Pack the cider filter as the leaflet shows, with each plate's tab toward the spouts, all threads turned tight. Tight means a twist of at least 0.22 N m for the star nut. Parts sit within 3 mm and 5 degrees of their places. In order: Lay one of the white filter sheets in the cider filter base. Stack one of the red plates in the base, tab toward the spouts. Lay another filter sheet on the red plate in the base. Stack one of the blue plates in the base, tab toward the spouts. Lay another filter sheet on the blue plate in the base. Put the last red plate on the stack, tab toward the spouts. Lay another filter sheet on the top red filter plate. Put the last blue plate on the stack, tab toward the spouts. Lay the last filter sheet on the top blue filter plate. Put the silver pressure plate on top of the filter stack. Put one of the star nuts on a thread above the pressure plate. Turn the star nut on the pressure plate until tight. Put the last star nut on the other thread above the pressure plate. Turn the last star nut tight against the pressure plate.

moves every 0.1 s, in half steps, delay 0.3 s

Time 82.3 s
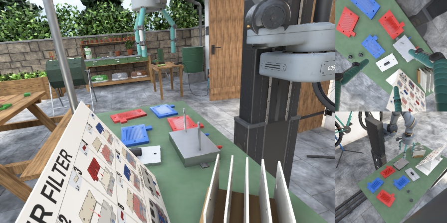C520 R489511425500600500597500526128e546426419

hold
R504496493
R512492479500504500500
R525496455500508500500
R539508430500510500460
R549520410500516500460
R556532398500520500460
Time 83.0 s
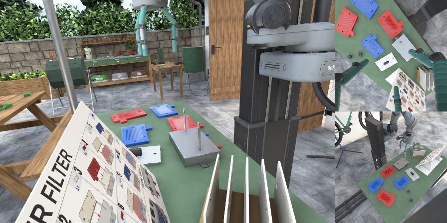C520 R490510422500600500597500524128e547425418

R561540395500522500460
R562544393501526498460
R559546394501528498460
R559548394500528500460
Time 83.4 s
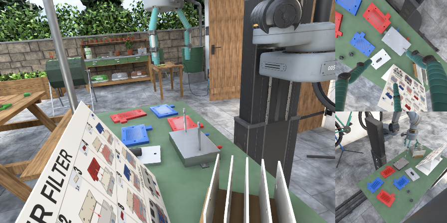C520 R502515402500600500599501511109e556423407

R560548392498526499460
R561548395498526499460
R559550396500526500460
R559552396500524500464
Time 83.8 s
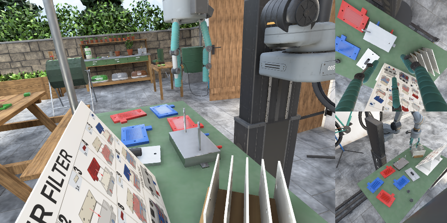C520 R515526379500600500600500490073e564422394

R559552394498520499500
R559552396498514501500
R559552396498508501500
R556552398498504499500
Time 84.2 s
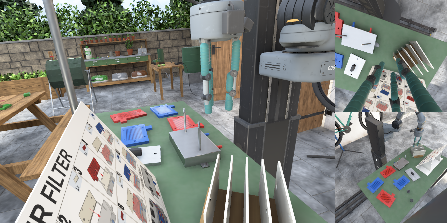C520 R528537356500600501596500472037e567424379

R553550403
R548544414
R536534433
R523522455
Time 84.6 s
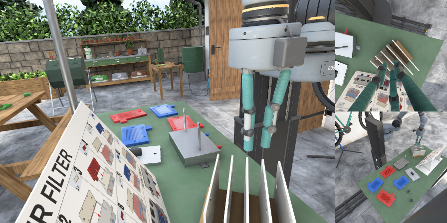C520 R543550331500600501594500467024e570432357

R511510476
hold
R500500500
R499500502
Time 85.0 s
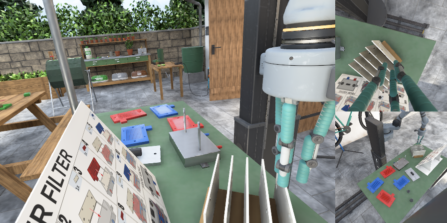C520 R549556321500600501594500467024e572436349

hold
hold
R500510506
R501520513
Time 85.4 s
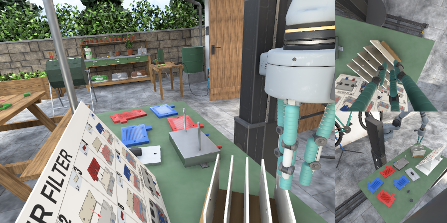C520 R549556320500600500594500467024e572436349

R501530517500502500500
R501534517
R501534511
R501532504
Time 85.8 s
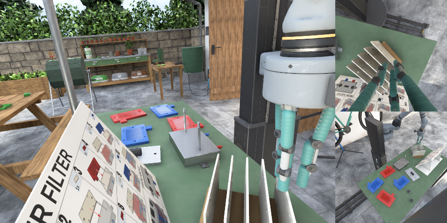C520 R549559322500600500594500467024e571437348

R500528500
R501522498
hold
R500502500
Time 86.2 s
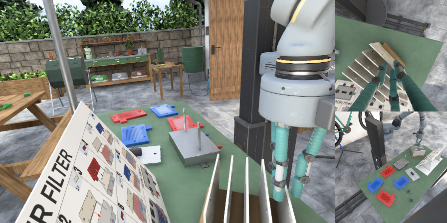C520 R549566324500600500594500466024e568440346

hold
R500502500500500500476
hold
hold
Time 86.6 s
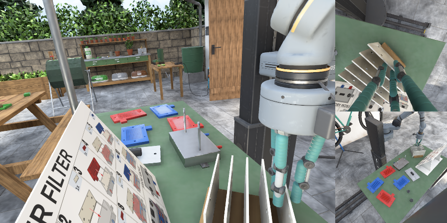C520 R549568324500600500594500466024e567442345

hold
hold
hold
hold
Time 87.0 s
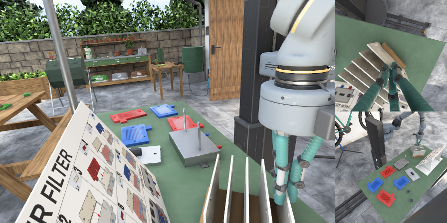C520 R549569324500600500594500466010e567442344

hold
hold
hold
R500492500
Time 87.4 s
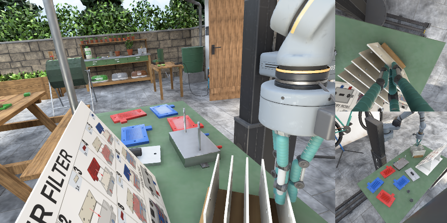C520 R549569324500600500594500466008e567442344

R499478502
R499456502
R500432500
R500414500
R500404500
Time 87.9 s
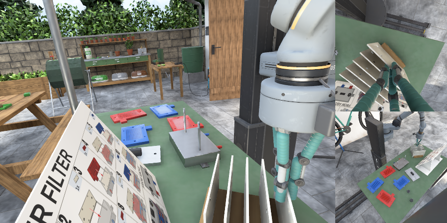C520 R549566324500600500594500466008e567441345

R500404500
R500410500
R500428500
R500450500
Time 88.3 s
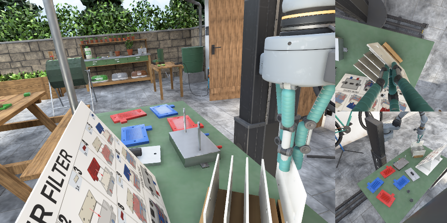C520 R549546324500600500594500466008e577429357

R500472500
hold
hold
hold
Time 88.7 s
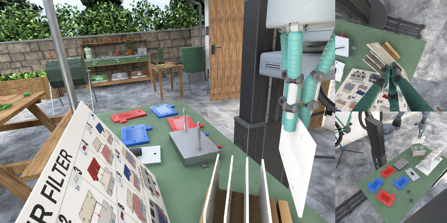C520 R549533324500600500594500466008e581426362

hold
hold
B504500494
B511500484
B520500473
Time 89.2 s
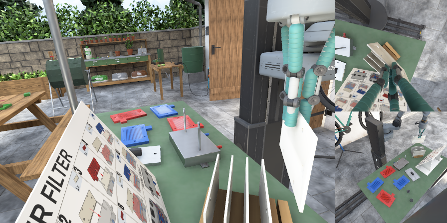C520 R549532324500600500594500466008e581426362

B528500463
B535501453
B542503443
B548506436
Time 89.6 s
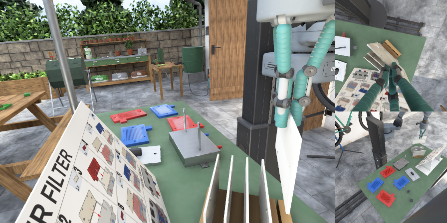C520 R543531322500600500591500459008e577426357

B553508430
B556511426
B557516423
B557519422
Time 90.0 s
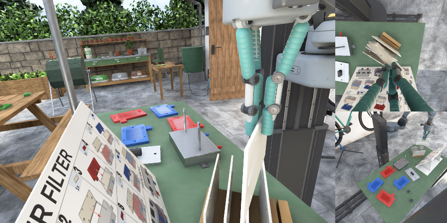C520 R531531318500600500583499445008e572426349

R502498501501500502500 B555521423
B552524425
B547526429
B542526434
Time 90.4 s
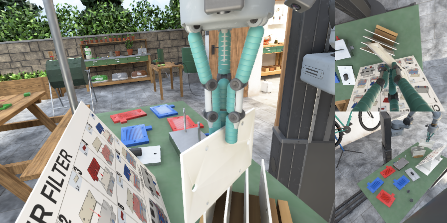C520 R518531315500600500568500427008e564426336

B536525441
B530523449
B523519458
B517515468
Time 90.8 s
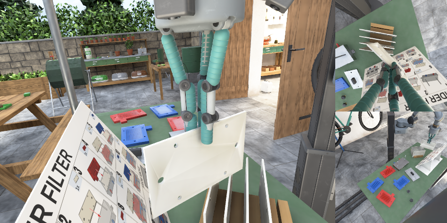C520 R511531316500600501551501414008e560426326

B510510480
B504505491
hold
hold
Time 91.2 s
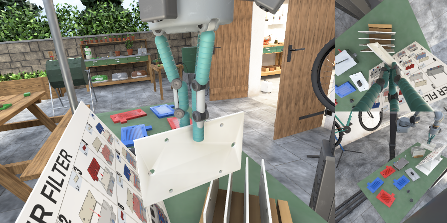C520 R510532319500600501541501409008e559426322

hold
hold
R497486503
R492472514
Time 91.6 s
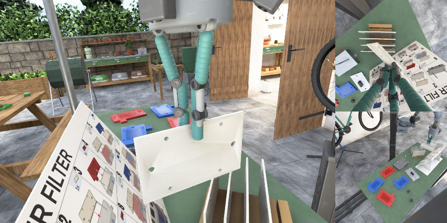C520 R510532319500600501540501408008e559426322

R479462538
R466460561
R456474589
R453492607499502502500
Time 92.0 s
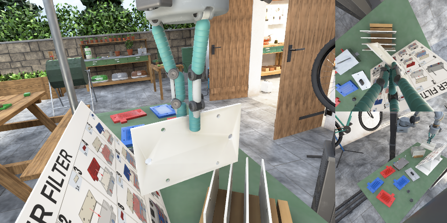C520 R508527321500600501540501408008e560425323

R459506613497512510500
R467514607495522519500
R479518594490528526500
R488518580489532530500
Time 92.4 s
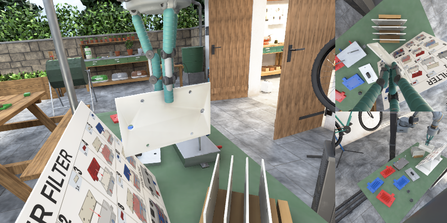C520 R499523341499600500539500408008e555427333

R491516568487532530500
R496516557487530525500
R498514549485528523500
R501514546485526523500
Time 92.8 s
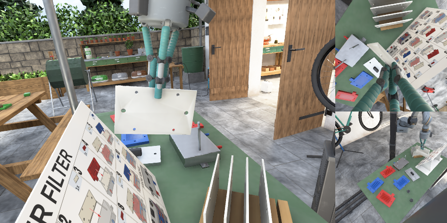C520 R494527361479598494518498402008e557426346

R502514542486524521500
R505514541484524520500
R505514539482524520500
R507514541479524521500
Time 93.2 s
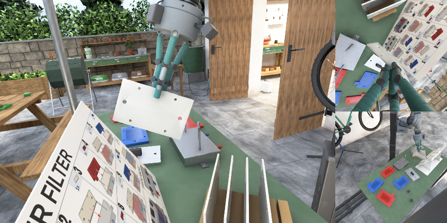C520 R494530372461591490499488401008e561425354

R509516542477524523500
R510518545473526523500
R515520550468528526500
R520520555465528529500
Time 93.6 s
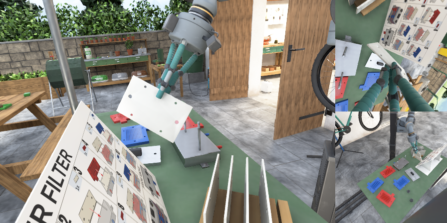C520 R495534381445582486484473405008e563427364

R525522557460528532500
R530524556456528531500
R535526554454524530500
R540526551454520530500
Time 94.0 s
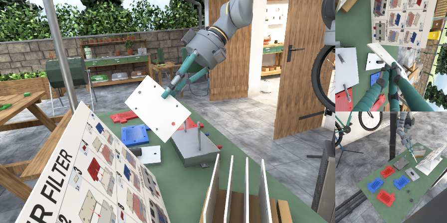C520 R499539394424562480473441424008e565438390

R545526548452518528500
R552528544451514527500
R557530539453510526500
R561530534455508525500
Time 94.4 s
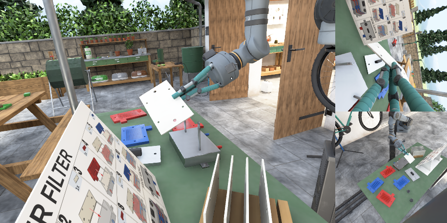C520 R507544404411539477477417450008e573454412

R564530524459506520500
R560528515466504517500
R546520507478502512500
R530514502486500506500
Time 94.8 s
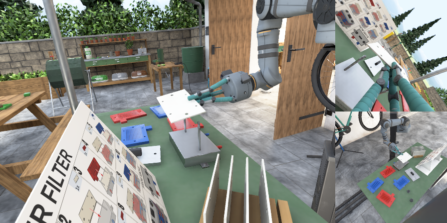C520 R519550413404512474492402484008e589480431

R515508500e515514485
hold
hold
hold
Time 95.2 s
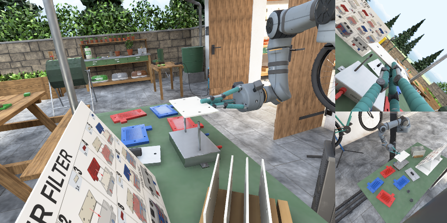C520 R529554414403500475500400500008e600496437

hold
hold
hold
R498510501
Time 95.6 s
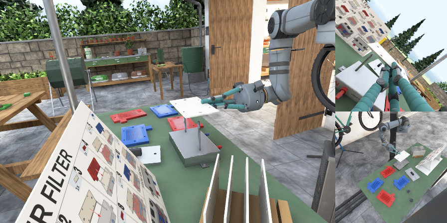C520 R529554414403500474500400500008e601496434

R495520503
R493526504499502502500
R493524504
R497518503
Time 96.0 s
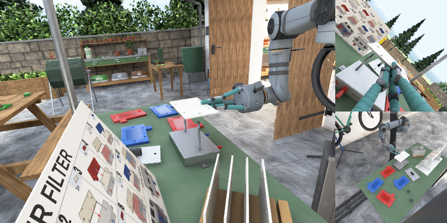C520 R529556414403500474500400500008e601497434

R499514502
R500516500e501514488
R498518499
hold
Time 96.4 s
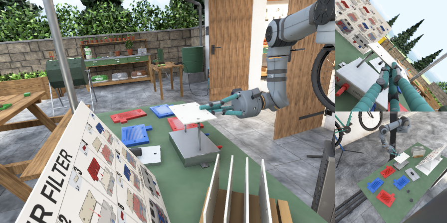C520 R527561415403499475501400500008e599503434

hold
R502500501
hold
R500502500
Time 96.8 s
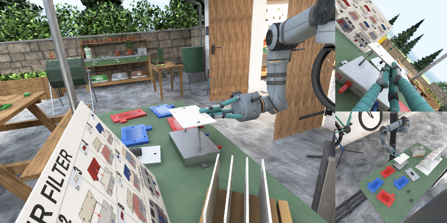C520 R527563415403499475501400500008e599505433

R500514500501500496500
R500530500501500490500
R500546500502500484500
R500558500505500481500
R500556500505500483500
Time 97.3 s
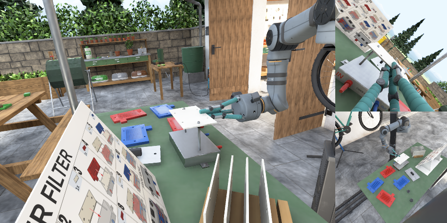C520 R527565415403500475500400500008e599506432

R500548500504500487500
R500538500503500488500
R500528500502500492514
R500512500502500494500
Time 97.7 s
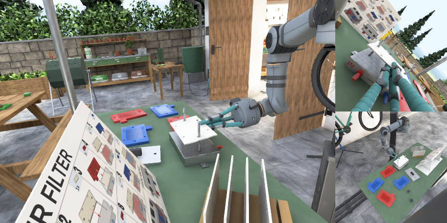C520 R527577415404513475487401497008e598509431

R499498502501500496500
R504494501503500488500
R510498503505500481500
R513500504506500471500
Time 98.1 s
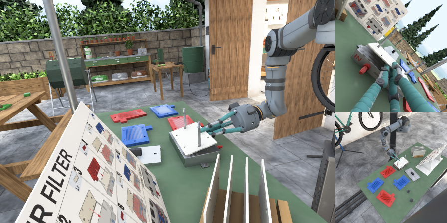C520 R527582415405518475482402495017e598509431

R512500501508500465500
R508498500509500463500
R506500502509500461500
R506502502509500461500
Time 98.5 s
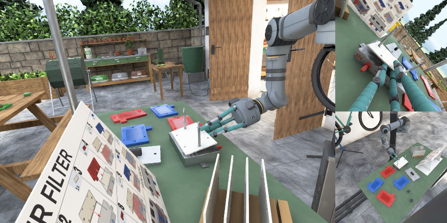C520 R529581416408532476469405492022e597499431

R504504501509498463500
R508502502508498471500
R512500503506500479500
R509498505503500488500
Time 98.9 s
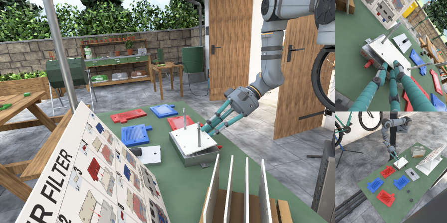C520 R531581416421558480443419486022e589479425

hold
hold
hold
hold
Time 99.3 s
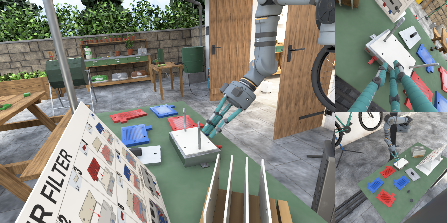C520 R533581416432572483431430482022e584470421

R508488502
R515472504498502499500
R522452510494508492500
R524440517490514483526
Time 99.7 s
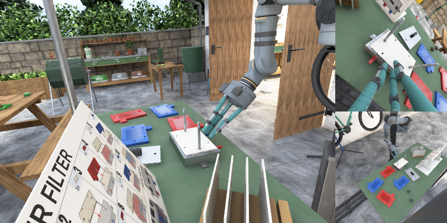C520 R533581416433572482431430482022e583470421

R519438528488520478500
R512444539486524475500
R506456545486524475500
R503466549488524476500
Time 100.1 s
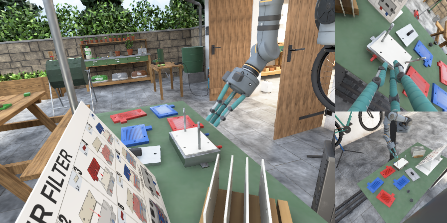C520 R538568421439578485422438494026e585454416

R498474549490526476500
R494480550490526476500
R491488552492528477500
R490496555494530477500
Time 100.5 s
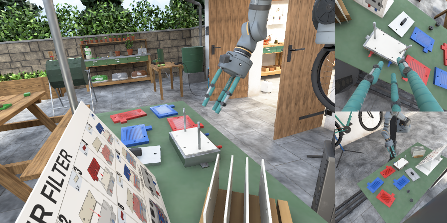C520 R539560431452587488413454514048e581444413

R488502555495530476500
R487510554495532476500
R487520554496534476500
R487532554499536475500
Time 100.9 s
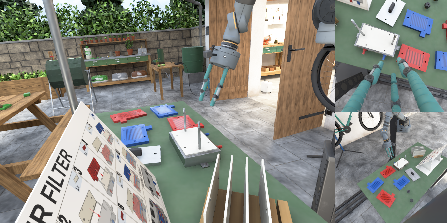C520 R536559442466594491411471534048e575445414

R488548551501538473500
R487560544501538473500
R491568533503536476500
R494570521505530481500
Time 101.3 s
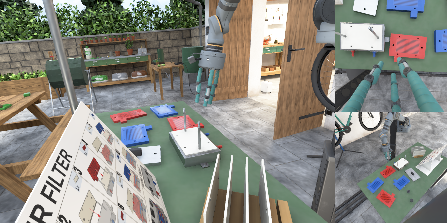C520 R534566454484599495419489557048e567455418

R497556510504520487500
R499538502502512492500
R502518501503506497500
hold
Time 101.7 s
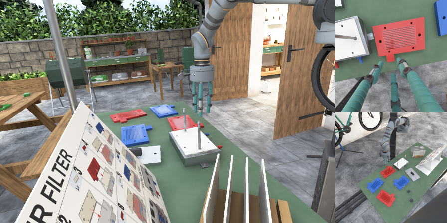C520 R532578459497600499431499573048e560467421

R500500500
hold
hold
R501510498
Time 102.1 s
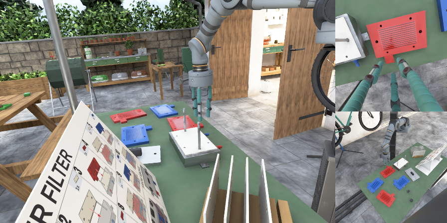C520 R532582460500600500434500575048e557472421

R501520496
R501530496
R499534498
R498530499
R500522500
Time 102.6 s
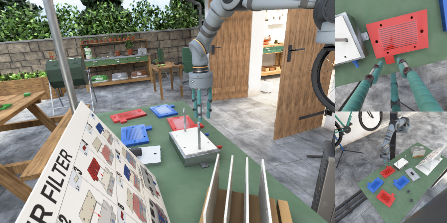C520 R532584459500600500434500575048e557473421

R498518499
R496514499500500500478
R494508498
R496504499
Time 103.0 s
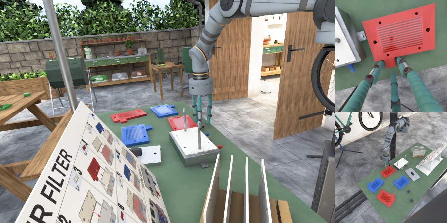C520 R532590459500600500434500575048e556478422

R494502498
R494502498
R492500498
R494498498
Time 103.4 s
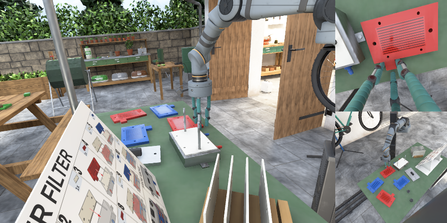C520 R531592459500600500434500575039e555480422

R496486501
R499472502
R499464502
R500466500
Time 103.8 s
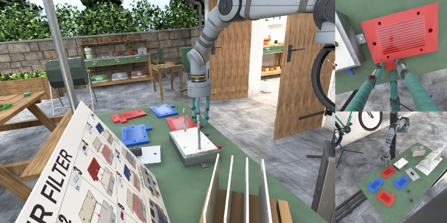C520 R530592458500600500434501575038e555479421

R500480500
hold
R500498500
R500498500
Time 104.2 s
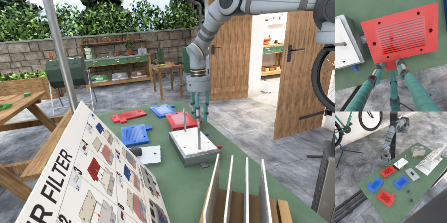C520 R530585458500600500434500575038e555475420

R500496500
R500486500
R500468500501498502500
R499442498
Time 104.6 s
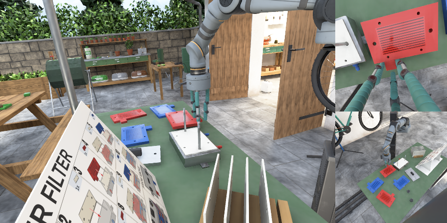C520 R530585458500600500434501575038e555474420

R496418493
R495398482
R491388473500498500500
R485388456501498502500
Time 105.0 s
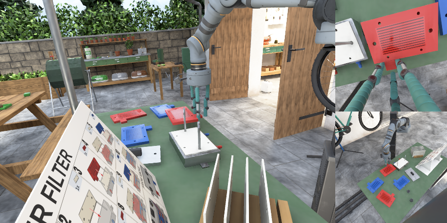C520 R530576458499600500434499575038e557465417

R478398438499498502500
R472418417500498500500
R465444403500498500500e492442427
R460480391499498502500
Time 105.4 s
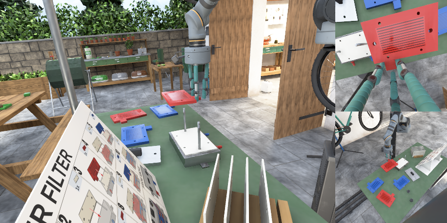C520 R527552451498600502433497574038e559448405

R462510391499498502500
R468534410
R476546433500498500500
R486544461
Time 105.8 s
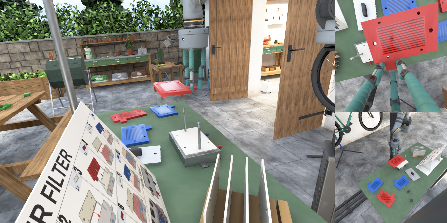C520 R521543432497600502432496573038e557439393

R495532482499498502500
R500516494
R501504498
hold
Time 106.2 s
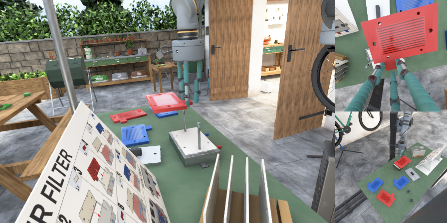C520 R516552416497600502431497572038e550440385

hold
hold
hold
hold
R512500493
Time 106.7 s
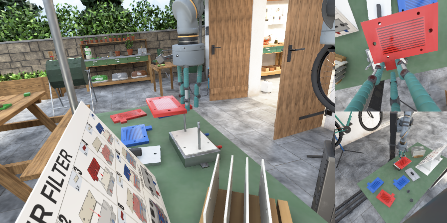C520 R516554416497600502430496572038e550441385

R529502485
R550504477
R565506471
R570508466
R568508465500500500500
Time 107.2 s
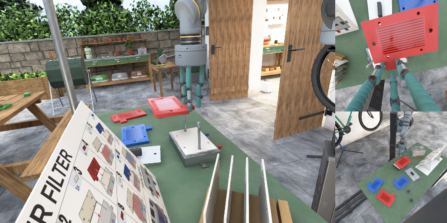C520 R518554415497600502431496572038e552439384

R553506474
R536506483
R519508493
R505510497
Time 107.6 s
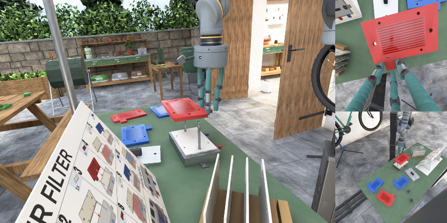C520 R533556408496600503431495572038e559434381

R501514498
R500518500
R500516500501500502500
R501514498
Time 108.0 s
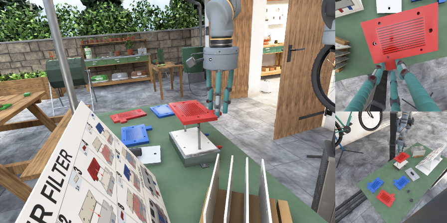C520 R538558406496600502431496572038e560433381

R502508499
hold
hold
R500514500
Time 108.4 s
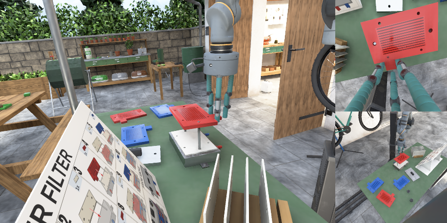C520 R538562405496600503431495572038e558435383

R500528500
R500534500499500498500
R498530499495500495500
R498518499
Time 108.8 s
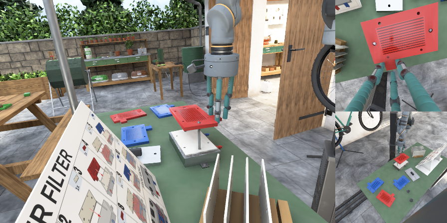C520 R538563406496600503431495572038e558436383

hold
hold
hold
R500512500
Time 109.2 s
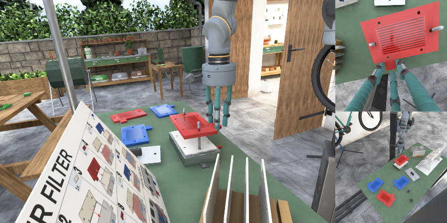C520 R538570406499600501431499572038e554441387

R500530500
R498546499500500500500
R498554499499500498500
R500546500e480538526
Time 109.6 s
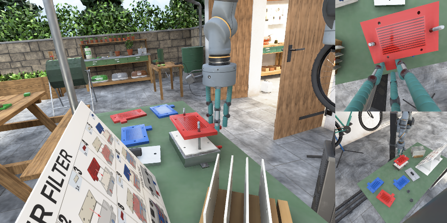C520 R538570406498600501431498572038e554442388

R500530500e488520520
R499512502
R500504500500500500510
hold
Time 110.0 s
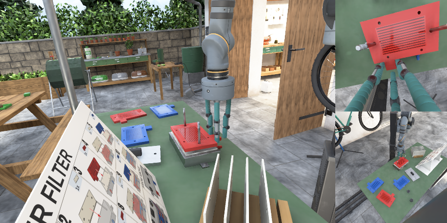C520 R538581406500600500431500572038e549451393

hold
hold
hold
R500498500
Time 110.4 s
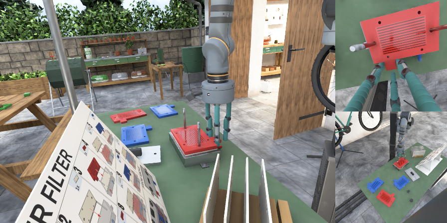C520 R538583405500600500431500572045e548452394

R502498501
R504498501
hold
hold
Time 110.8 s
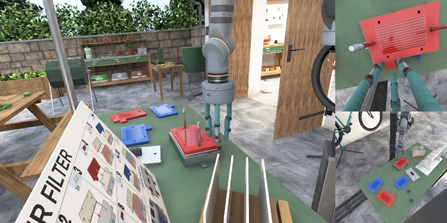C520 R538583406500600500430500572048e548452394

R500500500
R500498500
R502484501
R504466499
R509442490
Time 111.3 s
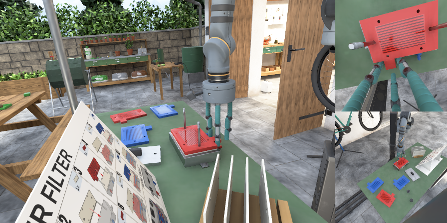C520 R539583406500600500431500572048e549452394

R512422474500500500476
R510416443
R510422415498498499500
R508440407496492501500
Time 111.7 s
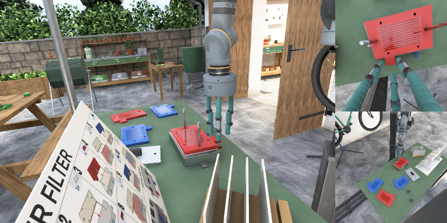C520 R540575405500600500431500572048e552445391

R505460410496488501500
R503472418494486500500
R502480420492486500500e512484435
R502484413491482502500e514488429
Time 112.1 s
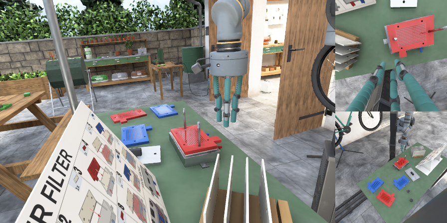C520 R542559390499600500429499570028e559431373

R500484404493480504500e515490427
R501488401493478504500e515492425
R502492399491478504500e515496427
R500498390491476504500e511502426
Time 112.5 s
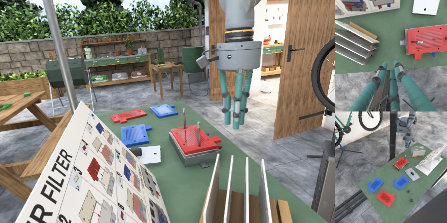C520 R542554371498600495421501561024e563427358

R499502385490476505500e513506425
R500510392492480506500e514510429
R501516409495484505500e511516441
R501518438495488503500e505520462
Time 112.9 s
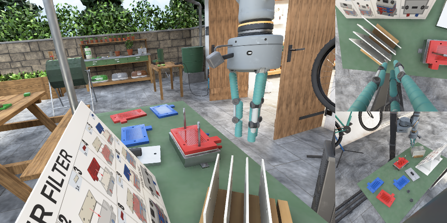C520 R543552349495599489412501547024e566425341

R500518465e502516478
R500512485
hold
hold
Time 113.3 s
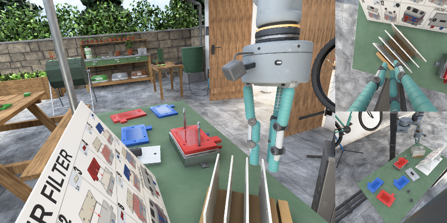C520 R543555329494598484406500535024e568429328

hold
R500500500500498500500
hold
hold
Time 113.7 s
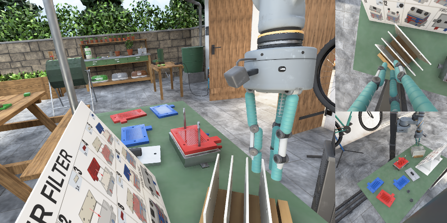C520 R543556327494598483406500535024e568430327

R503516503
R505532505e491524508
R504538501
R502538499
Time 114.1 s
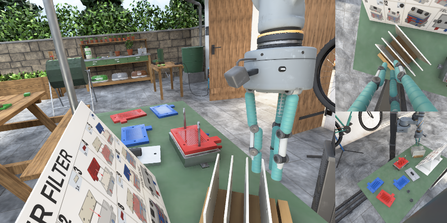C520 R543556327494598483406500534024e568430327

R501536496
R497530495
R499516498
R500504500
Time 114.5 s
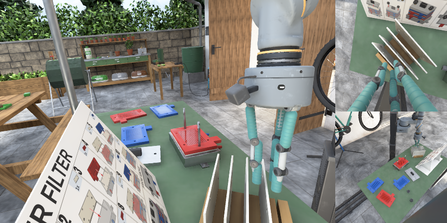C520 R544564327494598483406500534024e565436330

hold
hold
R500500500500500500476
hold
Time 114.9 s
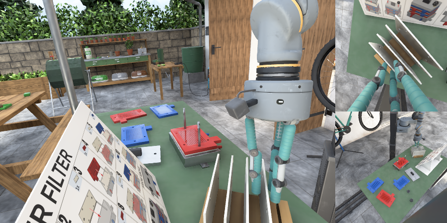C520 R543568327494598483406500534024e564440330

R500502500
hold
hold
hold
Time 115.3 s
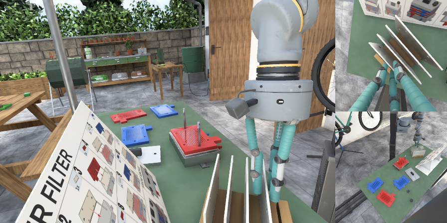C520 R543568327494598483406500534016e564440330

hold
hold
hold
hold
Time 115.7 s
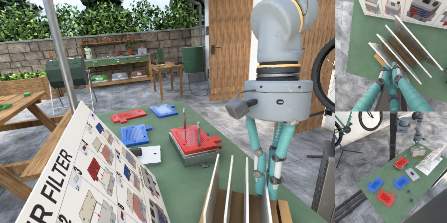C520 R543568327494598483406500534009e564440330

R500492500
R500478500
R501460498
R500444500
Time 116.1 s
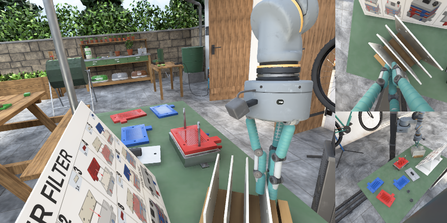C520 R543568327494598483406500534008e564439330

R500442500e536462477
R500456500
R502474501
R500490500
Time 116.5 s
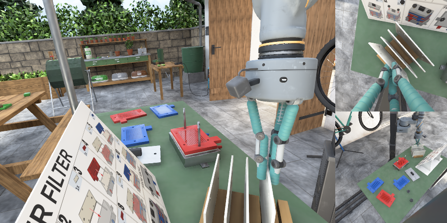C520 R543558327493598483406499534008e567433328

hold
hold
hold
R501484502
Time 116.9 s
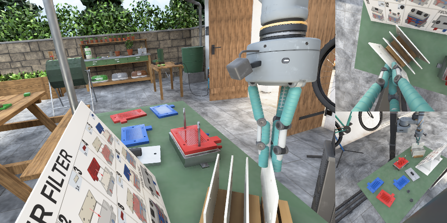C520 R543554327494598483406500534008e572429325

R503466511
R512446530
R520434554
R525438580500498500500
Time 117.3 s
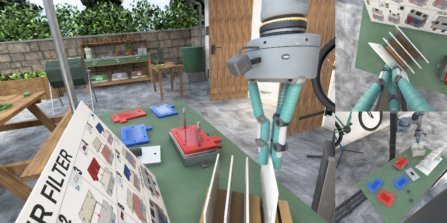C520 R544551327494598483406500534008e573428324

R524450596497496503500
R518466597495494511500
R510480590492490521500
R505488583491486531500
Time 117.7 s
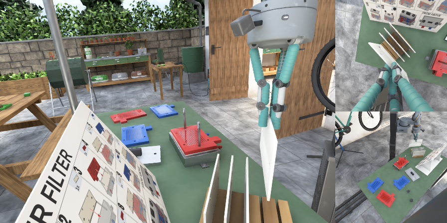C520 R548538341492598483406498533008e582423324

R502492582491484537500
R496496580492482541500
R491500581493480546500
R487504584494482550500
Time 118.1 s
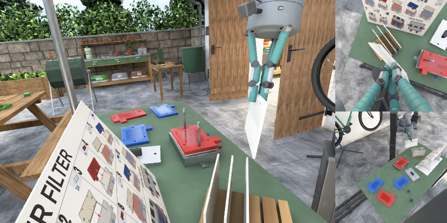C520 R550534360476594475405483526008e583423337

R485506583497482555500
R481510582498484558500
R477512579500486558500
R474516576502488557500
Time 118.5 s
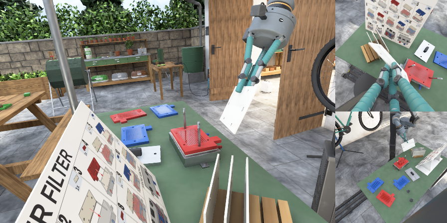C520 R547534378449579465414451515008e586430361

R473520573505492555500
R470524568505494554500
R467530563506496552500
R465536559507498550500
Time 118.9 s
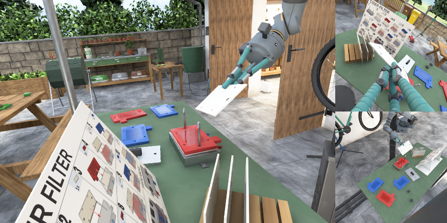C520 R542537395425551457441420508008e593448391

R462542554506500545500
R461550543505502539500
R462552531505504533500
R470544518505504524500
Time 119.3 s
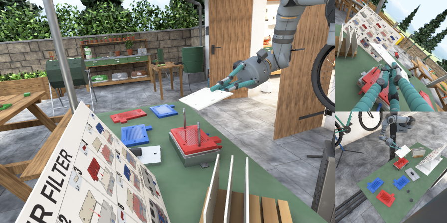C520 R535543409413520456476403503008e597473412

R481532507504502514500
R490516499503502505500
R496506499
hold
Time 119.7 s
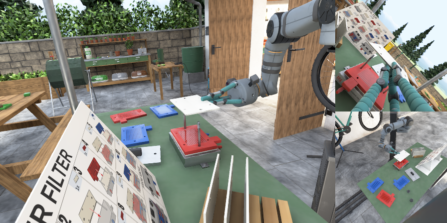C520 R529553416409501458499400501008e594498421

hold
hold
R499500498
hold
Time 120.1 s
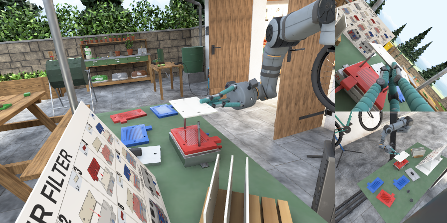C520 R528555416409500459500400500008e594502422

hold
hold
R500510500
R500520500
R499522502
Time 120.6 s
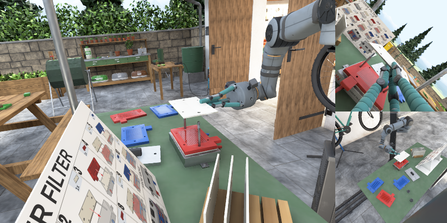C520 R528555416409500458500400500008e594502422

R498522501
R498518501500500500500
R498514499
R499514502
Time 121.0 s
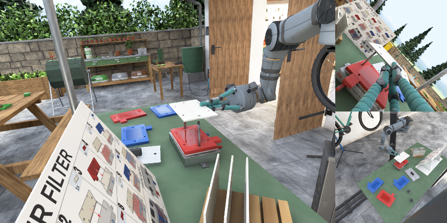C520 R528558416409500458500400500008e593506422

R500518500
hold
R500504500
hold
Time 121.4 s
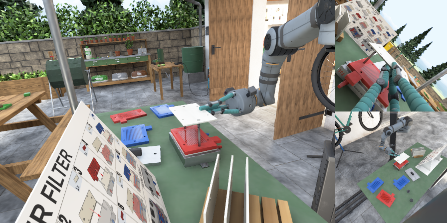C520 R527562416409500458500400500008e593509422

hold
R500516500502500494500
R500534500502500486500
R500548500504500480500
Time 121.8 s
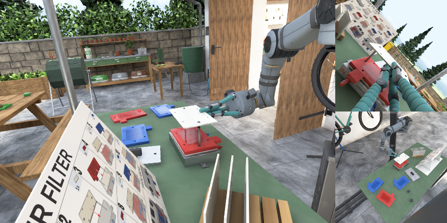C520 R527563416409500458500400500008e593510422

R500556500506500479500
R500550500505502483500
R499536502504502487513
R499516502502500492500
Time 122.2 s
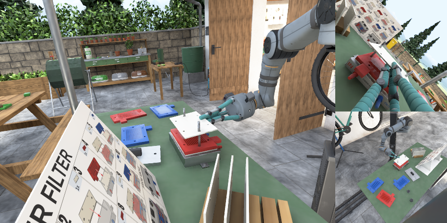C520 R527571416410510458490401498008e593511422

R502500501502500494500
R506494502503500488500
R512496501505500481500
R514498502508500473500
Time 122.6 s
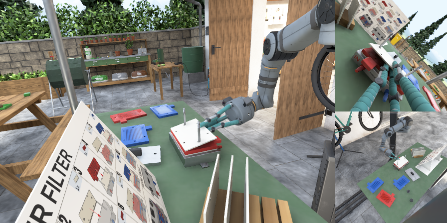C520 R527577416411518458482402496018e592512421

R513498504510500465500
R510498503509498461500
R506500502509498461500
R504504501509500463500
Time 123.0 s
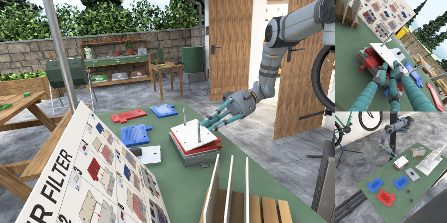C520 R530577417416538461462408490021e591497417

R504506501508500465500
R508504502506498471500
R512498503507498477500
R513488504
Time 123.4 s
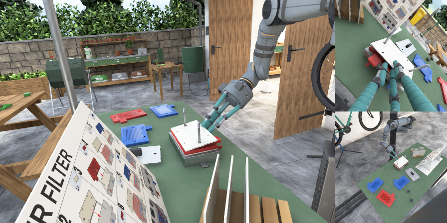C520 R531577417429560464441421485021e586485412

R513474504501500496500
R510454503
R506436500
R502426501
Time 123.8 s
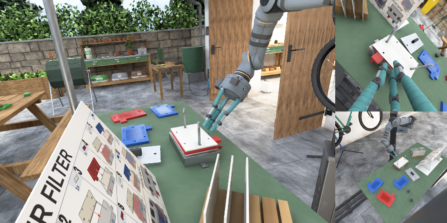C520 R534576418438571466431430482021e582477408

R500430500
R500446500
R500466500
R500484500
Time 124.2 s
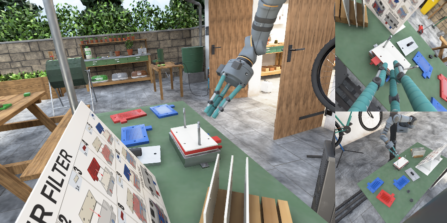C520 R535560418438571466430431482021e583464404

hold
hold
hold
hold
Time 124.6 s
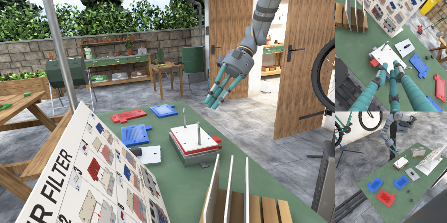C520 R535555418438571466430430482021e583461402

B500499500
B497497498
B493494493
B489488488
B484482484
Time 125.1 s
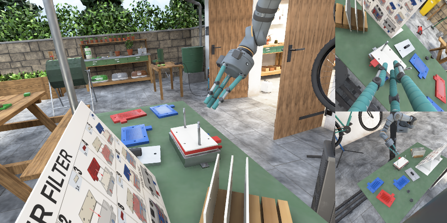C520 R535555418438571466431430482021e583461402

B479478480
B475473475
B472468471
B469463467
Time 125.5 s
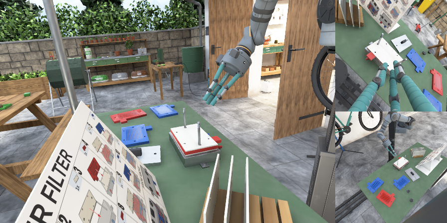C520 R535555430437571468430430485021e583461410

B467458464
B465454461
B464450459
B464446456
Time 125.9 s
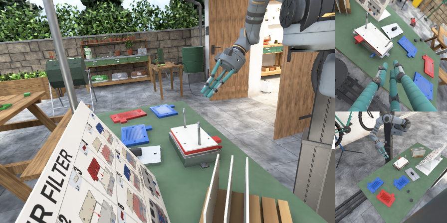C520 R538555457434571474429430491021e583461432

B464442455
B466439454
B467437453
B468436453
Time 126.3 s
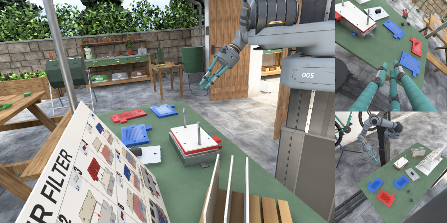C520 R542555495431571483428430501021e584461463

B471435453
B475435454
B478436455
B480439457
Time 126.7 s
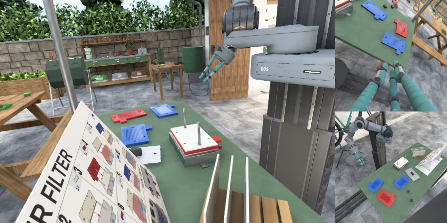C520 R548555536429571493429430511021e586461498

B483442460
B487445463
B490449465
B492455468
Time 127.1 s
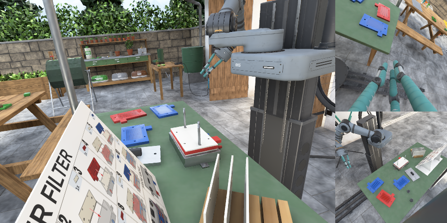C520 R555555572429571502431430520021e588461530

B493461472
B495466476
B497472481
B498479486
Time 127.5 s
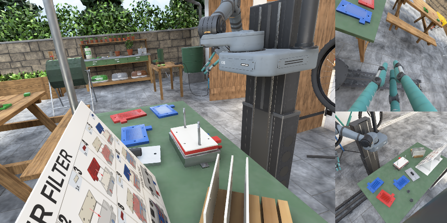C520 R560555598430571509434430527021e590461554

B499486490
B500493495
hold
hold
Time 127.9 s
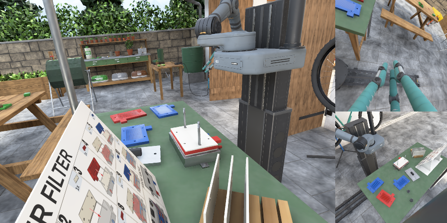C520 R564555611430571513435430531021e591461567

hold
hold
hold
hold
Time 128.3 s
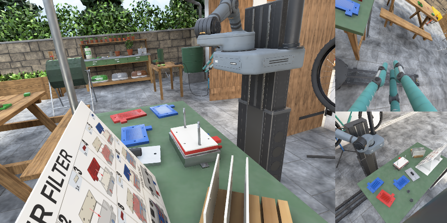C520 R564555611431571514435430531021e591461568

R500500500
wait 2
R500504500
R500516500e500516500
R500530500e500532500
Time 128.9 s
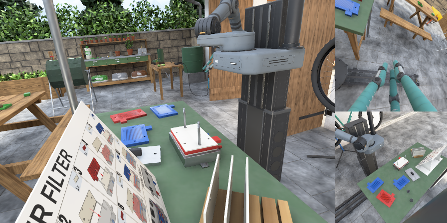C520 R565555611430571514435430531021e591461568

R500544500e500542500
R500550500e501546502
R500542500e502540501
R500538500e500536500
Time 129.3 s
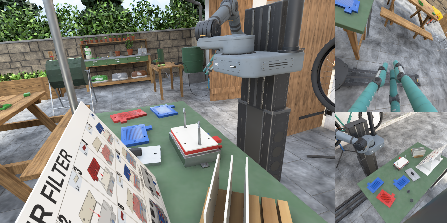C520 R565562611431571514435430531021e591467568

R500536500e500536500
R500534500e498536499
R500532500e501534498
R500536500e500536500
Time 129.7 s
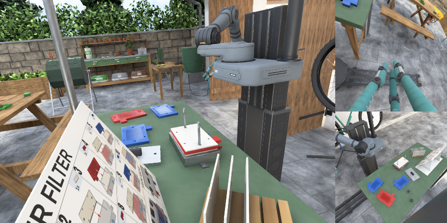C520 R564570611430571514435430531021e591474569

R500530500e499532498
R500516500e497520497
hold
R500500500
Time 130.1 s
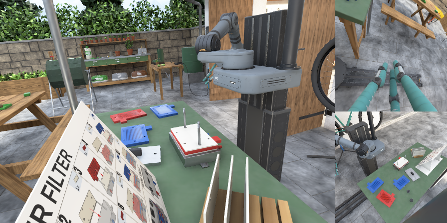C520 R564578611430571514435430531021e591482569

hold
hold
R493492494503496497500
R486482484506492493500
R472474467511486491500
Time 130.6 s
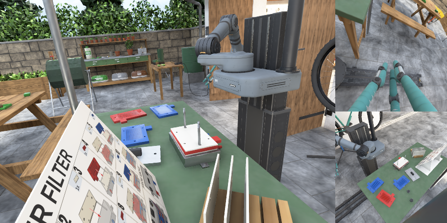C520 R564578611430571514435430531021e591484568

R458474451515480485526
R440478433521470477500
R427484419525460472500
R422488409528450468500
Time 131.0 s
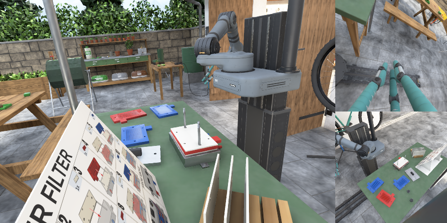C520 R560574606434574513430432522021e584476561

R424494408529444465500
R423498407527438462500
R420500409523434463500
R420504409519432462500
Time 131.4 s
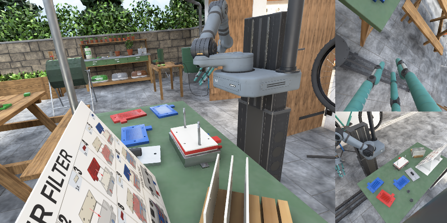C520 R547571591445583511416446490045e569466548

R422508409515430463500
R423510407512430466500
R422512409507434469500
R423516412504440472500
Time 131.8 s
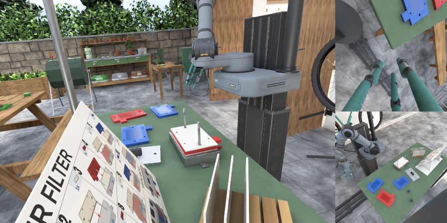C520 R530571570466594507422476442047e549456529

R428522417501446475500
R439526429499456481500
R451530445498468487500
R469528464498480493500
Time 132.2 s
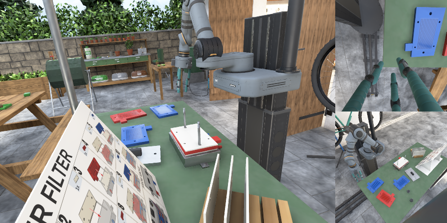C520 R513574550488599503457497410047e533453515

R483522480499488496500
R494512492
hold
hold
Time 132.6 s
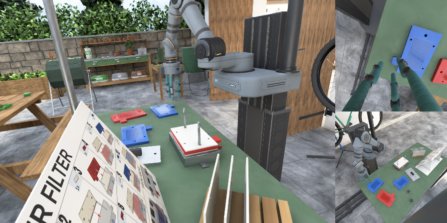C520 R503580537499600500482500402047e521457511

hold
hold
R500510500
R500520500
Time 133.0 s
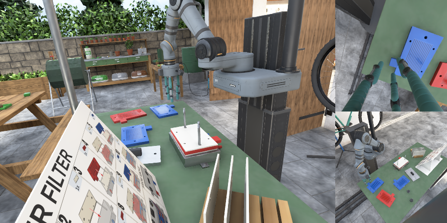C520 R502582536500600500484500401047e520458511

R500530500
R500536500498500499500
R500532500
R500522500
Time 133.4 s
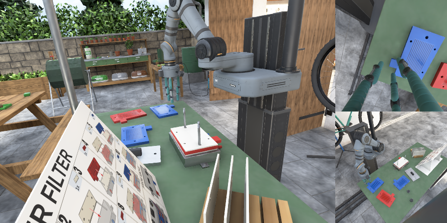C520 R502584536500600500484500401047e519459512

R499516498
R497514497502500501478
R494510498
R494504498
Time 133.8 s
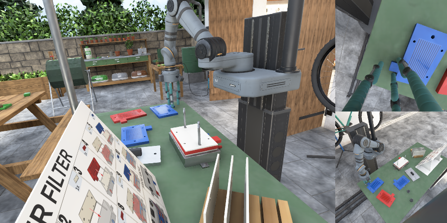C520 R502591536501600499484499401047e517463516

R492502498
R492502498
R492502498
R494498498
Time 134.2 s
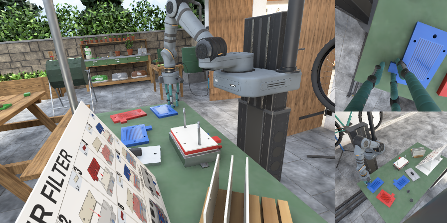C520 R501592536500600500484500401039e515465517

R496486499
R498472499
R500466500
R502468501498500501500
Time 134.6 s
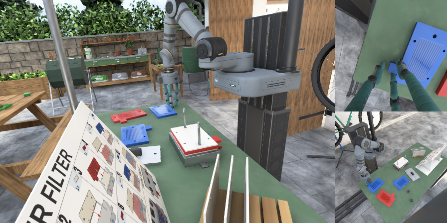C520 R500592536500600500484500401038e515465516

R500480500
hold
hold
hold
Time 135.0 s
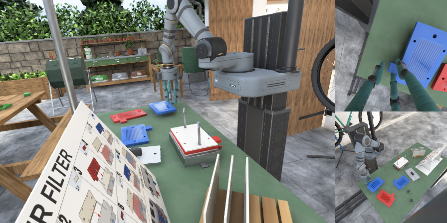C520 R500586536500600500484500401038e517461513

R502484494
R502466484
R505446462
R507434438498502499500
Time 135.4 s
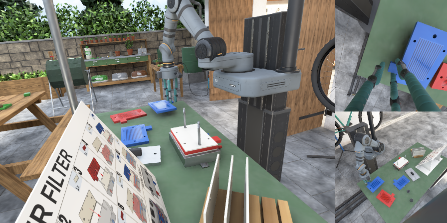C520 R500585536500600500484500401038e517460513

R513432410498504499500
R514438392498504501500
R515446382
R516452378496504499500e565480398
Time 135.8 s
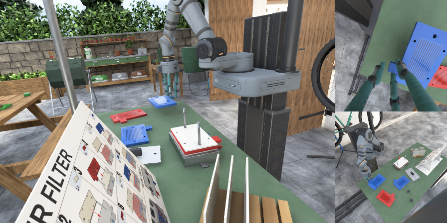C520 R501574528500600500484500401038e523453502

R517460376e567490405
R515464373496504501500
R516466371496504501500
R516470371496504501500
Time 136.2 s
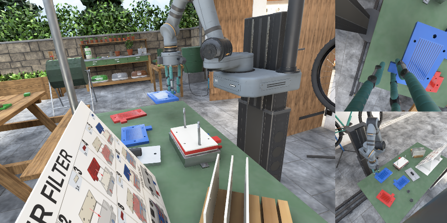C520 R504562503499600500481499402038e536445478

R516474371496504501500
R515476369496504501500
R515480367e538502461
R515484367494502500500e529502463
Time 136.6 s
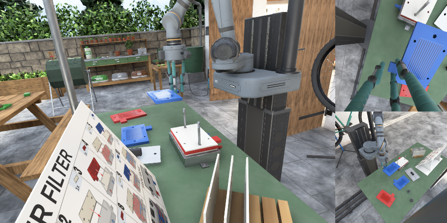C520 R508555475499600499478499402038e552443462

R515488367493504502500
R515492369
R511502380496502501500
R511512397496502501500
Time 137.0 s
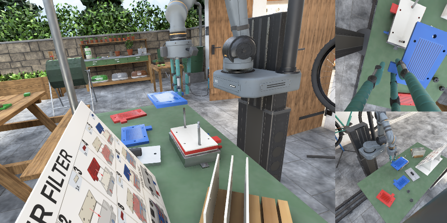C520 R513550443499600497475497403038e562444451

R506516427
R504516457
R499512481
hold
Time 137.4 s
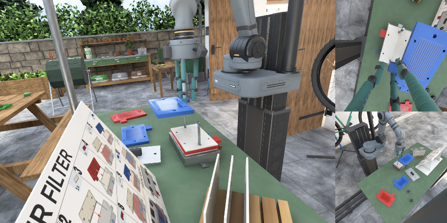C520 R516551422499600497473497404038e561445445

hold
hold
hold
hold
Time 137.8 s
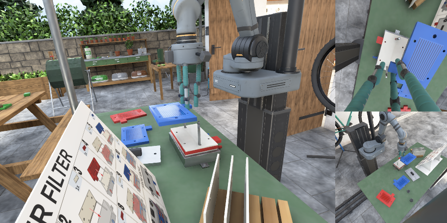C520 R516553416498600496474495404038e560446442

hold
R510500507
R523502515
R538504526
R551508533
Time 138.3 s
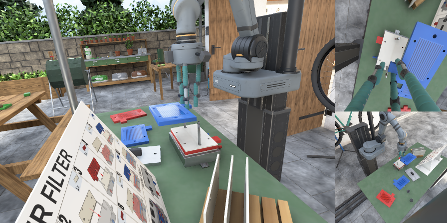C520 R516553416498600496473495404038e560446442

R554510536
R552508536
R542506529
R528504518
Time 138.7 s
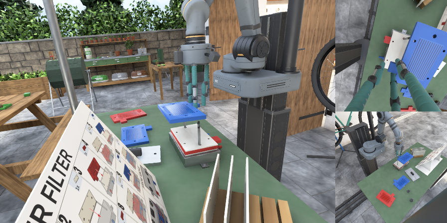C520 R525555422498600495473495404038e566444446

R514508508
R503510503e500504492
R500514500e495506490
R502516501e492506491
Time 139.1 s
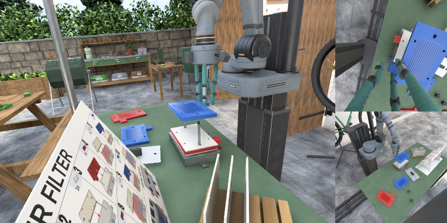C520 R533556428498600495473495404038e574443449

R500518500e493506494
R499516502
hold
hold
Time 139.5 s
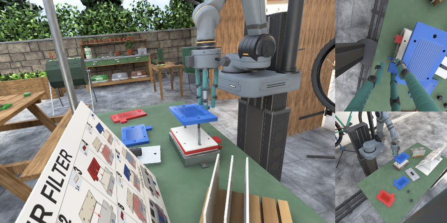C520 R533560428499600496473495404038e573444447

hold
R500514500
R500528500e484512489
R500532500502500499500e479516486
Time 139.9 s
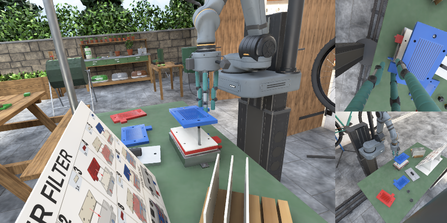C520 R533562428498600496474495404038e571445447

R501530498504500499500e480520484
R499518498
hold
R500498500
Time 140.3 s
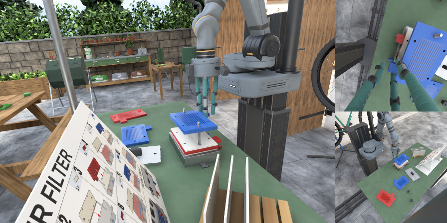C520 R533567428499600497473497404038e568447444

hold
R500500500500500500500
R500510500
R500520500
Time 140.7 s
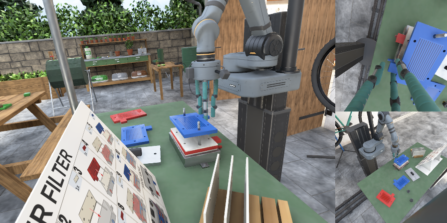C520 R533569428499600498473498404038e566448443

R500530500502500501500
R500536500
R501532498
R500520500
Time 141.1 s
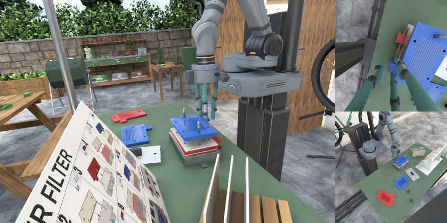C520 R533572428500600498473498404038e564449442

R500508500
R500502500500500500510
hold
hold
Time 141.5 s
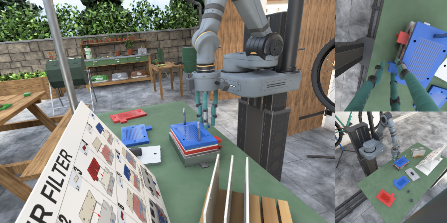C520 R533578428500600499473499404038e559453440

R500500500
R500500500
R502500501
R504498501
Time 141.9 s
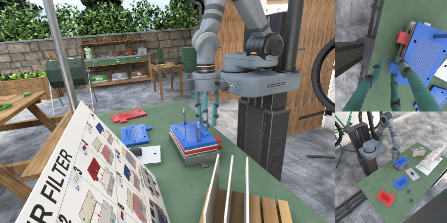C520 R533579428500600499473499404048e559453439

R504498501
hold
hold
hold
R502486501
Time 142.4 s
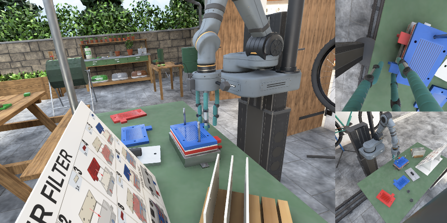C520 R534578428500600499473499404048e560453440

R505468497
R507446481
R508432457501500498476
R507432425
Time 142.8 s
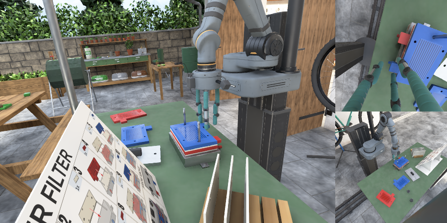C520 R534576428500600499473499404048e561452440

R504442397500496500500
R502454382498480501500
R502462376496462501500
R501470373493446502500
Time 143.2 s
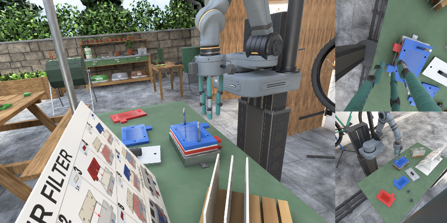C520 R536562416500600500474500404036e570448440

R499476371493432504500
R499480371490422505500
R499482371490418507500
R499486371491416510500e486534440
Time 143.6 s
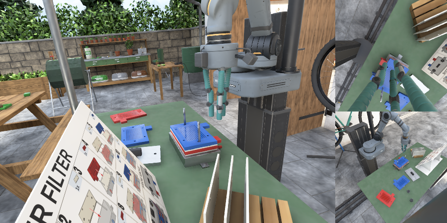C520 R536554390499600497505497400024e571449431

R499492371490416512500
R501498373492424512500
R496504382493434510500
R496514399493446509500
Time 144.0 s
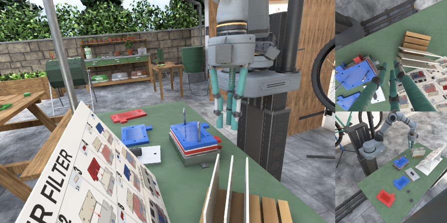C520 R536550362496599491562495422024e567455418

R498520418493458509500
R500522442496472507500
R500522465497484503500
hold
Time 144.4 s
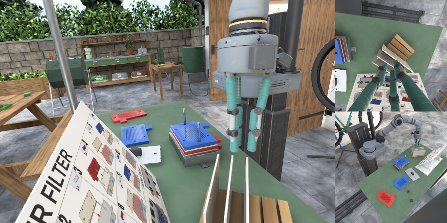C520 R536552339495599485590498457024e562465404

R499504496
hold
hold
hold
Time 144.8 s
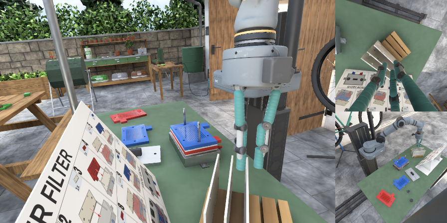C520 R536555333494599484594500466024e561471399

hold
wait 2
R499518498
R497536497
R495544495
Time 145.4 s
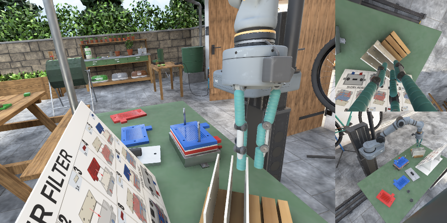C520 R536555332494598483594500466024e561471399

R495544495
R497538495
R497530495
R499518496
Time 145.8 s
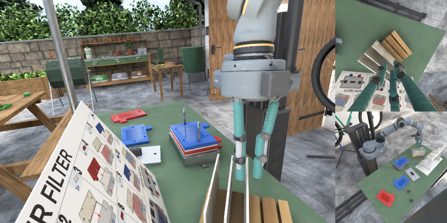C520 R535562332494598483594500466024e560474397

hold
R500500500
hold
R500500500500500500476
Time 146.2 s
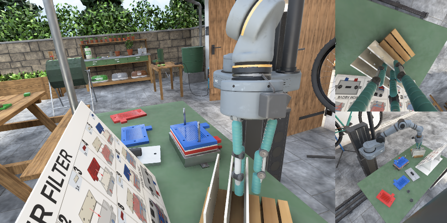C520 R535568331494598483594500466024e559477395

hold
hold
hold
hold
hold
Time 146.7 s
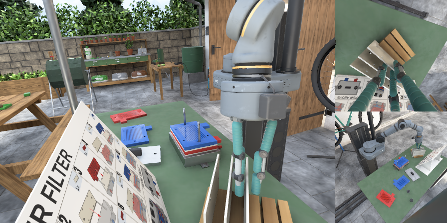C520 R535568331494598483594500466020e559477395

hold
hold
hold
hold
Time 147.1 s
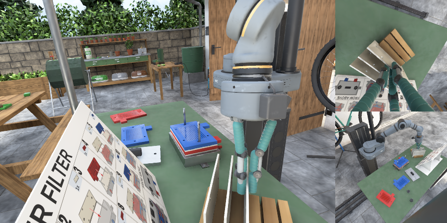C520 R535568331494598483594500466009e559477395

R500498500
R500486500
R500468500
R499444502
R499424502
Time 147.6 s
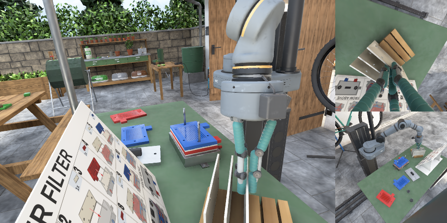C520 R535568331494598483594500466008e559477395

R500408500
R500402500
R500406500
R500418500
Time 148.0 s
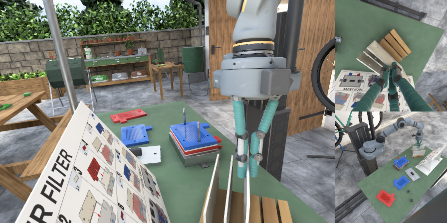C520 R535554331494598483594500466008e559472398

R500440500500502500500
R500464500
R502484499
hold
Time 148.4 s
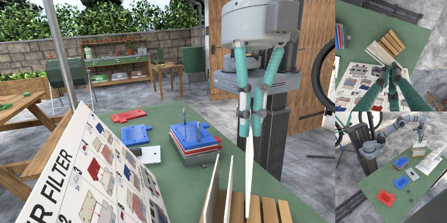C520 R535535331494598483594500466008e557470399

hold
hold
R498500501 B500500499
B500499489
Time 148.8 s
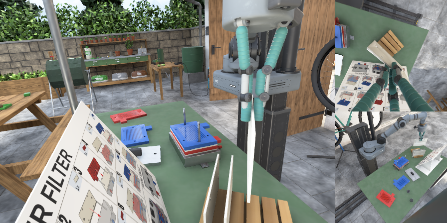C520 R535532331494598483594500466008e557471398

B499497473
B499495462
B500495463
B500497477
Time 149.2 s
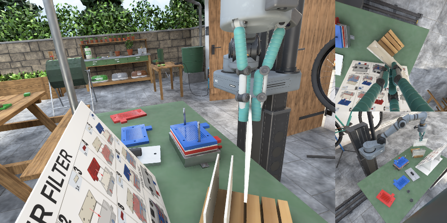C520 R532532332493598483593500464008e554471400

hold
hold
R505500497
hold
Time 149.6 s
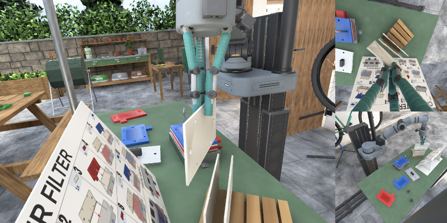C520 R516532341493598483589499455008e546471405

hold
hold
hold
R500490500501492504500
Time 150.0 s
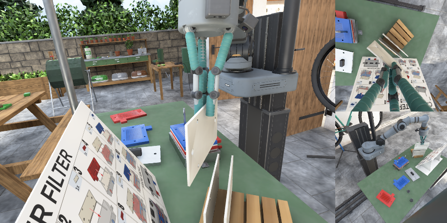C520 R517532340492598484590500456008e546471405

R499478502501482511500
R498462506505466520500
R502450509508452529500
R501446517512442537500
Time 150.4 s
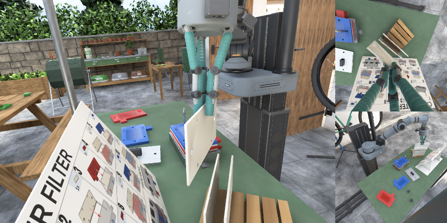C520 R517531340491598484591501458008e546471405

R503448526516436540500
R505458533520436539500
R506468537524438540500
R505478539528440539500
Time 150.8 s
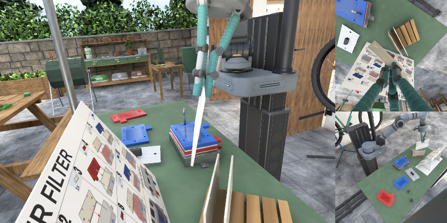C520 R517521342477596483597522491008e553464409

R509486542533442538500
R508494544537444540500
R506498543540444541500
R506504543545444540500
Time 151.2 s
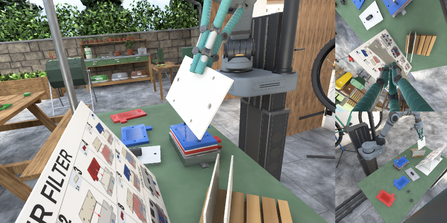C520 R518514350456588482578547541008e562453420

R508508546549446541500
R508510546554448545500
R508512546558450544500e537494510
R508514546564454545500
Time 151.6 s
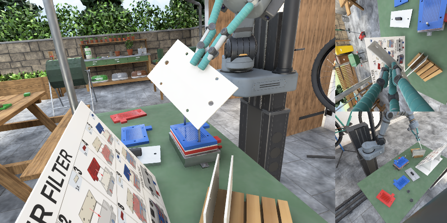C520 R519513361436575483529544585008e571447432

R508516546566458546500
R508518546570462545500
R508520546573466544500
R508522544573472542500
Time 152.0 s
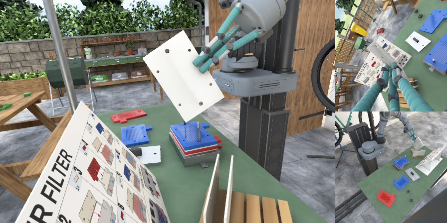C520 R520515369421559484488510599008e577446434

R508524544574476540500
R509522542571482537500
R507522540563488533500
R508522538556492529500
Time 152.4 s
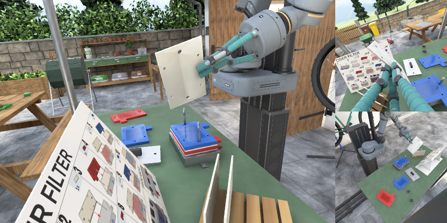C520 R522520379408537487468452582008e583448428

R507522535552494527500
R507522535549498524500
R507526535546500521500
R509532542543500518500
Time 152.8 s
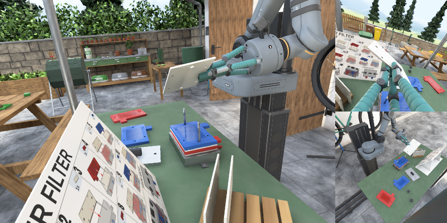C520 R524524388402518489479413544008e591456415

R511538549537500515500
R511542549523502509500e541568466
R510544546e539558495
R508548546502504499500e539554509
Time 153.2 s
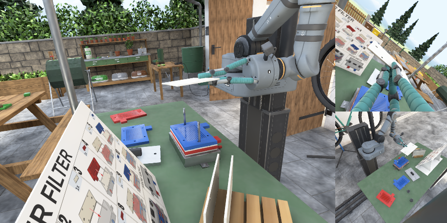C520 R526531397400502491497400507008e601473400

R508558552e547566511
R512562547e546568513
R510552532e530550519
R503536518e510524517
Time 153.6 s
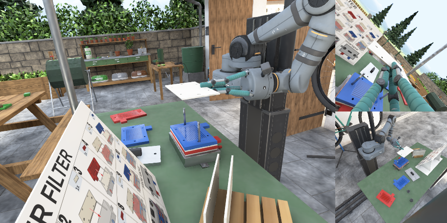C520 R528539406400499491501400499008e609484399

R498518508e498504506
hold
R502500499498500499500
hold
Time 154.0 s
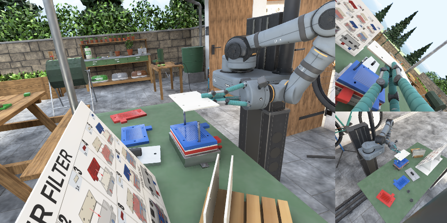C520 R529550414400499492501400499008e617496402

hold
hold
hold
R498518499
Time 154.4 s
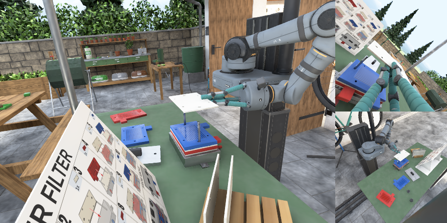C520 R529550414400500492500400500008e617496402

R498536499
R498542499
R498540499
R498528501
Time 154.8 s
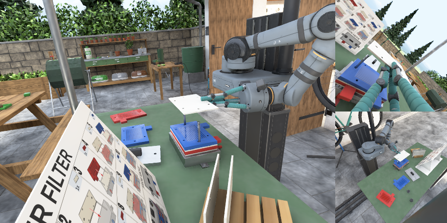C520 R529553414400499492501400500008e617498402

R498518501
R500516500
R501516498
R500510500
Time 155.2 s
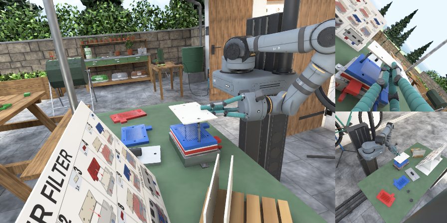C520 R529560414400499492501400500008e617507400

R500504500
hold
R500500500
R500502500
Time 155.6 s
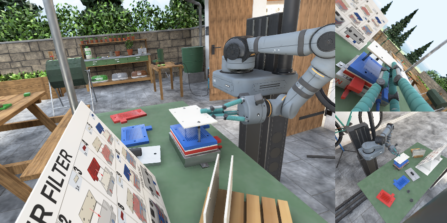C520 R528563414400500492500400500008e617510400

R500510500502500494500
R500520500503500488500
R500534500505502481500
R499544502507502477500
R499540502504500480500
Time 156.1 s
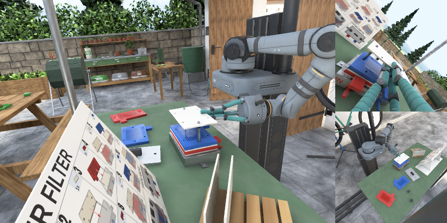C520 R529565414400503492497400499008e617509400

R500526500501500488513
R500510500502500494500
R500498500501500496500
R506494502503500488500
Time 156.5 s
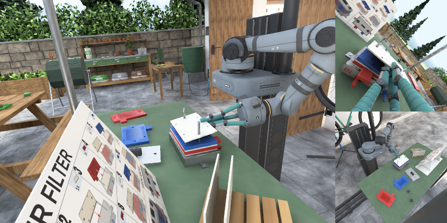C520 R528572414402516493485401496008e616507401

R512496503505500481500
R515498504506500473500e476416526
R514498502508500465500e453398534
R508498502510502463500e429390538
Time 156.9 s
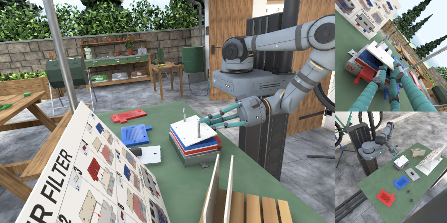C520 R529573414403522493479402494021e615503401

R506500502510502463500e415396542
R504506501509500463500e407412550
R504506501509500463500
R508504502509500469500
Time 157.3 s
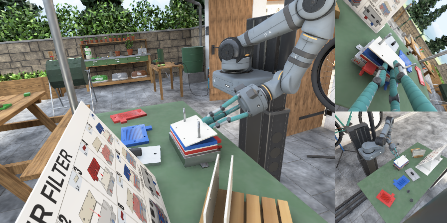C520 R532572415411545495456411489021e605482408

R512500501506500479500e448460535
R508498500503500490500
hold
hold
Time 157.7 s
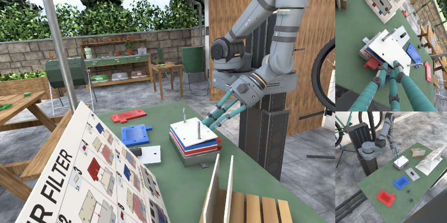C520 R533573415427569499433428483021e585463419

hold
R507486504
R515468506498502499500
R518444511491510495500
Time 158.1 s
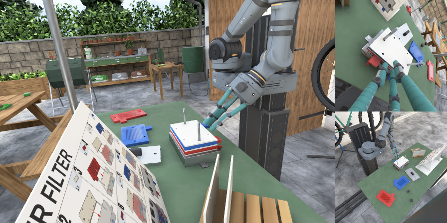C520 R534573415429570500431430482021e584463420

R510428522483516493500
R489428538480522490500
R469438549480526490526
R452456551480528490500
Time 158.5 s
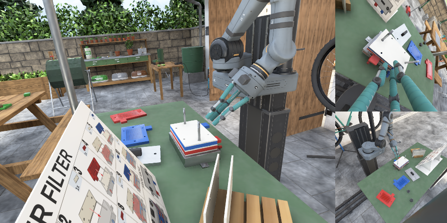C520 R537566416430572500429431486021e581456427

R442472550478528490500
R438484551479530488500
R436492550479532488500
R431498551477536487500
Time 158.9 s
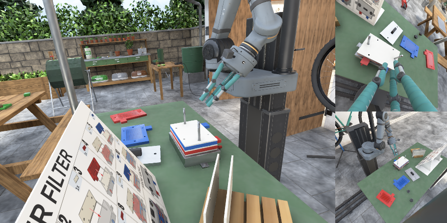C520 R532553426436577500423437510025e563446451

R426502554473540486500
R417508557471546484500
R410512562472552482500e464504581
R403518564471560479500e465510571
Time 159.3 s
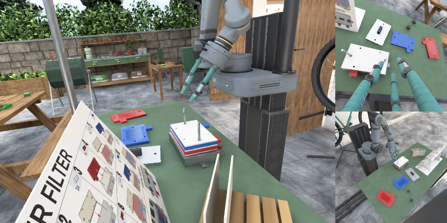C520 R518551437445583500423449539047e547444472

R397522570469566477500e460512553
R392526571471568477500
R391532567475568478500
R390536566479570477500
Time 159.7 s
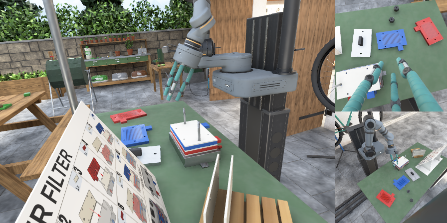C520 R498554449458591501440471575047e539445488

R391536567483568479500
R396540566487566480500
R399542563488562482500
R404546558492554485500
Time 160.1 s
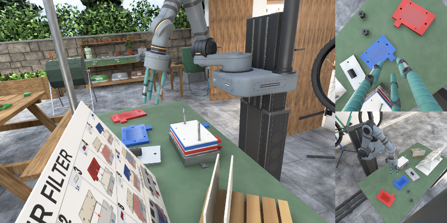C520 R475561464476597501484495599047e524449493

R410548553496548486500
R420550546499540487500
R436550536500532492500
R456542523499522496500
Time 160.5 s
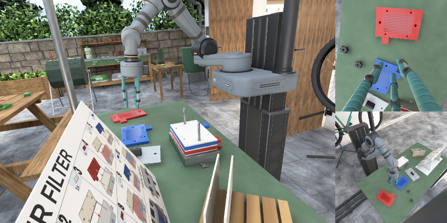C520 R453570478491600500529503596047e502460496

R476530512501512498500
R491516504500506500500
hold
hold
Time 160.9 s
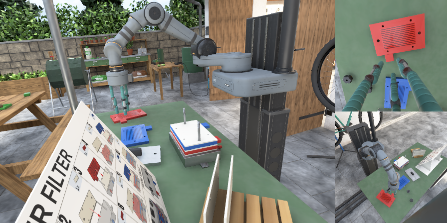C520 R438580486500600500552500585047e487473498

hold
hold
hold
hold
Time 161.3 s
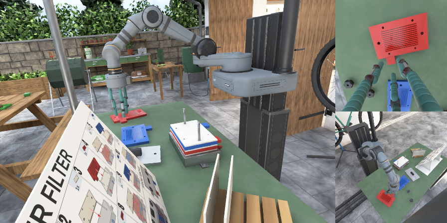C520 R437582487500600500554500584047e485475498

R501510496
R504520495
R506530493
R505536495
R503532497
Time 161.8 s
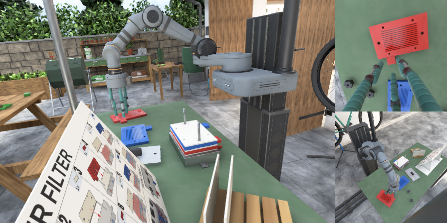C520 R437582487500600500554500584047e485475497

R500524500
R499518502
R499514504500498500478
R496510505
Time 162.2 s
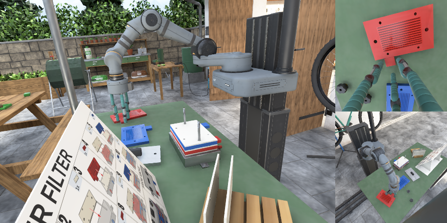C520 R438589486500600500554500584047e483479496

R496504505
R496502507
R496502505
R496502505
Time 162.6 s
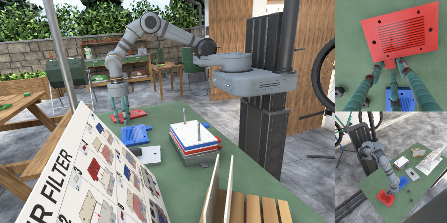C520 R438592486500600500554500584045e482481496

R496498505
R497486503
R499472502
R502464501
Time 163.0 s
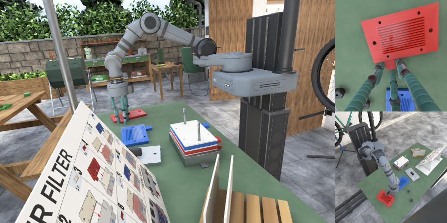C520 R437592487500600500554500584038e482481497

R502466499
R500480500
hold
hold
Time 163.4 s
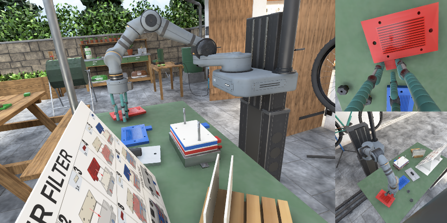C520 R437588488500600499554501584038e483478498

R500498500
R501496498
R503484497
R509470492502500499500
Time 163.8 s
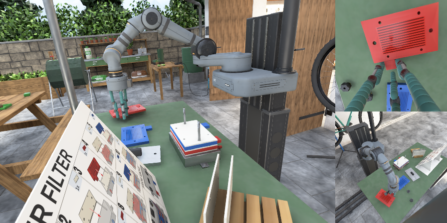C520 R437585488500600500554500584038e484477498

R522452481
R537438465
R557432448
R573436435
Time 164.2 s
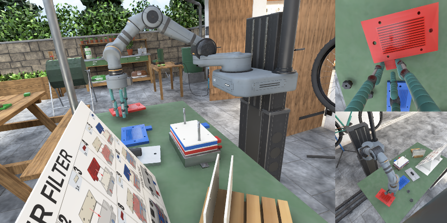C520 R438582487500600500554500584038e485475497

R581444427501488498500
R582452424501474498500
R585458420502462499500
R587462421502452499500
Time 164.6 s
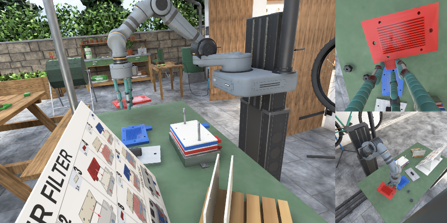C520 R449568477499600500554500584038e497463493

R588466419502444501500
R590468420502440501500
R590472418502438499500
R590476418502436499500
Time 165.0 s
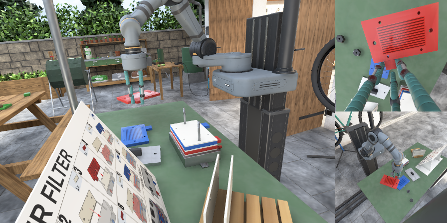C520 R470558458498600501524500597038e514452485

R588482417504436499500
R590484418504440499500
R588488417502444501500
R585494422502450501500
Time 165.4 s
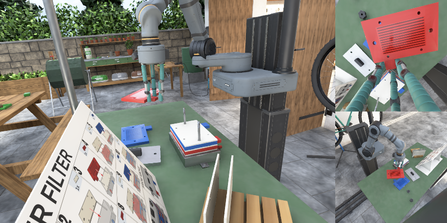C520 R487552442497600501483498598038e523449480

R575504434502460499500
R559514446500470500500e517512463
R538518463500480500500
R523516479500490500500
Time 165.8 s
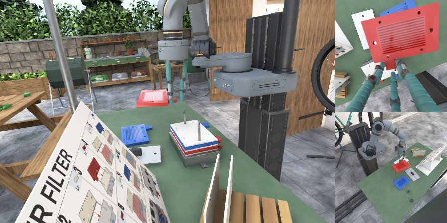C520 R507550425496600502443496582038e530448471

R509508490498496499500
hold
hold
hold
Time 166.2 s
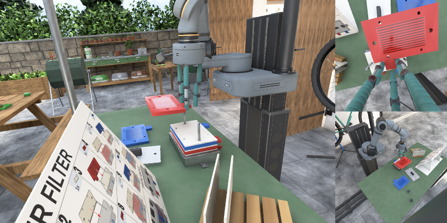C520 R516553416496600503430495571038e533450463

hold
hold
hold
R514500494
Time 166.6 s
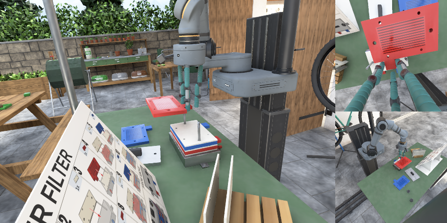C520 R517554416496600502430496571038e533450464

R531502486
R550506479
R564508473
R571508468
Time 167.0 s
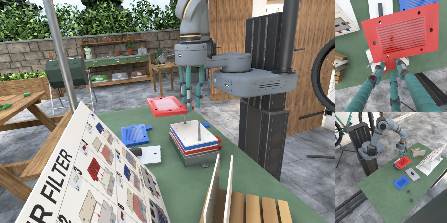C520 R519554415496600502430496571038e533450463

R569506470
R555506476501498498500
R535504485
R517506492500500500500
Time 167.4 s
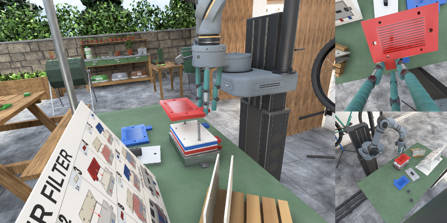C520 R534556408495600502430495571038e540451457

R505510497
R500514500
R500516500
R500518500
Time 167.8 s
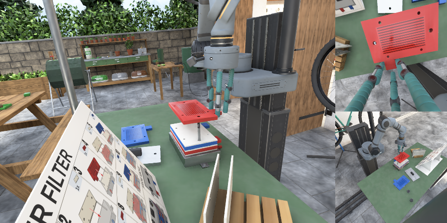C520 R539557406496600502430496571038e542451454

R500516500
R501508498
hold
hold
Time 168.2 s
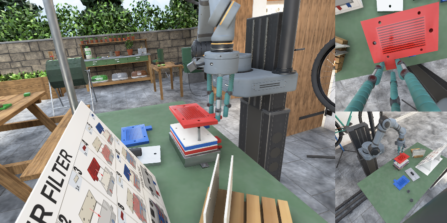C520 R539561406496600502430496571038e542453452

R502514499
R501528498
R500534500499500498500
R500530500495500495500
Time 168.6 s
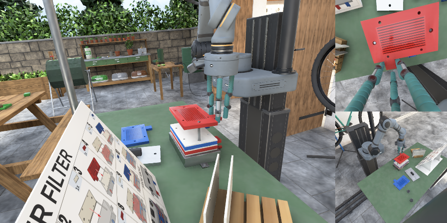C520 R539562406496600502430496571038e542453452

R500518500
R500506500
hold
hold
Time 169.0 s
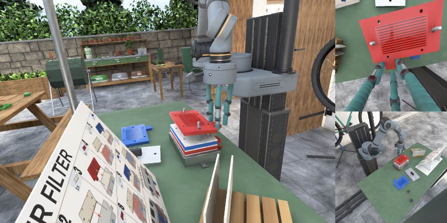C520 R539569406498600500430499571038e541455450

R500508500500500492500
R500520500500500485500
R498524499499500487500
R498522499500500494500
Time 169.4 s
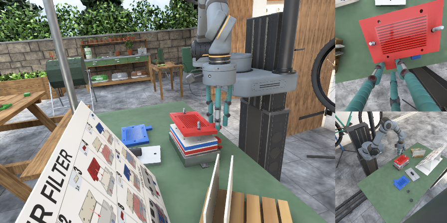C520 R539569406499600501429499571038e541456449

R500512500
R500504500501500498510
R500502500
hold
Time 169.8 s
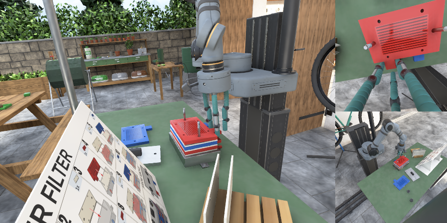C520 R539574406508600500430505571038e537458447

hold
hold
R501500502
R504498501
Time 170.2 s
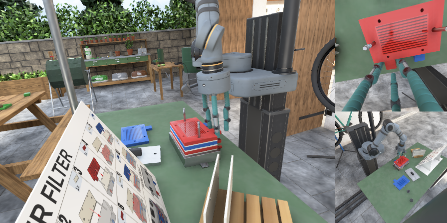C520 R539574406509600501430506571048e537459447

R504498501
hold
hold
hold
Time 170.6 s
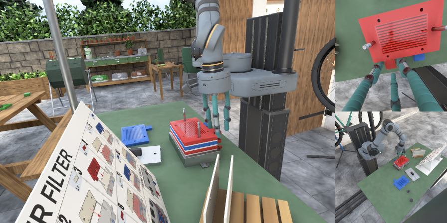C520 R539574406508600501430505571048e537459447

R502486501
R504470499500504500500
R504454487499518502500
R502444471499536502476
R496446449501558502500
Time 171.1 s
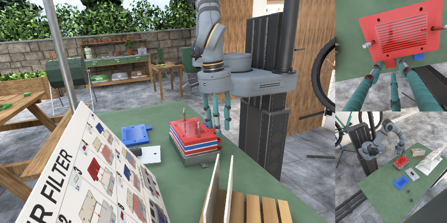C520 R540573406508600501430505571048e537458448

R489452428501574502500
R486462417499584502500
R486472419499588502500
R485478421498588501500
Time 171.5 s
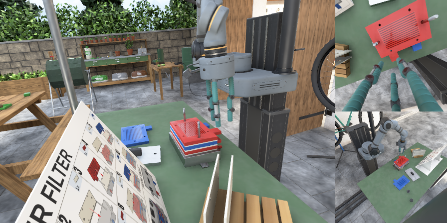C520 R540562400507600498451505587044e539455449

R485482423496588501500
R486484425496590499500
R486486425494588498500e500528456
R487490423492588498500e501530454
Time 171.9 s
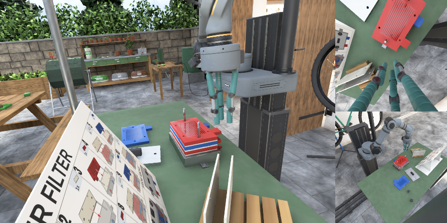C520 R537555383504600495513505599024e539457440

R484492425493588496500
R483494420491588495500
R484496416491588495500
R482500416491586495500
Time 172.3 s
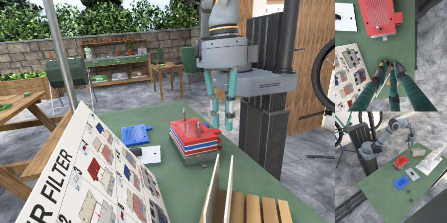C520 R534552366500600491572506569024e540462429

R482506418491578495500
R484516425491566495500
R488522438491550495500
R491522460492534498500
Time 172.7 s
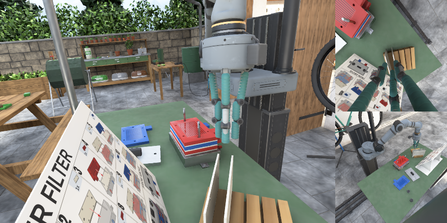C520 R531551349497599487599504509024e541470416

R493520479494520498500
R498512491
R501504496498502501500
hold
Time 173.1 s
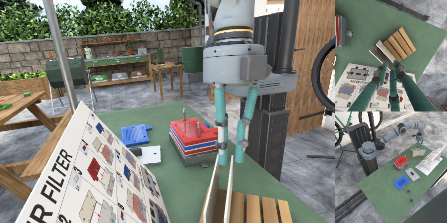C520 R528555335495599484595500470024e542479405

hold
hold
R498500501
hold
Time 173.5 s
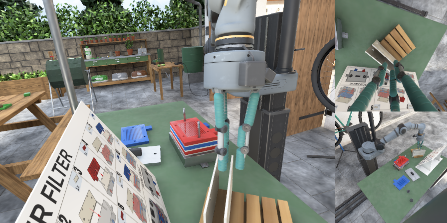C520 R528557334494598483594500466024e542480405

R499508498
R497522495
R496536493
R496542491
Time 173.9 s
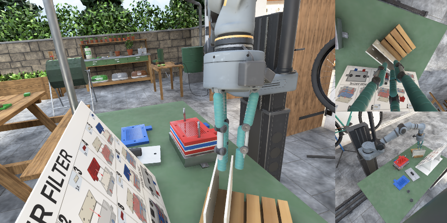C520 R528557334494598483594500466024e542480405

R498538493
R498532493500498500500
R499524498
R499512498500500500500
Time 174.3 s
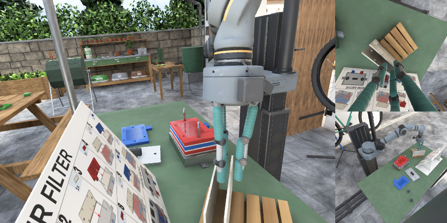C520 R527564333494598483594500466024e541485403

hold
hold
R500498500500500500476
R500500500
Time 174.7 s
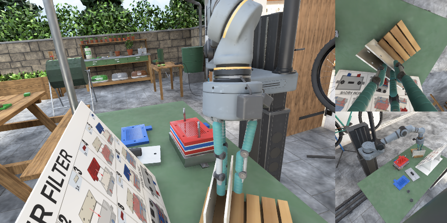C520 R527569332494598483594500466024e541487402

hold
hold
hold
hold
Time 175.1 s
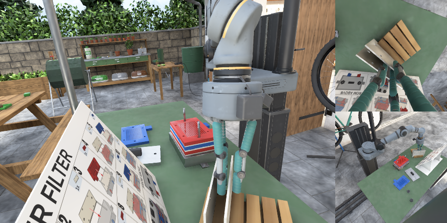C520 R527569332494598483594500466016e541487402

hold
hold
hold
hold
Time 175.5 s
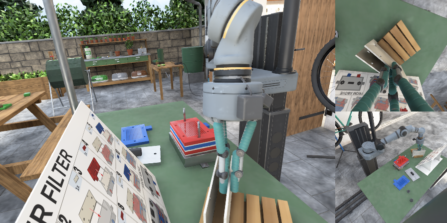C520 R527569332494598483594500466009e541487402

R500496500
R500484500
R500470500
R500452500
R500438500
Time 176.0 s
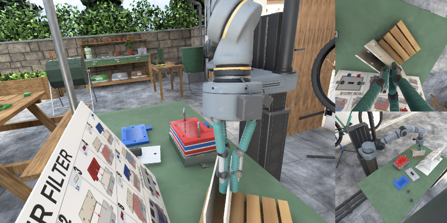C520 R527568332494598483594500466008e541487402

R499446502
R500464500
R500484500
hold
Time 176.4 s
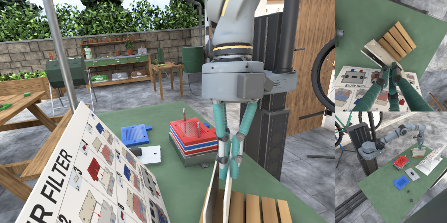C520 R527559332494598483594500466008e542483402

hold
hold
R500484500
R501466502
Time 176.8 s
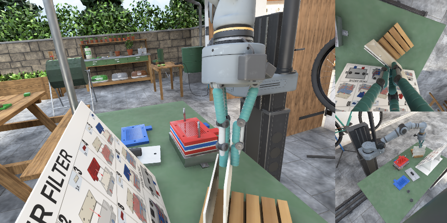C520 R527554332494598484594500466008e543481402

R501440511
R502420523
R502406542
R504408557502498501500
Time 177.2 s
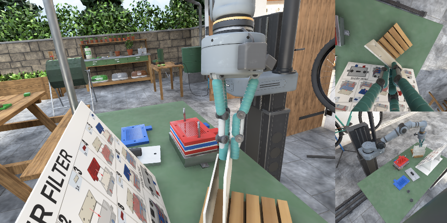C520 R527549332494598483594500466008e543480402

R505422570504484509500
R505442576505468518500
R503458576506454529500
R502468571511446534500
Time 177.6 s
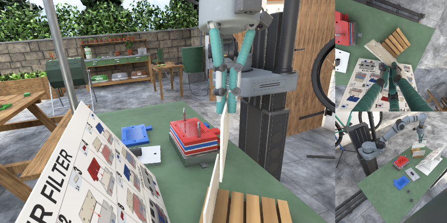C520 R527527344492598483596503471008e545465414

R504478568516440538500
R502486565521436541500
R500492566525434545500
R502494567530432546500
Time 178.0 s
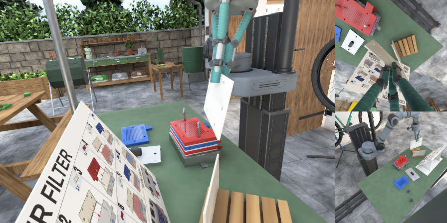C520 R528520358477596482597524504008e548455428

R502498567537432546500
R501504563541436547500
R501508563546438549500
R503512561551438548500
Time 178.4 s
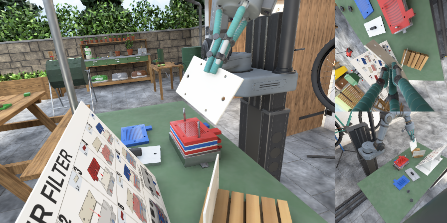C520 R528518372455587481569547554008e554448442

R502514559555442547500
R502518557557448548500
R503522555562452547500
R501526554566456546500
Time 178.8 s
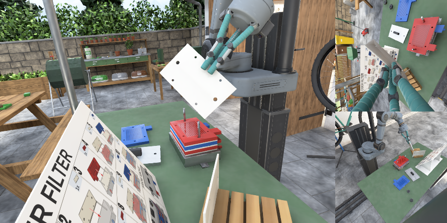C520 R528520386434573482517538591008e558445450

R502530552568460545500
R503532549569466543500e557530452
R502534544568472540500
R501538542564476537500
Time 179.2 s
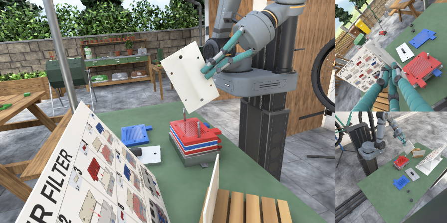C520 R528525398417554485476491597008e565446448

R502540536562482532500e569550449
R501540532558486529500e566562452
R500542529554490528500
R499542525551492525500
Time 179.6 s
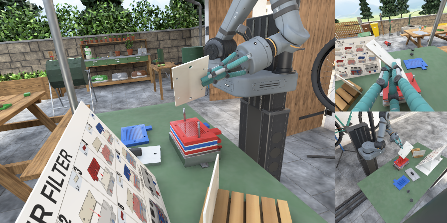C520 R528532407406532487469438572008e579453437

R503544518550496523500
R502548515548498522500
R501550513546500521500
R500548508541500518500
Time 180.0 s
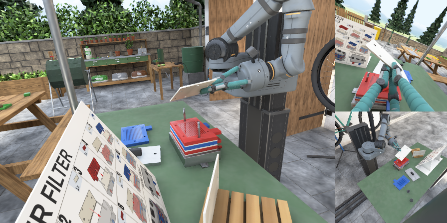C520 R528541413402515489482409538008e595469425

R498540506532500513500
R499528504521500508500
R499514502
R500504500502500499500
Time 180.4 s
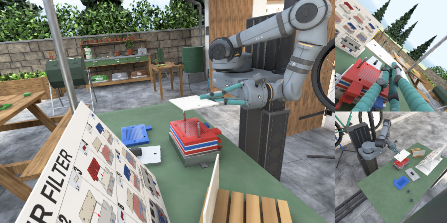C520 R529552415400502492498400507008e608490415

hold
hold
hold
hold
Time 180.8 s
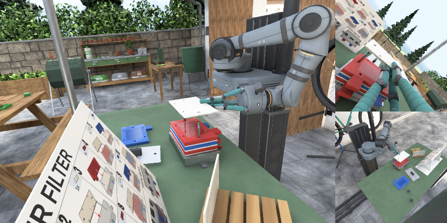C520 R528555415400500492500400500008e610497414

hold
R500510500
R498520499500502500500
R498524501
R498522499
R498518499
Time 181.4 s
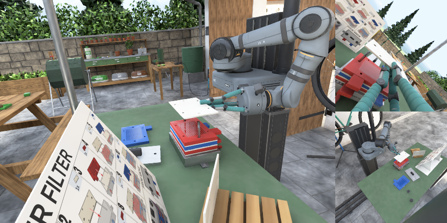C520 R528557415400500492500400500008e610499413

R498514499
R500516500
R500516500
R500510500
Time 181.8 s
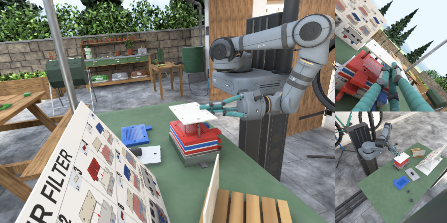C520 R528560415400500493500400500008e610503412

R500504500
hold
hold
R500506500501500496500e494490507
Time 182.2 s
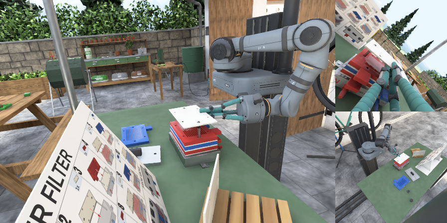C520 R528563415400500493500400500008e611506412

R500514500503500488500
R499522502503500482500
R500526500504500478500
R500524500505500481500
R500518500504500487514
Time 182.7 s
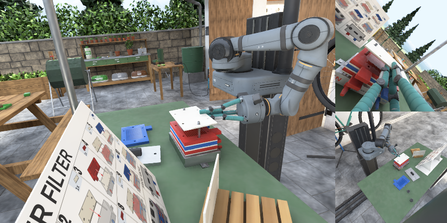C520 R528565415400506492494400498008e609502413

R500506500
R502496501501500496500
R506494502503500490500
R512496503505500481500
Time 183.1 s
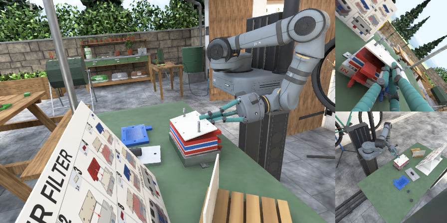C520 R528570415402518493482402496010e607498414

R515498504508500471500
R515498504508500465500
R510500503509502463500e432410533
R506500502510502463500e416418538
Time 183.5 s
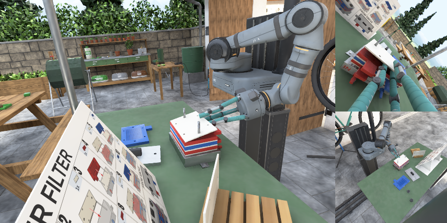C520 R529569416404526493475404493022e605491416

R502504501510500463500
R502506501508500465500e416440540
R508504500506500471500
R512500501504500478500
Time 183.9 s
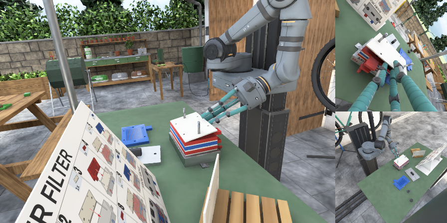C520 R532569416416555497446417486022e587468425

R510498503503500488500
hold
hold
hold
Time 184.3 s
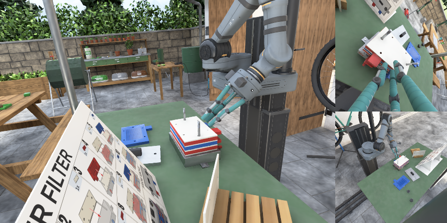C520 R533569417429570499431430482022e576461431

R506486502498502499500e494492515
R512470503494506498500e485484531
R501456504480520496500e466470545
R480450505464538494500
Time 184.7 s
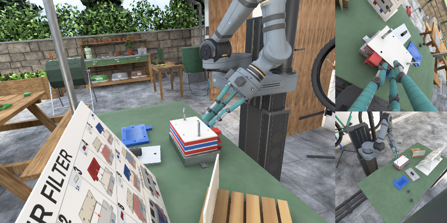C520 R534569417429571500430430482022e577461431

R453458503453554491500
R434470504445564488526
R426482506441570487500
R429490507441572487500
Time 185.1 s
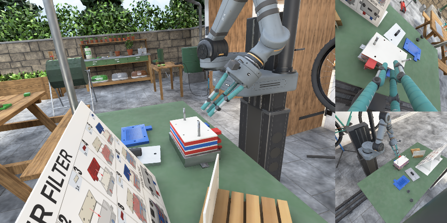C520 R532560418432574500427433510022e569454440

R434496506443574488500
R438500507446576487500
R439502510448578487500
R440504512449578488500
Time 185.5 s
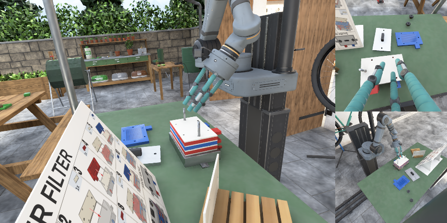C520 R517556419441581500444458571042e553450452

R444506513451580488500
R446508514454582487500
R448508516456582487500
R448508516458582488500
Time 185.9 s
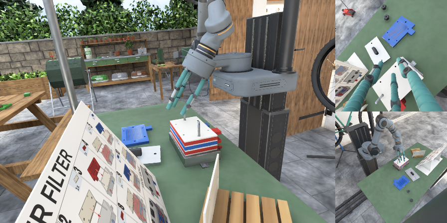C520 R503557421450586501495497600048e542449459

R449510519460584487500
R450512521462586487500
R452514524466588488500
R453514526468588487500
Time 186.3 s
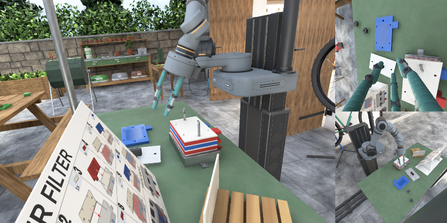C520 R492559424459591500556525579048e534450464

R455516527470588487500
R456518531472588488500
R459520536475588487500
R460522538477590487500
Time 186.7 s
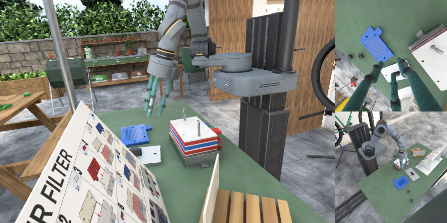C520 R481562430469595501594530519048e526452468

R465524542479590488500e462520524
R470526546482592489500e464524525
R479528552485592487500
R485532558487592486500
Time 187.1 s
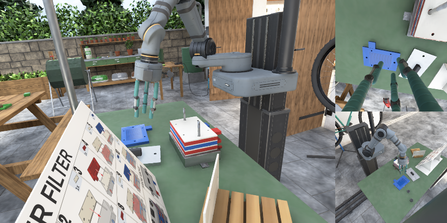C520 R472567437480598501585518450048e517455471

R496536563489592487500
R510538565493588488500
R523534557495578490500
R530530546496564491500
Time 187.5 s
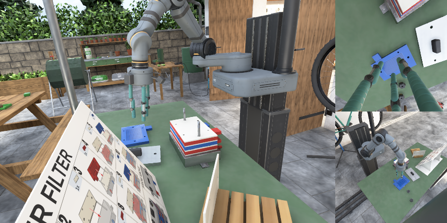C520 R468573449491600501532503405048e509460477

R528522533500544494500
R520514518501526496500
R510506507
R503500503500502500500
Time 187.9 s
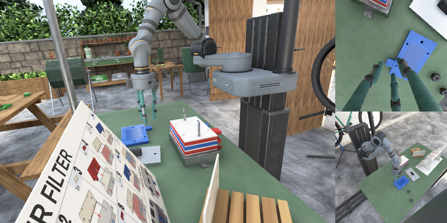C520 R473581461499600500478500402048e505462483

hold
R500500500
hold
hold
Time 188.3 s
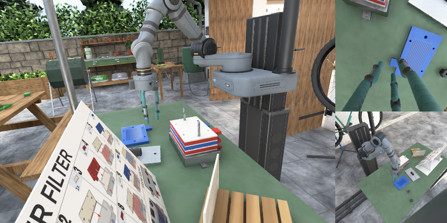C520 R475582463500600500470500405048e505462484

hold
R501510498
R501522498
R499532498
R499538498
R501534498
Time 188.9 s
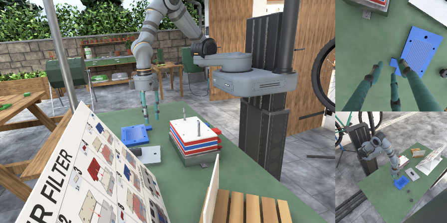C520 R475583463500600500471500404048e504462483

R500524500
R498516499
R496514499500500500478
R494510498
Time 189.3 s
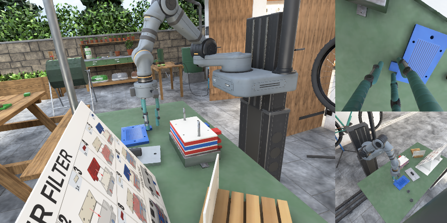C520 R475590462500600500471500404048e501467480

R494506500
R491506502500500500500
R491506502
R491506502
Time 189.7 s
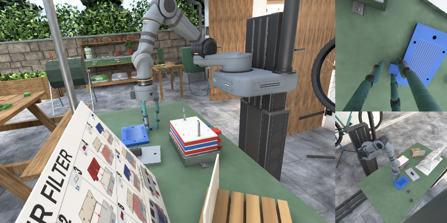C520 R474592462500600500471500404043e499469480

R492502500
R492490500
R496476501
R500466500
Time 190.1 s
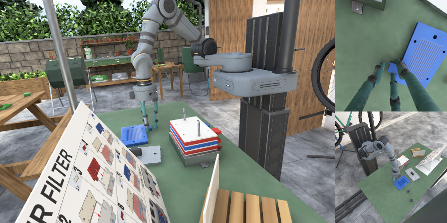C520 R474592462500600500471500404038e499469480

R502464501
R500478500
hold
hold
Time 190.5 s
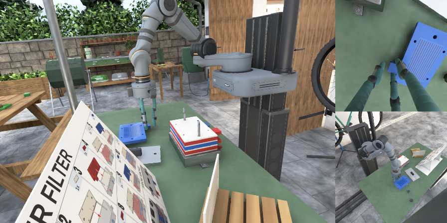C520 R473588462500600500471500404038e500466481

hold
R501484498
R504468495
R515448485
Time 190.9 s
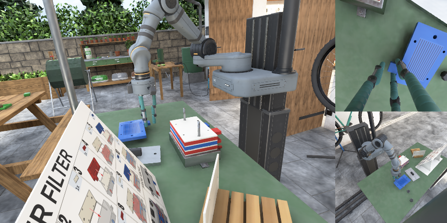C520 R473586462501600500471500404038e501465481

R527432472498498501500
R544422454
R559422440
R566428427499498502500
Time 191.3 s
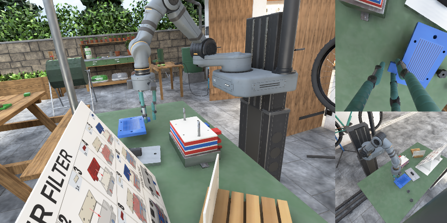C520 R474579460500600500471500404038e505461483

R572438423498496501500
R574446421
R577452420498498499500
R578462416496498499500
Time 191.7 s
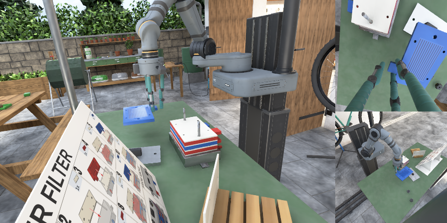C520 R486563448499600499472499404038e519451481

R578472416
R571486425498498499500
R560500436
R539514459
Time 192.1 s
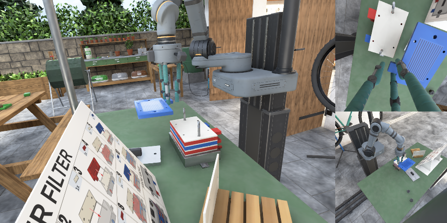C520 R505551428498600497474497404038e530447474

R521518479
R509512492
R502504499498500501500
hold
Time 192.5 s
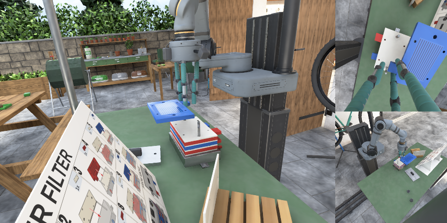C520 R515552417498600498475497403038e533448467

hold
hold
hold
hold
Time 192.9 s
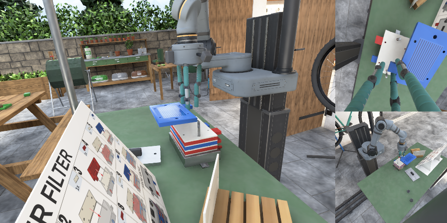C520 R517553416498600497474496403038e533448466

R509500507
R520502516
R536504527498498499500
R548506535
R554508538
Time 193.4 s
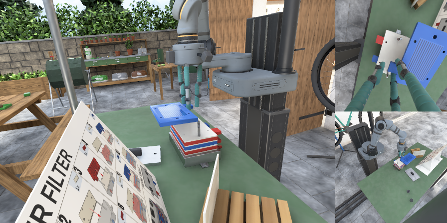C520 R518554417498600497474496403038e533448467

R552508538
R540506528
R526504518
R514506508
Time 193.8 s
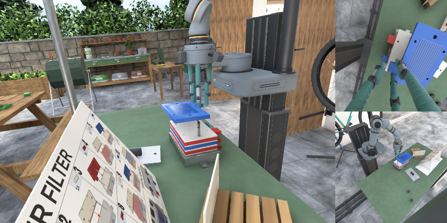C520 R528555425498600496475495403038e537446473

R505510504
R500514500
R500516500
R500518500
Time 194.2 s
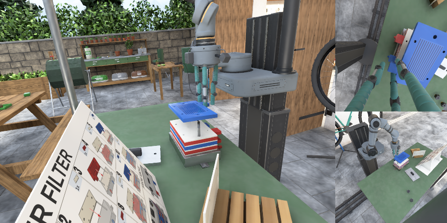C520 R533557428499600496475496403038e539445475

R501516502e499510498
R499508502
R499500502498500499500
hold
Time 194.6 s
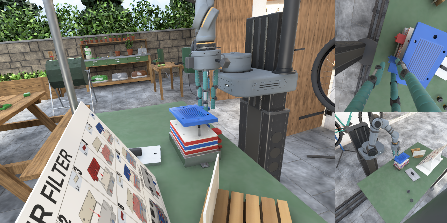C520 R533561428499600496475496403038e539446473

hold
R500514500
R500528500500500500500
R500534500502500499500
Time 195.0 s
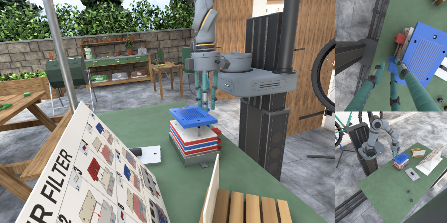C520 R533562428499600496475496403038e539447474

R498532499505500497500
R499524498504500499500
R501514498504500499500
hold
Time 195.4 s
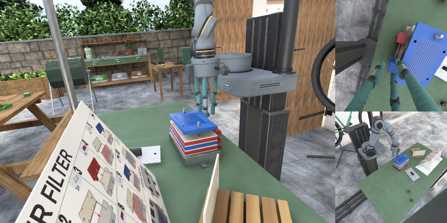C520 R533568428501600498475498403038e537450467

R500500500
hold
hold
R500500500498500499510
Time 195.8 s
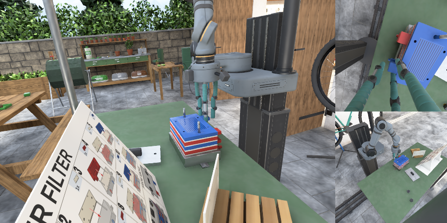C520 R533570428501600501475501403038e537451465

hold
hold
R500502500500500500500
R498502499
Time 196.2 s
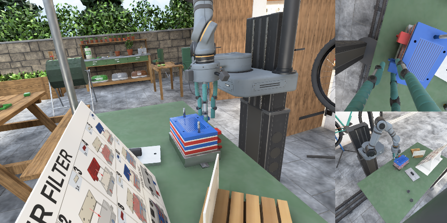C520 R533570428501600500475500403040e537451465

hold
R500500500
R502500501
R506490502
R508474502
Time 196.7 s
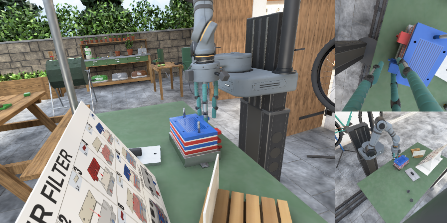C520 R533570428501600500475500403048e537451465

R506456485
R504440457
R497438422500498500476
R490450391500494500500
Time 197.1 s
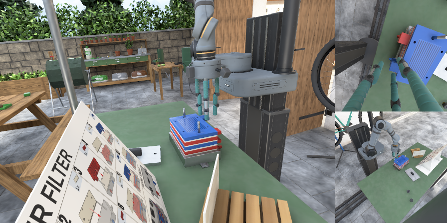C520 R534565427501600500476500403048e538449468

R482466374499480502500
R478478367497456503500
R478484365492434506500
R476490366490420507500
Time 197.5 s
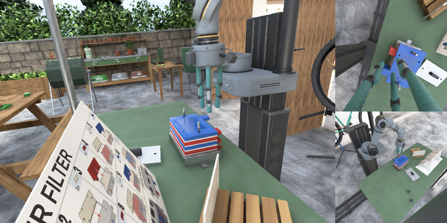C520 R533554410501600499479500402040e538449462

R474494366488412511500
R474498364488408513500
R475502368490410514500
R474508374492416514500
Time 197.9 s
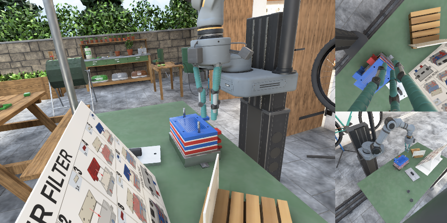C520 R528551381499600495530495405024e537456442

R475512385492430514500
R479518400492444512500
R485520423495460509500
R490520449496476507500
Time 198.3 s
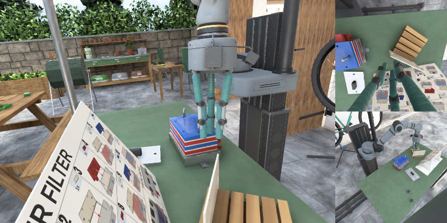C520 R523552353496599488581496442024e537467422

R494516471496488505500
hold
hold
hold
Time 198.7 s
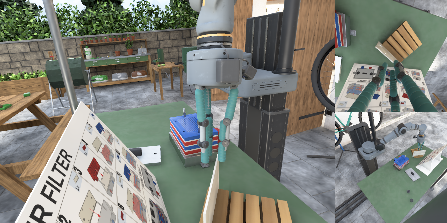C520 R521556339494599484594500465024e538478409

hold
hold
R499516498
R500532494
R500542492
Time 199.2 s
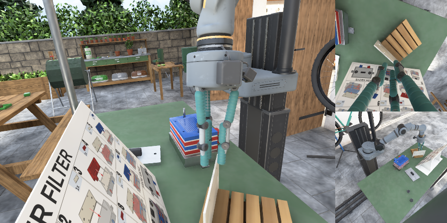C520 R520556338494598483594500466024e538479408

R498542491
R497536495
R497528495
R499516498
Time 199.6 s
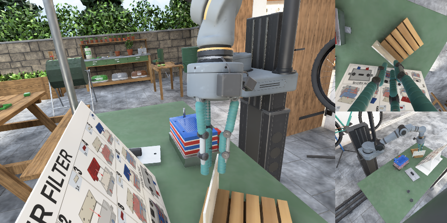C520 R520562337494598483594500466024e537481407

R501506498
hold
R500500500500500500476
hold
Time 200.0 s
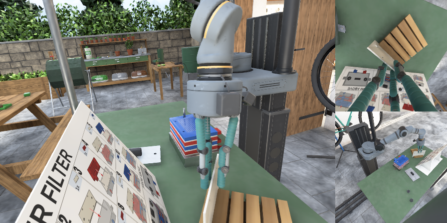C520 R520568336494598483594500466024e537485405

hold
hold
hold
hold
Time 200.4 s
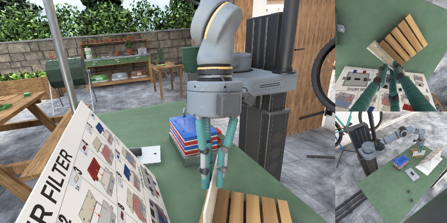C520 R520568336494598483594500466015e537485405

hold
hold
hold
R500500500500500500500
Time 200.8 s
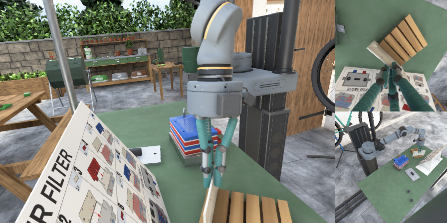C520 R520568336494598483594500466009e537485405

R500498500
R500486500
R500470500
R500450500
R500438500
R500446500
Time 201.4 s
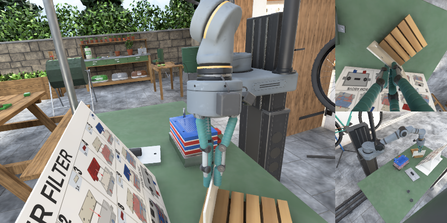C520 R520567336494598483594500466008e537484405

R500466500
R500484500
hold
hold
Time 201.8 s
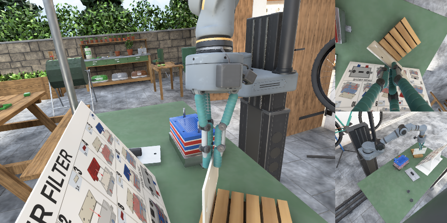C520 R520556336494598483594500466008e538480406

hold
R499490502501492504500
R499478504501480511500
R501464511504466522500
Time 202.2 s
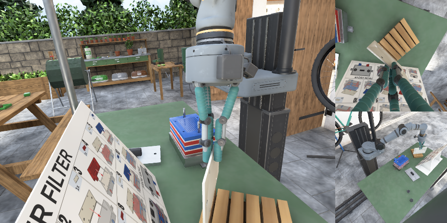C520 R520554336494598483594500466008e538479406

R502454521508452531500
R503450534514438539500
R502454544518428545500
R503462549524426548500
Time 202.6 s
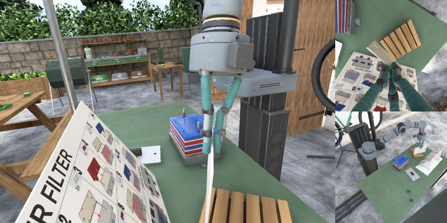C520 R520548338485597483598512485008e541476408

R505468549529426550500
R505476549538428550500
R505480549542432549500
R505484549546436549500
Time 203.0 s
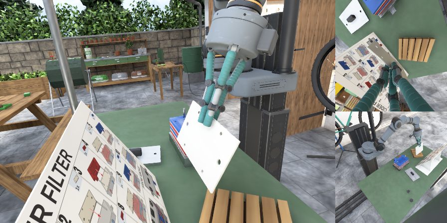C520 R520539347462591482582542539008e549464418

R505486549552440550500
R507488550557442549500
R507490548561446549500
R507492550563450549500e538506498
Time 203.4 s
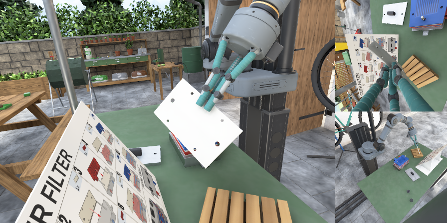C520 R521534358439578482532544584008e556458426

R507494550567454548500
R504496551570460547500
R506498552572464546500
R508500552576470547500
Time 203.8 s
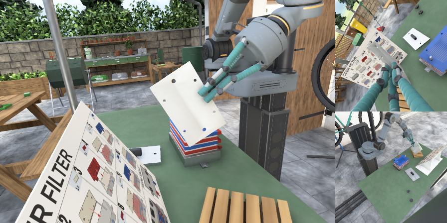C520 R523532369420558484483503598008e564457427

R509500555578476547500
R509504557579480543500
R510508561580486541500
R510512567582492542500
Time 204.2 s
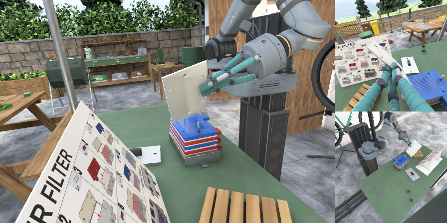C520 R524531382406532488469436571008e577461422

R513520572580496540500
R516540584560500530500
R517558594537502517500
R512572582517504505500
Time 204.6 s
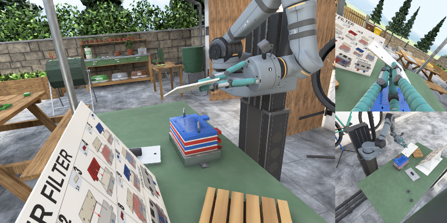C520 R526533394401510491488404524008e588468416

R508578559
R503568532e518556511
R501548513
R499526504
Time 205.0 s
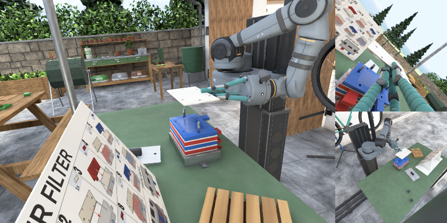C520 R529546411400498491502400499008e606487413

hold
hold
hold
hold
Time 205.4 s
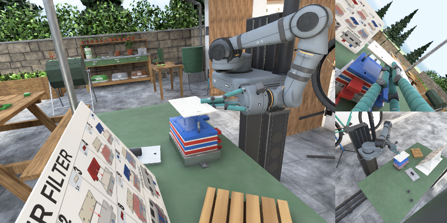C520 R529554414400500493500400500008e608496413

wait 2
R500512500
R499522502
R498524499499500502500
R498522499
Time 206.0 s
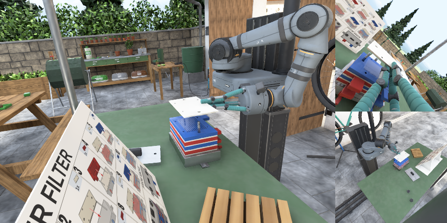C520 R529554414400500493500400500008e608496414

R498518499
R498514499
R500516500
R500516500
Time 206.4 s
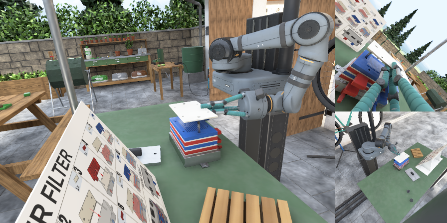C520 R529559414400499493501400500008e609502412

R500510500
hold
hold
hold
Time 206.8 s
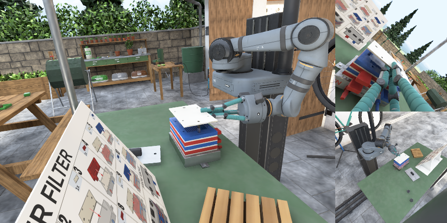C520 R529563414400499493501400500008e610505412

R500504500503500488500
R500510500506500479500
R499512502505500476500
R499512502504502478513
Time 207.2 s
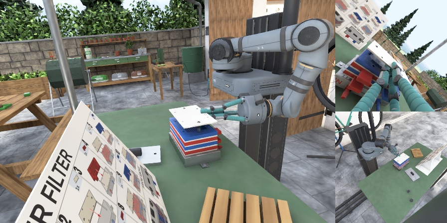C520 R529563414400499493501400500008e610506412

R500506500504500487500
R500496500502500492500
R506494500503500488500
R512496503505500481500
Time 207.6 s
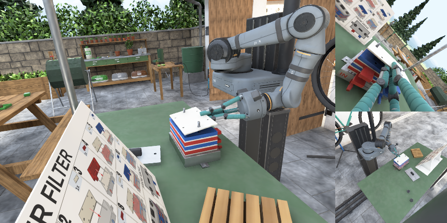C520 R528566414402517493483402496011e605494414

R515498504508500473500
R513498504509500467500
R510500503509502463500
R506502502509502463500e418420541
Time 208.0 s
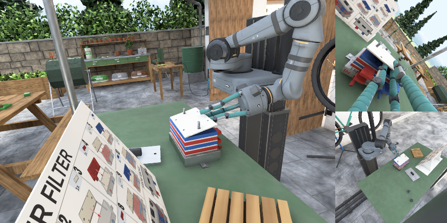C520 R530565415405529494471404493021e601482418

R502504501509500463500
R502506501509500463500
R508504502508500471500e435458538
R514498502506500479500e455472535
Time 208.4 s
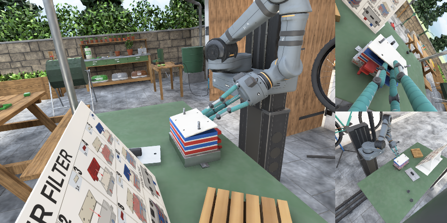C520 R532565415414551497449415487021e590469424

Re474488524
R502500499501500496500
R501502498
hold
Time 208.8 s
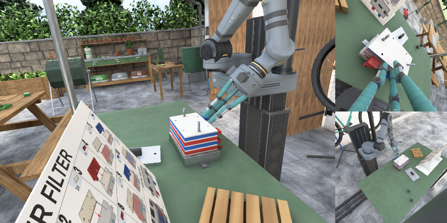C520 R534565416429570500431430482021e574458433

R502498501
R505486504
R507474504498502499500
R494458500491510495500
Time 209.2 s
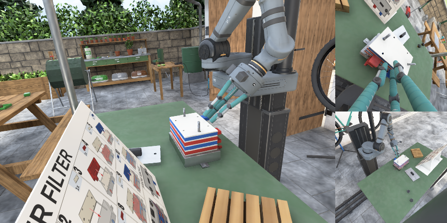C520 R534565415429571500430431482021e574458434

R470450496482518489524
R434458490474530482500
R407470484467542476500
R392484477462552473500
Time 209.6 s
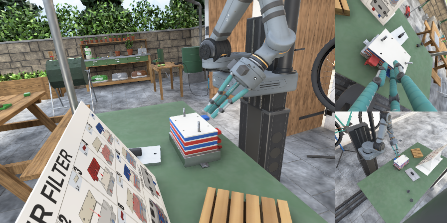C520 R535560416431572500429431486021e571454438

R386492476461558470500
R386500478463564469500
R388508478466568467500
R395516476469566470500
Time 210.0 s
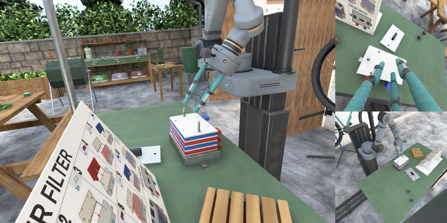C520 R517553412445583501419446524045e550448450

R402520478475564472500
R410526480480560474500
R418534483486556475500
R423544484490552476500
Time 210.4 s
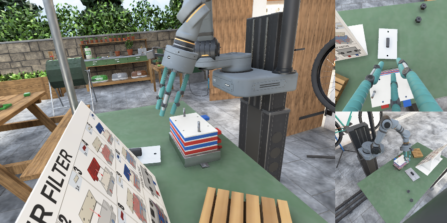C520 R493554407468595501434477572045e532451452

R430552484491546479500
R446558487494540484500
R465560490498532487500
R483550493498520491500
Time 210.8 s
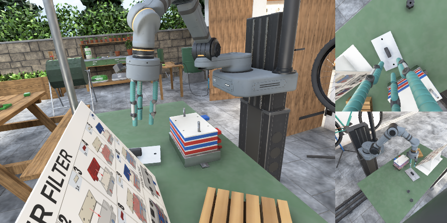C520 R474561404488599501469495595045e514461445

R493536496499512498500
R499518498498506499500
hold
hold
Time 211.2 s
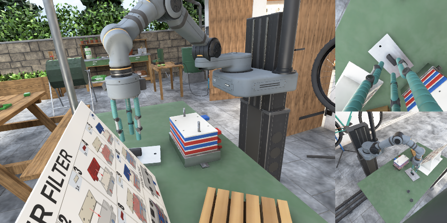C520 R465574401500600500493500600045e502475440

hold
hold
R502510501
R504522499500498500500
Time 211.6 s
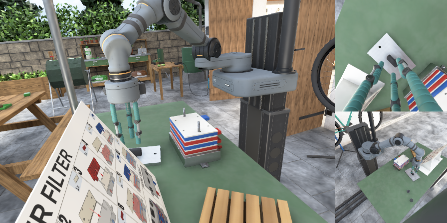C520 R465575401500600500495500600046e501475440

R503534497
R503538497
R502536499
R502532501500498500500
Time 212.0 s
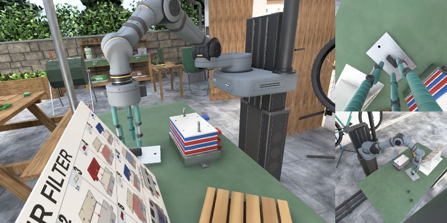C520 R466578401500600500494500600045e501476439

R500528500
R500522500
R500512500
R500504500
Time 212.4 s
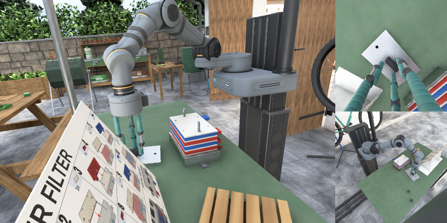C520 R466586401500600500493500600045e500480437

hold
hold
R500500500500500500471
hold
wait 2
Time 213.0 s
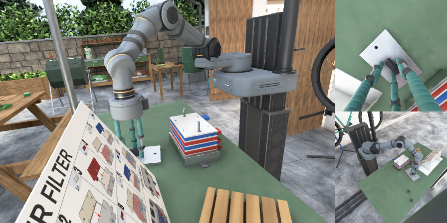C520 R466589401500600500493500600045e499482437

hold
hold
hold
hold
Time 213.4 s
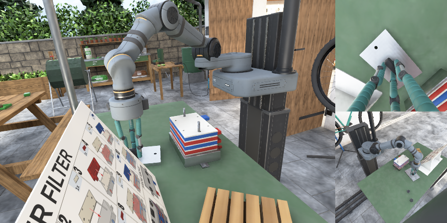C520 R466589401500600500493500600029e499482437

hold
hold
hold
hold
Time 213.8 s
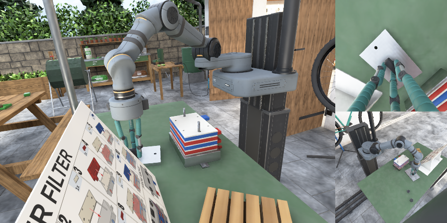C520 R466589401500600500494500600028e499482437

R500496500
R500484500
R500470500
R500460500
R500458500
R500472500
R500490500
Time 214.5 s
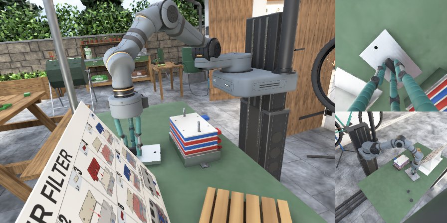C520 R466586401501600500493500600028e500480437

hold
hold
R502482501500506500500
R504468501500514500500
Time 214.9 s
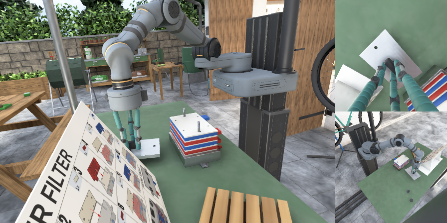C520 R466581401500600500493500600028e501478438

R508450502500528500500
R513436504500542500500
R526422505500558500500
R539418509501572498500
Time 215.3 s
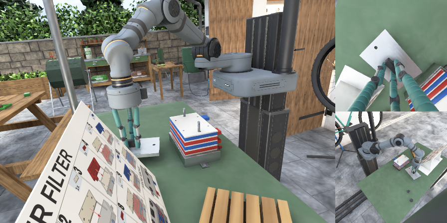C520 R466578401501600500498500600028e501476439

R553422511499582496500
R563428514499586496500
R570438516499582496500
R577450516501576496500
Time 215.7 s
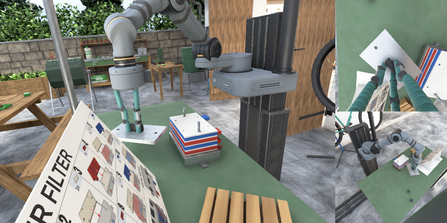C520 R471563402500600499540501591028e508466443

R575466515501564496500
R567478513501548496500
R547492511501530496500
R529502508501518496500
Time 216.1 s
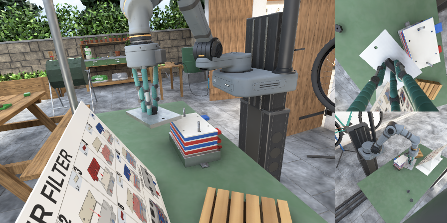C520 R486550405502600497586500550028e519455450

R513504504501508498500
hold
hold
hold
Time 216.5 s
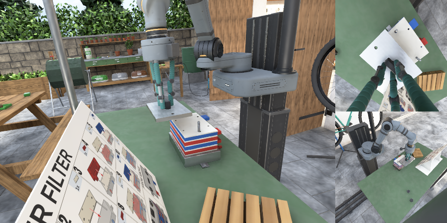C520 R497549408503600497597498525028e526450453

R500496500
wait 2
R512498503
R526500505
R543502510
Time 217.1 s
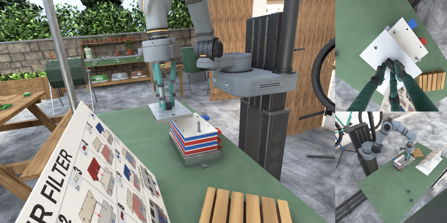C520 R497549408503600497597498525028e526450453

R556502514501500498500
R563504514
R559504513
R545502511
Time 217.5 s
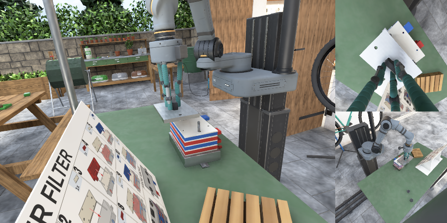C520 R505550409503600497597498525028e531448456

R529500508
R515504504
R506508502
R502512501
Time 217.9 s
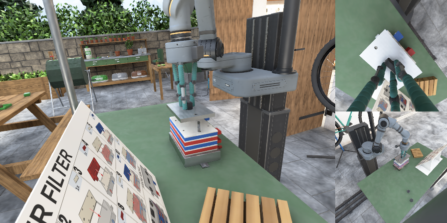C520 R515551412503600497597498525028e535446458

R499514502
R498514501
R498512501
hold
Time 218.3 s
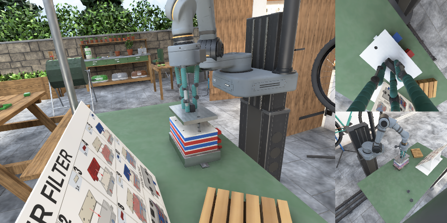C520 R516554412503600497597498525028e535446457

hold
hold
R500510500
R500524500
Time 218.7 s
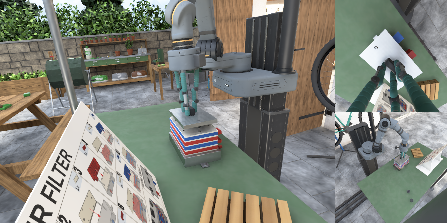C520 R515557412503600497597497525028e534447456

R502524499503500503500
R505516497506500508500
hold
hold
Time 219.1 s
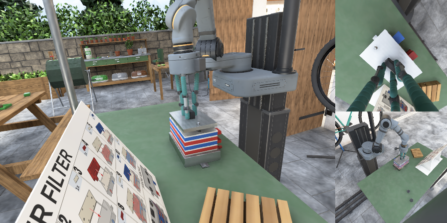C520 R515561412503600498597498525028e533448454

hold
R500500500500500500518
R502502501
hold
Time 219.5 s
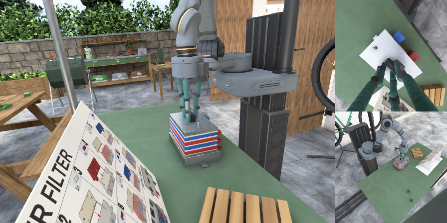C520 R516562412499600500597501525028e534448451

hold
hold
hold
hold
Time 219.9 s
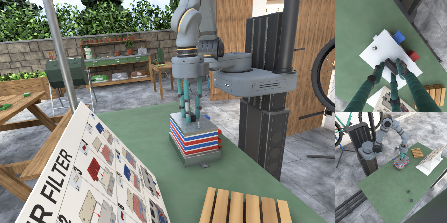C520 R516563412499600500597501525044e534448451

R500498500
R500494500
R500482500
R495466503
R472454511
R441452523500502500506
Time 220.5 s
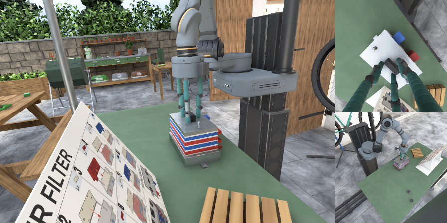C520 R516562412499600500597501525046e534448451

R407472536501506498500
R384498544501508498500
R374516547500508500500
R374520547499510502500
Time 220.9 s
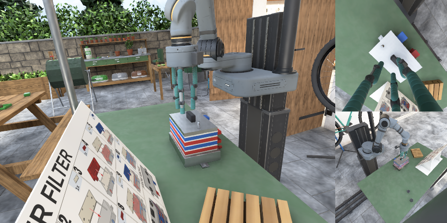C520 R510553414499600500597501524047e534447457

R376524550499510502500
R376528550499510502500
R376534548499510502500
R379536546499510502500
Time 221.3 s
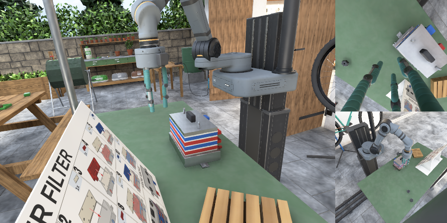C520 R484555424501600500598499518052e519451460

R385536544501510502500
R390538541501508502500
R400540536499506504500
R410540532499506504500
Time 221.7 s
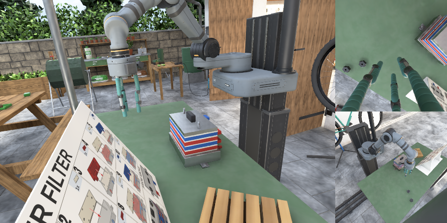C520 R457561434501600500599499511052e501461462

R421542529499506502500
R431544524499504502500
R452542515
R471534508501502504500
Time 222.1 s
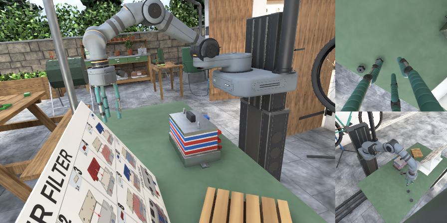C520 R434571443501600500600499505052e483481465

R487516502
R496504499
hold
hold
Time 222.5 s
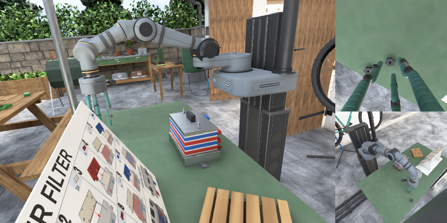C520 R425578446501600500600499503052e478490465

hold
R498514499
R499530498
R499542498500498500500
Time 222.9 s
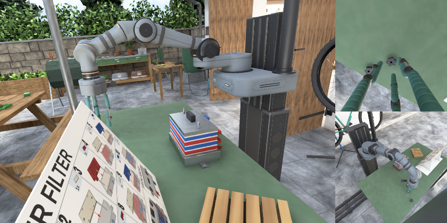C520 R424579446500600500600500503052e478490465

R499544496
R501538498
R500528500
R500516500
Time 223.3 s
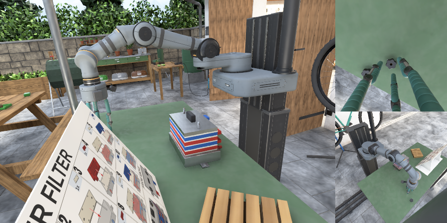C520 R424586446500600500600500504052e477493465

hold
hold
R500500500498500499473
hold
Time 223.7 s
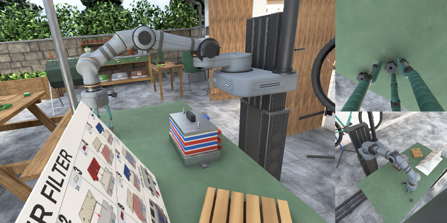C520 R424591445500600500600500504052e476497464

hold
hold
R500500500
hold
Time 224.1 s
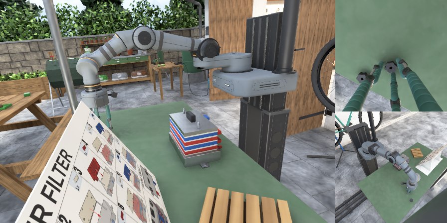C520 R424591445500600500600500504041e476497465

hold
hold
hold
hold
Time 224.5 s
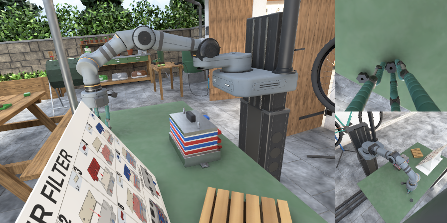C520 R424591445500600500600500504035e476497465

hold
R500498500
R500496500
R500484500
R500472500
R500466500
R502470501
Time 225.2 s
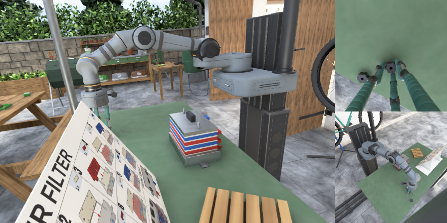C520 R424590445500600500600500504035e476496465

R500482500
hold
R500500500
hold
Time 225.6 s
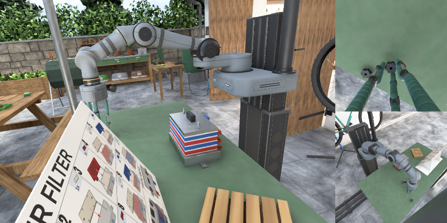C520 R424584445500600499600500504035e477493465

R500496500
R502486499500496500500
R510470495500492500500
R527452487502484501500
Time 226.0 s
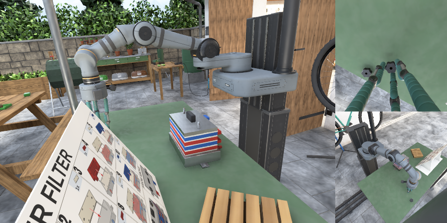C520 R424583445500600500600500504035e477493465

R546438476502476499500
R569436463501468498500
R584442455501462498500
R595450450501454498500
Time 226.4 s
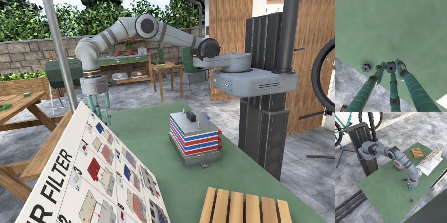C520 R428575443499600500599501513035e480486465

R603456446501448498500
R608464443501446498500
R610468442501442496500
R613472441501440496500
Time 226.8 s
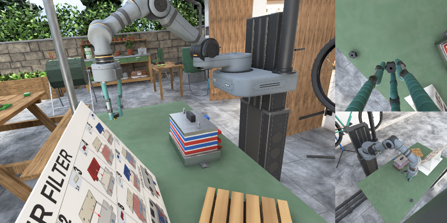C520 R447563434499600500590501543035e493469462

R613476439501440498500
R613478439501438498500
R613480439501440498500
R613484439501442498500
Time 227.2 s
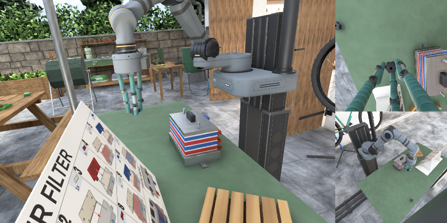C520 R471556421499600500564501577035e508458458

R613486439501446498500
R613490439501450498500
R610492442499454498500
R598498449499464498500
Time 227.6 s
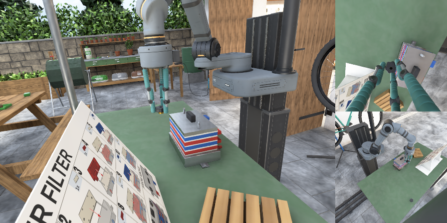C520 R499552407499600500519500598035e525452453

R581502457499472498500
R556506470501482498500
R535506481500490500500
R515504492
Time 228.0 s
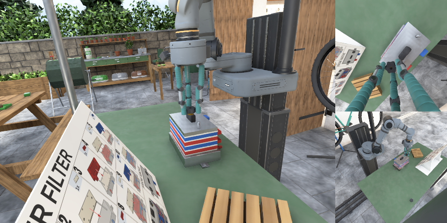C520 R520551396500600499490501599035e535451446

hold
R500500500
hold
hold
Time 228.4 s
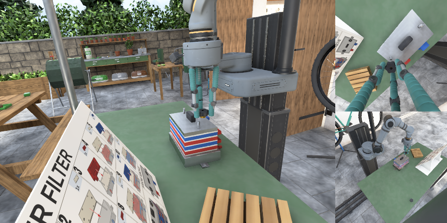C520 R525552393500600500486500599035e537451444

R493504504
R488508507
R485510508
R487510509498500499500
R492512506
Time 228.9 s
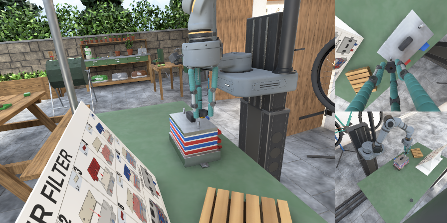C520 R524553393500600500486500599035e537452444

R497512503
R500516500
R500522500
R500522500
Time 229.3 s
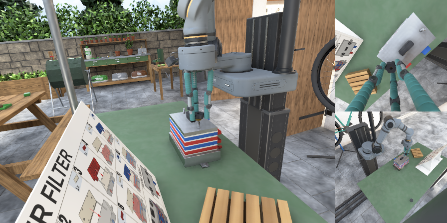C520 R522555395500600499486501599035e535452445

R499520502
R500512500
R500504500
hold
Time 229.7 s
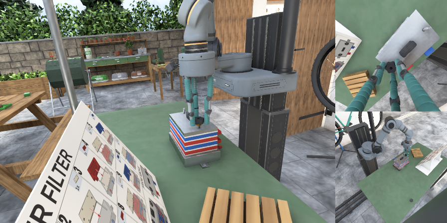C520 R522560395500600499485501599035e534453443

hold
R499500502502546501500
R499500502502594501500
R499500502502612501500
R499500502502614499500
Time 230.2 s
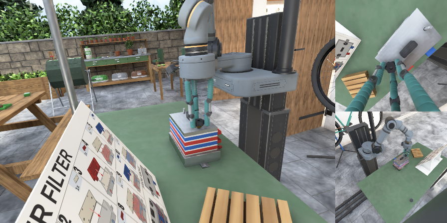C520 R522561395500600499485501599035e534454443

R499500502502614499500
R499500502502614499500
R499500502501614498500
R499500502501614498500
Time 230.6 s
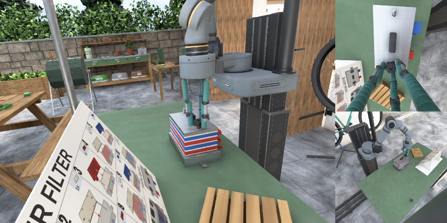C520 R522561395500600499567501574035e535453442

R499500502501614498500
R499500502501614498500
R499500502500614500500
R499500502498614499500
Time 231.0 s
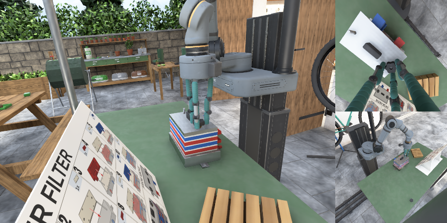C520 R522561395500600500600500508035e536452441

R499500502498614499500
R499500502500614500500
R499500502498614499500
R499500502498614499500
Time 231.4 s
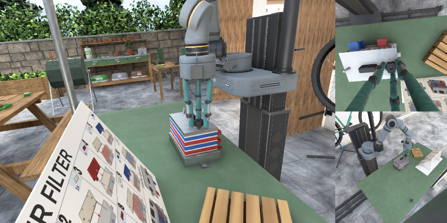C520 R522561395500600500571500430035e537452440

R499500502500614500500
R499500502500614500500
R499500502500614500500
R499500502500614500500
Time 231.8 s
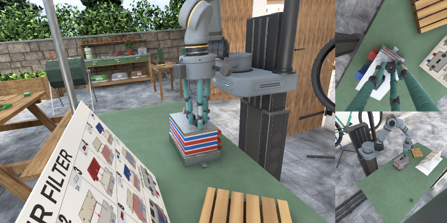C520 R522561395500600500493500400035e538451439

R499500502500614500500
R499500502500614500500
R499500502500614500500
R499500502500606500500
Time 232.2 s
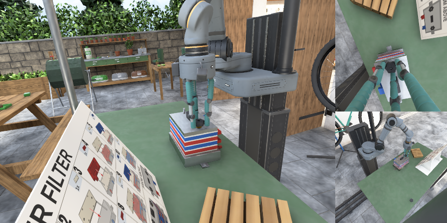C520 R522561395500600500419500441035e540451437

R499500502500566500500
hold
hold
hold
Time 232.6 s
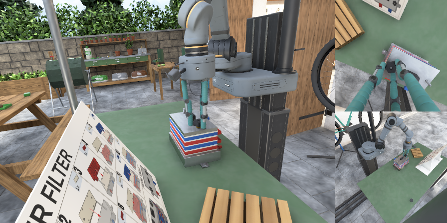C520 R522561395500600500402500520035e542450436

R499500502500500500510
hold
hold
hold
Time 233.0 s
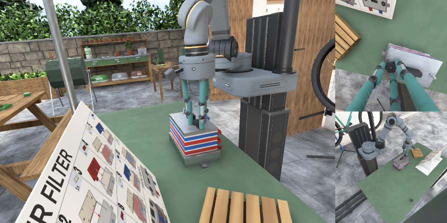C520 R522561395500600500405500530035e542450436

hold
hold
R500498500500472500500
R500498500500426500500
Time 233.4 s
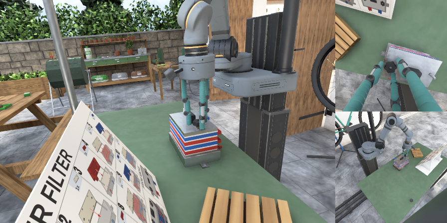C520 R522561395500600500405500530045e542450436

R500500500500392500500
R500502500500382500500
R500500500500382500500
R500500500500382500500
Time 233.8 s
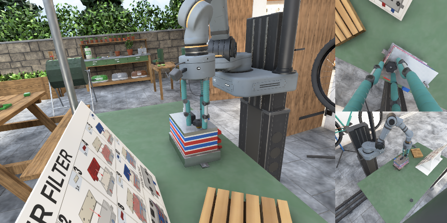C520 R522561395500600500402500483045e541450437

R500500500500382500500
R498500499500382500500
R500500500501382498500
R500500500501382498500
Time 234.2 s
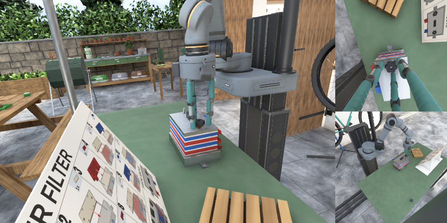C520 R522561395499600500452500412045e539451438

R500500500498382499500
R500500500500382500500
R500500500500380500500
R500500500501382498500
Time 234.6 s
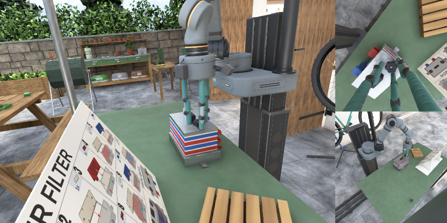C520 R522561395500600500528500404045e538451439

R500500500501382498500
R500500500500380500500
R500500500500382500500
R500500500500382500500
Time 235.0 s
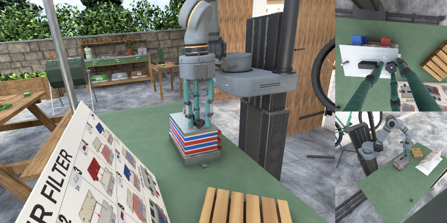C520 R522561395500600500592500462045e536452440

R498500499500382500500
R500500500500382500500
R502500501500382500500
R500500500500382500500
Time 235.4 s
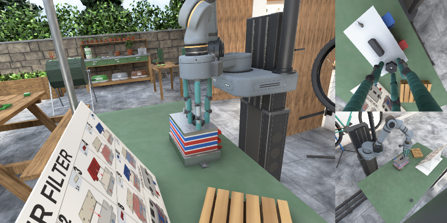C520 R522561395500600500587500549045e535453441

R500500500500408500480
R500500500500456500500
hold
R500500500500500500500
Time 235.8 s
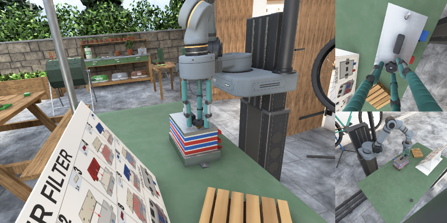C520 R522561395500600500519500598045e535453442

hold
hold
hold
hold
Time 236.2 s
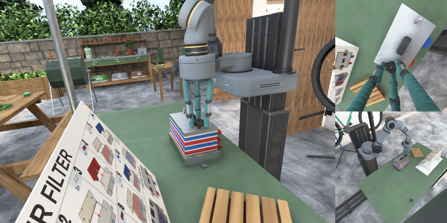C520 R522561395500600500508500600035e534454442

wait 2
R499500502500548500500
R499500502500594500500
R499500502500612500500
R499500502500612500500
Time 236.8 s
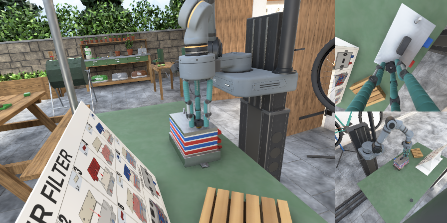C520 R522561395500600500509500600034e534454442

R499500502500614500500
R499500502500614500500
R499500502500612500500
R499500502500612500500
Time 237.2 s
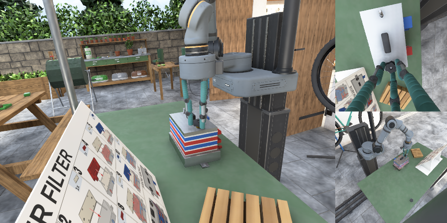C520 R522561395500600500575500566034e535453441

R499500502500612500500
R499500502500612500500
R499500502500612500500
R499500502500612500500
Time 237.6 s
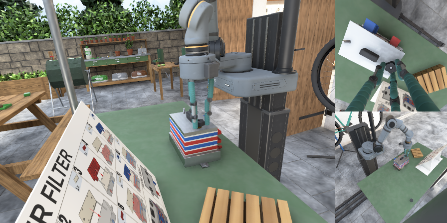C520 R522561395500600500599500486034e536452440

R499500502500612500500
R499500502500614500500
R499500502500612500500
R499500502500612500500
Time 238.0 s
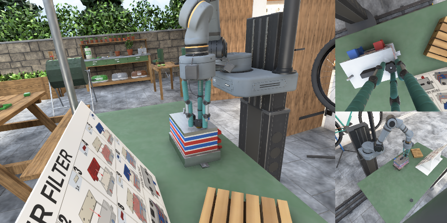C520 R522561395500600500546500411034e537452439

R499500502500612500500
R499500502500612500500
R499500502500612500500
R499500502500612500500
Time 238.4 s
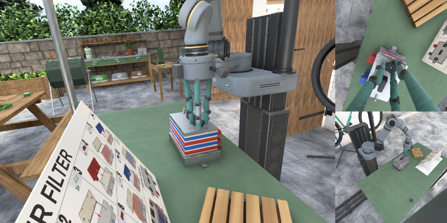C520 R522561395500600500474500404034e538451438

R499500502500614500500
R499500502500614500500
R499500502500612500500
R499500502500604500500
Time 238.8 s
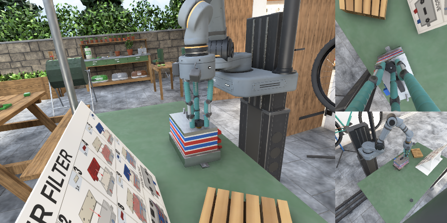C520 R522561395500600500410500456034e540450437

R499500502500566500500
hold
hold
R499500502500500500500
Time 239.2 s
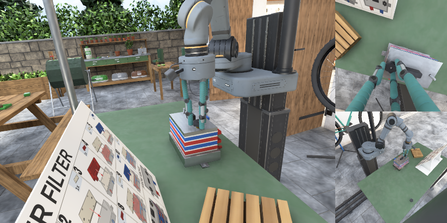C520 R522561395500600500407500537034e542450436

hold
hold
R499500502499498502511
hold
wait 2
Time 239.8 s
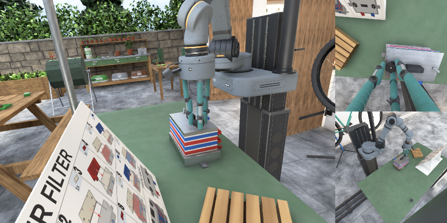C520 R522561395500600500411500546034e542450435

R501500498500492500500
R501500498500450500500
R500500500500406500500
R500500500500384500500
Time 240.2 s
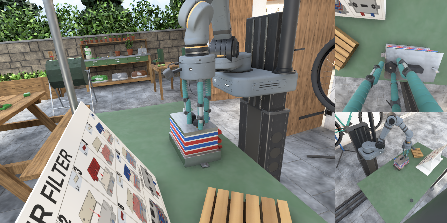C520 R522561395500600500411500546045e543450436

R500500500500382500500
R500500500500382500500
R498500499500382500500
R498500499500382500500
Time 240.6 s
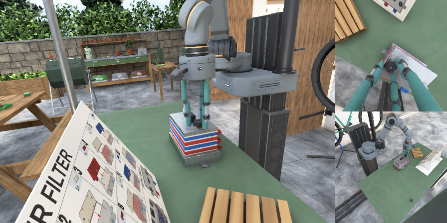C520 R522561395500600500401500489045e541450436

R500500500501382498500
R500500500501382498500
R500500500500382500500
R500500500500382500500
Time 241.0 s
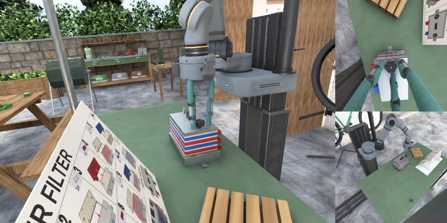C520 R521561395500600500447500415045e539451438

R500500500500380500500
R500500500500380500500
R500500500500382500500
R500500500501384498500
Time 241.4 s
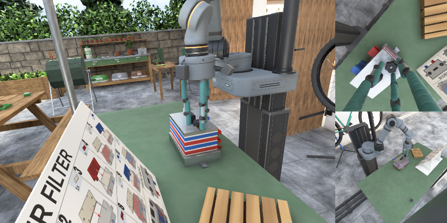C520 R522561395500600500543500410045e537452439

R500500500501382498500
R500500500500382500500
R500500500500382500500
R500500500500382500500
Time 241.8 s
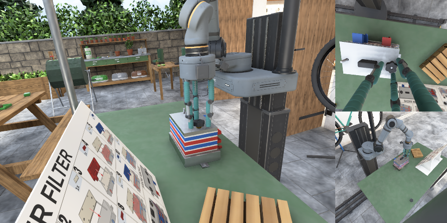C520 R522561395500600500594500467045e536452440

R500500500500382500500
R500500500500382500500
R500500500500390500479
R500500500500432500500
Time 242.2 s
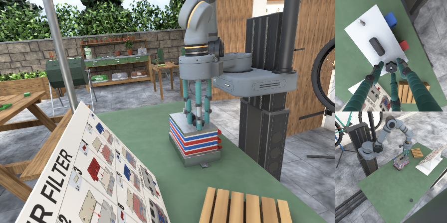C520 R522561395500600500585500553045e535453441

R500500500500476500500
R500500500500496500500
hold
hold
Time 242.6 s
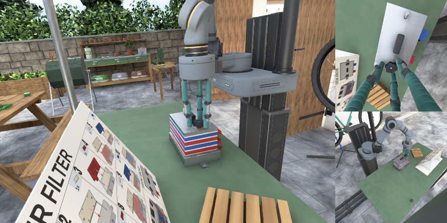C520 R522561395500600500527500596039e535454442

hold
hold
R499500502500546500500
R499500502500592500500
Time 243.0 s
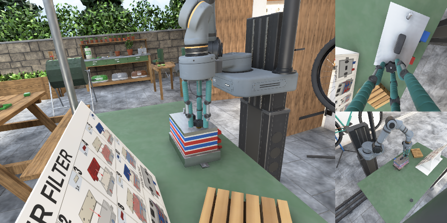C520 R522561395500600500525500597035e535454442

R499500502500608500500
R499500502500610500500
R499500502500612500500
R499500502500610500500
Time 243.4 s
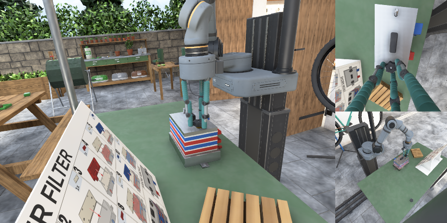C520 R522561395500600500564500577035e535453441

R499500502500610500500
R499500502500610500500
R499500502500610500500
R499500502500610500500
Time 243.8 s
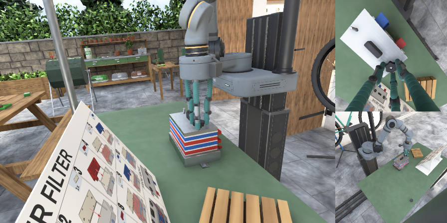C520 R522561395500600500599500516035e536453441

R499500502500610500500
R499500502500610500500
R499500502500610500500
R499500502500610500500
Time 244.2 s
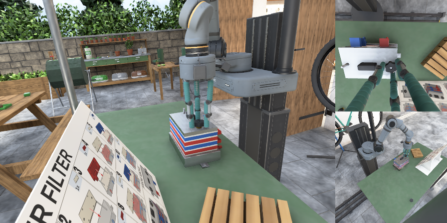C520 R522561395500600500579500438035e537452440

R499500502500608500500
R499500502500608500500
R499500502500608500500
R499500502500608500500
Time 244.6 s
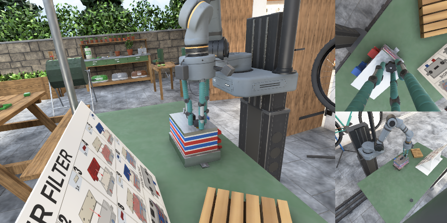C520 R522561395500600500507500400035e538451438

R499500502500608500500
R499500502499610502500
R499500502499610502500
R499500502500608500500e502498501
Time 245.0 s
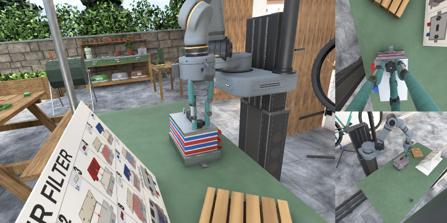C520 R522561395500600500432501426035e539451437

R499500502500608500500
R499500502500602500500
R499500502500562500500
R499500502500522500500
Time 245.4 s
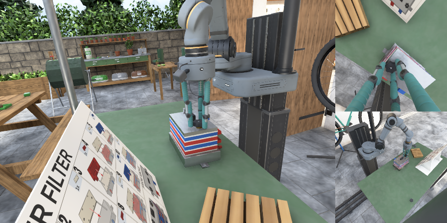C520 R522561395500600500400500500035e540450436

hold
hold
R499500502500500500510
hold
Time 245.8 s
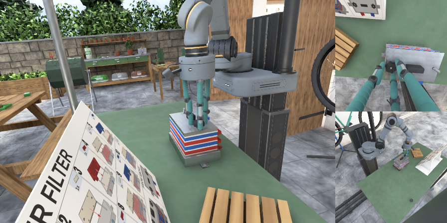C520 R522561395500600500412500547035e541450436

hold
hold
R501500498499490502500
R501500498499450502500
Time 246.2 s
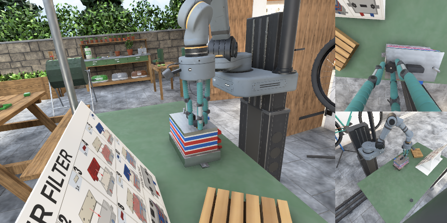C520 R522562395501600500412500547042e541450436

R500500500500406500500
R498500499500386500500
R498500499500382500500
R500500500500380500500
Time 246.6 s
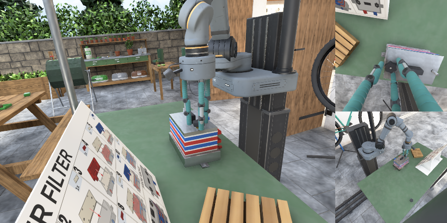C520 R522562395500600500405500533045e541450436

R502500501500380500500
R500500500500382500500
R500500500501382498500
R500500500501382498500
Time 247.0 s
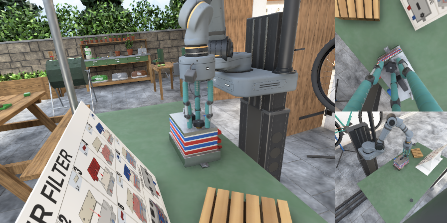C520 R522561395500600500415500448045e539451437

R500500500500382500500
R500500500500382500500
R500500500500382500500
R500500500500382500500
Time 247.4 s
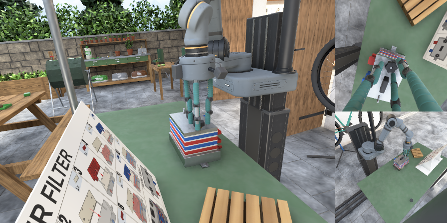C520 R522562395500600500488500401045e538451439

R500500500500382500500
R500500500500382500500
R500500500501382498500
R500500500501380498500
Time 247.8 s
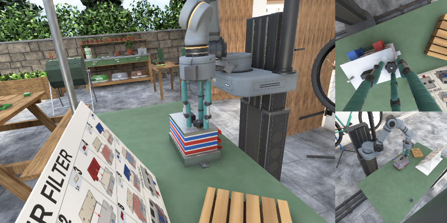C520 R522561395500600500577500437045e536452440

R498500499500382500500
R500500500500382500500
R500500500500380500500
R500500500500382500500
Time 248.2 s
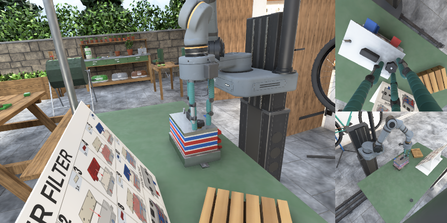C520 R522561395500600500600500510045e535453441

R500500500500390500479
R500500500500432500500
R500500500500476500500
hold
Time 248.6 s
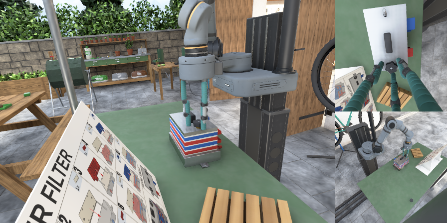C520 R522561395500600500555500584045e534454441

hold
hold
R499500502500508500500
R499500502500550500500
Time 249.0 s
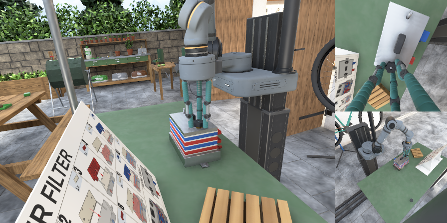C520 R522561395500600500526500597035e534454442

R499500502500594500500
R499500502500614500500
R499500502500618500500
R499500502500618500500
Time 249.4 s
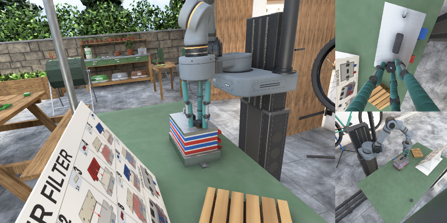C520 R522561395500600500541500591034e534454442

R499500502500618500500
R499500502500618500500
R499500502500618500500
R499500502500618500500
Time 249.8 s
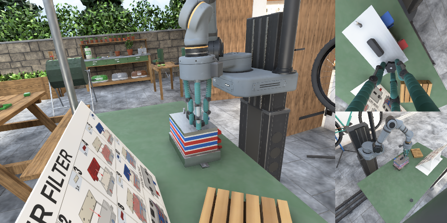C520 R522561395500600500599500516034e535453441

R499500502500618500500
R499500502500620500500
R499500502500618500500
R499500502500618500500
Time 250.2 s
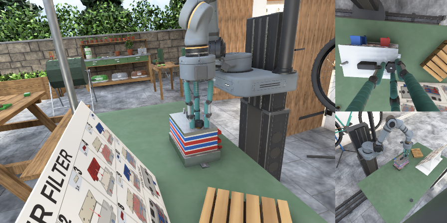C520 R522562395500600500581500442034e536452440

R499500502500618500500
R499500502500618500500
R499500502500618500500
R499500502500618500500
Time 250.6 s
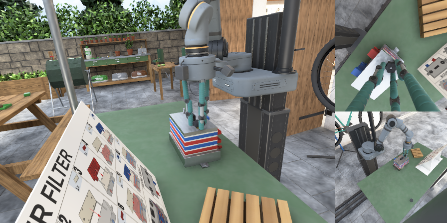C520 R522562395500600500506500400034e537452439

R499500502500618500500
R499500502500618500500
R499500502500618500500
R499500502500618500500
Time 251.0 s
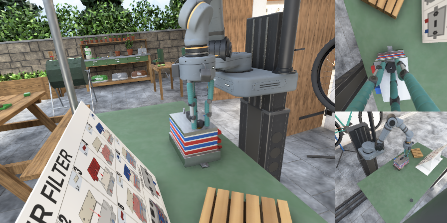C520 R522562395500600500426500433034e539451437

R499500502500610500500
R499500502500568500500
R499500502500524500500
hold
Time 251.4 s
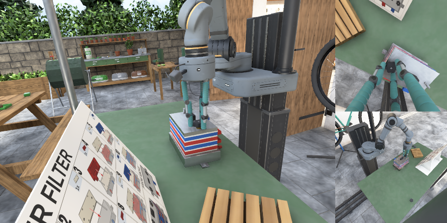C520 R522562395500600500401500516034e541450436

hold
R499500502500500500511
hold
hold
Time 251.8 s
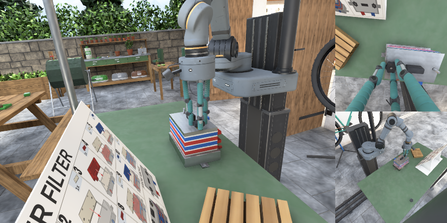C520 R522562395500600500411500545034e542450435

hold
R501500498499490502500
R501500498499450502500
R500500500500408500500
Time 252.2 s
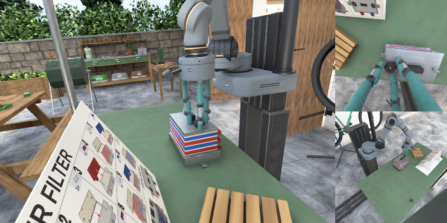C520 R522562395500600500411500546045e542450435

R500500500501388498500
R500500500500386500500
R500500500500386500500
R500500500500384500500
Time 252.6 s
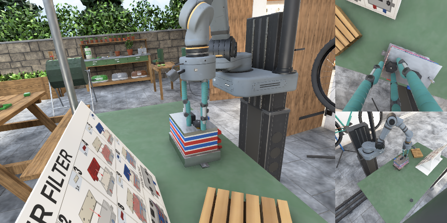C520 R522562395500600500401500511045e541450436

R498500499500384500500
R498500499500384500500
R500500500501384498500
R502500501501386498500
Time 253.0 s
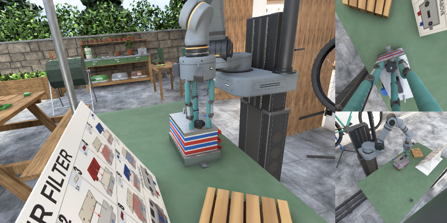C520 R522562395500600500427500431045e539451437

R500500500500386500500
R500500500500384500500
R500500500500384500500
R500500500500384500500
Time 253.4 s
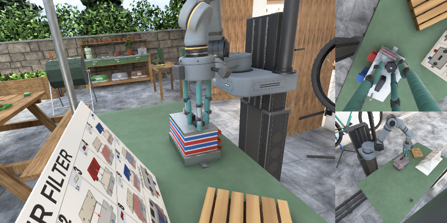C520 R522562395500600500506500400045e538451438

R500500500501386498500
R500500500501386498500
R500500500500384500500
R500500500500384500500
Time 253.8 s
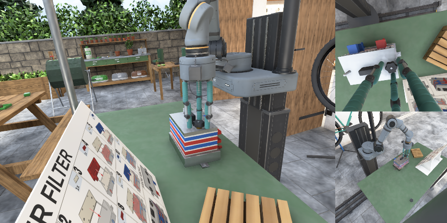C520 R522562395500600500581500441045e536452440

R500500500500386500500
R500500500500386500500
R500500500500384500500
R500500500500384500500
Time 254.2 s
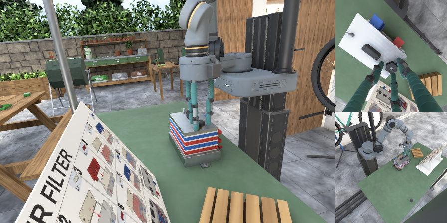C520 R522562395500600500597500524045e535453441

R500500500500384500500
R500500500500384500500
R500500500500386500500
R500500500500394500480
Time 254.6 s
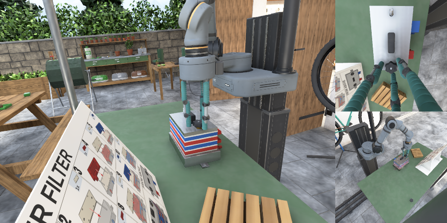C520 R522562395500600500534500594045e534454442

R498500499500434500500
R500500500500476500500
hold
hold
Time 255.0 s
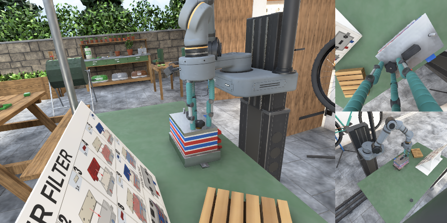C520 R522562395500600500462500593044e534454442

hold
hold
hold
R499500502500550500500
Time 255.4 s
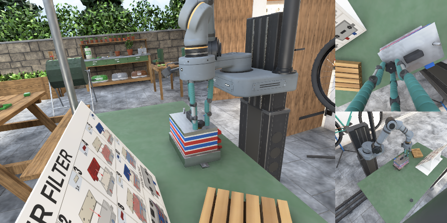C520 R522562395500600500452500588034e534454442

R499500502500598500500
R499500502500614500500
R499500502500618500500
R499500502500618500500
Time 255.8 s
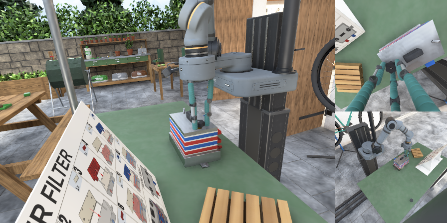C520 R522562395500600500466500594034e534454442

R499500502500618500500
R499500502500618500500
R499500502500616500500
R499500502500616500500
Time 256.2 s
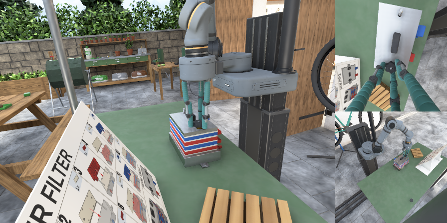C520 R522562395500600500550500586034e535454441

R499500502500618500500
R499500502500618500500
R499500502500618500500
R499500502500618500500
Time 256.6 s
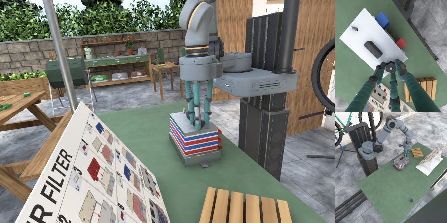C520 R522562395500600500599500516034e535453440

R499500502500618500500
R499500502500616500500
R499500502500616500500
R499500502500618500500
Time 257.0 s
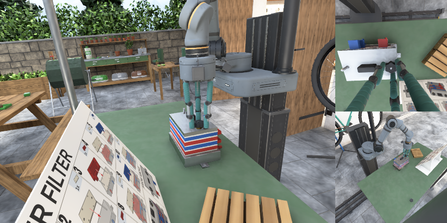C520 R522562395500600500574500433034e536452439

R499500502500618500500
R499500502500618500500
R499500502500614500500
R499500502500602500500
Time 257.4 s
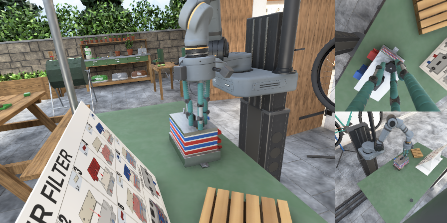C520 R522562395500600500495500400034e538452438

R499500502500588500500
R499500502500582500500
R499500502500574500500
R499500502500546500500
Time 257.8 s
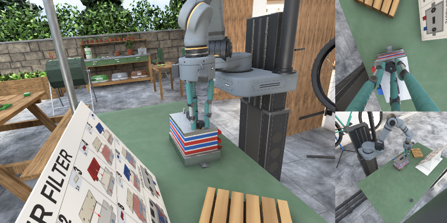C520 R522562395500600500423500436034e539451437

R499500502500518500500
hold
hold
R499500502500520500500
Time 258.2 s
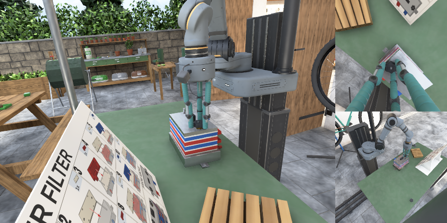C520 R522562395500600500402500480034e540451436

R499500502500536500500
R499500502500542500500
R499500502500542500500
R499500502500528500500
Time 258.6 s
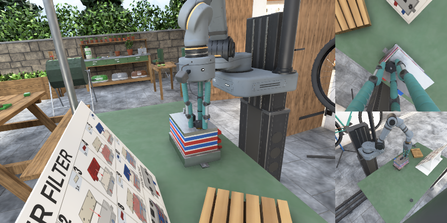C520 R522562395500600500401500487034e540451436

hold
hold
R499500502500504500518
hold
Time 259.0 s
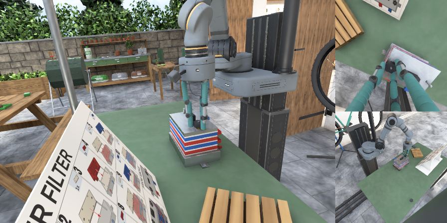C520 R522562395500600500401500512034e541450436

R499498502
hold
hold
hold
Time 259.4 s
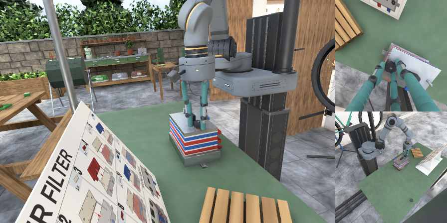C520 R522562395500600500401500513039e541450436

hold
hold
R500496500
R500484500
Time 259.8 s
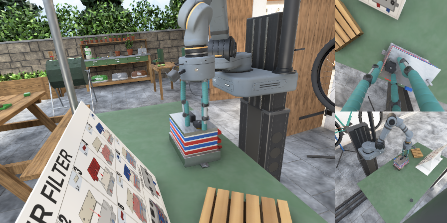C520 R522562395500600500401500514052e541450436

R498468501500498500500
R486450506499488502500e499490533
R468438516499476502500
R436448534501460502500
R410464547501446502500
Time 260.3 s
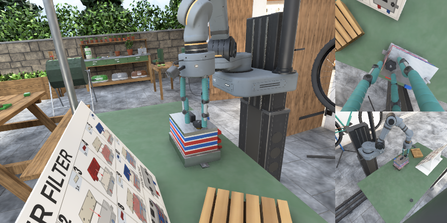C520 R521558395500600500401500513052e542449438

R395484553501436504500
R391498554500430506500
R393508555502424507500
R397512554504422507500
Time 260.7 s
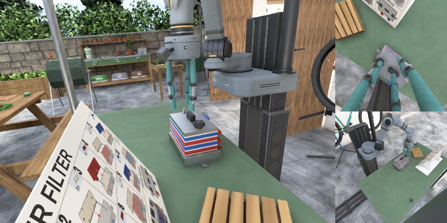C520 R506546403498600499402498479052e534448450

R398516552504420507500
R400518551504418507500
R403520549506418508500
R403522547505418510500
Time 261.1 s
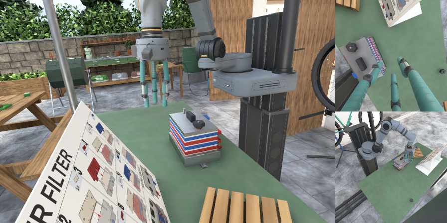C520 R483548414494600498430495429052e522451456

R405524548505418510500
R407526548508418509500
R405528548510420509500
R405530548509420511500
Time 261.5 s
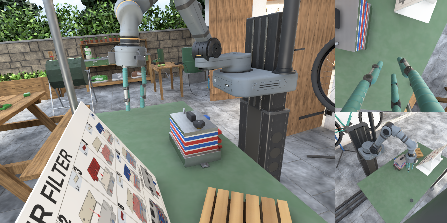C520 R464552424490600498477495403052e512454459

R405532548509422511500
R403532549510424509500
R405536548510428509500
R408538546510432509500
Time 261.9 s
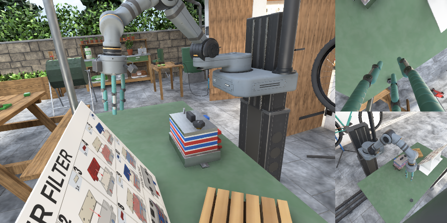C520 R443559434486599497537502407052e500462465

R413538544510440509500
R420540540508450509500
R430544534506458508500
R442542527507466506500
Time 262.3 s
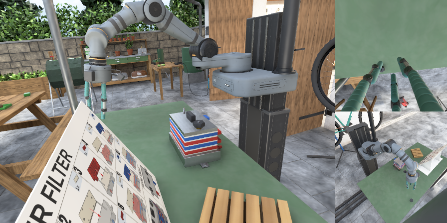C520 R422566445483598495580511440052e486474470

R460534516505476505500
R477524508503486505500
R489512503501494502500
hold
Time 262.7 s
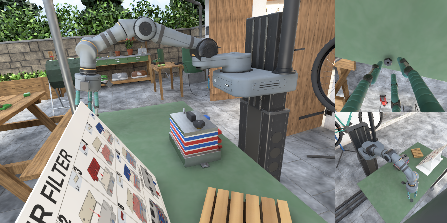C520 R407576453480598495594517470052e477490474

hold
R500500500
hold
hold
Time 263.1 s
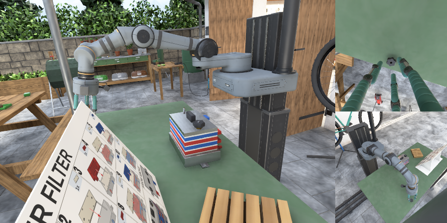C520 R404579454479598495595519477052e475495474

hold
R497514497
R491528495
R489540495500498500500
R488542497
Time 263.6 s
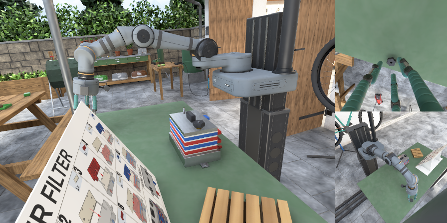C520 R404579454479598495595519477052e475495474

R490538499
R492528498
R497516497
hold
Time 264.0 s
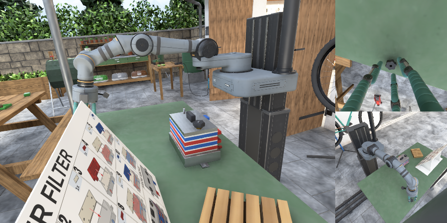C520 R402588453480598495596519477052e473503473

hold
hold
hold
R498502501500500500473
hold
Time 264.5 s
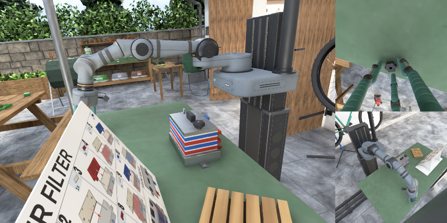C520 R401590453479598494596519477052e472507472

hold
R498502499
hold
hold
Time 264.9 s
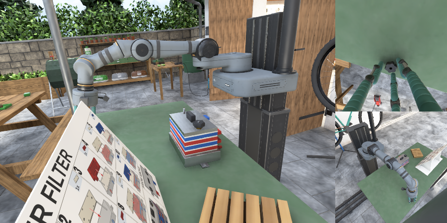C520 R401591453480598494596519477038e472508472

hold
hold
hold
hold
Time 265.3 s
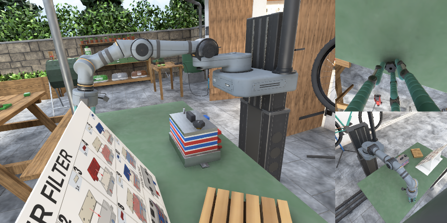C520 R401591453479598494596519477036e472507472

R500500500
hold
R500496500
R500484500
R500472500
R500466500
R500468500
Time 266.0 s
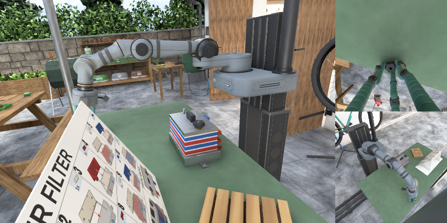C520 R401590453479598494596519477036e472507472

R500482500
hold
R500500500
hold
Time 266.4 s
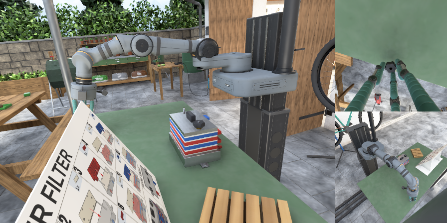C520 R401583453479598494595519477036e473503472

hold
R504486499502496501500
R509472496502492501500
R525454493502486499500
R540446491503480497500
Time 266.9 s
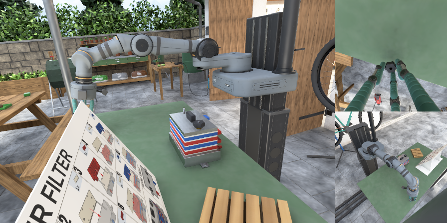C520 R401583453479598494596519477036e473503472

R556446485504474495500
R567452484504470495500
R576458480504464495500
R586462477504460495500
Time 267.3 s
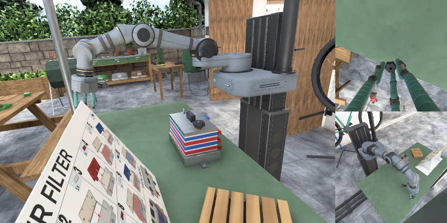C520 R406574451480598494597519488036e476491473

R597464474504454493500
R608466473502446492500
R615470470502440492500
R620472468502436492500
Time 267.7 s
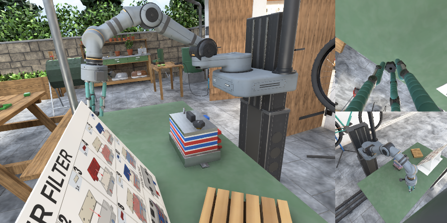C520 R422565447484598492597517514036e486474474

R622474466502434492500
R622478466500434494500
R622482466498434493500
R622484466495434495500
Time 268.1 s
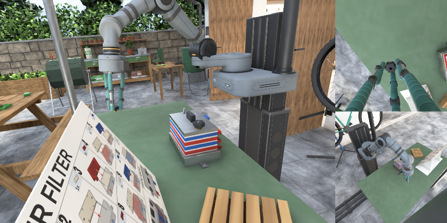C520 R450557440493599488579513560036e503458476

R624484465495438495500
R624486465495440496500
R623490464495444496500
R618494467493452496500
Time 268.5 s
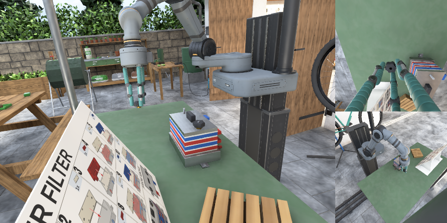C520 R473553434500599485547513587036e513453478

R604498471494460498500
R586502475494470498500
R562506480497480497500
R537508488499488498500
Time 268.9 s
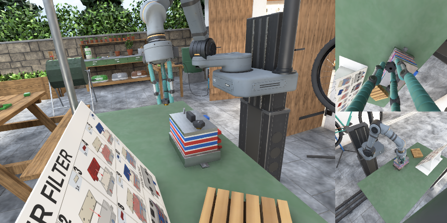C520 R499551427508598483509517598036e525448479

R518504495
hold
hold
hold
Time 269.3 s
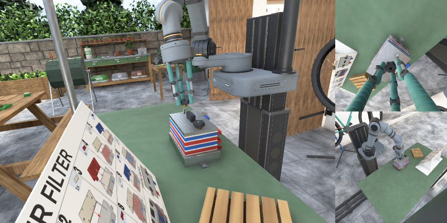C520 R514552423511598482492519598036e530447479

hold
R496504513
R494508527
R493510531
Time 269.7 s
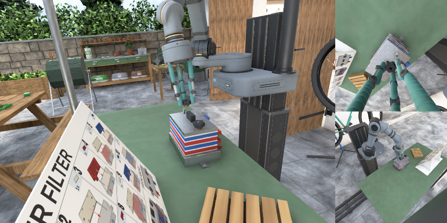C520 R514552423512598482492519598036e530447479

R492510529
R495512519
R498512508
R499516502
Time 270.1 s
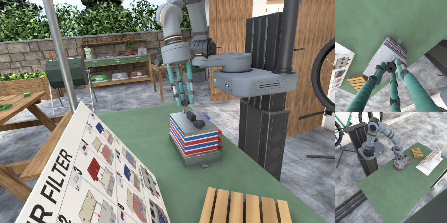C520 R513554429512598481492520598036e529447482

R500522500
R500524500499500502500
R500520500
R502512501
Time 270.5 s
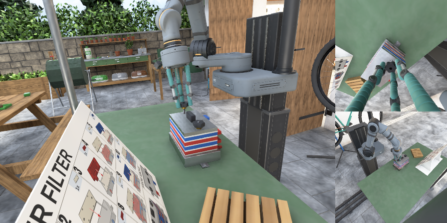C520 R513557430512598482492519598036e529447482

hold
hold
R500502500500500500514
hold
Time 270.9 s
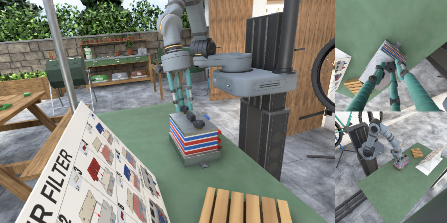C520 R513561430511598482492519598036e527448480

hold
hold
R500498500500498500500
R500498500501490502500
R501500498505478505500
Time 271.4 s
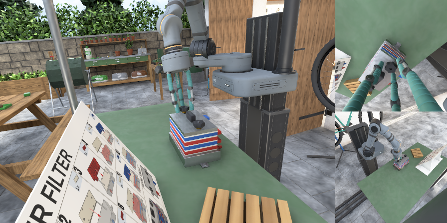C520 R513561430511598482492519598050e527448480

R503500497509462511500
R501500496512446516500
R501498496514440516500
R501498498515444515500
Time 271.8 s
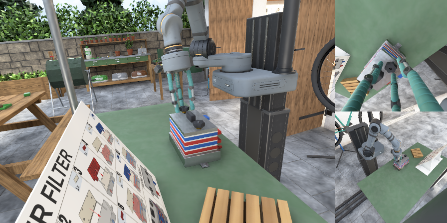C520 R513561430511598484483518597050e527448479

R500500500511458512500
R500500500506472508475
R500500500503486503500
hold
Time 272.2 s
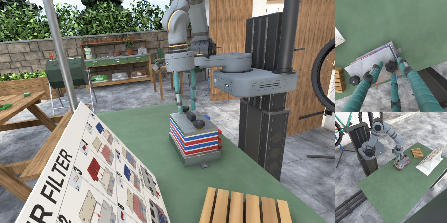C520 R513560429502600498440503580050e530448472

hold
hold
hold
hold
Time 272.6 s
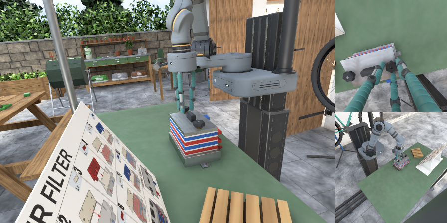C520 R513560430500600500433500574036e530449471

hold
R502500499500508500500
R502500499500550500500
R502500499498596499500e498504506
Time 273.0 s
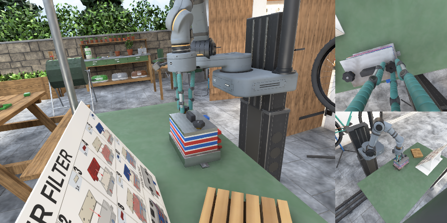C520 R513560430500600500433500574034e530449471

R502500499498616499500
R502500499500620500500
R502500499500620500500
R502500499498620499500
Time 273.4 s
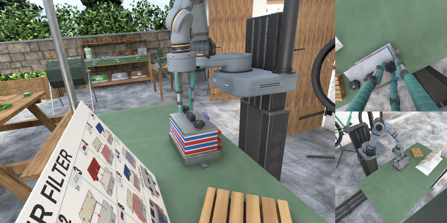C520 R513560430500600500464500593034e530449471

R502500499500620500500
R502500499500620500500
R502500499500620500500
R502500499500620500500
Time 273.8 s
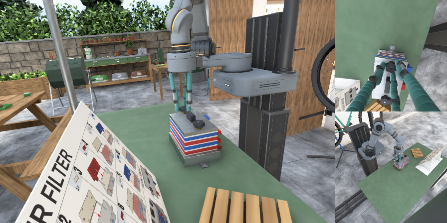C520 R513561430500600500550500586034e530449471

R502500499500622500500
R502500499500622500500
R502500499499620502500
R502500499500618500500
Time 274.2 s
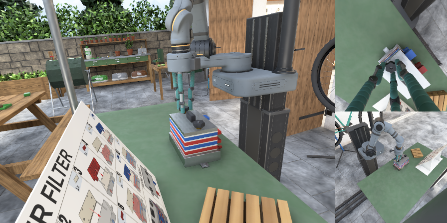C520 R513561430500600500599500515034e530448471

R502500499500620500500
R502500499500620500500
R502500499500620500500
R502500499500620500500
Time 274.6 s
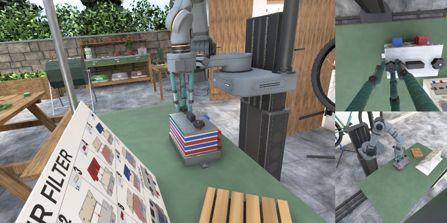C520 R513561430500600500573500432034e530448470

R502500499500620500500e501502502
R502500499500620500500
R502500499500620500500
R502500499500622500500
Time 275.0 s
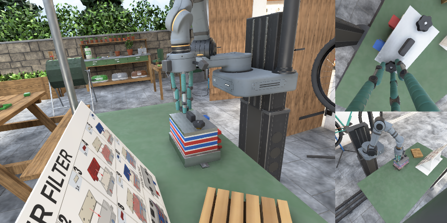C520 R513561430500600500492500400034e531447469

R502500499500620500500
R502500499500620500500
R502500499500620500500
R502500499500612500500
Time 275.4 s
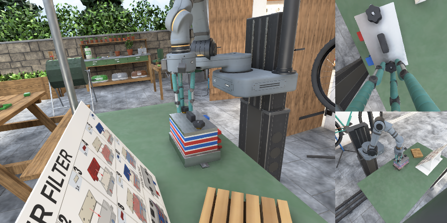C520 R513561430500600500411500454034e531447469

R502500499500570500500
R502500499500526500500
hold
hold
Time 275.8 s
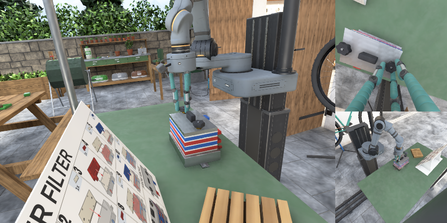C520 R513561430500600500404500528034e532447468

R502500499500500500511
hold
hold
hold
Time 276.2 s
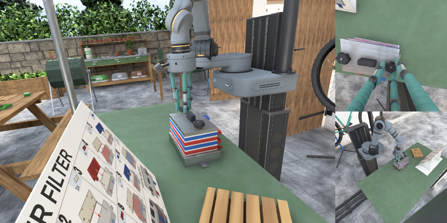C520 R513561430500600500408500538034e532447468

R499500502500492500500
R500500500500450500500
R500500500500406500500
R498500499500386500500
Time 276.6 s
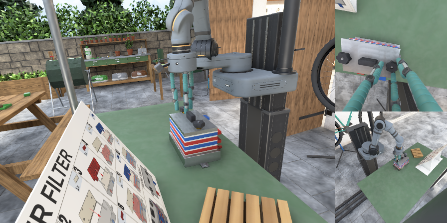C520 R513561429500600500408500538046e532447468

R498500499500382500500
R500500500500382500500
R500500500500382500500
R500500500500382500500
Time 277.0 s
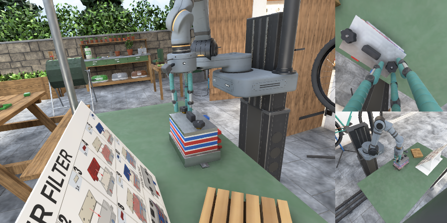C520 R513561429500600500402500481045e531447469

R500500500500382500500
R500500500500382500500
R500500500500382500500
R500500500500382500500
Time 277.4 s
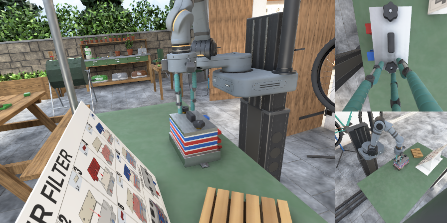C520 R513561429500600500454500411045e531447469

R500500500500382500500
R500500500501382498500
R500500500501382498500
R500500500500382500500
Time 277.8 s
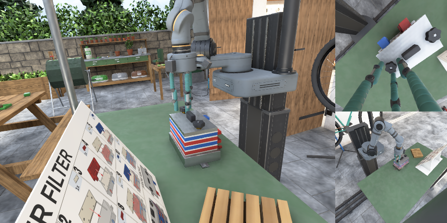C520 R513561429500600500550500414045e531448470

R500500500500382500500
R500500500500382500500
R500500500500380500500
R500500500500380500500
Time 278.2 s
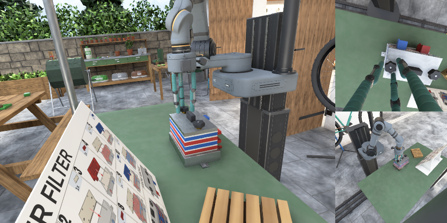C520 R513561429500600500597500474045e531448470

R500500500500382500500
R500500500499382502500
R500500500499390502479
R500500500500432500500
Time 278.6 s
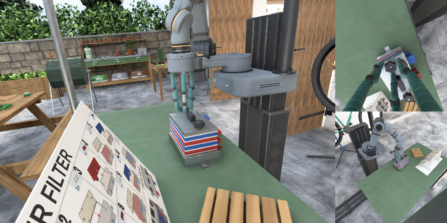C520 R513561429500600500580500560045e530448471

R500500500500476500500
hold
hold
hold
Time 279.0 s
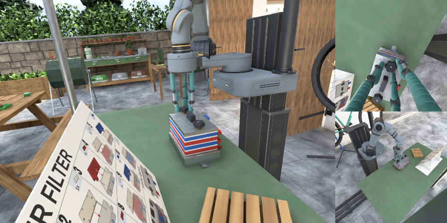C520 R513561429500600500519500598039e530449471

hold
hold
R502500499500546500500
R502500499501592498500
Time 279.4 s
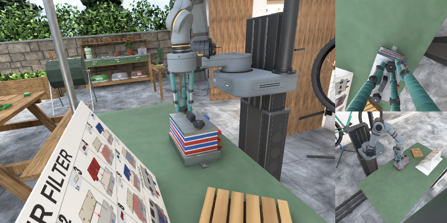C520 R513561430500600500518501598035e530449471

R502500499501610498500
R502500499500610500500
R502500499500610500500
R502500499501612498500e497502503
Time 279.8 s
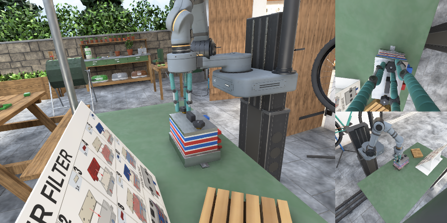C520 R513561430500600500549500587034e530448471

R502500499498612499500
R502500499498610499500
R502500499501610498500
R502500499498612499500
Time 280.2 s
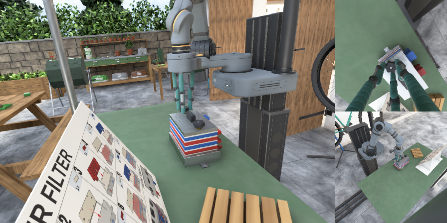C520 R513561430500600500597500523034e530448471

R502500499498610499500
R502500499498610499500
R502500499498610499500
R502500499498612499500
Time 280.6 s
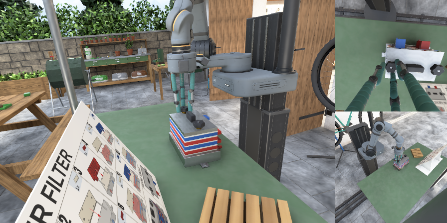C520 R513561430500600500576501435034e530448470

R502500499498612499500
R502500499498610499500
R502500499498610499500
R502500499498612499500
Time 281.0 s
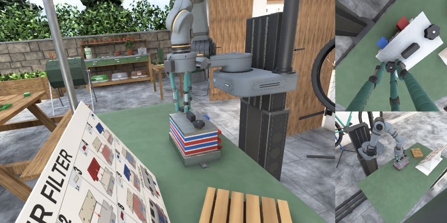C520 R513561430500600500514501401034e530448470

R502500499498612499500
R502500499498610501500
R502500499499610502500
R502500499500610500500
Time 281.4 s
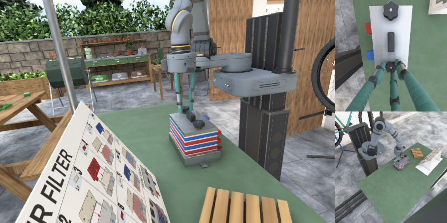C520 R513561430500600501437501423034e531447469

R502500499500612500500e499500502
R502500499500604500500
R502500499500564500500
R502500499500522500500
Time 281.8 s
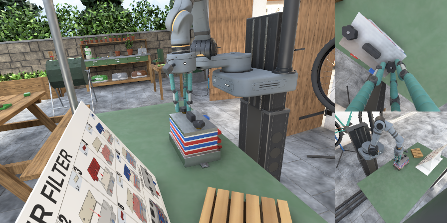C520 R513561430500600500400500495034e531447468

hold
hold
R502500499500500500511
hold
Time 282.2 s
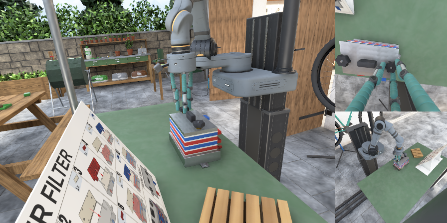C520 R513561430500600500410500543034e531447468

hold
hold
hold
hold
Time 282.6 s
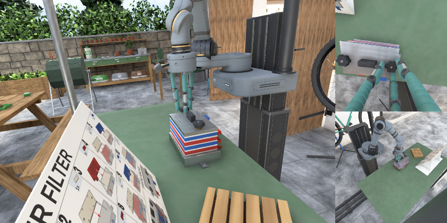C520 R513561429500600500410500543043e531447468

R500500500500474500500
R500500500500426500500
R500500500500392500500
R500500500500382500500
R498500499500382500500
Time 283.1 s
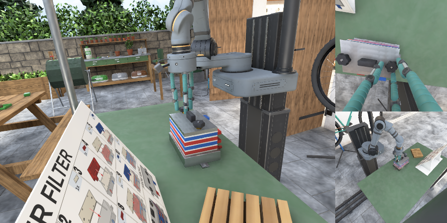C520 R513561429500600500407500536045e531447468

R498500499500382500500
R500500500500382500500
R500500500500382500500
R500500500500380500500
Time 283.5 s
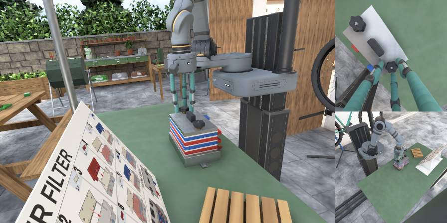C520 R513561429500600500417500444045e531447469

R500500500501382498500
R500500500501382498500
R500500500500382500500
R500500500500382500500
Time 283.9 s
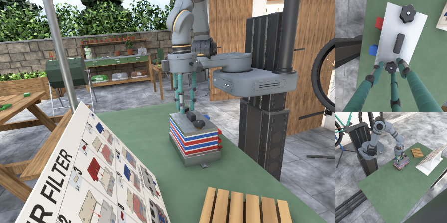C520 R513561429499600500481500402045e531448469

R500500500500380500500
R500500500500382500500
R500500500500382500500
R500500500500382500500
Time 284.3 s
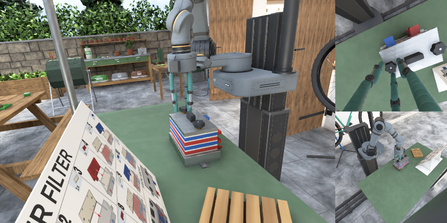C520 R513561429500600500565500424045e530448470

R500500500500382500500
R500500500502382501500
R500500500502380501500
R500500500500382500500
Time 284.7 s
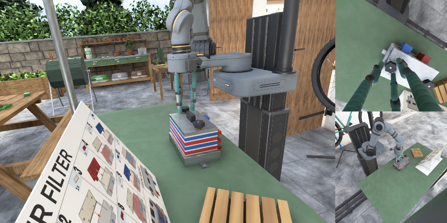C520 R513561429500600500600500503045e530448470

R500500500500382500500
R500500500500408500479
R500500500500456500500
hold
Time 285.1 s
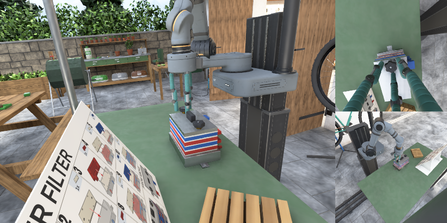C520 R513561429500600500551500586045e530449471

hold
hold
hold
R502500499500500500500
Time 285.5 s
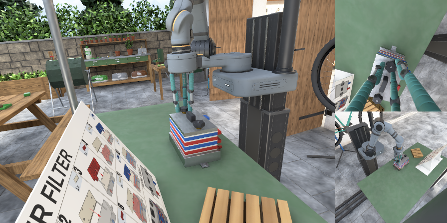C520 R513561430500600500522500598037e530449471

hold
R502500499500528500500
R502500499500574500500
R502500499500606500500
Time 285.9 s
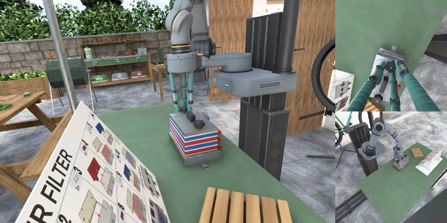C520 R513561430500600500522500598035e530449471

R502500499500618500500
R502500499500620500500
R502500499500622500500e499504502
R502500499500620500500
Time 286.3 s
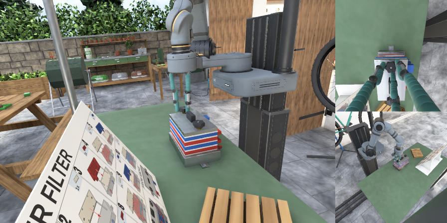C520 R513561430500600500564500577035e530448471

R502500499500620500500
R502500499500620500500
R502500499498618499500
R502500499498618499500
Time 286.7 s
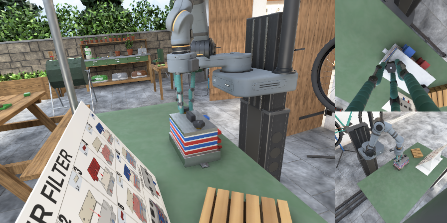C520 R513561430500600500600500499035e530449470

R502500499500620500500
R502500499500620500500
R502500499500620500500
R502500499500620500500
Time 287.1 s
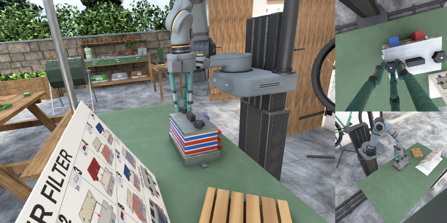C520 R513561430500600500562500421035e530448470

R502500499499620502500
R502500499499618502500
R502500499500618500500
R502500499500620500500
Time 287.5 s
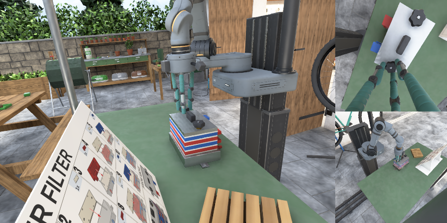C520 R513561430500600500477500403035e530448469

R502500499500620500500
R502500499500620500500
R502500499500620500500e499500502
R502500499500592500500
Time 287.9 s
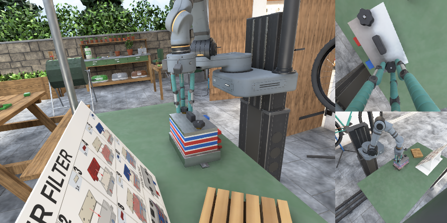C520 R513561430500600500410500457035e531447469

R502500499500544500500
hold
hold
R502500499500500500510
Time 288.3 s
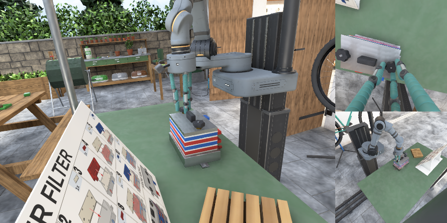C520 R513561430500600500407500537035e531447468

hold
hold
hold
R500500500500492500500
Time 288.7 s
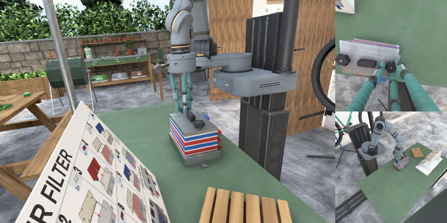C520 R513561430500600500409500541038e531447468

R500500500500450500500
R500500500500406500500
R499500502500386500500
R498500501500382500500
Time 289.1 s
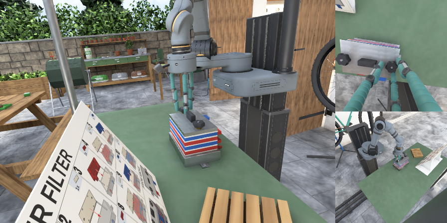C520 R513561429500600500408500539045e531447468

R498500499500382500500
R500500500500382500500
R500500500500382500500
R500500500500382500500
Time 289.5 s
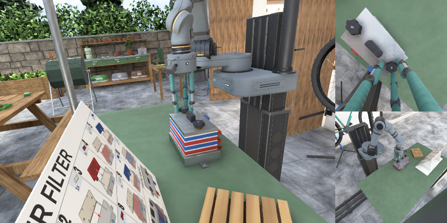C520 R513561430500600500408500462045e531447469

R500500500500382500500
R500500500500382500500
R501500498500380500500
R501500498500380500500
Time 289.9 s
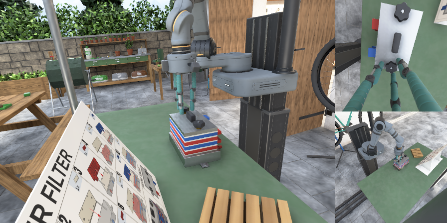C520 R513561430500600500482500402045e530448469

R500500500501382498500
R499500502501382498500
R500500500500382500500
R500500500500382500500
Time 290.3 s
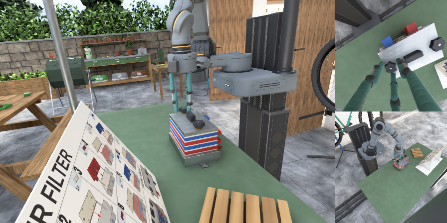C520 R513561429500600500566500425045e530448470

R500500500500382500500
R500500500500382500500
R500500500500382500500
R500500500500382500500
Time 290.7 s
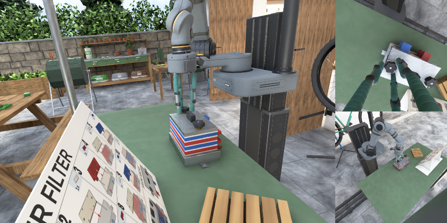C520 R513561429500600500600500493045e530448470

R500500500500382500500
R500500500502388501480
R500500500501430502500
hold
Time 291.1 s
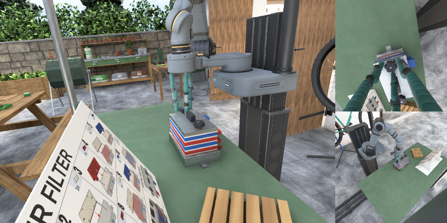C520 R513561429500600500568500574045e530449470

R500500500500498500500
hold
hold
hold
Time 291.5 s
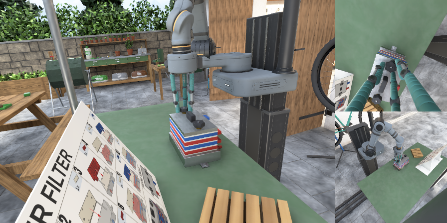C520 R513561429499600500520500598037e530449470

hold
R502500499498508499500
R502500499498550499500
R502500499498596499500
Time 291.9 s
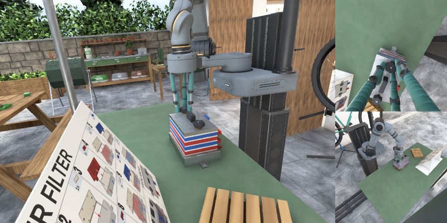C520 R513561430500600500521500598034e530449470

R502500499498616499500
R502500499498620499500
R502500499498620499500e499504504
R502500499498622499500
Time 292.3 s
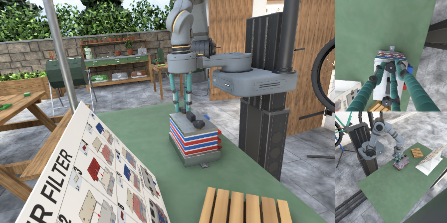C520 R513561430500600500554500584034e530449470

R502500499498620499500
R502500499498620499500
R502500499498620501500
R502500499498620501500
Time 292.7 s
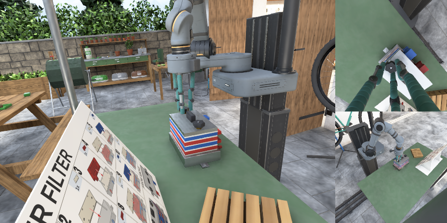C520 R513561430500600501599500510034e530449470

R502500499500620500500
R502500499500620500500
R502500499500620500500
R502500499500622500500
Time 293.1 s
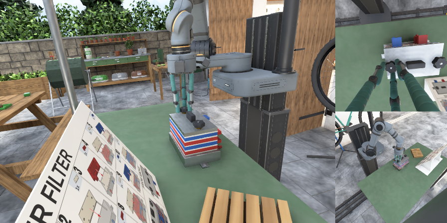C520 R513561430500600500562500422034e530448470

R502500499500620500500
R502500499500620500500
R502500499499620502500
R502500499499620502500
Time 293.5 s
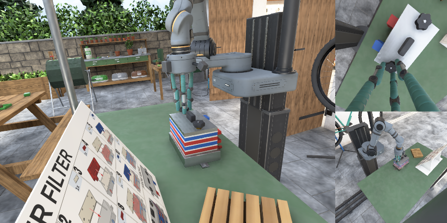C520 R513561430500600500477500403034e530448469

R502500499500620500500
R502500499500620500500e499502502
R502500499500620500500
R502500499500612500500
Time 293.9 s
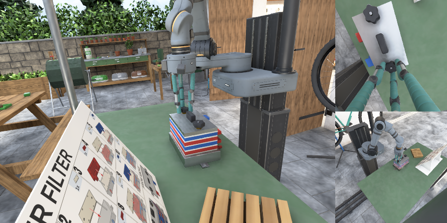C520 R513561430500600500415500447034e531447469

R502500499500570500500
R502500499500526500500
hold
hold
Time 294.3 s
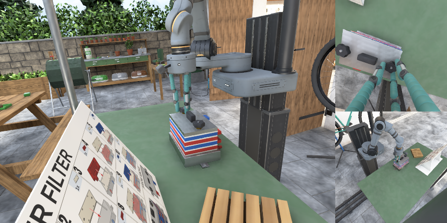C520 R513562430500600500405500531034e531447468

R502500499500500500511
hold
hold
hold
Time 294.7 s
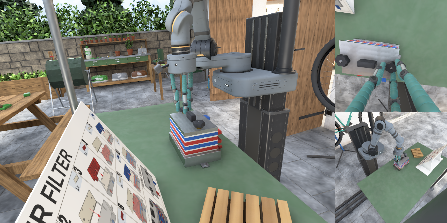C520 R513562430500600500409500542034e531447468

R500500500500492500500
R500500500500452500500
R500500500500410500500
R500500500500390500500
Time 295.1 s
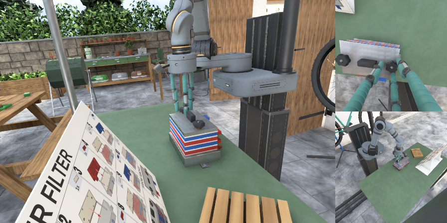C520 R513562429500600500409500542045e531447468

R498500501500386500500
R498500499500386500500
R500500500500388500500
R500500500500388500500
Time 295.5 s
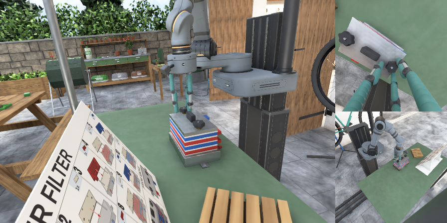C520 R513562429500600500401500487045e531447468

R500500500500386500500
R500500500500386500500
R500500500500388500500
R500500500500388500500
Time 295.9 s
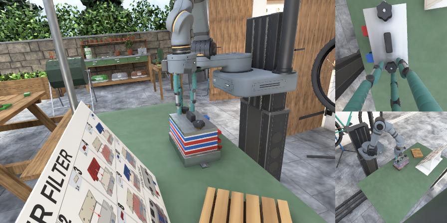C520 R513562429500600500445500416045e531448469

R500500500500386500500
R500500500501386498500
R500500500501386498500
R500500500500388500500
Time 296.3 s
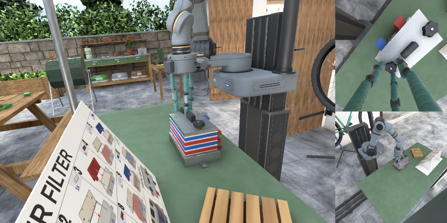C520 R513562430499600500538500407045e530448470

R500500500500388500500
R500500500500388500500
R500500500500386500500
R500500500500386500500
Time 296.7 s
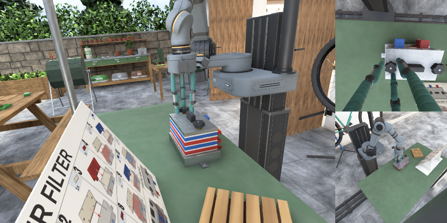C520 R513562429500600500591500458045e530448470

R500500500500386500500
R500500500502386501500
R500500500502386501500
R500500500500386500500
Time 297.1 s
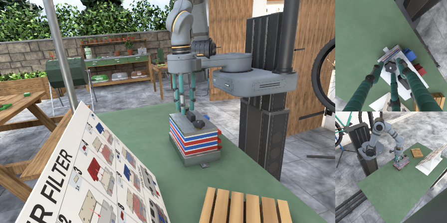C520 R513562429500600500591500541045e530449470

R500500500500396500480
R500500500500436500500
R500500500500478500500
hold
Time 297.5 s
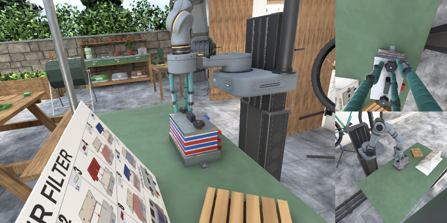C520 R513562429500600500528500596045e530449470

hold
R502500499500500500500
hold
hold
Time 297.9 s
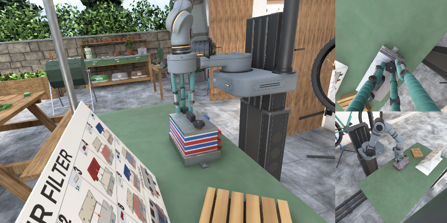C520 R513562430500600500499500600035e530449470

hold
hold
R502500499500548500500
R502500499500596500500
R502500499500616500500
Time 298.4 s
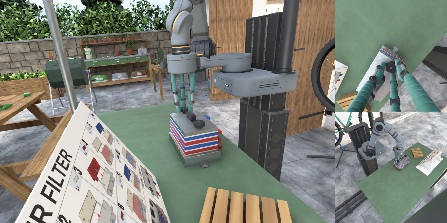C520 R513562430500600500499500600034e530449470

R502500499500616500500
R502500499500616500500
R502500499500616500500e501502504
R502500499500618500500
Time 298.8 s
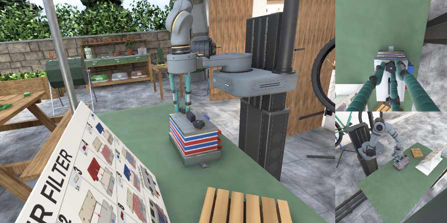C520 R513562430500600500561500579034e530449470

R502500499500618500500
R502500499500616500500
R502500499500614500500
R502500499500614500500
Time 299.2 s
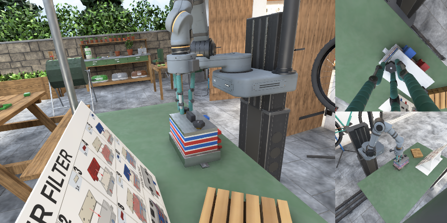C520 R513562430500600500600500504034e530449470

R502500499500616500500
R502500499500616500500
R502500499500616500500
R502500499500616500500
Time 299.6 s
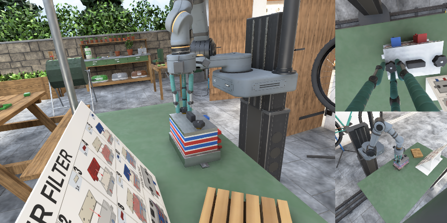C520 R513562430500600500568500427034e530449470

R502500499500616500500
R502500499500616500500
R502500499500612500500e499502502
R502500499500600500500
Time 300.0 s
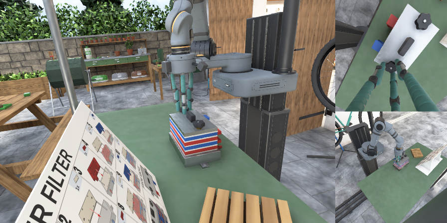C520 R513562430500600500477500403034e530448469

R502500499500588500500
R502500499500582500500
R502500499500576500500
R502500499500548500500
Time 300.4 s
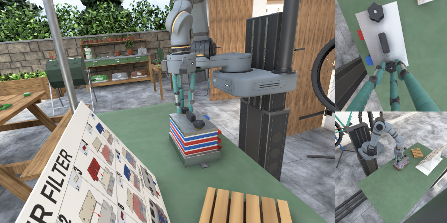C520 R513562430500600500422500438034e530448469

hold
R502500499500506500500
hold
hold
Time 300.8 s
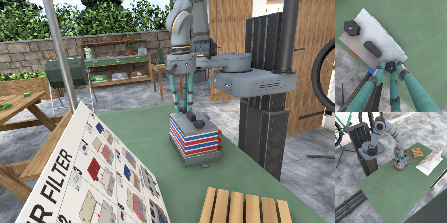C520 R513562430500600500403500476034e531448469

R502500499500524500500
R502500499500548500500
R502500499500558500500
R502500499500554500500
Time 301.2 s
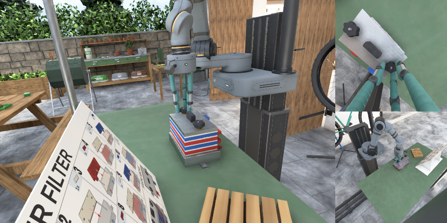C520 R513562430500600500402500479034e531448469

R502500499500536500500
hold
hold
R502500499500504500518
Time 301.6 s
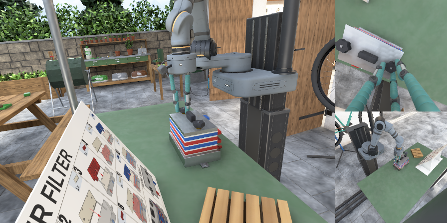C520 R513562430500600500401500515034e531447468

hold
R501498498
hold
hold
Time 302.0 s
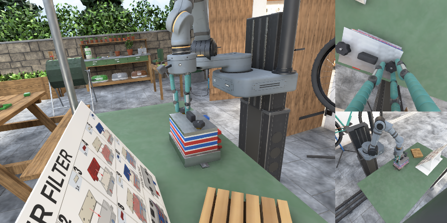C520 R513562430500600500402500518039e531447468

hold
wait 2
R499496502
R500484500
R500466500
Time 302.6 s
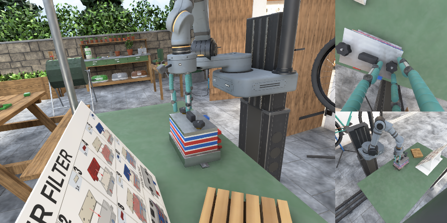C520 R513562429500600500402500519052e531447468

R500440500
R500418500
R500408500
R500412500
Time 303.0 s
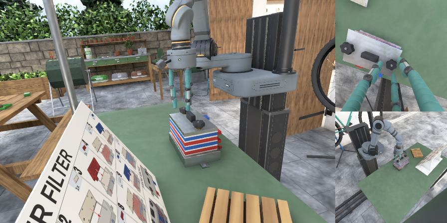C520 R513554429500600500402500519052e533445473

R500434500
R500460500
R500482500
R500494500
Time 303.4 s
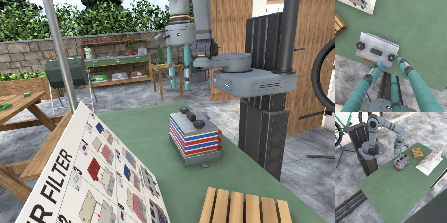C520 R513537430500600499402500519052e537444479

hold
hold
hold
hold
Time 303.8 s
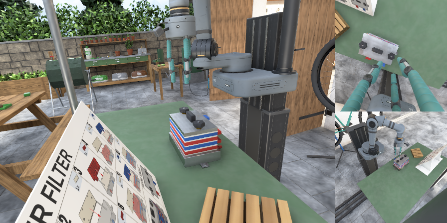C520 R513533430500600500402500519052e538443481

hold
hold
hold
hold
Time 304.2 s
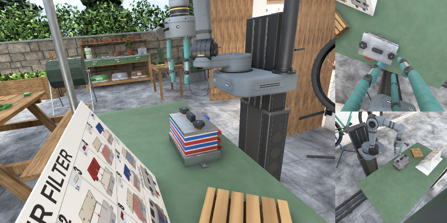C520 R513533430500600500402500519052e538443481

hold
hold
hold
hold
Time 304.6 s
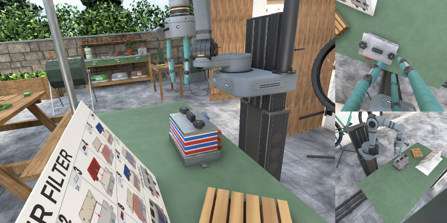C520 R513533430500600500402500519052e538443481

done
